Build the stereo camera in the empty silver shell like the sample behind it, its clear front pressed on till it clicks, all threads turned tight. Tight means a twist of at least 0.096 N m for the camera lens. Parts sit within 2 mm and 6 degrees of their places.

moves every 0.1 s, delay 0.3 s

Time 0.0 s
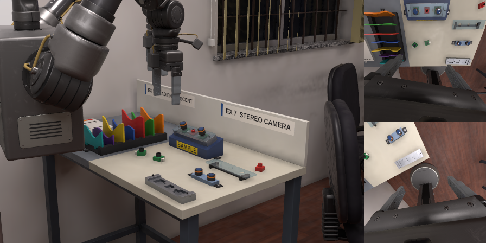C515 R487573572500600500543500410110e482467517 L476573673500600500543500410110e416493687

hold
B503500495
B510500481
B518499463
R504501499 L505501499 B525499448
B530498441
R503501498 B530498441
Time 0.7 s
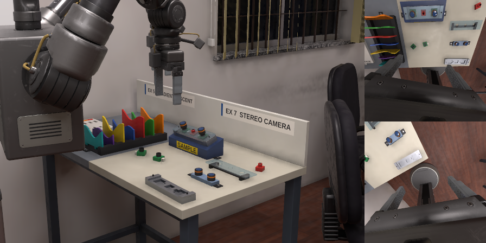C515 R490573568500600500538500407110e483467513 L485573670501600500538499407110e427493688

B527499447
B521499459
B513500475
hold
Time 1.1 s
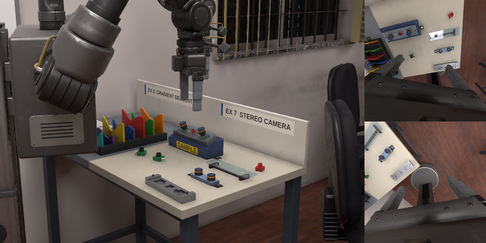C515 R505574554500600500521500402110e487467502 L519573656500600500521500402110e463493683

R497499502 L497499502
hold
hold
hold
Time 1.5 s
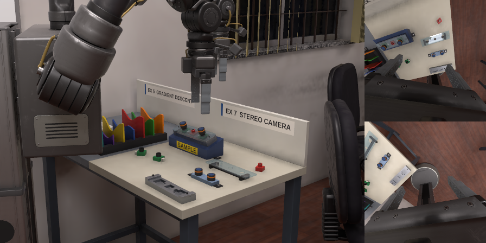C515 R508573551500600500517500401110e488467499 L526573652500600500517500401110e472493681

hold
hold
hold
R497497496 L502505500500502500460
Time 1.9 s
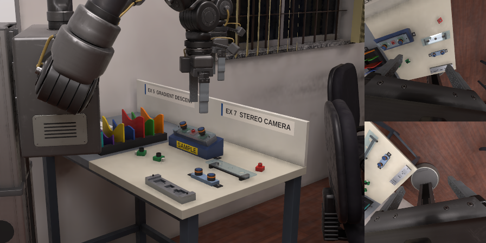C515 R507574551500600500517500401110e488467500 L525573652500600500517500401110e471493682

R495494490e500500485 L507512498500504500460
R492489481e502502470 L515524496500507500460
R489485473e502505459 L521534494500510500460
R486480466e500507448 L526543493500513500470
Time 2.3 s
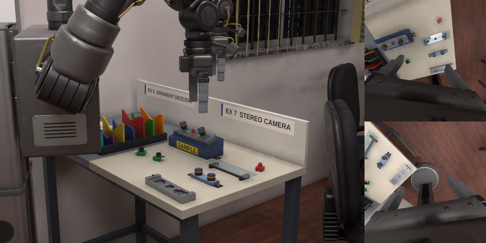C515 R506572550500600500517500401110e487466497 L526575652500600500514500401090e473494681

R483477462e499511443 L530549493500516499500
R481476460e496514442 L531552493500517499500e533536487
R482476460e491514446 L532552492500517499500e533540485
R483478463e491515453 L532552492500516500500e532542483
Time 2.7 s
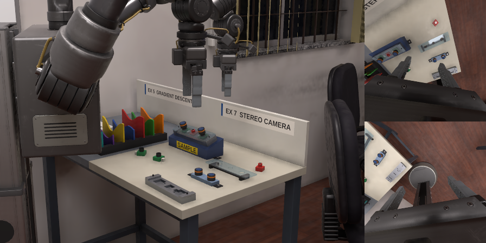C515 R501565537500600501517501401110e488469477 L536592649500600500497500400066e484503677

R485481468e493515461 L532552493500516499500e529544481
R489486477e496512473 L531553493500517499500e527545478
R493491486e498508485 L531553493500516499500e525547476
R497496494 L527549495500514499500
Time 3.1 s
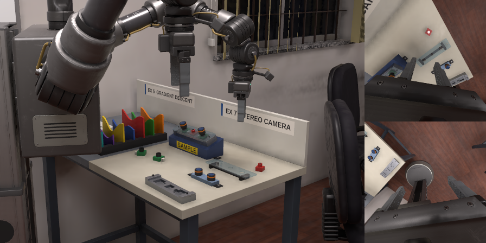C515 R494556522500600501517501401110e484475457 L549613646499600500474500403046e497520670

L522545496500512499500
L516535497500508499500e511533484
L509527498500505499500e506528489
Re500500500 L504517499e503517494
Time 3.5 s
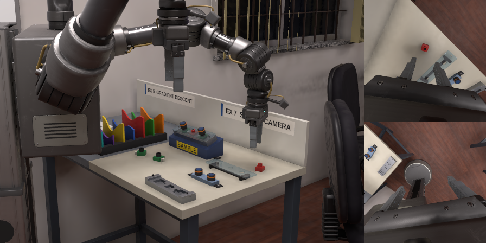C515 R493554518500600500517500401110e484478453 L560633644500600500455500411046e505537660

L501511500
R499500500
hold
hold
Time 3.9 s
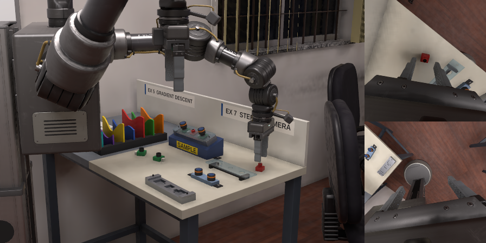C515 R493554518500600500517500401110e484478453 L562641644500600500451500413046e507546657

hold
hold
hold
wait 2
L500503500
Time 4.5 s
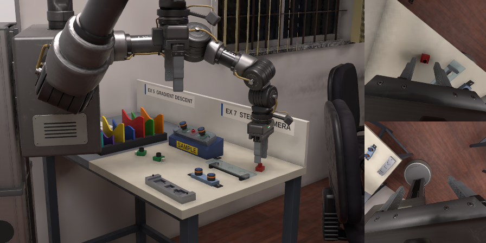C515 R492554518500600500517500401110e484477453 L562641644500600500451500413046e507545657

L500506500
L499511501
L499514501
L500513501
L500509501501500500472
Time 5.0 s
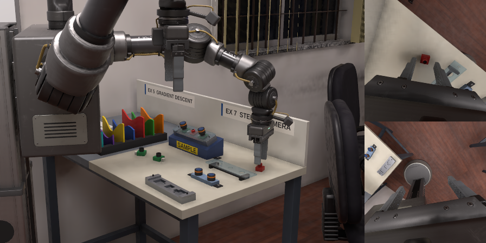C515 R492554518500600500517500401110e484477453 L562644644500600500451500413046e507547657

L499505500
L500502500
L500501500
hold
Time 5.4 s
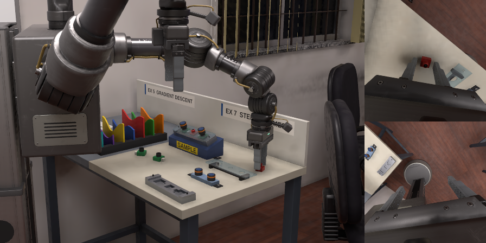C515 R492554518500600500517500401110e484477453 L562648644500600500451500413027e508550656

hold
L500500500500500500493
L500500500500500500504
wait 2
L500498500
L500494500
L500488500
L500484500
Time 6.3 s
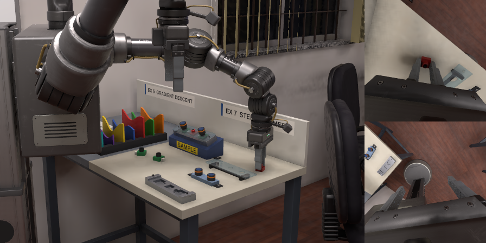C515 R492554518500600500517500401110e484477453 L562648644500600501451501413023e508550656

L499482500
L500482500
L500487500
L500492500
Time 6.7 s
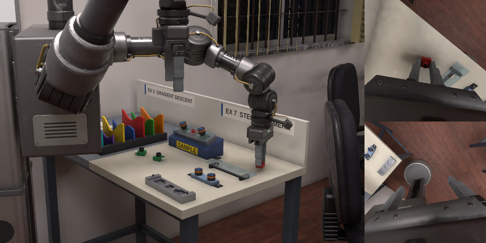C515 R492554518500600500517500401110e484477453 L562643644500600501451501413023e507546657

L500496500
hold
hold
B499500501
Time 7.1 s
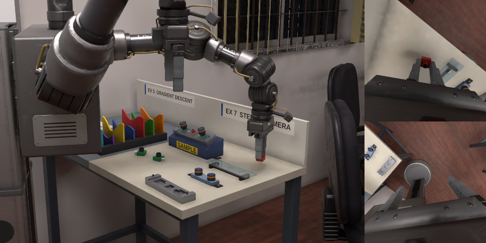C515 R492554518500600500517500401110e484477453 L562638644500600501451501413023e507543658

B491500511
B479499529
L496498502 B469499546
R494498502 L495496503499499499500 B466498549
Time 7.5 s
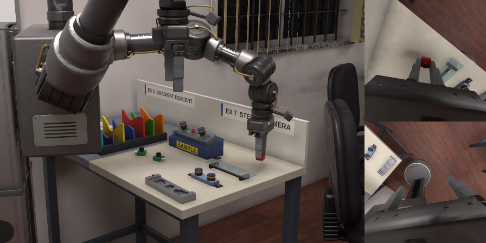C515 R492554518500600500517500401110e483477453 L562638644500600501451501413023e505543658

R496498503 L497498502 B473499539
R501500500 B487499521
L505503497
hold
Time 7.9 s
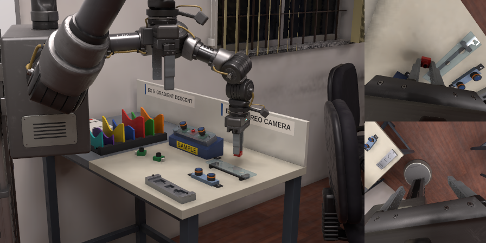C515 R483553526500600500529500404110e483477460 L537637659501600500463500407023e478543667

L503501498
hold
hold
hold
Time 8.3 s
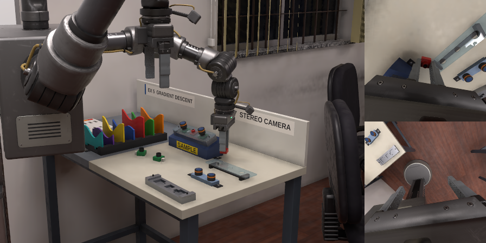C515 R484554527499600500531500405110e484477461 L535639661500600500465500406023e477544667

hold
R502501499
hold
hold
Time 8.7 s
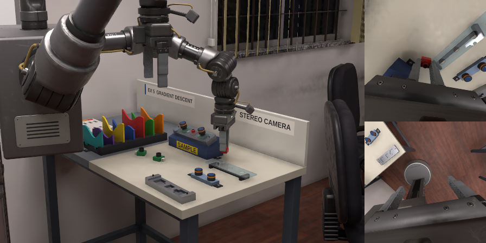C515 R482553527500600500531500405110e483477461 L534638661500600500465500406023e477544667

B500500500
hold
L501497500
L500493500
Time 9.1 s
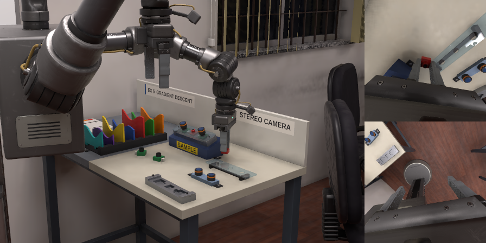C515 R482553527500600500530500405110e483477461 L534638661500600500465500406023e477544667

L498486498
L496482496500501500500
L491482488500503500500
L485485480500506500500
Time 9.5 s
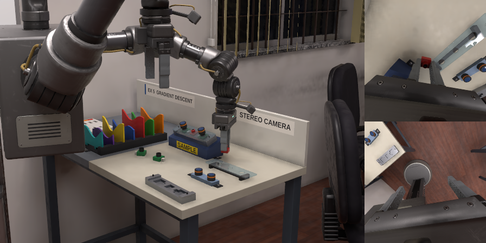C515 R483554527500600500530500405110e483477461 L534636661500600500465500406023e477542668

L475493468500509500500
L468499459500511501500
L463505453500512501500e497496504
L463506452500512501500e500496499
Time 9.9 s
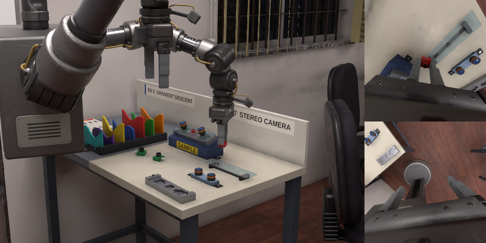C515 R483554527500600500530500405110e483477461 L530630655501600500459501409023e474536671

L462507451499513501500e503500495
L462507451499513500500e506502490
L462507450500513500500
L462507451500513500500
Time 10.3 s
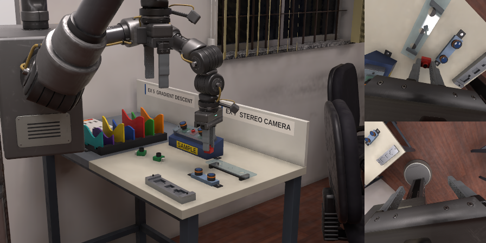C515 R483554527500600500530500405110e483478461 L515631636500600501445501417023e474535671

L463507452500513501500
L464508454499512501500
L470510461499511501500
L476512470500508500500e511508473
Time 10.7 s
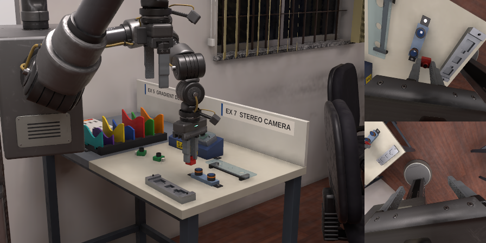C515 R483554527500600500530500405110e483477461 L500634616501600501430501428023e478537664

L485514480500505500500
L492514490500503500500
L497511496
L500507499
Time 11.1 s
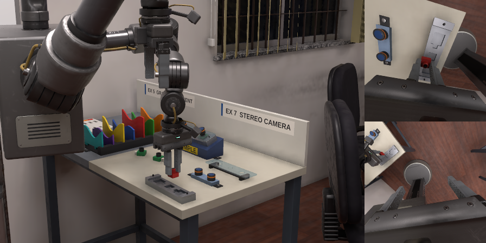C515 R483554527500600500530500405110e483477461 L488639601500600501421501439023e483541653

L500504501
hold
L500500500
hold
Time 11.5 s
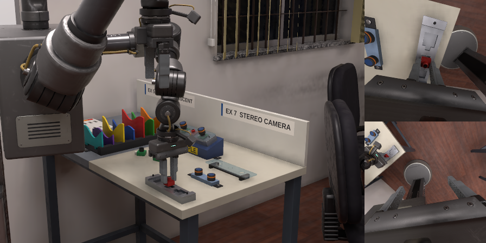C515 R483554527500600500530500405110e483477461 L487643600500600500420500440023e483544652

hold
hold
hold
hold
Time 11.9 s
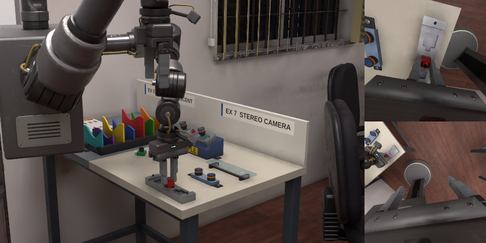C515 R483554527500600500530500405110e483477461 L487643600500600500420500440023e483544652

hold
L500501500
L500503500
L501504500
L501505500
L500505500
L500505500
L500503500
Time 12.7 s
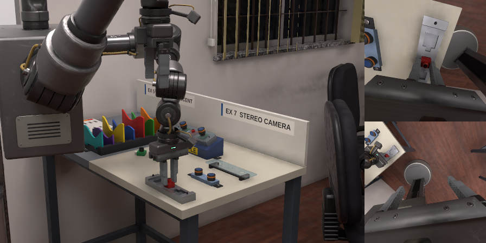C515 R483554527500600500530500405110e483477461 L488644600500600500420500440023e484545652

L500502500
hold
hold
L500501500500500500510
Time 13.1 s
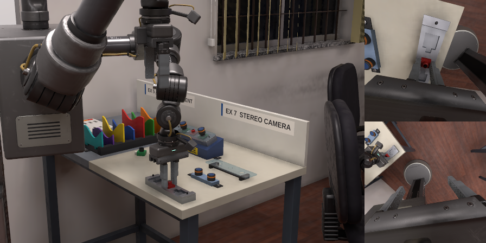C515 R483554527500600500530500405110e483477461 L488646600500600500420500440023e484546652

hold
hold
hold
hold
hold
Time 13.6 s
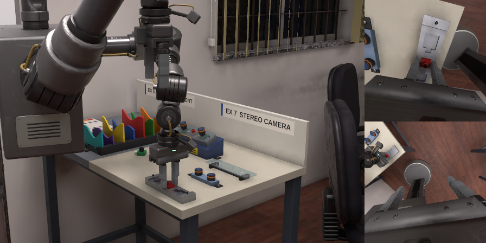C515 R483554527500600500530500405110e483477461 L488646600500600500420500440033e484547652

L500495500
L500491501500500500519
L499484503
L498480508500499500500
L497479519500498500500
L495482531500496500500
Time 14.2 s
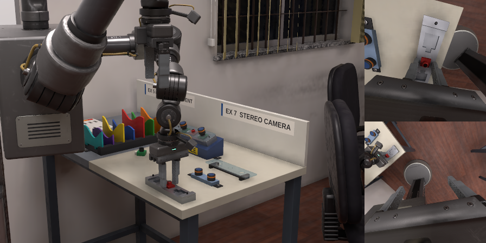C515 R483554527500600500530500405110e483477461 L488644600500600500420500440044e483544653

L493489546500495500500e479488544
L491495556500494501500e473492551
L490499562500493501500e467496554
L490500563500492500500e462498554
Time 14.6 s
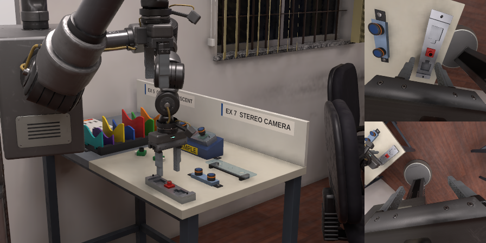C515 R483554526500600500530500405110e483478461 L486636609500600500422501437052e478538665

L490501563500493500500e458499552
L490500562500493500500e455498548
L490500562500493500500e454499542
L490500561500493500500e452500539
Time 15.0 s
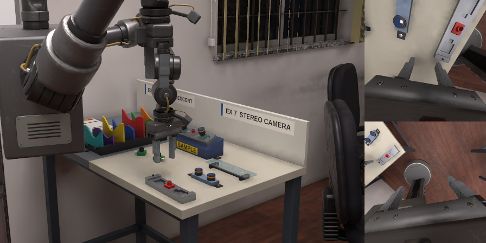C515 R483554527500600500530500405110e483477461 L482635634500600500429500429052e463537687

L491503555500494500500e459502529
L492507546501495500500
L495511531501496500500
L498512518
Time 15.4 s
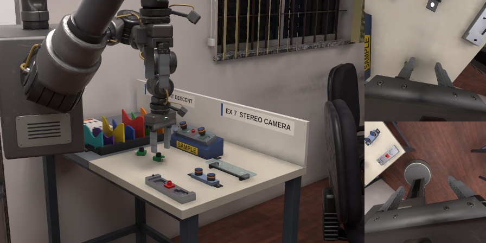C515 R483553527500600500530500405110e483477461 L478635658500600499436499423052e444537702

L499511508
L500508502
hold
hold
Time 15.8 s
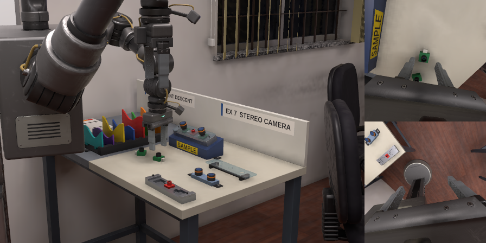C515 R483553527500600500530500405110e483478461 L476640670500600500440500420052e438540706

L500500499
hold
hold
L500500500
hold
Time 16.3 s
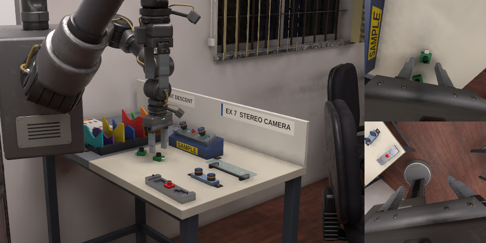C515 R483554527500600500530500405110e483478461 L476642670500600500440500420052e439541706

hold
L500503500500499500500
L500506500
L500510500500498500500
L500513499500498500500
L501512499500498500500
L501509500500499500471
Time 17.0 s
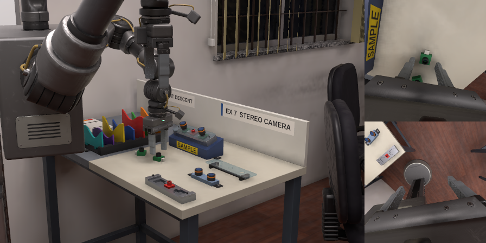C515 R483554527500600500530500405110e483478461 L476644670500600500441500419052e439542706

L500505500
hold
L500501500
hold
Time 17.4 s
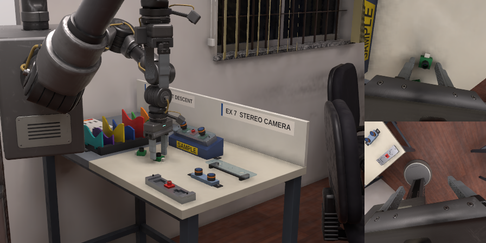C515 R483554527500600500530500405110e483478461 L477648670500600500442500418046e440545705

hold
hold
L500500500500500500493
L500500500500500500504
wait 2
L500497500
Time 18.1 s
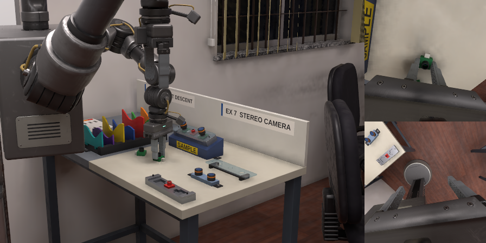C515 R483554527500600500530500405110e483478461 L477648670500600500442500418029e440545705

L500493499
L500486498
L500481496
L501480487500502500500
L501482476500504500500e514488490
L502488461500506500500e526489483
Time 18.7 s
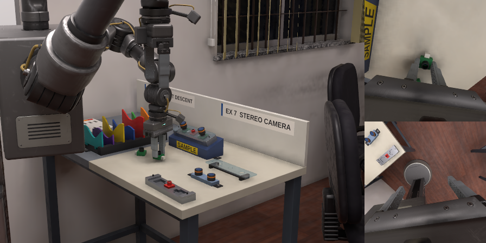C515 R483554527500600500530500405110e483478461 L477644669500600500442500418029e439542706

L503493451500507500500e535493476
L503497444500508500500e542497468
L503498441500509500500
L503499440500509500500
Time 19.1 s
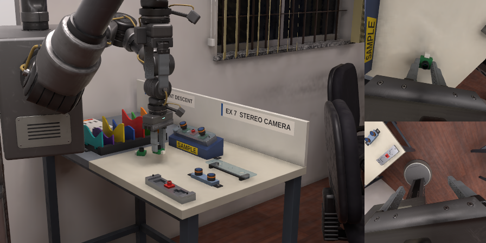C515 R483553527500600500530500405110e483477461 L477638658500600500437500422029e449538699

L503499440499509500500
L503499441499508500500
L503500446500508500500e534500451
L502504454500507500500
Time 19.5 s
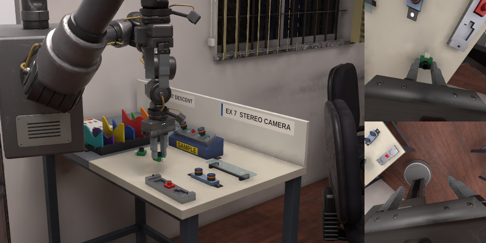C515 R483554527500600500530500405110e483477461 L479637634500600501428501430029e467539683

L501508466500505500500
L500511480
L500512491499501500500
L500510498
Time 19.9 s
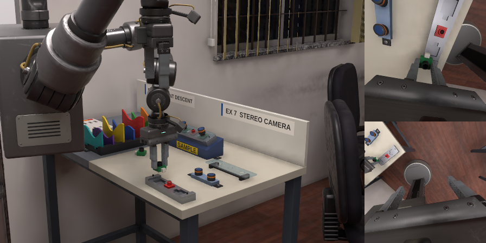C515 R483554526500600500530500405110e484477461 L480638614500600501421500438029e478540665

L500507500
hold
hold
hold
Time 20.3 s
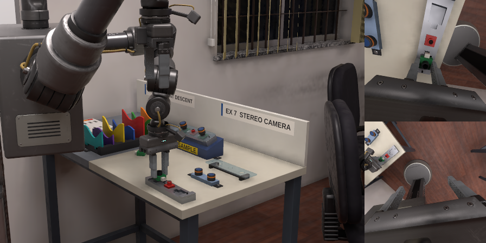C515 R483554527500600500530500405110e484477461 L480642610500600500420500439029e479544663

hold
hold
hold
hold
hold
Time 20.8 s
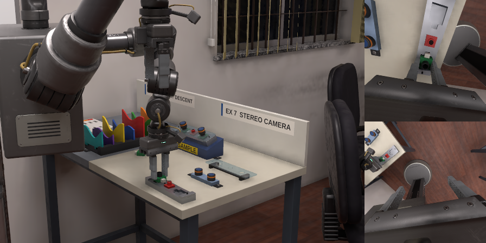C515 R483554527500600500530500405110e484477461 L480643610500600500421500439029e479545663

L500501500
L501503500500501500500
L500504500
L500505500
L500505500
L500504500
L500503500
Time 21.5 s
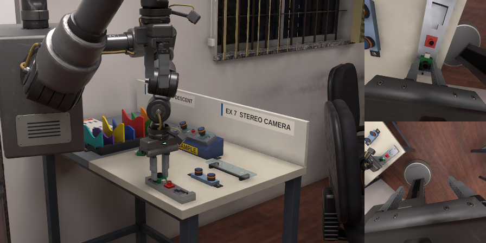C515 R483554527500600500530500405110e484477461 L480644610500600500420500440029e479546663

L500502500
hold
L500501500
hold
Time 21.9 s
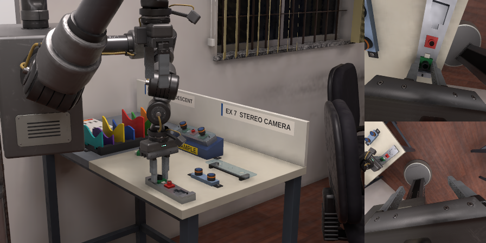C515 R483554527500600500530500405110e484477461 L480646610500600500420500440029e479547663

hold
L500501500500500500510
hold
hold
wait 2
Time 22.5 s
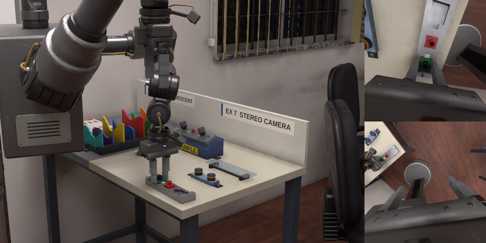C515 R483554527500600500530500405110e484477461 L480646610500600500420500440039e479547663

hold
L500496500
L500491500
L499485502
L498480506500499500500
L496479516500497500500
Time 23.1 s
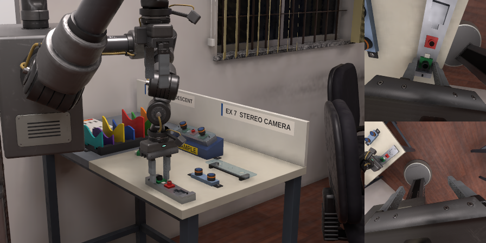C515 R483554527500600500530500405110e484477461 L480645610500600500420500440039e479546663

L493482527500495500500e484481526
L490489540500492500500e476486538
L487495549500490500500e469493545
L485498555500490500500e462497549
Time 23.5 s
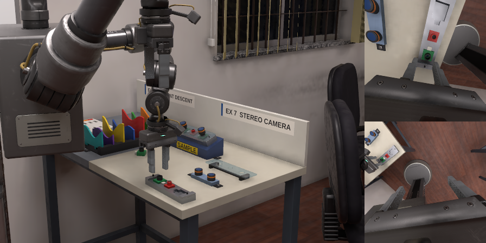C515 R483554526500600500530500405110e483477461 L478637616500600500422500437039e476539670

L485500558500490500500
L485500558500489500500
L485499558500489500500
L485499557501489500500
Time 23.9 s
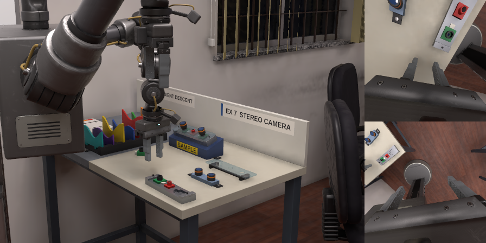C515 R483554527500600500530500405110e483477461 L473636637500600500432500427039e461537689

L485500557501489500500e446500533
L485500557500489500500e445500528
L485501555500489500500
L487504548500491500500
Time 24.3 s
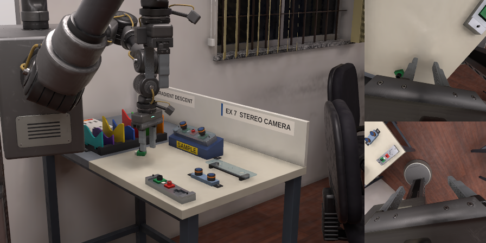C515 R483554527500600500530500405110e483478461 L467635661500600500444500417039e438538706

L489507540501493500500
L493510527501495501500
L497512515
L499511506
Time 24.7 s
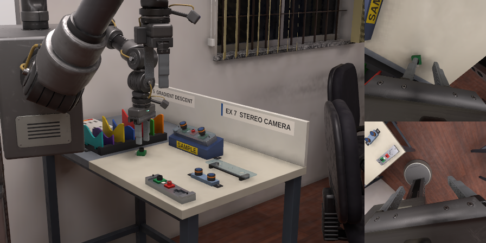C515 R482553527500600500530500405110e483477461 L461637680500600499455500411039e419540714

L500508501
L500504500500499499500
hold
hold
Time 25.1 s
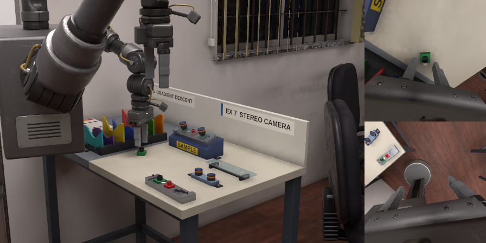C515 R483554527500600500530500405110e483477461 L460641684499600500457500410039e417542715

hold
hold
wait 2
L500502500
L500505500
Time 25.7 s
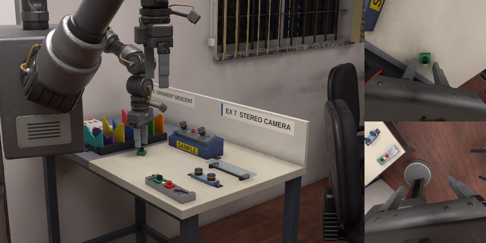C515 R483554527500600500530500405110e483477461 L460641684500600500458500409039e417543715

L500508500
L500510500e501510500
L501509499e503510499
L500507500500500500471e502508499
L500504500
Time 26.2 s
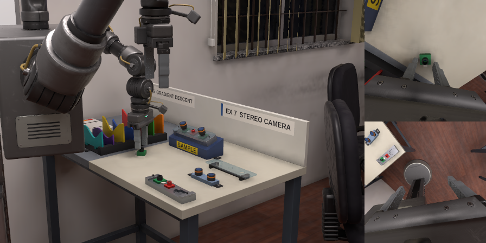C515 R483554527500600500530500405110e483477461 L460644684500600500458500409039e417545715

hold
hold
hold
hold
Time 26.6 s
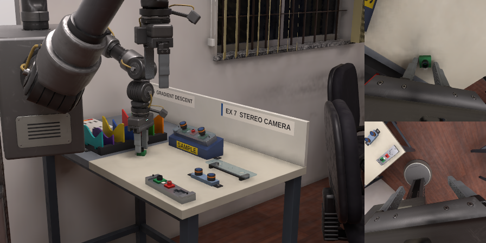C515 R483554527500600500530500405110e483478461 L460646684500600500458500409032e417547715

hold
L500500500500500500493
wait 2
L500497500
L500492499
L501485498500501500500
L503480495
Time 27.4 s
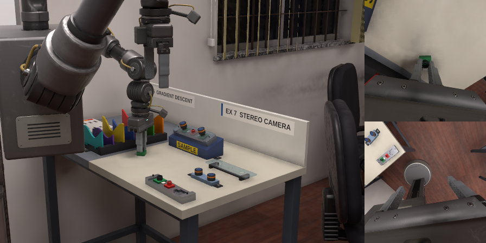C515 R483554527500600500530500405110e483478461 L460646684500600500458500409017e417547715

L510477487500503500500
L517478478500506500500
L525482466500509501500
L531487457500511501500e552485478
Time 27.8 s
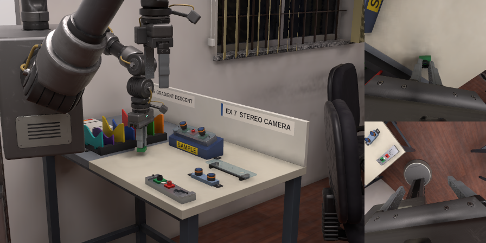C515 R483553527500600500530500405110e483478461 L461640683500600500457500410017e418543714

L534490450500512500500e558488471
L533492447500513500500e556491469
L530494444500513500500e555495464
L528497444500513500500e552497461
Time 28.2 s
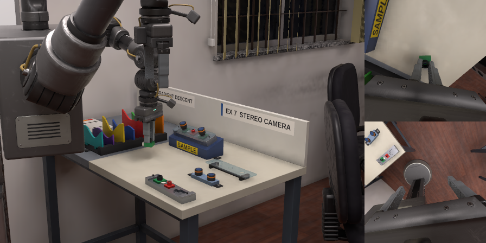C515 R483554527500600500530500405110e483478461 L472633669500600500446500416017e437538706

L525498442499513500500e548499458
L523498441499514500500e545499454
L520500440500514499500e542500451
L516501440500513499500e538502449
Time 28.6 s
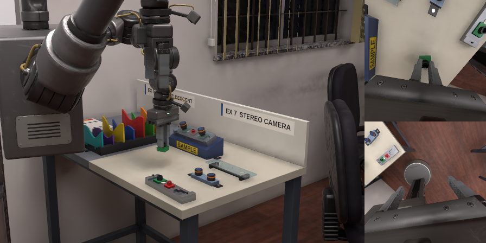C515 R483554527500600500530500405110e483477461 L484631646499600501431500427017e459536691

L513503438499513500500e534503449
L511504439499513500500
L508507440500513500500
L505508442500512499500
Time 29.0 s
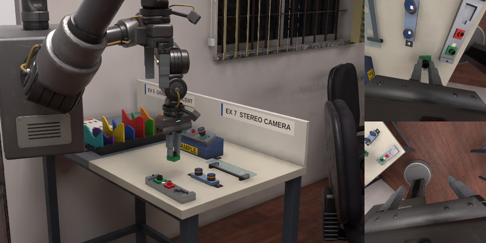C515 R483554527500600500530500405110e483477461 L492631622500600500419500442017e475537670

L503511451500510500500
L502514462499508500500
L501515477
L500514488500502499500
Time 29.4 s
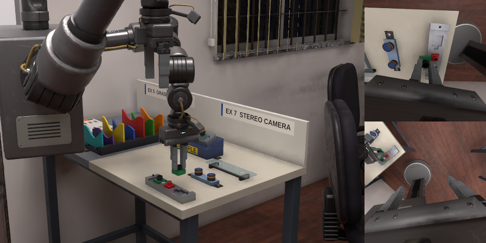C515 R483554527500600500530500405110e483477461 L495635598500600500410500457017e484541649

L500511496500501499500
L500508499
hold
hold
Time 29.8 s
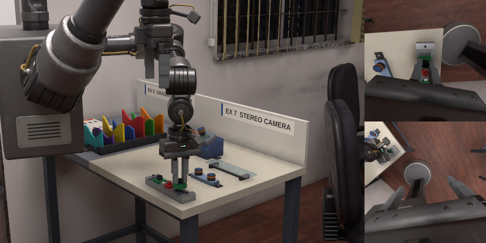C515 R483554527500600500530500405110e483477461 L495640589500600500407500462017e486545643

hold
hold
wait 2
L500500500
L500501500
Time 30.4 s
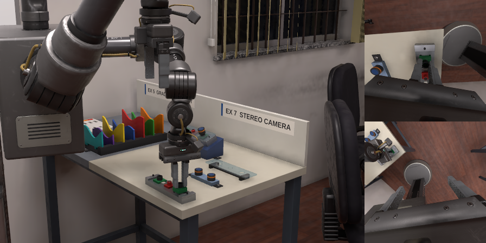C515 R483554527500600500530500405110e483477461 L496642589500600500407500462017e486546643

L500503500
L500504500
L500505500
L500505500e501499498
L500505499e501500498
L500503500
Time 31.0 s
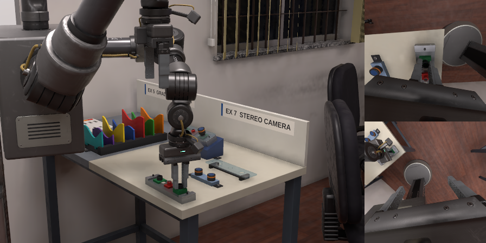C515 R483554527500600500530500405110e483477461 L496643589500600500407500462017e486547643

L500502500
R500500500 L500500500
hold
hold
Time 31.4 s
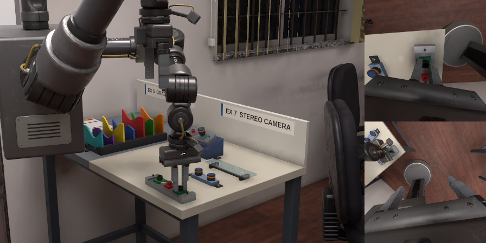C515 R483554527500600500530500405110e483478461 L496644589500600500407500462017e486547642

hold
hold
hold
L500500500500500500511
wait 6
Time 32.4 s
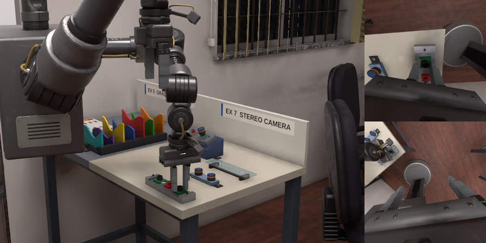C515 R483554527500600500530500405110e483478461 L496644589500600500407500462028e486547642

hold
L500496500
L500492500500500500540
L502486502500500500540
L505482506500499500540
L512482515500497500529
L520486524500496500500
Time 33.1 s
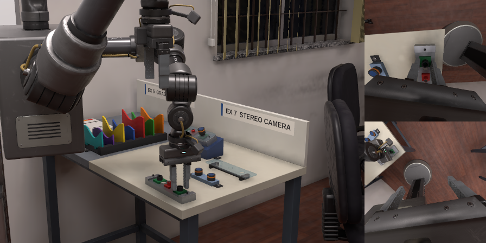C515 R483554527500600500530500405110e483478461 L496642589500600500407500462036e486545643

L528492534500494500500
L533498540500493500500
L535501543500493500500e493496521
L537501545500493500500
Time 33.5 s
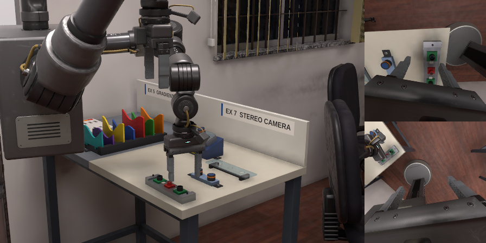C515 R483554527500600500530500405110e483478461 L502636596500600500409500459072e484541650

L537501544500492500500
L537501545501492500500
L537502544501492499500
L536502543500493499500
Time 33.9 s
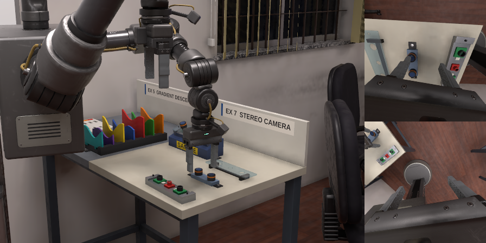C515 R483554527500600500530500405110e483477461 L516636614500600500414500450072e482540657

L530505537500494500500
L525509530500495500500
L516512519501496499500
L509513510
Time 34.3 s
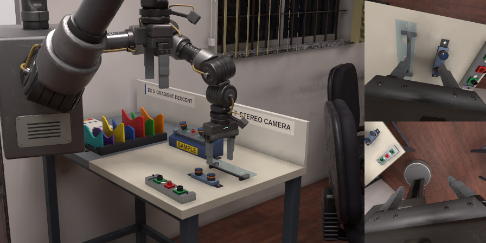C515 R483554527500600500530500405110e483477461 L531637631500600500419499441072e482543657

L503511504
L501508502500500500500
hold
hold
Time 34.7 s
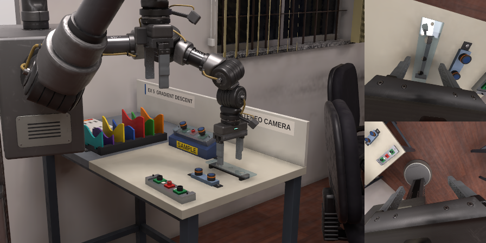C515 R483554527500600500530500405110e483477461 L536642638500600500422500437072e483547655

hold
L500500499
hold
hold
hold
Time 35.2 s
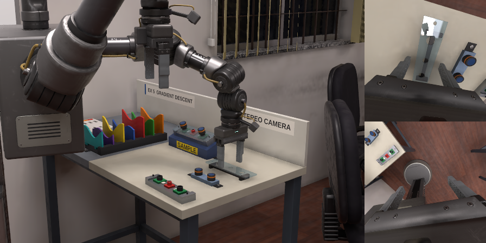C515 R483554527500600500530500405110e483477461 L537643639500600500422500437072e483548655

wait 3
L500502500
L500504500
L500507500
L500508500
L500508500500499500500
L500505500500499500470
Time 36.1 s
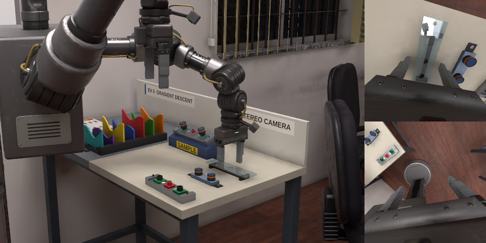C515 R483554527500600500530500405110e483477461 L537644639500600500422500437072e483549654

L500503500
L500502500
hold
hold
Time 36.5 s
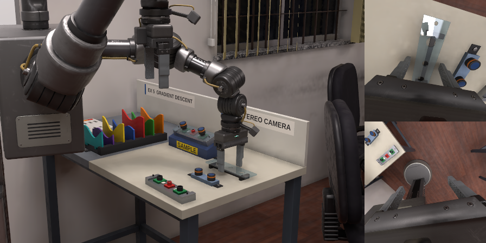C515 R483554527500600500530500405110e483477461 L537647638500600500423500436071e483551653

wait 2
L500497500500500500490
L500493500
L498486499e499487504
L495481497e499482508
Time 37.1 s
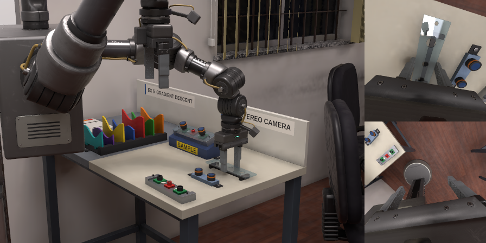C515 R483554527500600500530500405110e483477461 L537647638500600500423500437049e483551653

L489478491e496480511
L480481484500501500500
L469487475
L460492468
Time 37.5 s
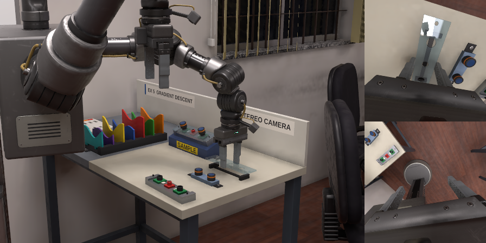C515 R483554527500600500530500405110e483478461 L536642638500600500423500436049e482545656

L454496464500501500500
L452497463e498496504
L451498461499502501500
L452498461
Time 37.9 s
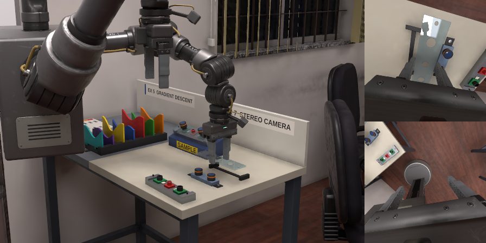C515 R483554527500600500530500405110e483478461 L522637627501600501422501437049e479542662

L452499462
L455500465500501501500
L462503470e507503482
Re499501500 L471507477
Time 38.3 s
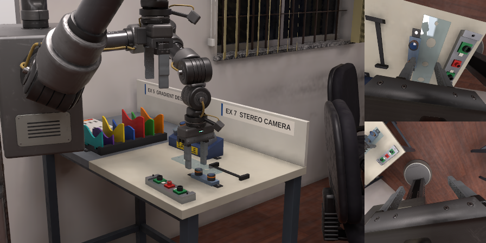C515 R483554527500600500530500405110e484477461 L503636612500600500421500439049e480542661

L483510486
L492511493500501500500
L497512498
L499507499
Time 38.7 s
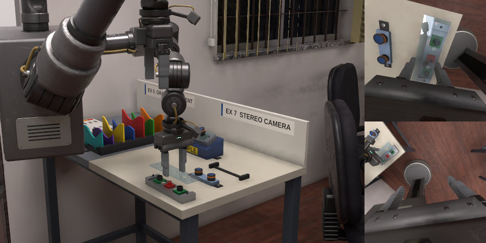C515 R483553527500600500530500405110e483477461 L489637600500600500420500439049e483543654

L500503500
hold
hold
hold
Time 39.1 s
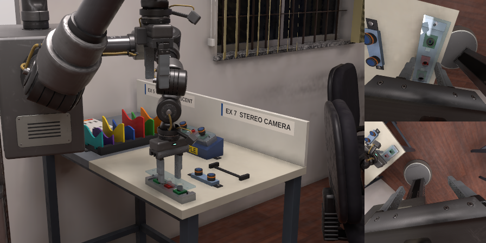C515 R483554527500600500530500405110e483477461 L488641599500600500420500440049e483546653

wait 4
L500501500
L500503500
L499504500
L499504500
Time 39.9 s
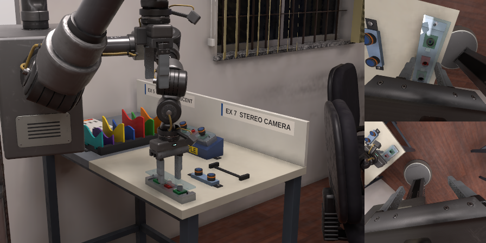C515 R483554527500600500530500405110e483477461 L488642599500600500420500440049e483546653

L500505501
L500507501
L500500500
hold
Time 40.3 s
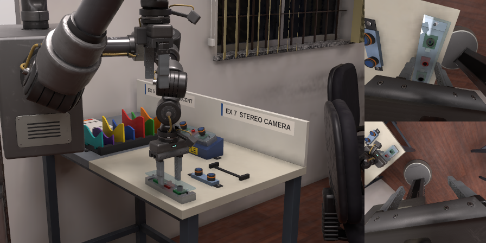C515 R482554527500600500530500405110e483477461 L488643599501600500420500440049e483548654

hold
L500499500
hold
hold
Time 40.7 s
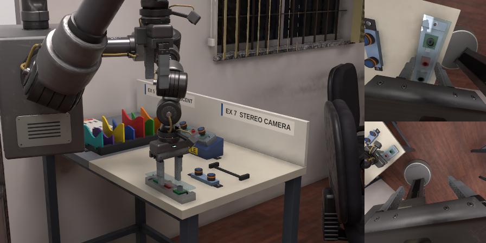C515 R483554527500600500530500405110e483477461 L488643599500600500420500440049e483547653

hold
hold
hold
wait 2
L500498500
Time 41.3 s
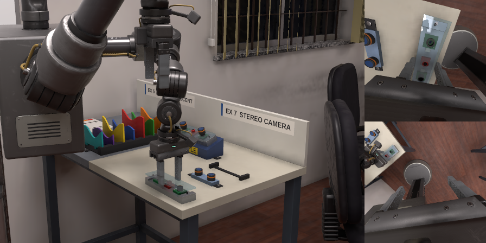C515 R483554527500600500530500405110e483477461 L488642599500600500420500440049e483547653

hold
L500498500501500501500
hold
L500502500501500501500
L500504501501500501500
L499505501
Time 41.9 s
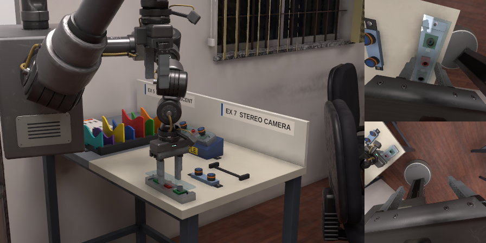C515 R483554527500600500530500405110e483477461 L488642599499600501420500440049e483547653

L499506501
L500500500
hold
hold
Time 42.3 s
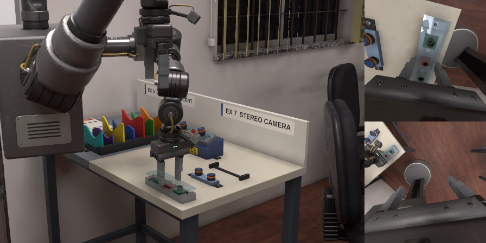C515 R482554527500600500530500405110e483477461 L488642599498600502420500440049e484547652

hold
hold
hold
L499500501
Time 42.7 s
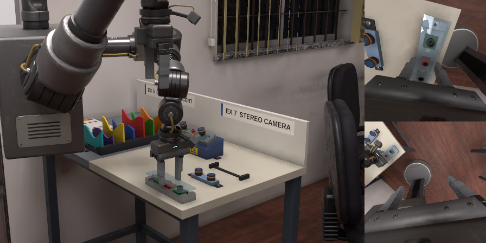C515 R483554527500600500530500405110e483477461 L488642599498600502420500440049e484547652

hold
hold
L500500500
hold
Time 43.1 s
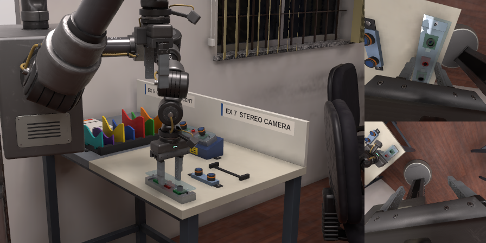C515 R483554527500600500530500405110e483477461 L488642599498600502420500440049e484547652

hold
hold
hold
hold
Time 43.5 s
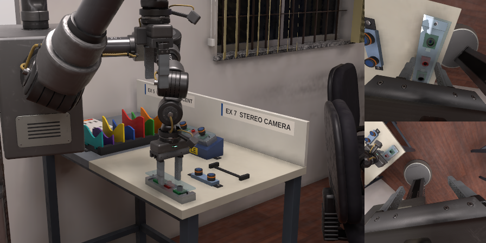C515 R483554527500600500530500405110e483477461 L488642599498600502420500440049e484547652

L500499500
L500498500
hold
L499500501501500500500e501496497
L499502501e502492496
L499504500e502492495
L500506500e501497496
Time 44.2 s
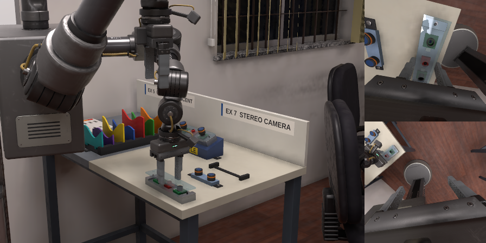C515 R483554527500600500530500405110e483477461 L488642600498600502420500440049e484547652

L500507500
L500499500500500500500
L500497500501500501500
hold
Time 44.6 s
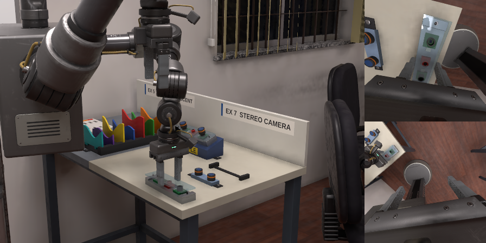C515 R482554527500600500531500405110e484477461 L488643600499600502420501440050e484545651

hold
hold
hold
hold
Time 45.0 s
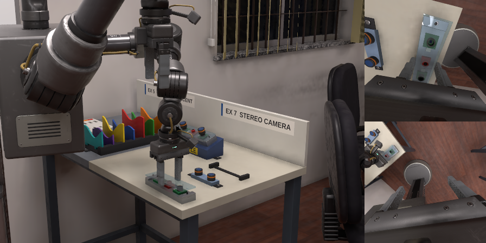C515 R483554527500600500530500405110e484477461 L488643600498600503420500440049e484544650

L500500500500500501500
hold
hold
hold
hold
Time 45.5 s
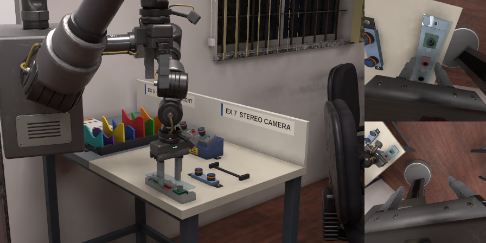C515 R483554527500600500530500405110e484477461 L488643600498600503420500440049e484544650

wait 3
L500501500
L500503500
L499503500
L499503500
L500503501
L500503501
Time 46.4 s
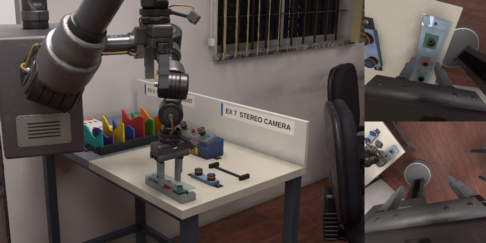C515 R483554527500600500530500405110e484477461 L488644600498600503420500440049e484545650

L500503500
L500503500
hold
hold
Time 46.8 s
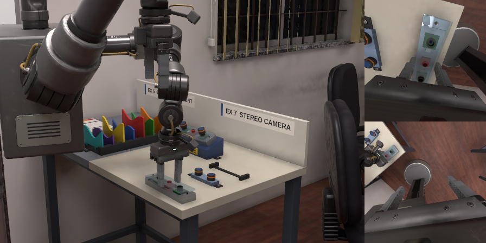C515 R483554526500600500530500405110e484477461 L487644600497600504420500440049e484545650

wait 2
L500503500
L500504500
hold
L500503500
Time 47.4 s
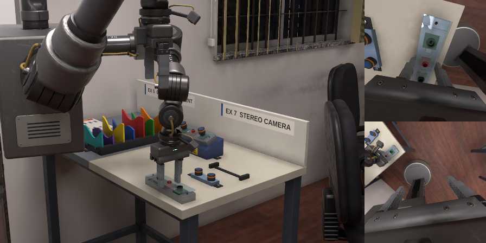C515 R483554527500600500530500405110e484477461 L488645600497600504420500440049e484546649

L500504501500500499500
L499504501500500500500
L499504501501500501500
hold
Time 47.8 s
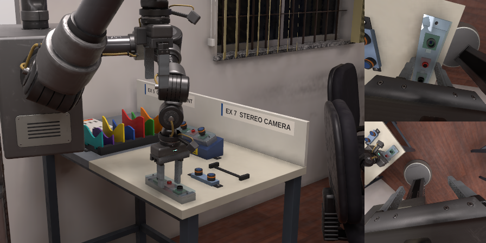C515 R483554527500600500530500405110e484477461 L488645600497600504420500440049e485546649

L499504501501500501500
L499503501
L498503502
L499503502
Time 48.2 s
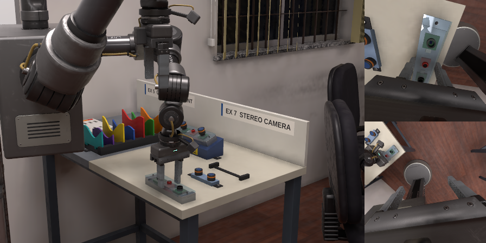C515 R483554527500600500530500405110e484477461 L487645600497600504420500440049e485546649

L500502502
hold
L500503501
hold
L500503500
L499503499
hold
L498503499
L497502500
hold
L497503501
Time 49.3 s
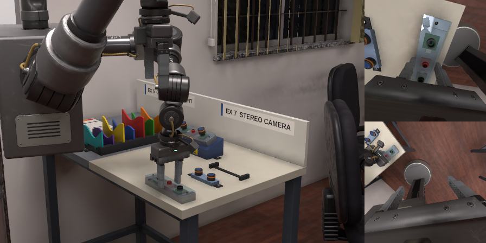C515 R483554527500600500530500405110e484477461 L488645600497600504420500440049e485546649

L496503502
L496502502
L497502502
L498503503
L498503504
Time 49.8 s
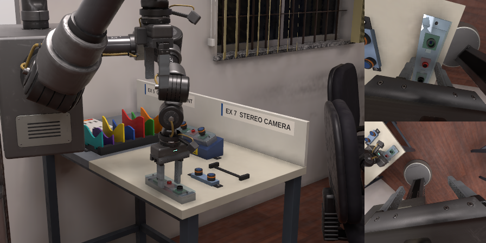C515 R483554526500600500530500405110e484477461 L487645600497600504420500440049e485546649

hold
L500503503
L500503504
L501503504
L501503503
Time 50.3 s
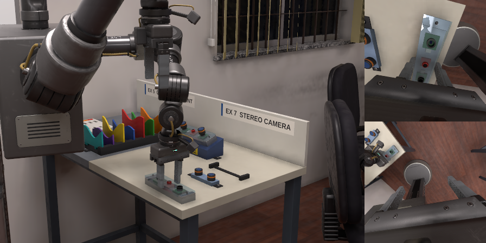C515 R483554526500600500530500405110e483477461 L487645600497600504420500440049e484546649

L501503502
L502503502
L502503501
L502503500
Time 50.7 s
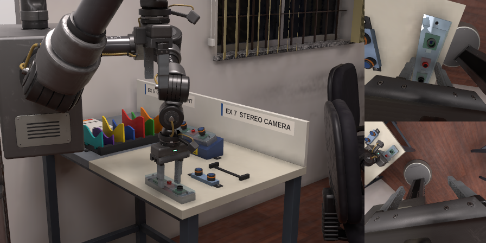C515 R482554526500600500530500405110e484477461 L488645600496600504420500440049e484546649

L501503499
L500503499
hold
L499503498
L498503498
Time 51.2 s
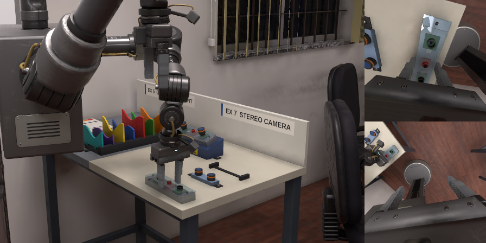C515 R482554527500600500531500405110e484477461 L488645600496600505420500440049e485546649

L498503499
L497502499
hold
L497502500
L496503501
hold
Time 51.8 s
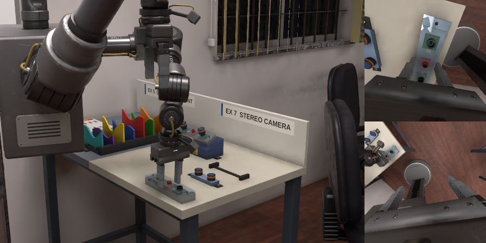C515 R483554527500600500530500405110e484477461 L487645600496600505420500440049e485546649

L497502502
L498502502
L498503503
hold
L499503503
L500503503
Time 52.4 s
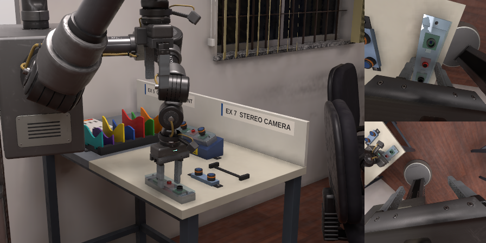C515 R483554526500600500530500405110e483477461 L487645600496600504420500440049e485546649

hold
L500503502
L500503501
hold
L500503502
hold
L499503501501501501500
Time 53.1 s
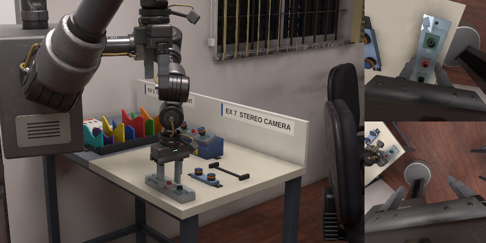C515 R482554526500600500530500405110e484477461 L487645600496600504420500440049e484546649

L500503501501502501500
L500503501501501501500
L500503501501500501500
hold
L499502501501499501500
L500503501501498501500
L500503501501498501500
L500503501501500501500
L500502502501502501500
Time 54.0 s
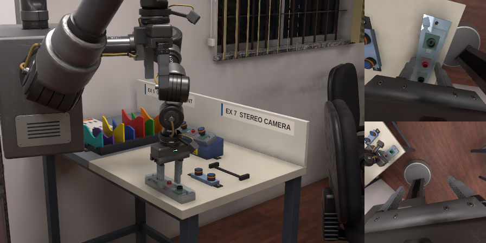C515 R483554527500600500530500405110e484477461 L487645600496600505420500440049e485546649

L500503501
L500503501501502501500
hold
hold
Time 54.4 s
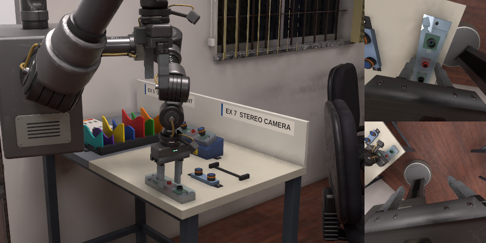C515 R483554527500600500530500405110e484477461 L488645600496600505420500440049e485546649

L500503500
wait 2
L499502500
hold
L499503500
hold
L498502500
L498502501
L498503501
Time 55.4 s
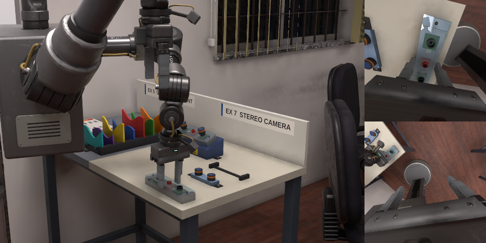C515 R482554527500600500530500405110e484477461 L488645600496600505420500440049e485546649

hold
L498503502
hold
L499502502
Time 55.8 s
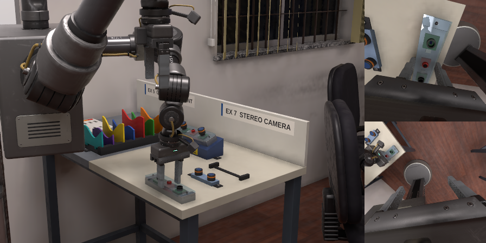C515 R483554527500600500530500405110e484477461 L488645600496600505420500440049e485547649

hold
L500503501
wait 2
L500503500
hold
L500503499
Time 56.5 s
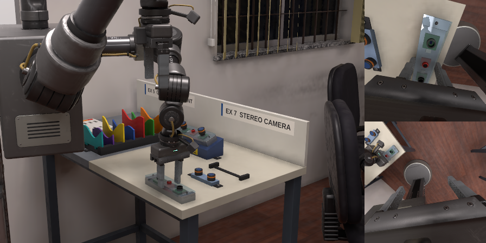C515 R482554527500600500530500405110e484477461 L487645600496600505420500441049e485547649

L499503499
hold
L498502499
hold
L497503499
hold
L496502500
L496502501
L497503501
L498503502
hold
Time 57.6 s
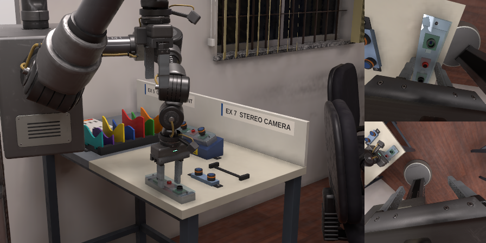C515 R483554527500600500530500405110e484477461 L487645600496600505420500440049e485547649

L498502503
L499503503
L500503503
hold
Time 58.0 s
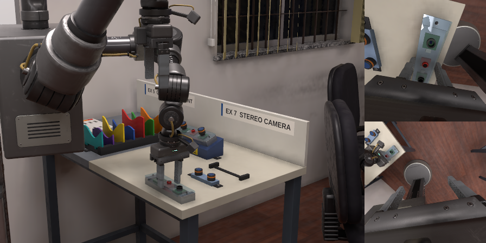C515 R483554526500600500530500405110e484477461 L487645600496600505419500441049e485547649

L501503503
hold
L502503503
L503503502
hold
L502503500
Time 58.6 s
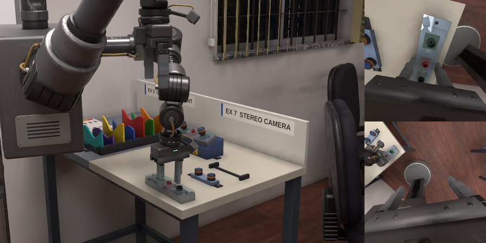C515 R482554526500600500530500405110e484477461 L487645600496600505419500441049e484547649

hold
L502503499501499501500
L501503498501497500500
L501503498501496500500
L501503499500498500500
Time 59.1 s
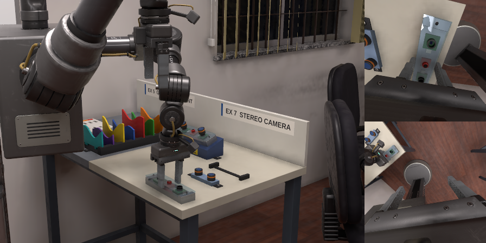C515 R482554527500600500531500405110e484477461 L488645600496600505419500441049e485547649

L500503498
hold
L500502499
L499502500
L499502499
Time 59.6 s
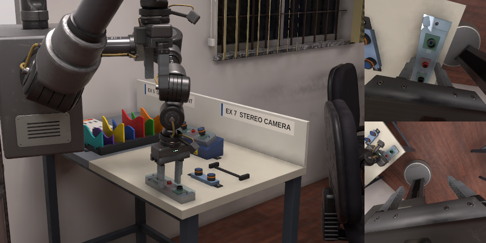C515 R483554527500600500530500405110e484477461 L488645600496600505420500440049e485547649

L499503499
L499503500
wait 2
L498502500
hold
L499503501
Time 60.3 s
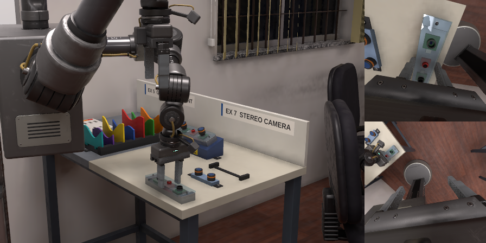C515 R483554527500600500530500405110e484477461 L488645600496600505420500440049e485547649

hold
L498503500
hold
L498502501
hold
L498503500
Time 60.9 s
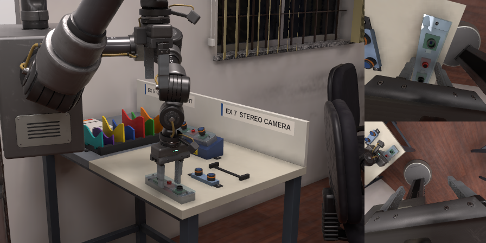C515 R483554527500600500530500405110e484477461 L488645600496600505420500440049e485547649

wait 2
L497503500
hold
L498502500
hold
L497503501
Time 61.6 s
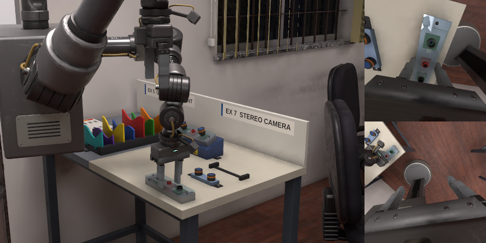C515 R483554527500600500530500405110e484477461 L487645600496600505420500440049e485547649

L498503501
hold
L499503501
hold
hold
L500502501
L500503500
hold
hold
L500503499
hold
L500503498
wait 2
L499505499
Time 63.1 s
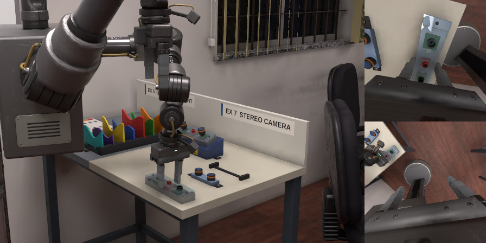C515 R482554527500600500530500405110e484477461 L487645600496600505420500440049e485547649

L499508499500500500500
L499511499
L499513500
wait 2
L499509499
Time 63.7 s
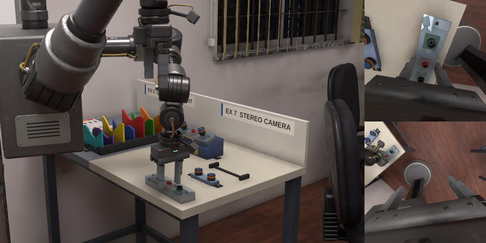C515 R482554527500600500530500405110e484477461 L487645600496600505420500440049e485547649

L499506499
L499503499
L500501499
L500500499
hold
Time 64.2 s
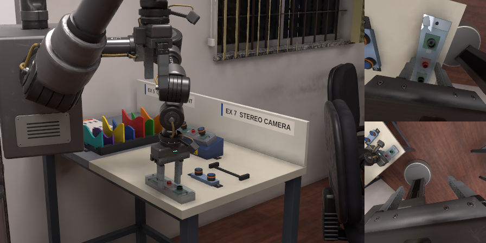C515 R482554527500600500530500405110e484477461 L487645600496600505420500440049e485547649

hold
L500501499
L500502499500500500510
hold
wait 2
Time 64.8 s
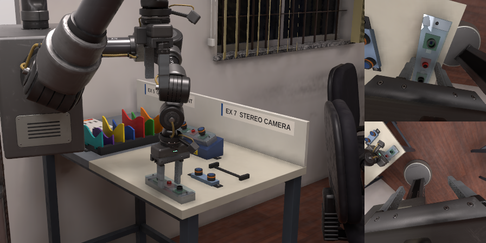C515 R483554527500600500530500405110e483477461 L487645600496600505420500440049e485547649

hold
hold
L499496500
L500492500500500500489
L501485500
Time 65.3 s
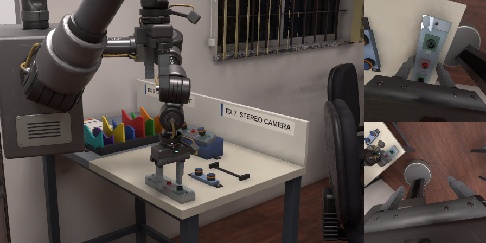C515 R483554527500600500530500405110e483477461 L487646599496600505420500440059e485548649

L504481502
L512479506499499499500
L521482511498498499500
L533488517498498498500e495487514
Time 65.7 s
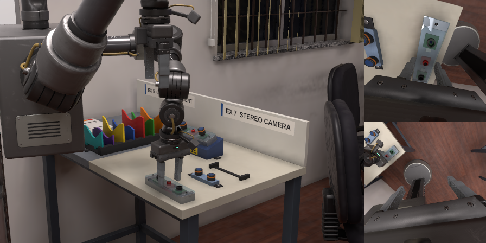C515 R483554527500600500530500405110e484477461 L488640600496600505420500440048e484544649

L542494521497498498500e495491513
L548497524497497498500
L547500524498497498500
L541503521
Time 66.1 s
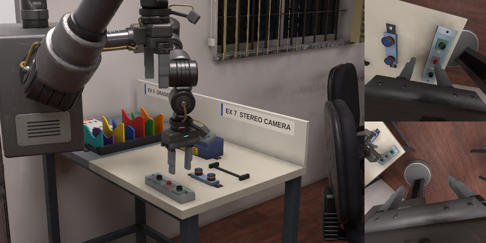C515 R483553527500600500530500405110e484476461 L500635606498600502422500438048e482538655

L532507516500498499500
L520511511
L511512506
L505511502
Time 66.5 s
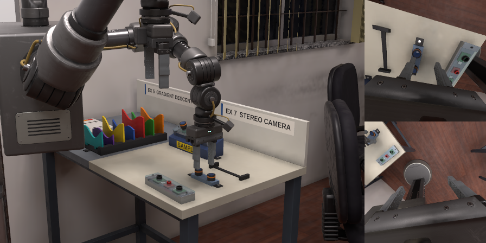C515 R483554527500600500530500405110e484476461 L517636614499600500424499435048e482540656

L502508500
hold
L499501500
hold
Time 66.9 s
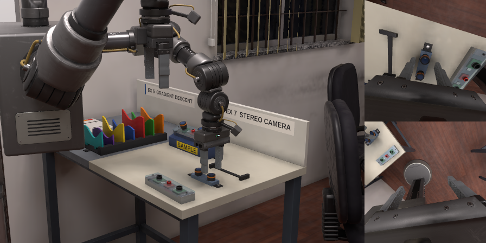C515 R483554527500600500530500405110e484476461 L520640616499600500424500435048e483543655

hold
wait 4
Re496506499 L500502500
L500505500
L499510500
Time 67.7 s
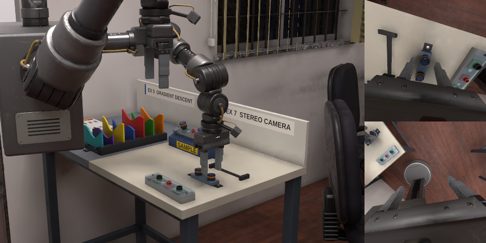C515 R483554527500600500530500405110e484476461 L520641616500600500424500435048e483543655

L500511500
L500512500
L500508501500500500471
L500505501
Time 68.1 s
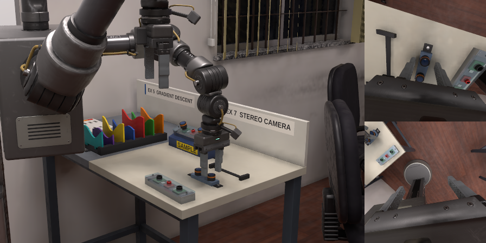C515 R483554527500600500531500405110e483478461 L520643616500600500424500435048e483547655

L500503500
hold
hold
hold
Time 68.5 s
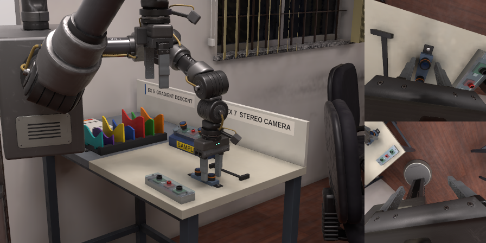C515 R483554527500600500530500405110e483478461 L520646616499600500424500435034e483548654

hold
L500500500500500500494
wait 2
L500497500
L499492500
L499485499
L497481497500498500500
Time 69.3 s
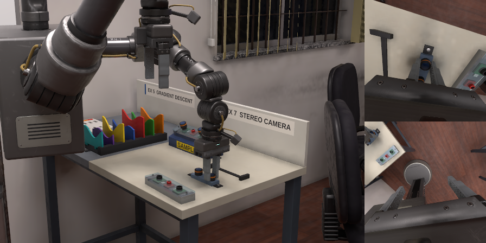C515 R483554527500600500530500405110e483478461 L520646616499600500424500435024e483548654

L491479490500495500500
L483480482500493500500
L474484472500489500500e501490496
L467488464500485500500e504488486
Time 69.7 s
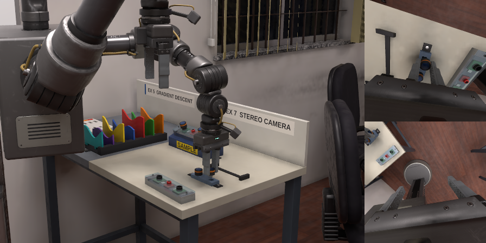C515 R483554527500600500530500405110e483478461 L518639614500600500426500432024e482544655

L463491459500483500500e506489479
L463494459500484500500e506493478
L469500466500486500500
L477504475500489501500
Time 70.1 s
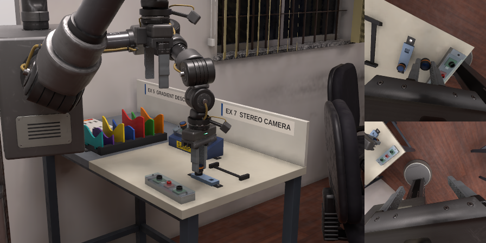C515 R483554527500600500530500405110e484477461 L506634601500600500440501420024e484539651

L486508485499493501500
L492512493
L498511498
L500507499
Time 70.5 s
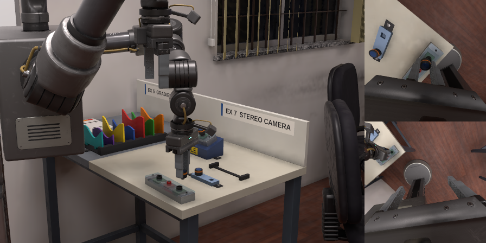C515 R483554527500600500530500405110e483478461 L496635590500600500453500412024e486541644

L500503500
hold
hold
hold
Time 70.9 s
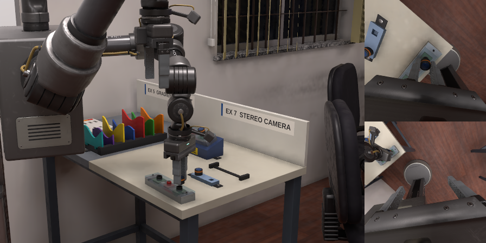C515 R483554527500600500530500405110e483478461 L496638589500600500454500411024e486544643

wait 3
L500500500
L499501500
L499503500
L499504500
L500504500
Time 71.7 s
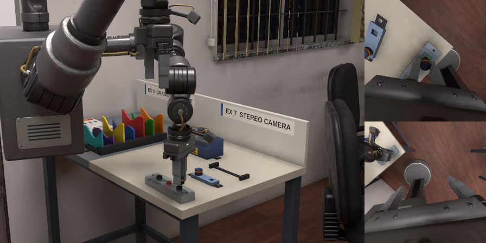C515 R483554527500600500530500405110e483478461 L495639589500600500454500411024e486544643

L500503500
L500502500
L500501500
hold
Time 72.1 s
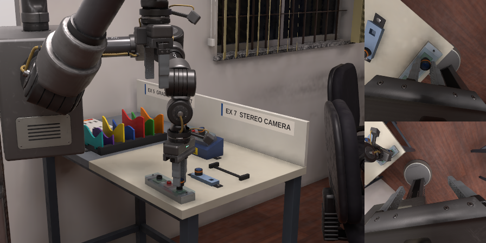C515 R483554527500600500530500405110e483478461 L495640589500600500454500411024e486546643

hold
L500502500500516500500
L500502500500534500500
L500502500500550500500e501489495
L500502500500559500500
L500502500500562500500
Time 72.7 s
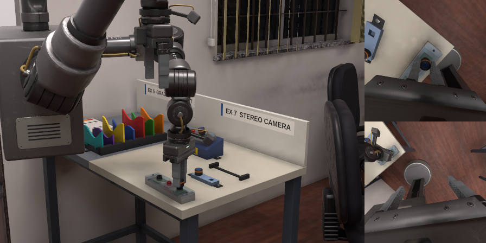C515 R483554527500600500530500405110e483478461 L495640589500600500442500419024e486545643

L500502500500561500500
L499502500500547500500e500491495
L499502500500532500500
L499502500500523500500
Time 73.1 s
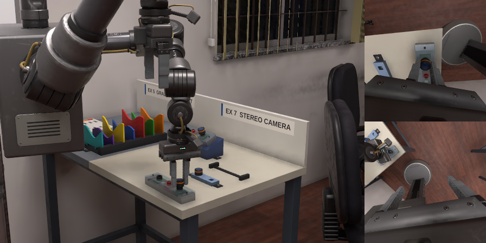C515 R483554527500600500530500405110e484477461 L495640589500600500401500485024e486540640

L499502500500522500500
L499502500499521500500
L499502500500524500500
L499502500500537501500e500492494
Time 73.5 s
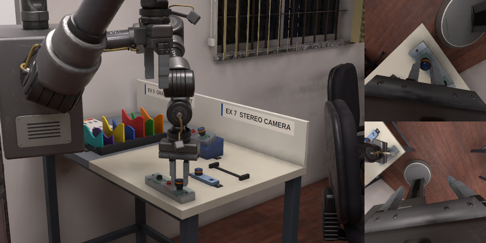C515 R483554527500600500530500405110e484477461 L495640589500600501405500530024e486537639

L500502500500552501500
L499502500500561500500
L499502500500564500500e499487490
L499502500500564500500
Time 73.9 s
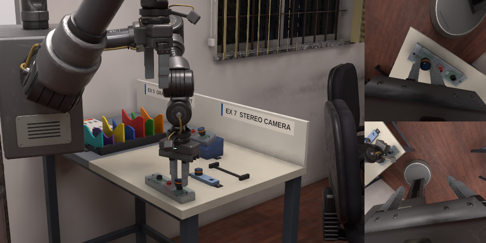C515 R483554527500600500530500405110e484477461 L495640589500600500426500568024e486534637

L499502500500563501500
L499502500500563501500e500498498
L499502500500564501500e501503500
L499502500500564500500e501505502
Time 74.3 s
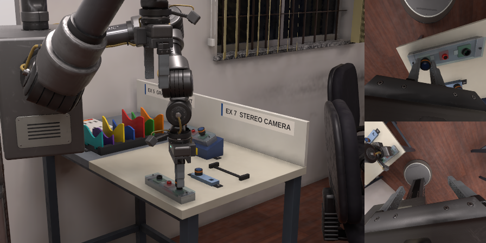C515 R483554527500600500530500405110e483478461 L495640589501600500505500600024e486529634

L499502500500561500500
L499502500500547500500
L500502500500532501500e500503501
L500502500500523501500e501508505
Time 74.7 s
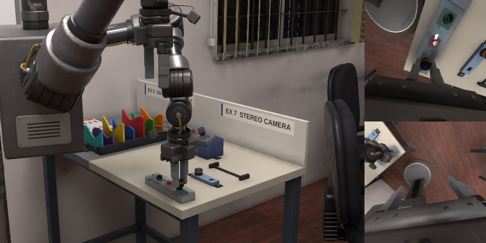C515 R483554527500600500530500405110e484477461 L495640589501600500580500560024e486529634

L500502501500521500500
L500502501500521500500
L500502500500524500500
L500502500501537500500e500501499
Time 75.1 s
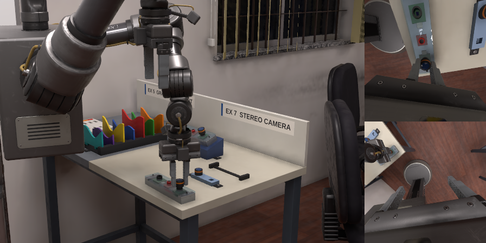C515 R483554527500600500530500405110e483477461 L495641589500600500598500518024e486530634

L500502500501552500500
L500502501500562500500e500501500
L500502501500561500500e501503502
L500502501500547500500
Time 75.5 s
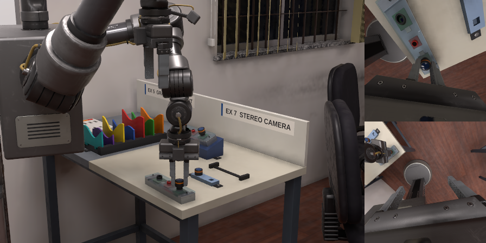C515 R482554527500600500530500405110e483478461 L495641589500600500597500475024e486529633

L500502500500531500510
L500502500500515500508
L500502500501506500500
hold
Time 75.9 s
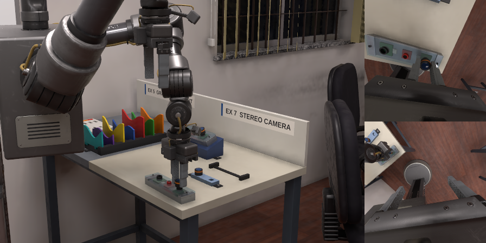C515 R483554527500600500530500405110e484477461 L495641589500600500555500417024e486529634

L500500500500496500500
L500499500500475500500
L500498500500452500500
L500499500500440499500
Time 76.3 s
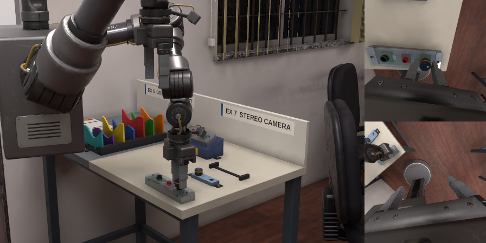C515 R483554527500600500530500405110e483478461 L495641589500600500547501412032e486529633

L500500501500437499500
L500500501500437500500
L500500500500437500500
L500500500500437500500e500510506
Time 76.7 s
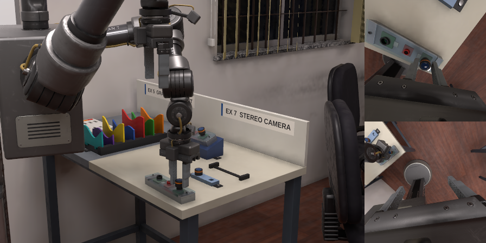C515 R483554527500600500530500405110e483478461 L495641589500600500591500458032e486534637

L500500500500437500500
L500500500500437499500
L500500500500437499500
L499500500500437500500
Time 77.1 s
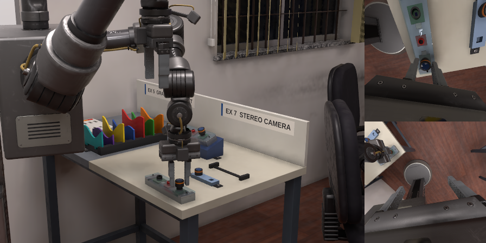C515 R483554527500600500530500405110e483478461 L495641589500600500590500543032e486539640

L500500500500437500500
L500500499500437500500e500510503
L500500500500437500500
L499500500500437500500e500499500
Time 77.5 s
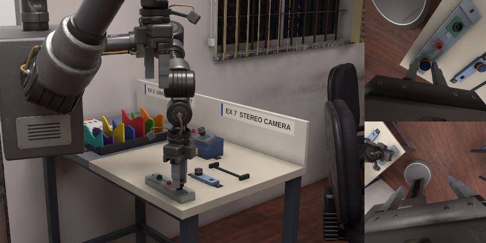C515 R483554527500600500530500405110e483478461 L495641589500600500524500597032e486544643

L499500500500437500500
Re501500500 L500500500500437500500e500498498
L500500500500437500500e500498499
L500500500500437500500
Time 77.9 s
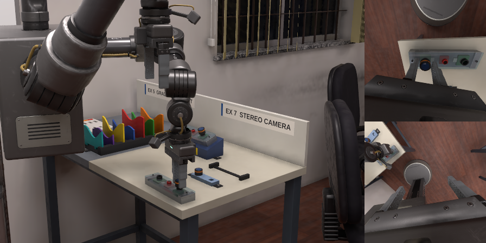C515 R483554527500600500530500405110e483478461 L495641589500600500440500580032e486546643

L500500500500438500500e500500500
L500500500500437500500e500497498
L500500500500440500487
L500500500500455500500
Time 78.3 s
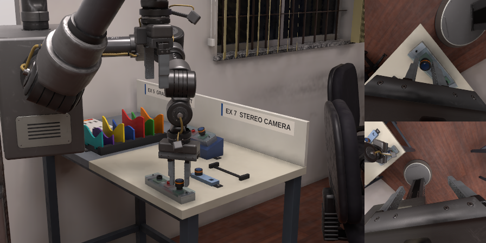C515 R483554527500600500530500405110e484478461 L495641589500600500400500506032e486546643

L500500500500474500500
L500500501500489500500
hold
hold
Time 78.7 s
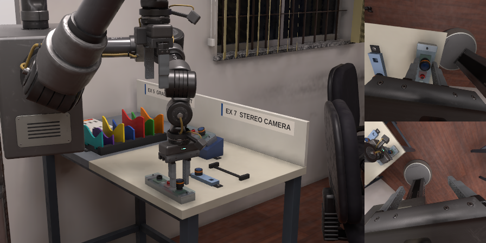C515 R483554527500600500530500405110e484477461 L495641589500600500421500439025e486548643

L500500500500500500494
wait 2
L500500500500517500500
L500501500500534500500e501490497
L500501500500548500500
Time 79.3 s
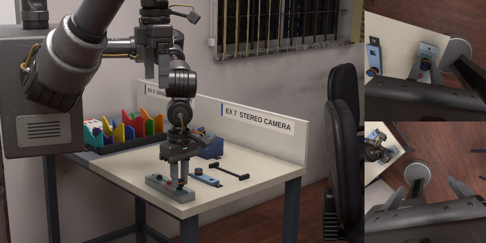C515 R483554527500600500530500405110e484477461 L495641589500600500425500434024e486548644

L500501500500554500500
L500501500500558500500
L500501500500559500500
L500501500500558499500e500487493
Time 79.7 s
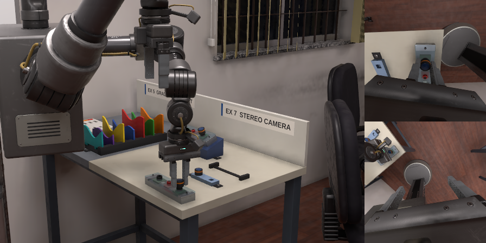C515 R483554527500600500530500405110e484477461 L495641589500600500403500477024e486544642

L500501500500555499500
L500501500500543500500
L500501500500530500500
L500501500500522500500
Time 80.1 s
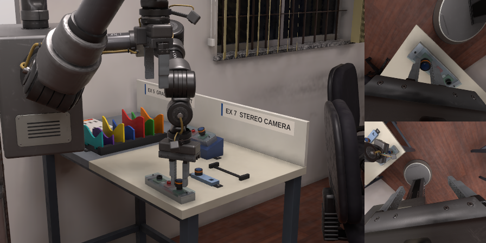C515 R482554527500600500530500405110e483478461 L495641589500600500416500555024e486539640

L500501500500520500500
L500501500500519500500
L500501500500521500500
L500501500500534500500e500492495
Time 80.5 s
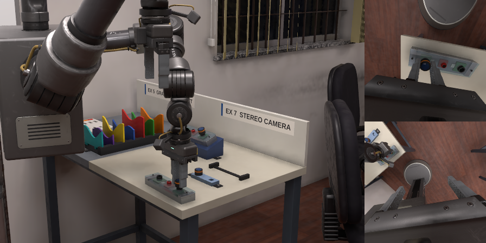C515 R483554527500600500530500405110e483478461 L495641589500600500447500585024e486537639

L500501500500548500500
L500501500500555500500
L500501500500558500500e499487492
L500501500500559500500
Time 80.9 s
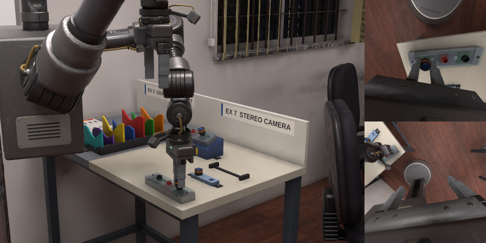C515 R483554527500600500530500405110e484478461 L495641589500600500484500599024e486535637

L500501500500558500500
L500501500500559500500e500497498
L500500500500556500500
L500500500500543500500
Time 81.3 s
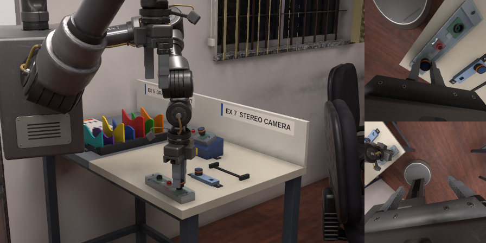C515 R483554527500600500530500405110e483478461 L495641589500600500560500580024e486530634

L500500500500529500500
L500500500500521500500e500503503
L500500500500519500500e501509507
L500500500500519500500
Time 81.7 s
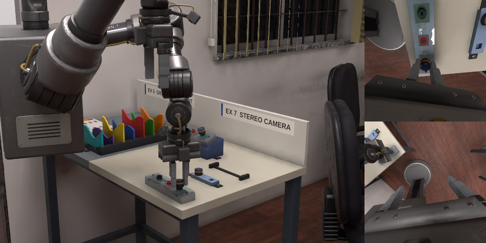C515 R483554527500600500530500405110e484478461 L495641589500600500597500524024e486528633

L500501500500521500500
L500500500500534500500
L500500500500548500500e500501500
L500500500500556500500
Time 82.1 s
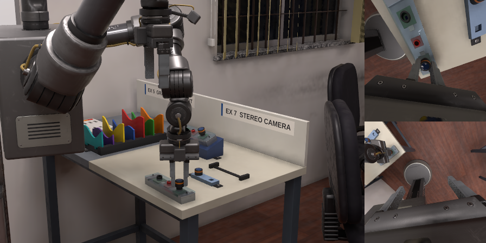C515 R483554527500600500530500405110e484478461 L495641589500600500600500496024e486530634

L500500500500555501500
L500500500500538500500
L500500500500520500500
L500500500500509500500
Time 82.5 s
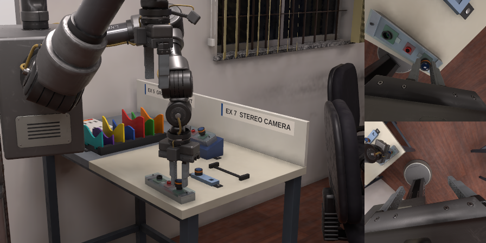C515 R483554527500600500530500405110e484478461 L495641589500600500576500436024e486529633

L500500500500507500500
L500500500500507500500
L500500500500507500510
L500500500500504500508
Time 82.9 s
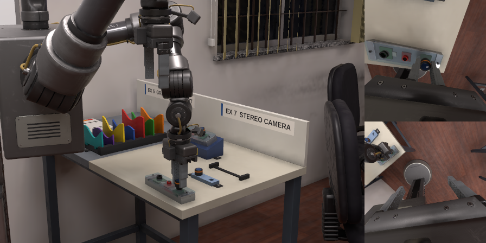C515 R483554527500600500530500405110e484478461 L495641589500600500555500416024e486528632

hold
hold
L499500500500496500500
L499500500500476500500
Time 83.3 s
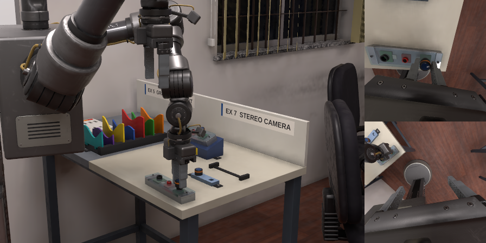C515 R483554527500600500530500405110e484478461 L495641589500600500548500413034e486527632

L500500500500453500500
L500500500500440500500
L500500500500437500500
L500500500500437500500e501512508
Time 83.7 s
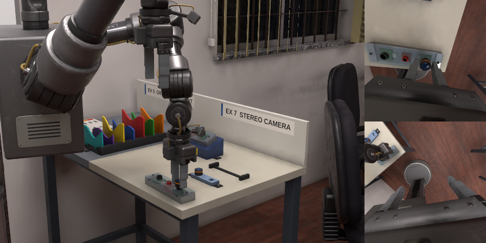C515 R483554527500600500530500405110e484478461 L495641589500600500566500425032e486529634

L500500500500437500500
L500500500500437500500
L500500500500436500500
L500500501500436500500e500511506
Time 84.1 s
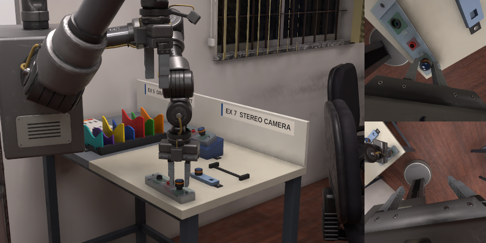C515 R483554527500600500530500405110e484477461 L495641589500600500600500502032e486535637

L500500500500437500500
L500500500500437500500
L499500500501437500500
L500500501501437500500
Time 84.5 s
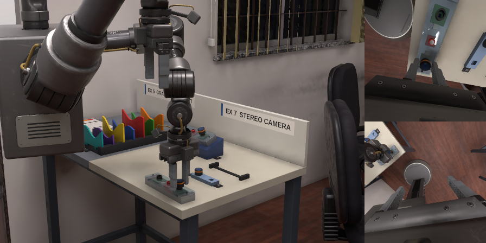C515 R483554527500600500530500405110e484478461 L495641589500600500562500579032e486540640

L500500500500437500500e499511503
L500500500500437500500
Re501500500 L499500500500437500500e500503500
Re500502500 L500500500500436500500e500499499
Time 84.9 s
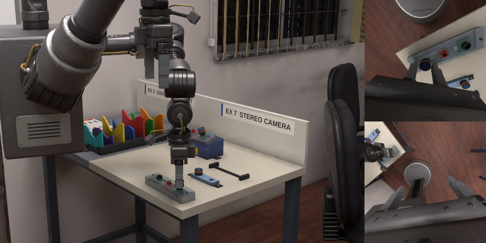C515 R483554527500600500530500405110e484477461 L495641589500600500479500598032e486545643

L500500500500437500500
Re500501500 L500500500500437500500e500498498
L500500500500437500500
Re500501500 L500499500500438500500e500501499
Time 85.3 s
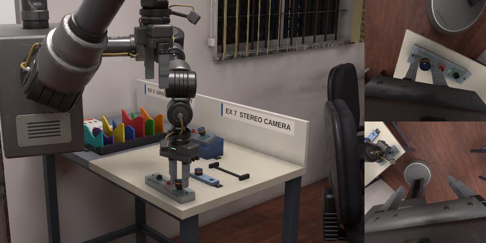C515 R483554527500600500531500405110e484478461 L495641589500600500411500546032e486546643

L499500500500440500487e500497499
L500500500500455500500
L500500500500474500500
L500500500500489500500
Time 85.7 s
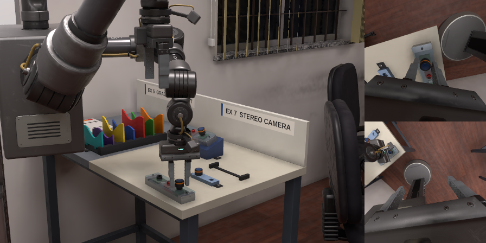C515 R483554527500600500530500405110e484478461 L495641589500600500408500461032e486546643

hold
hold
L500500500500500500494
hold
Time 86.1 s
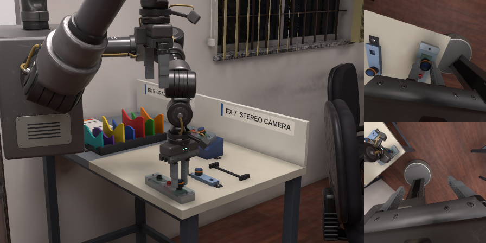C515 R483554527500600500530500405110e484478461 L495641589500600500426500432025e486546643

hold
L500500500500517500500
L500501500500535500500e501490497
Re497498500 L499501500500548500500
L500501500500554500500
L500501500500558500500
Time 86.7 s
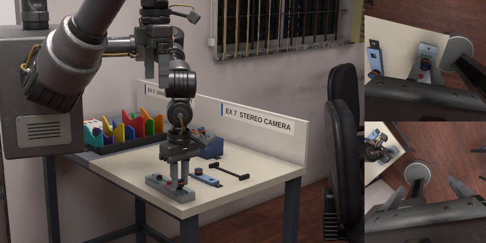C515 R483554527500600500530500405110e484478461 L495641589500600500413500450024e486545643

L500501501500558500500e500488493
L500501501500559500500
L500501500500558499500
L500501500500559499500
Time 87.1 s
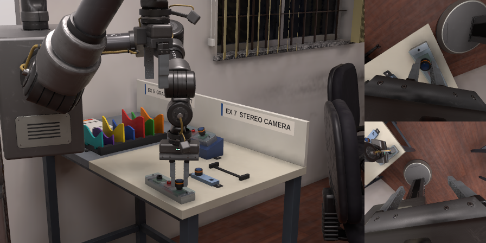C515 R483554527500600500530500405110e483478461 L495641589500600500403500526024e486540640

L500501500500556500500e500488491
L500501500500543500500
L500501500500529500500
L500501500500522500500
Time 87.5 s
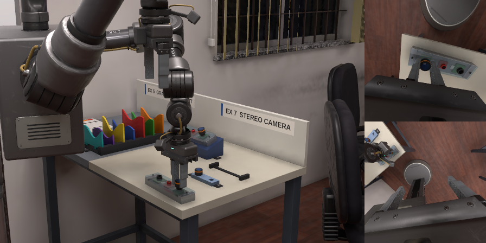C515 R483554527500600500530500405110e483478461 L495641589500600500452500588024e486535638

L500501500500520500500
L500501500500519500500
L500501500500521500500
L500501500500534500500
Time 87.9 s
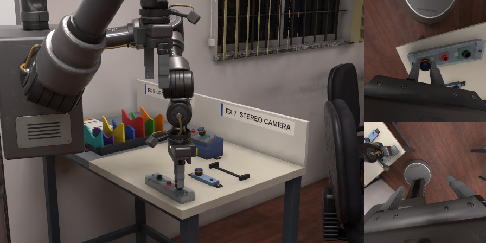C515 R483554527500600500530500405110e483478461 L495641589500600500487500599024e486533636

L500501500500549500500e499489491
L500501500500557500500e500494494
L500501500500558500500
L500501500500559500500e500499499
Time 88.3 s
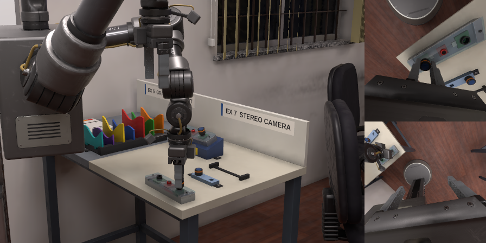C515 R483554527500600500530500405110e483478461 L495641589500600500533500594024e486531634

L500501500500558500500e500503502
L500500500500559500500
L500501500500559500500e500502502
L500501499500559500500
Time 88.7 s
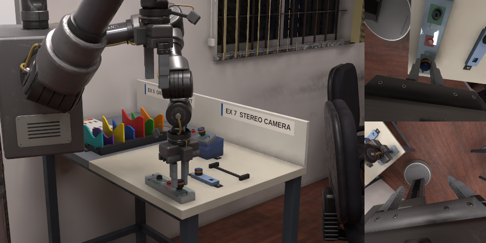C515 R483554527500600500530500405110e483477461 L495641589500600501591500541024e486530634

L500500499500559501500e500499499
L500500499500559501500e501503501
L500500500500557500500
L500500500499544500500
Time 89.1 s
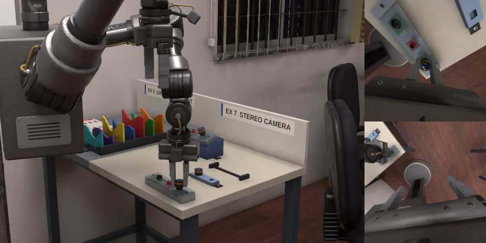C515 R483554527500600500530500405110e483478461 L495641589500600500592500461024e486529633

L499500500500529500510
L499500500500515500508
hold
hold
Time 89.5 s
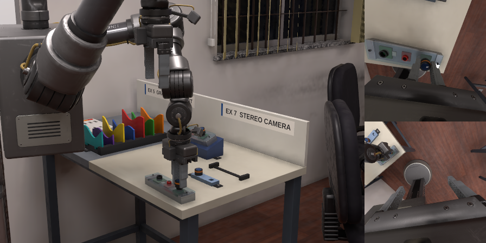C515 R483554527500600500530500405110e483477461 L495641589500600500552500415025e486529633

L500500500500496500500
L500500500500475500500
L500500500500453500500
L500500500500441500500
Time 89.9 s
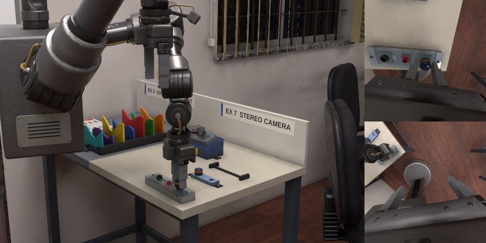C515 R483554527500600500530500405110e483477461 L495641589500600500549500413032e486529633

L500500500500440500500
L500500500500440500500e500509507
L500500500500441500500
L500500500500441500500
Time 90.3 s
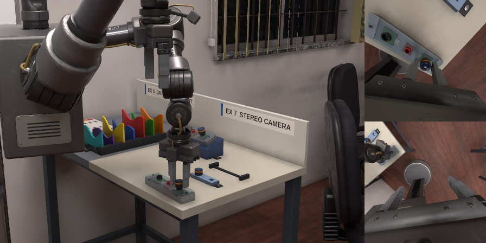C515 R483554527500600500530500405110e483477461 L495641589500600500594500467032e486533636

L500499500500441500500
L500500500500440500500
L500500500500440500500
L500500500500441500500
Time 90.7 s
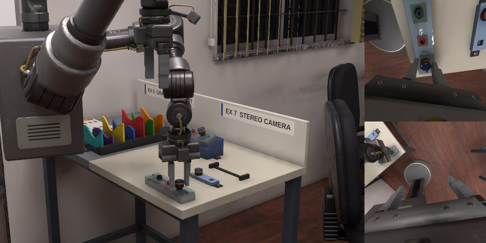C515 R483554527500600500530500405110e483478461 L495641589500600500588500547032e486538639

L500500500500442500500e500508503
L500500500500441500500
L500500500501440500500
L500501500501441500500
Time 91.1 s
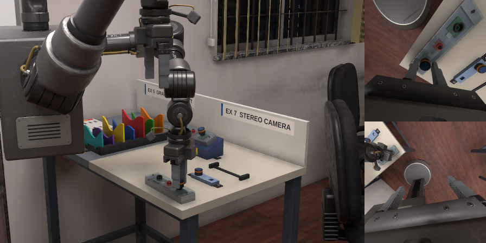C515 R483554527500600500530500405110e483478461 L495641589500600500525501597032e486543642

Re500501500 L500500500500441500500e500504501
L500500500500441499500e500499500
L499500500500440500500
L499500500500441500500e500500500
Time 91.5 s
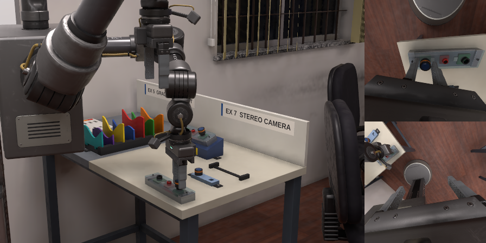C515 R483554527500600500530500405110e483477461 L495641589500600500445500584032e486546643

Re501500500 L500500500500441500500e500496499
L500499500500441500500
L500500500500443500487e500502501
L500500500500458500500
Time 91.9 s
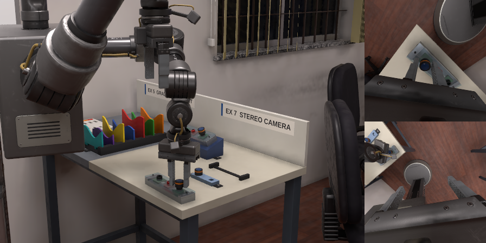C515 R483554527500600500530500405110e484477461 L495641589500600500401500516032e486546643

L500500500500475500500
L500500500500489500500
hold
L500500500500500500494
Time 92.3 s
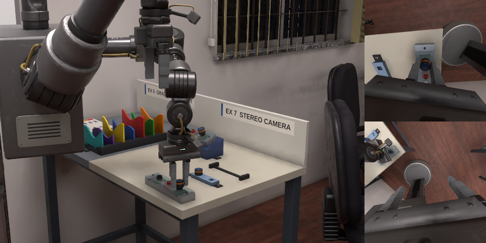C515 R483554527500600500530500405110e484478461 L495641589500600500409500458025e486547643

hold
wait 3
L500501500500517500500
L500502500500534500500e501493498
L500503500500547500500
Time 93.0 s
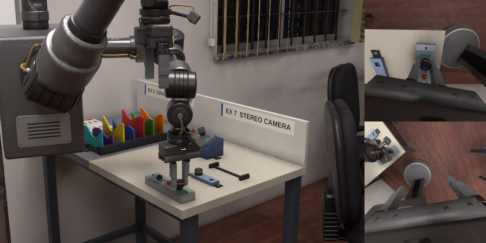C515 R483554527500600500530500405110e484477461 L495641589500600500411500455024e486547643

L500504500500554500500
L500505500500558500500e501489495
Re498502500 L500505500500561500500
L500505500500562500500
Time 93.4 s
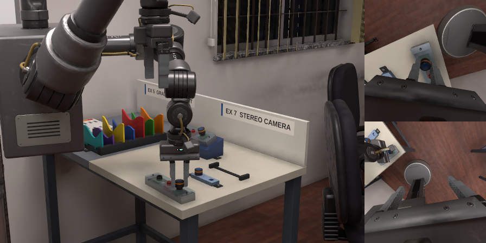C515 R482554527500600500530500405110e484477461 L495641589500600500401500512024e486544642

L500504500500562500500
L500504500500562500500
L500504500500562500500e500488492
L500504500500563500500e500488490
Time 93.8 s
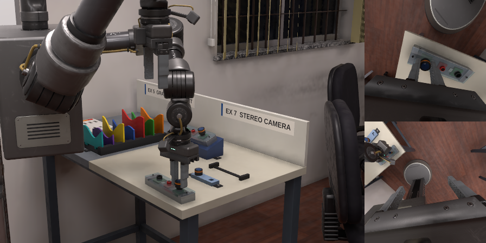C515 R482554527500600500530500405110e483478461 L495641589500600500443500582024e486539640

L500504500500562500500e500489490
L500504500500562500500e500491490
L500504500500562500500e500490490
L500504500500563500500e500498495
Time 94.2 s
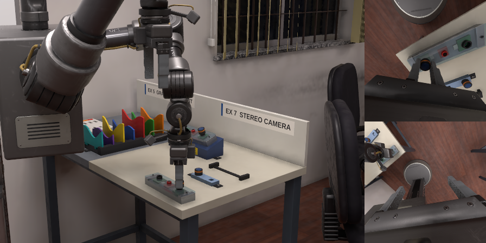C515 R482554527500600500530500405110e483478461 L495641589500600500526500597024e486533636

L500504500500561500500e500501498
L500504500500555500500e500500497
L500504500500547500500e501505501
L500504500500538500500e501506502
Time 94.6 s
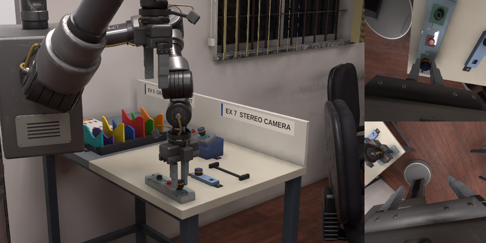C515 R482554527500600500530500405110e483478461 L495641589500600500590500543024e486531634

L500504500500532500500
L500504500500530500500
L500504500500530500500
L500504500500529500500e501505502
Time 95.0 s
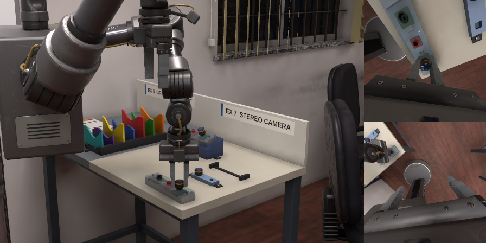C515 R482554527500600500530500405110e483478461 L495641589500600500599500489024e486531634

L500504500500527500500e501507504
L500504500500518500500e501506503
L500504501500509500500
hold
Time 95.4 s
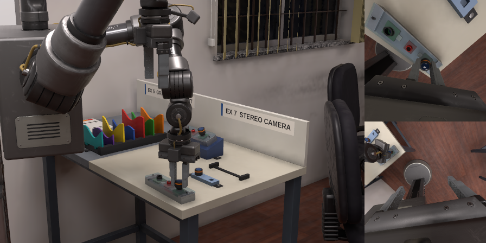C515 R482554527500600500530500405110e483478461 L495641589500600500588500452025e486531634

hold
hold
L500501500500501500511
L500499500
hold
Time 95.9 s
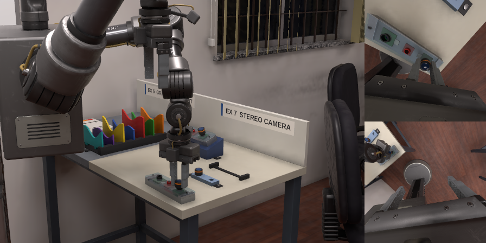C515 R482554527500600500530500405110e483478461 L495641589500600500584500446024e486531634

hold
hold
hold
hold
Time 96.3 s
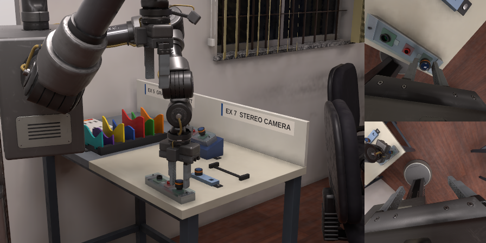C515 R483554527500600500530500405110e483478461 L495641589500600500584500446035e486531634

L500496500
L500491501500500500512
L501484503500497500500
L502481507500493500500
L507482517500484500500
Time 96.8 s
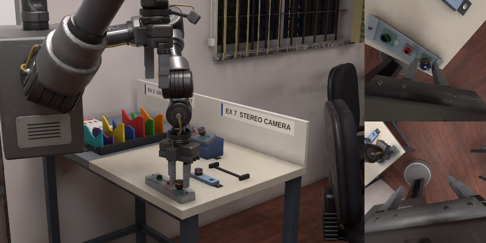C515 R483554527500600500530500405110e483478461 L495640589500600500584500445035e486529635

L511486528500474500500
L516493540500463500500
L519500548500454500500
L520504553500450500500
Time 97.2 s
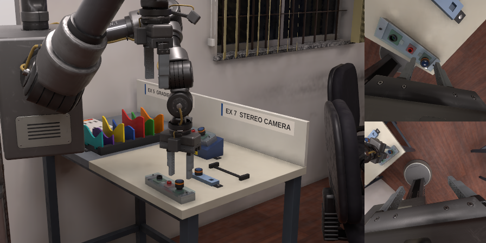C515 R483554526500600500530500405110e483478461 L497633593500600500591500459047e483525641

L520505553500450500500e488510540
L518507547500456500500e490510530
L515511537500464500500
L510514526500475500500
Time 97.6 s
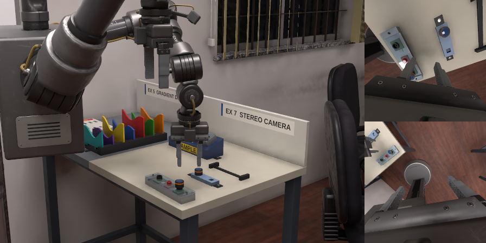C515 R483554527500600500530500405110e483478461 L505633613500600500598500522047e479528658

L506514515500485499500
L503512507
L501508502
L500504500501500500500
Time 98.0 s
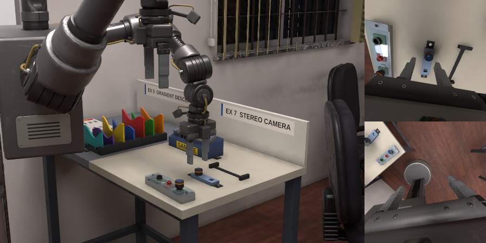C515 R483554527500600500530500405110e483478461 L510638627499600499578501563047e477534666

hold
L500500499
hold
hold
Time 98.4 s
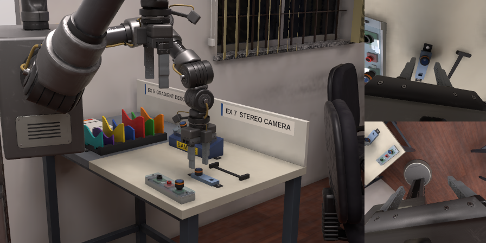C515 R483554527500600500530500405110e483478461 L510641628500600500576500565047e477535665

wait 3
L500502500
L500505500
L500510500
L500513500
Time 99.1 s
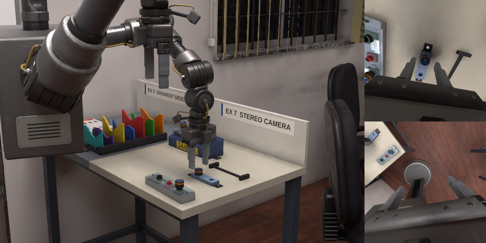C515 R483554527500600500530500405110e483478461 L510641628500600500576500565047e477535665

L500512500
L500508499499500500472
L500504500
L500502500
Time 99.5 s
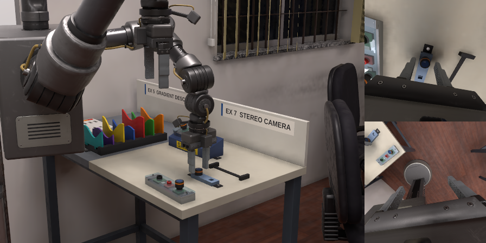C515 R483554527500600500530500405110e483478461 L510645628500600500576500565047e478539665

hold
hold
hold
hold
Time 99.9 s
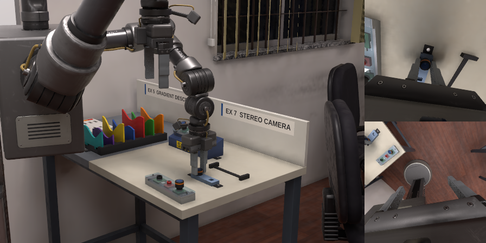C515 R483554527500600500530500405110e483478461 L511646627500600500576500565025e478540665

L499501500500500500494
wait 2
L500497500
L500493500
L500486500500499500500
L499481499500497500500
L497480498500489500500
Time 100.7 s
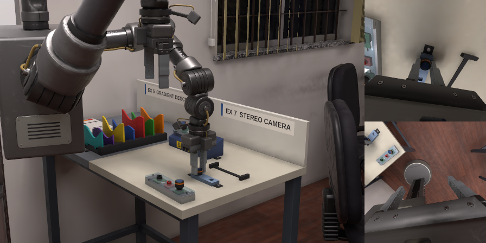C515 R483554527500600500530500405110e483478461 L510645627500600500576500565024e478539665

L493482497500480500500
L490487495500469500500
L488492493500460500500e498498503
L486496492500454501500e499504503
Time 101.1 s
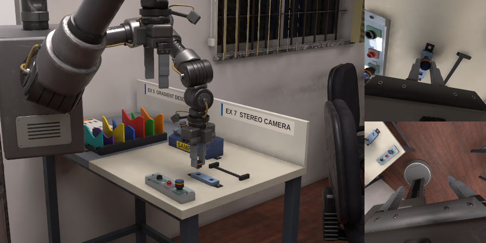C515 R483554527500600500530500405110e483478461 L509638627500600499566500576024e476535667

L485497492500451501500e499505503
L484498491500450500500
L484498491500450500500
L484498492500450500500
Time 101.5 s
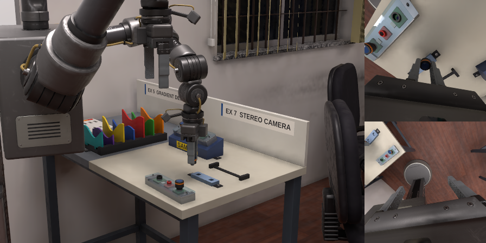C515 R483554527500600500530500405110e483478461 L504635624500600500510500599024e476535669

L484498492500450501500
L485497491500450501500
L485497491500450501500e501502499
L485498491501450500500e502499498
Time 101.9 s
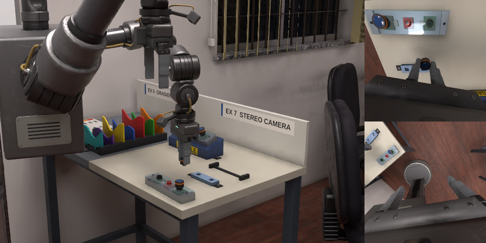C515 R483554527500600500530500405110e483478461 L497635620500600500444500583024e475539670

L485498491500450500500e502492495
L484498491500449500500e502493495
L484497492500450500500e502497495
L484497492500450501500e502502497
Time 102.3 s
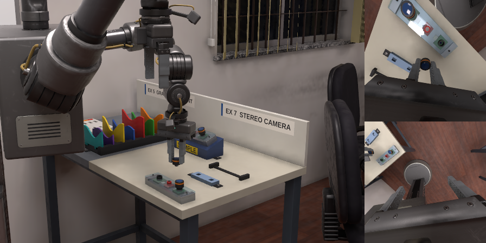C515 R483554527500600500530500405110e483478461 L491634617500600500404500527024e476539669

L485497492500450501500e502504497
L486499491500451500500e504494491
L486500492500454500500e504491489
L488502493500461500500e503496493
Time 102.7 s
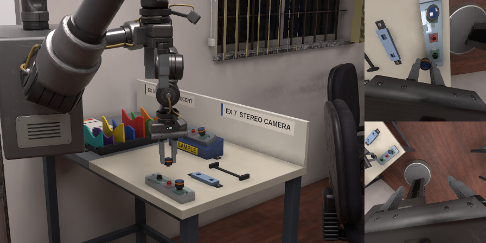C515 R483554527500600500530500405110e483478461 L485632613500600500409500459024e476538668

L490507495500471500500e503506496
L494511497500482500500
L498512499500491500500
L499510500
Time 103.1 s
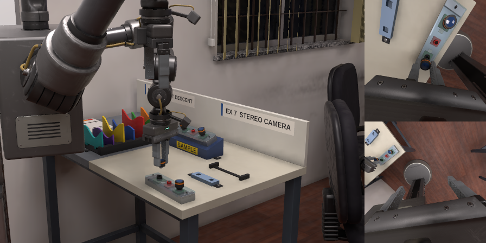C515 R483554526500600500530500405110e483478461 L480634610500600500444500417024e478537664

L500506500
L500503500
hold
hold
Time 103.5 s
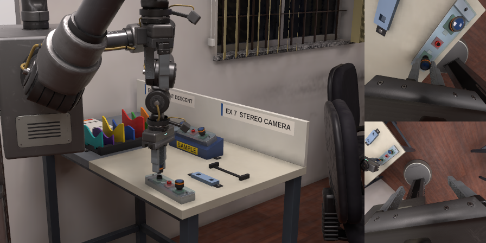C515 R483554527500600500530500405110e484477461 L480638610500600500450500413024e479541664

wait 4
L500500500
L500501500
L500503500
L500505499
L501505499
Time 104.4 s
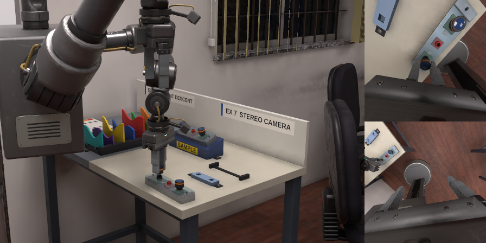C515 R483554527500600500530500405110e484477461 L480638610500600500450500413024e479541664

L501503500
L500502500
hold
hold
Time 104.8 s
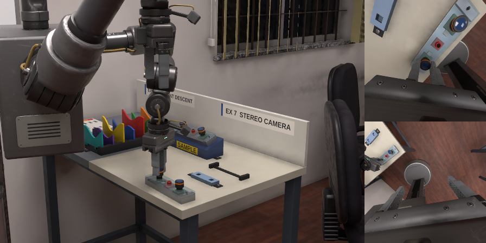C515 R483554527500600500530500405110e484477461 L480640610500600500450500413024e479543663

L500501500500516500500
L500502500500534500500
L500502500500550500500e501497498
L500502500500559500500
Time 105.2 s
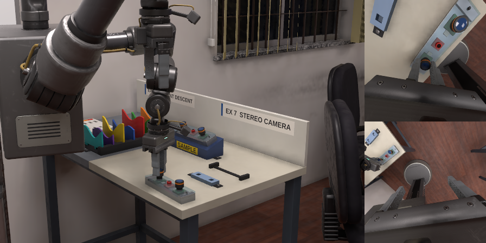C515 R483554527500600500530500405110e484477461 L480640610500600500444500417024e479543663

L500502500500564501500
L500502500500564501500e500497499
L500502500500564500500
L499502500500562500500e501495497
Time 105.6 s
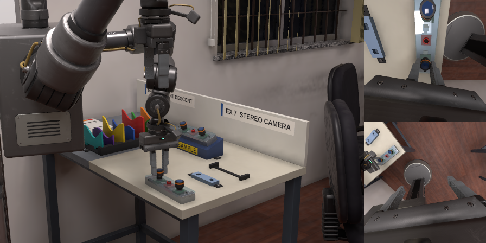C515 R483554527500600500530500405110e484477461 L480640610500600500402500479024e479542663

L499502500500549500500
L499502500500533500500
L499502500500523500500
L500502500500521501500
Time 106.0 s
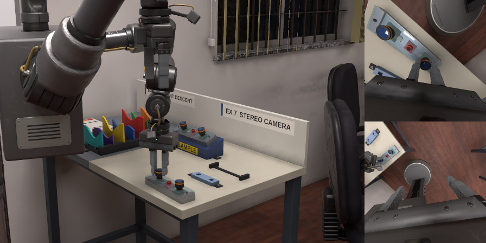C515 R483554527500600500530500405110e483478461 L480640610500600500417500556024e479540662

L500502500500521501500
L500502500500525500500
L499502500500538500500e501496498
L499502500500553500500
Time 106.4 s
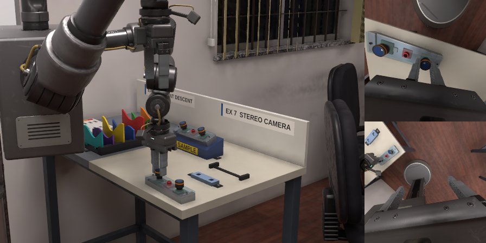C515 R483554527500600500530500405110e483478461 L480640610500600500438500579024e479539662

L499502500500561500500
L500502500500564500500e501496496
L500502500500564500500
L500502500500562500500
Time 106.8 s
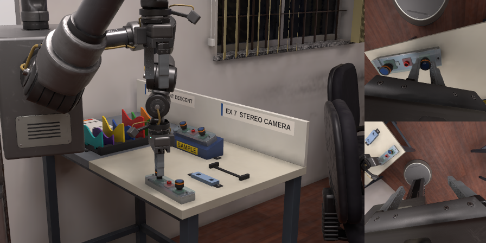C515 R483554527500600500530500405110e483478461 L480640610500600500499500600024e480538661

L500502501500547500500
L500502501500532500500
L500502501500524500500
L500502500500522500500e501497496
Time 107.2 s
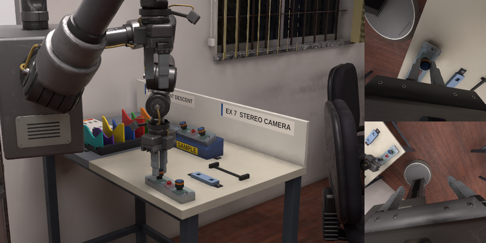C515 R483554527500600500530500405110e483478461 L480640610500600500572500570024e480536660

L500502500500521500500
L500502500500524500500
L500502500500538500500
L500502500500553500500
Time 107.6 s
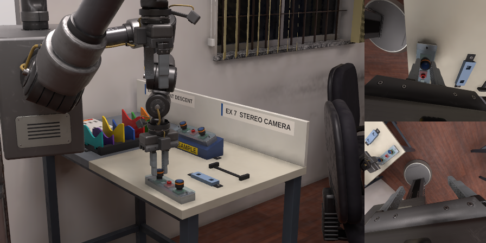C515 R482554527500600500530500405110e483478461 L480640610500600500590500544024e480535660

L500502501500562500500e501496496
L500502500500563500500
L500502500500563500500
L500502500500561500500
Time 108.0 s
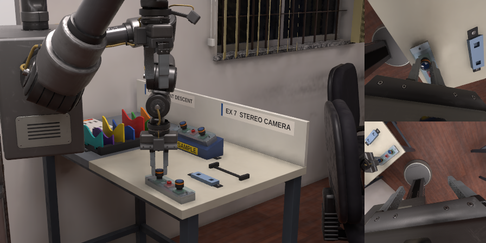C515 R483554527500600500530500405110e483478461 L480640610500600500598500479024e480534659

L500502500500548500500
L500502500500531500510e501497496
L500502500500516500508
hold
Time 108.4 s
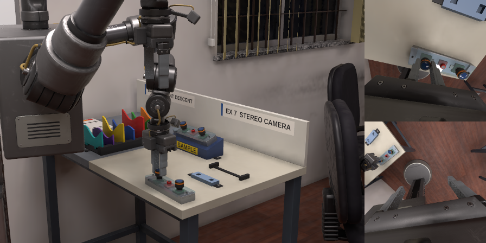C515 R483554527500600500530500405110e484477461 L480640610500600500554500416024e480532658

hold
L499499500500496500500
L499499500500475500500
L500499500500453500500
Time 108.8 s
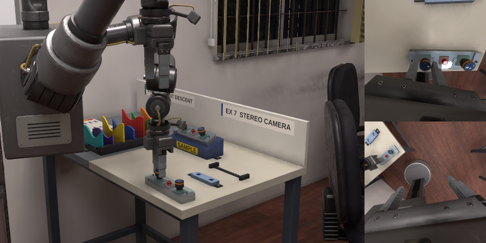C515 R483554527500600500530500405110e484478461 L480641610500600500541500409032e480532657

L500499501500440500500
L500499501500437500500e499503503
L500500500500437500500
L500500500500438500500
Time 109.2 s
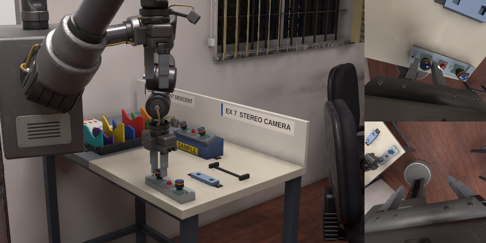C515 R483554527500600500530500405110e484477461 L480640610500600500582500443032e480533658

L500500500500437500500e499504504
L500500500500437500500
L500500500500437500500
L500500500500437500500e500504502
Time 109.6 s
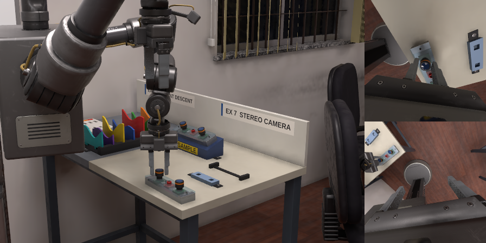C515 R483554527500600500530500405110e483478461 L480640610500600500596500526032e480535660

L500500500500438500500
L500500500500438500500
L500500500500438500500
L500500500500437500500e500502500
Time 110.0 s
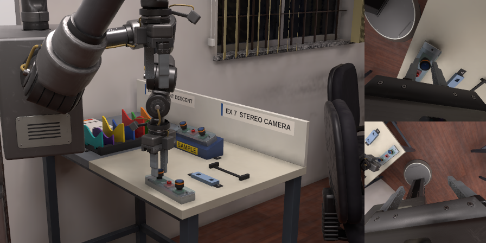C515 R483554527500600500530500405110e484477461 L480640610500600500541500591032e480536661

L500500500500437500500
L500500500501437500500
L500500500500437500500
L499500500500437500500e499505503
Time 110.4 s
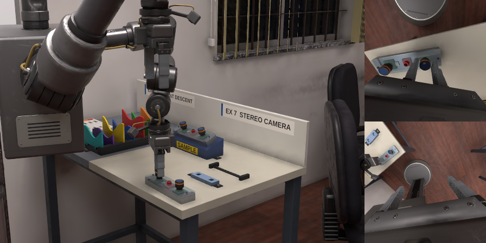C515 R483554527500600500530500405110e484477461 L480640610500600500456500590032e479538662

L499500500500438500500
L500500500500437500500
L500499500500438500500e500503500
L500500500500440500487
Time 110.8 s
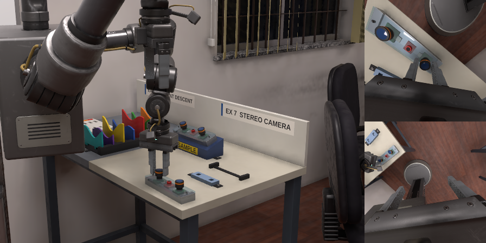C515 R483554527500600500530500405110e483478461 L480640610500600500403500524032e479541663

L500500500500456500500
L500501500500475501500
L500500500500489500500
L500500500500496500500
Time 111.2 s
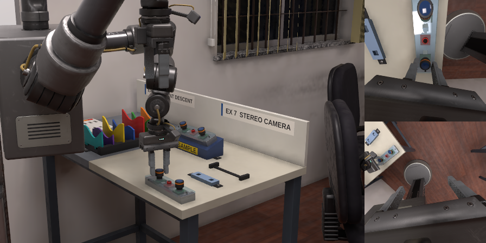C515 R483554527500600500530500405110e483478461 L480640610500600500414500448026e479542663

L500500500500499500494
hold
hold
hold
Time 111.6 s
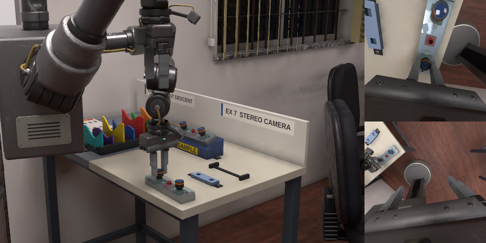C515 R483554527500600500530500405110e483478461 L480640610500600500420500440024e479543663

hold
L500501500500517500500
L500501500500535500500e501496497
L500501500500548500500
L500501500500555500500
L500501500500558500500e501496497
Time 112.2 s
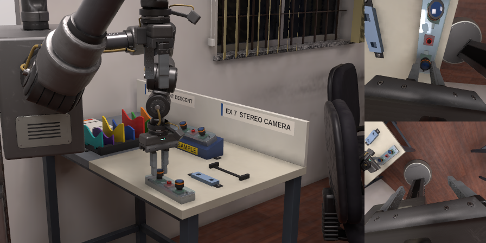C515 R483554527500600500530500405110e483478461 L480640610500600500409500459024e479542663

L500501500500559500500
L500501500500558500500
L499501500500555500500
L499501500500543500500e501495496
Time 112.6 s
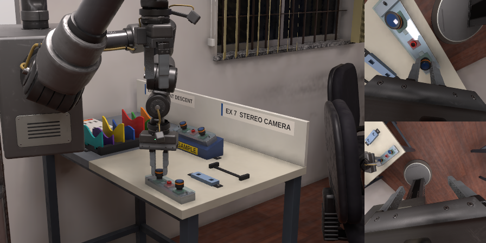C515 R483554527500600500530500405110e484477461 L480640610500600500407500536024e479540662

L499501500500530500500
L499501500500522500500
L499501500500519500500
L500501500500519501500
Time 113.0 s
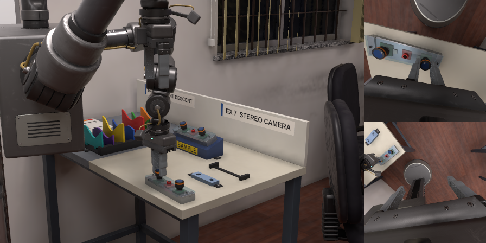C515 R483554527500600500530500405110e484477461 L480640610500600500444500583024e480538662

L500501500500522501500
L500501500500534500500
L499501500500548500500
L499501500500556500500e501494495
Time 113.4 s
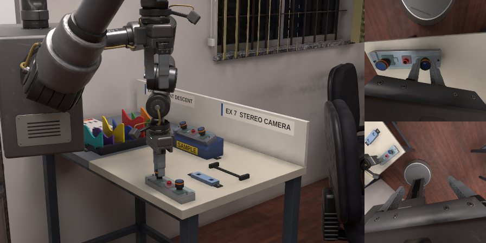C515 R483554527500600500530500405110e484477461 L480640610500600500470500595024e480538661

L499501500500558500500
L499501500500559500500
L500501500500559500500
L500501500500558500500
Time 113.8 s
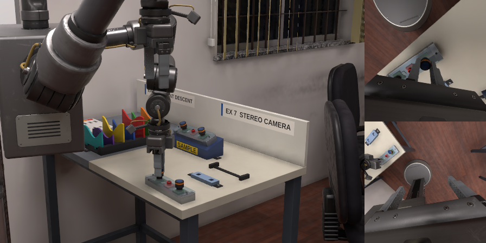C515 R483554527500600500530500405110e484477461 L480640610500600500541500591024e480536660

L500501500500558500500e501495496
L500501500500559500500
L500501500500558500500
L500501500500558500500
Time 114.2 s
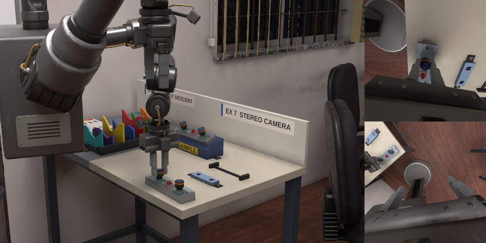C515 R483554527500600500530500405110e484477461 L480641610500600500594500533024e480535659

L500501501500559500500e500495497
L500501501500558500500
L500501500500556500500
L500501500500544500500
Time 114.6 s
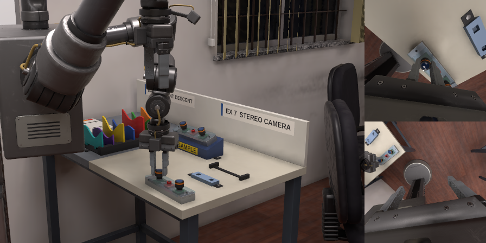C515 R483554527500600500530500405110e483478461 L480641610500600500589500454024e480533658

L500501500500530500510
L500500500500515500508
hold
hold
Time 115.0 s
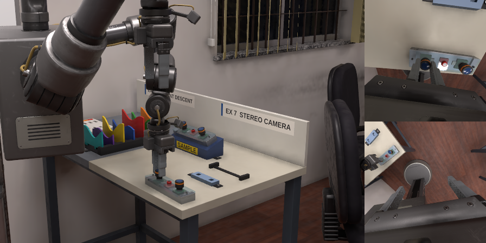C515 R483554527500600500530500405110e483478461 L480641610500600500545500411024e480532657

L500500500500496500500
L500500500500475500500e500499501
L500500500500452500500
L500500500500440500500
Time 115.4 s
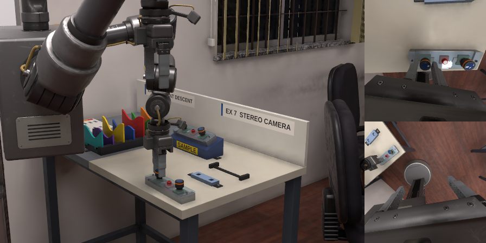C515 R483554527500600500530500405110e483478461 L480641610500600500542500409032e480532657

L500500500500438500500e500504503
L500500500500437500500
L500500501500437500500
L499500500500437500500e499506504
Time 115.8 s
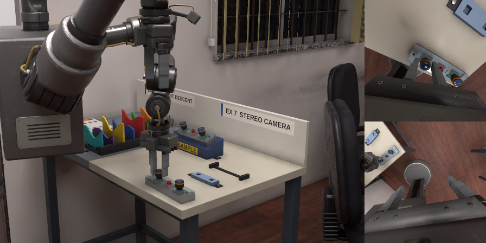C515 R483554527500600500530500405110e483478461 L480641610500600500592500461032e480533658

L500500500500438500500
L500500500500438500500e500502500
L500500500500437500500
L500499500500437500500
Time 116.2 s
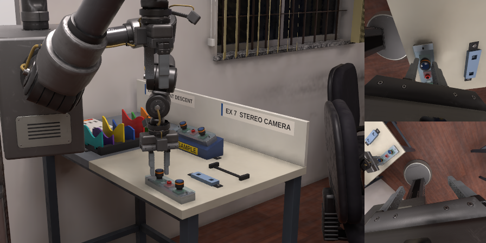C515 R483554527500600500530500405110e483478461 L480641610500600500589500546032e480536660

L500500500500437500500
L500500500500437500500
L500500500500437500500e500502500
L500500500500437500500
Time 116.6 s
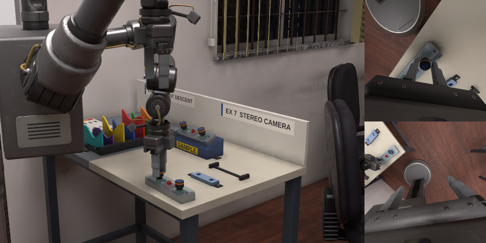C515 R483554527500600500530500405110e483478461 L480640610500600500522500598032e480537661

L499500500500437500500
L499500500500438500500
L500500500500438500500
L500500500500437501500e500503499
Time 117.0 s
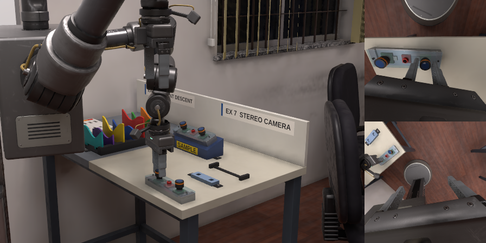C515 R483554527500600500530500405110e483478461 L480641610500600500439500579032e479539662

L500500500500437501500
L500500500500437500500
L500500500500441500487
L500500500500456500500
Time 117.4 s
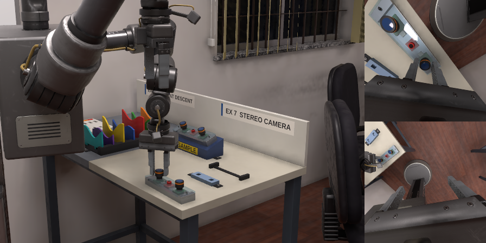C515 R483554527500600500530500405110e483478461 L480641610500600500400500503032e479541663

L500500500500474500500e500500500
L500500500500489500500
hold
hold
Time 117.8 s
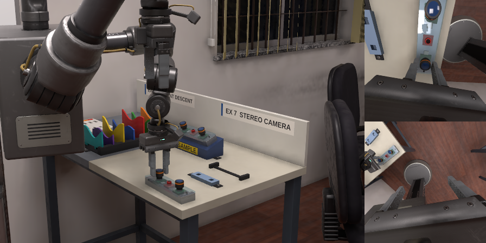C515 R483554527500600500530500405110e483478461 L480641610500600500417500444025e479543664

L500500500500500500494
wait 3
L500500500500517500500
L500501500500534500500
L500501500500548500500e501496498
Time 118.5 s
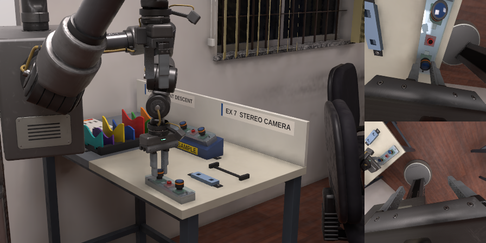C515 R483554527500600500530500405110e483478461 L480641610500600500419500442024e479542663

L500501500500554500500
L500501500500557500500
L500501500500558500500e501495497
L500501500500559500500
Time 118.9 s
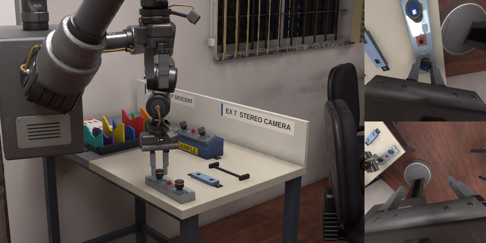C515 R483554527500600500531500405110e483478461 L480641610500600500400500496024e479541663

L500501500500559500500
L500501500500559500500
L500501500500558500500e501495497
L499501500500558500500
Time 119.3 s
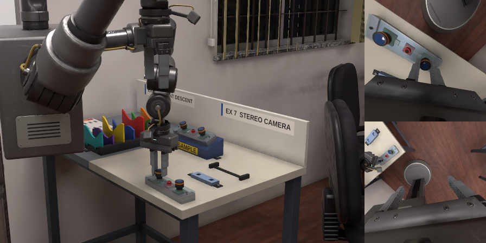C515 R483554527500600500530500405110e484478461 L480641610500600500429500570024e479540662

L499501500500558500500
L500501500500558500500
L500501500500558500500e501495497
L500500500499558500500
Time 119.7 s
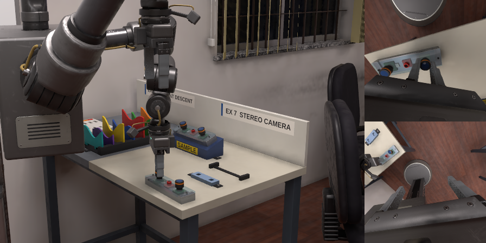C515 R483554527500600500530500405110e483478461 L480641610500600500502500600024e480538661

L500500500500556500500
L500500500500543500500
L500500500500530500500e500496499
L500500500500521500500
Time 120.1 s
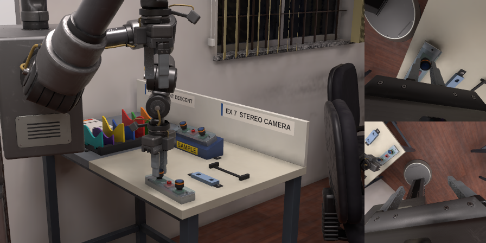C515 R483554527500600500530500405110e484478461 L480641610500600500573500568024e480536660

L500500500500519500500
L500500500500519500500
L500500500500521500500
L500500500500534500500e501496497
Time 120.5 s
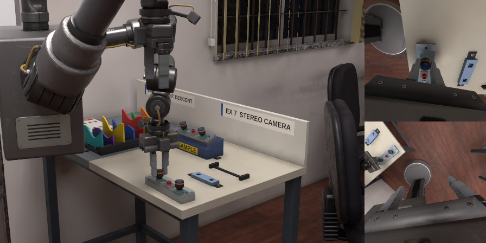C515 R483554527500600500530500405110e483478461 L480641610500600500593500538024e480535659

L500500500500545500500
L500500500500541500500
L500500500500529500500
L500500500500522500500
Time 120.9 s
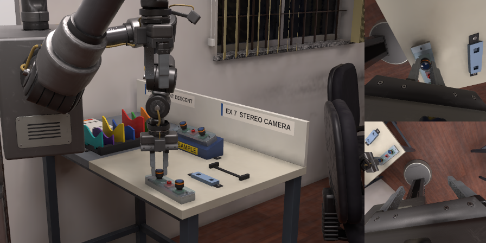C515 R483554527500600500530500405110e484477461 L480641610500600500600500494024e480534658

L500500500500519500500
L500500500500519500500
L500500500500521500500e500496499
L500500500500534500500
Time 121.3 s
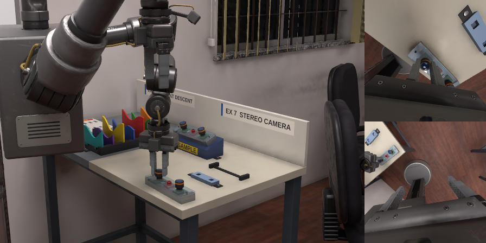C515 R483554527500600500530500405110e484477461 L480641610500600500591500459024e480534658

L500500500500546500500
L500500500500542500500
L500500500500529500510e500496499
L500500500500515500508
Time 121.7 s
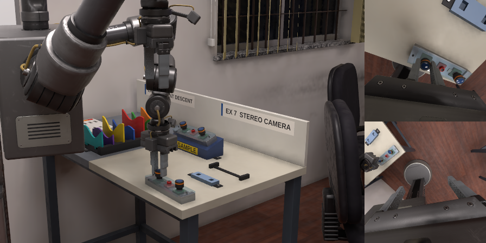C515 R483554527500600500530500405110e483478461 L480641610500600500564500423024e480533657

hold
hold
hold
hold
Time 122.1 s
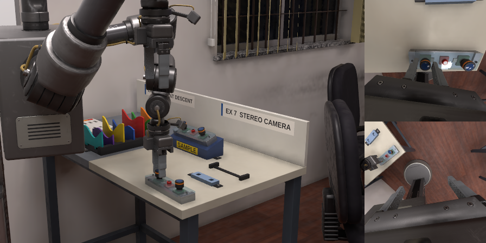C515 R483554527500600500530500405110e483478461 L480641610500600500541500409032e480532657

L500500500500496500500
L500500500500475500500
L500500500500453500500
L500500501500441500500e500503502
L500499500500440500500
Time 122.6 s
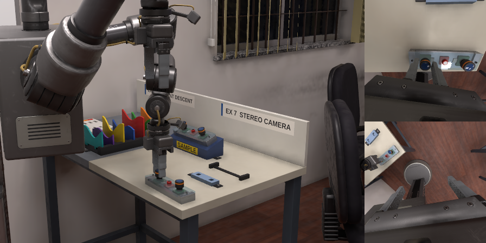C515 R483554527500600500530500405110e483478461 L480641610500600500552500415032e480532657

L500499500500440500500
L499500500500440500500
L499500501500440500500e499504503
L500500500500440500500
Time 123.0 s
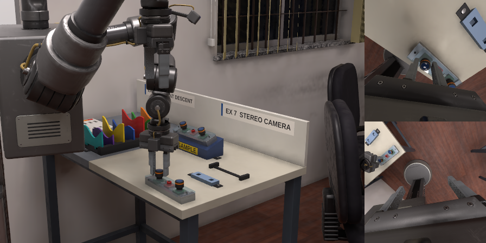C515 R483554527500600500530500405110e484477461 L480641610500600500598500481032e480534658

L500500500500441500500
L500500500500441500500
L500500500500440500500e500502500
L500500500500440500500
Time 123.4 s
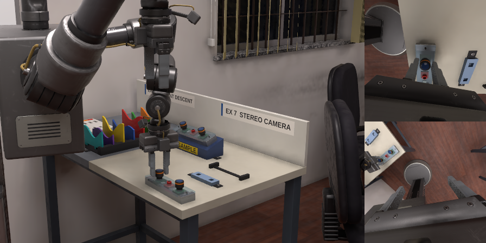C515 R483554527500600500530500405110e484478461 L480641610500600500580500559032e480536660

L500500500500441500500
L500500500500441500500
L500500500501441500500
L500500500500441500500e500502499
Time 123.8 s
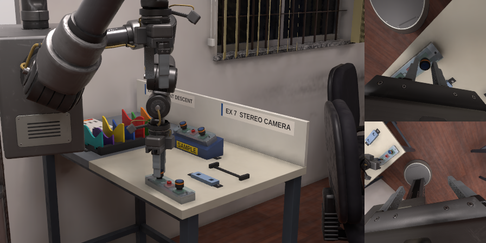C515 R483554527500600500530500405110e484477461 L480641610500600499510501600032e480537661

L500500500500441500500
L500500500500441500500
L499500500500440500500
L500500500500440500500
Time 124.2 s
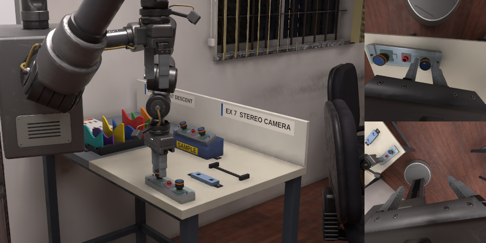C515 R483554527500600500530500405110e484477461 L480641610500600500433500575032e479539662

L500500500500440500500e500502500
L500500500500444500487
L500500500500458500500
L500500500500475501500
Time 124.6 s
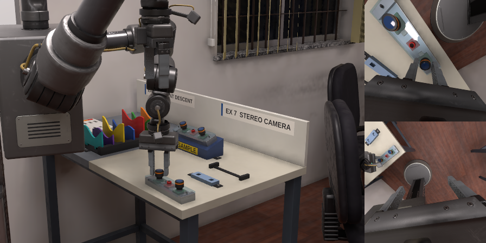C515 R483554527500600500530500405110e484477461 L480641610500600500400500501032e479541663

L500500500500489501500
hold
L500500500500500500494
hold
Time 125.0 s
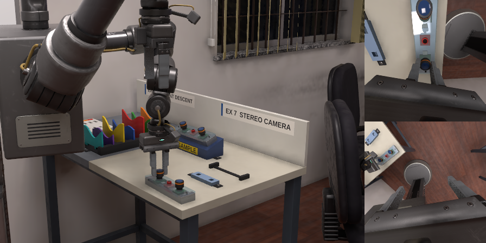C515 R483554527500600500530500405110e484477461 L480641610500600500409499460025e479542663

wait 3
L499501500500517500500
L499502500500534500500
L499504500500547500500
L500504500500554500500e501498498
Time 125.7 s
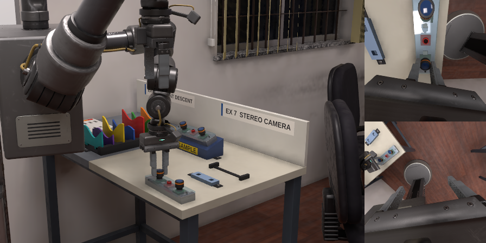C515 R483554527500600500530500405110e484477461 L480641610500600500406500466024e479542663

L500505500500559500500e502495495
L500505500500561500500e502496494
L500505500500562500500
L499505500500562500500
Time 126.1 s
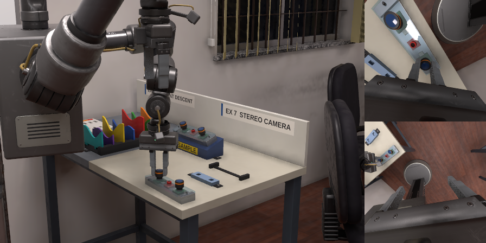C515 R482554527500600500530500405110e484478461 L480641610500600500407500537024e479540662

L499504500500563500500
L499504500500563500500
L500504500500563501500e501497496
L500504500500562500500e501496495
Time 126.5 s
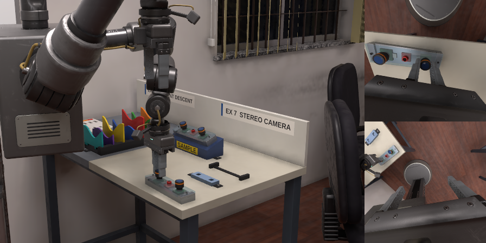C515 R482554527500600500530500405110e484477461 L480641610501600500468501595024e480539662

L499504500500562500500e502496494
L499504500500563500500
L500504500500563500500
L500504500500562500500
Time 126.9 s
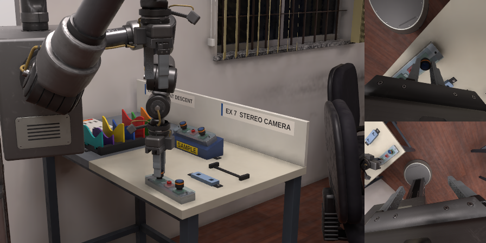C515 R482554527500600500530500405110e483478461 L480641610500600500551500586024e480536660

L500504500500554500500
L500504500500547500500e501498496
L500504500500539500500e501497496
L500504500500533500500
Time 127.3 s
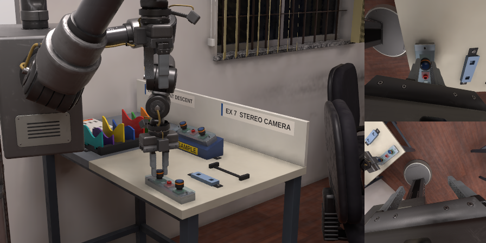C515 R482554527500600500530500405110e484477461 L480641610500600500598500520024e480535659

L500504500500530500500
L500504500500529500500
L500504500500529500500
L500504500500527500500
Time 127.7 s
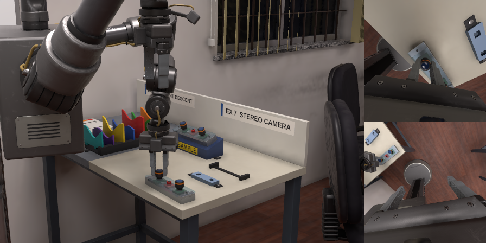C515 R482554527500600500530500405110e483478461 L480641610500600500596500471024e480533658

L500504500500518501500
hold
hold
hold
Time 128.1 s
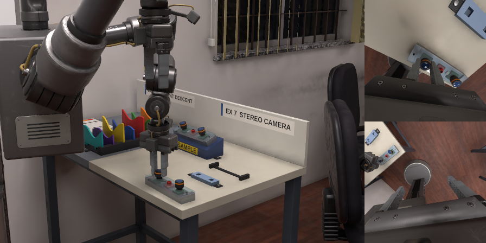C515 R482554527500600500530500405110e483478461 L480641610500600500581500442025e480533658

L500501500500501500511
L500499500
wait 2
L500499500
hold
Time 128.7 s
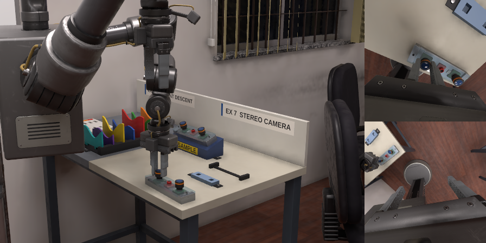C515 R483554527500600500530500405110e483478461 L480641610500600500580500441024e480533657

hold
hold
hold
L500496500
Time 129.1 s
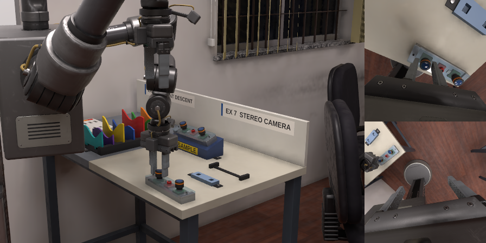C515 R483554527500600500530500405110e483478461 L480641610500600500580500440035e480533657

L500492500500500500540
L500484500500500500540e497483499
L499477500500499500540
L499469500500497500540
L499464501500495500540
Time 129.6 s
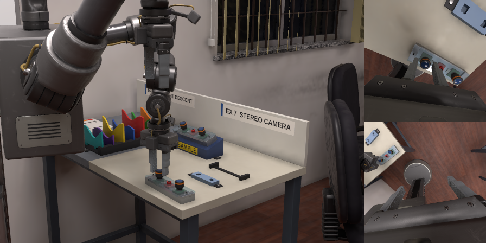C515 R483554527500600500530500405110e483478461 L480639610500600500580500440035e480530658

L500461501500493500540
L500460500500491500540
L500462500500491500540e484466503
L500466500500492500540
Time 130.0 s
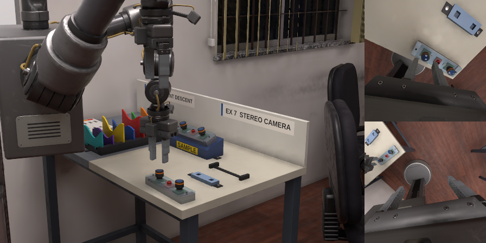C515 R483554527500600500530500405110e484477461 L480626610500600500583500444045e476517659

L500476500500494500529
L500485500
L500493501500498501500
hold
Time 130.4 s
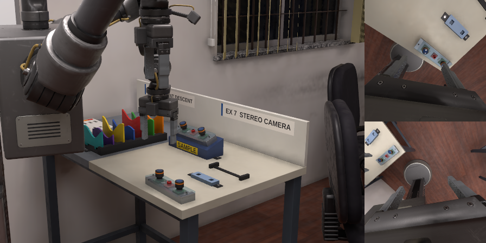C515 R483554527500600500530500405110e484478461 L480611610500600500589500454103e470506660

L500500500
hold
hold
hold
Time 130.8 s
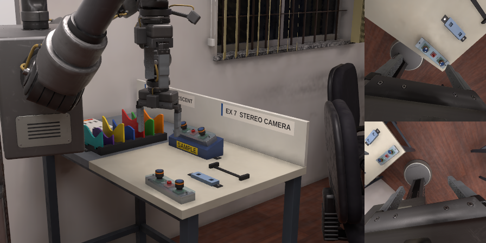C515 R483554527500600500530500405110e484478461 L480608610500600500590500456110e469505661

hold
hold
hold
hold
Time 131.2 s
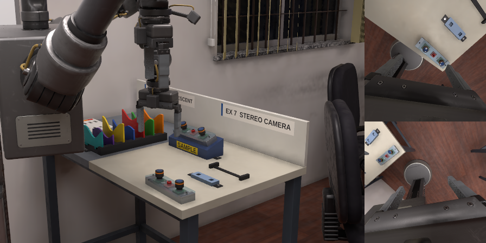C515 R483554527500600500530500405110e484478461 L480608610500600500590500456110e469505661

hold
hold
hold
hold
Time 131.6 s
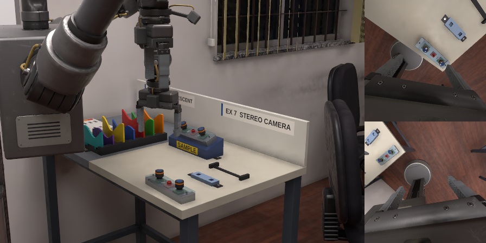C515 R483554527500600500530500405110e484478461 L480608610500600500590500456110e469505661

done
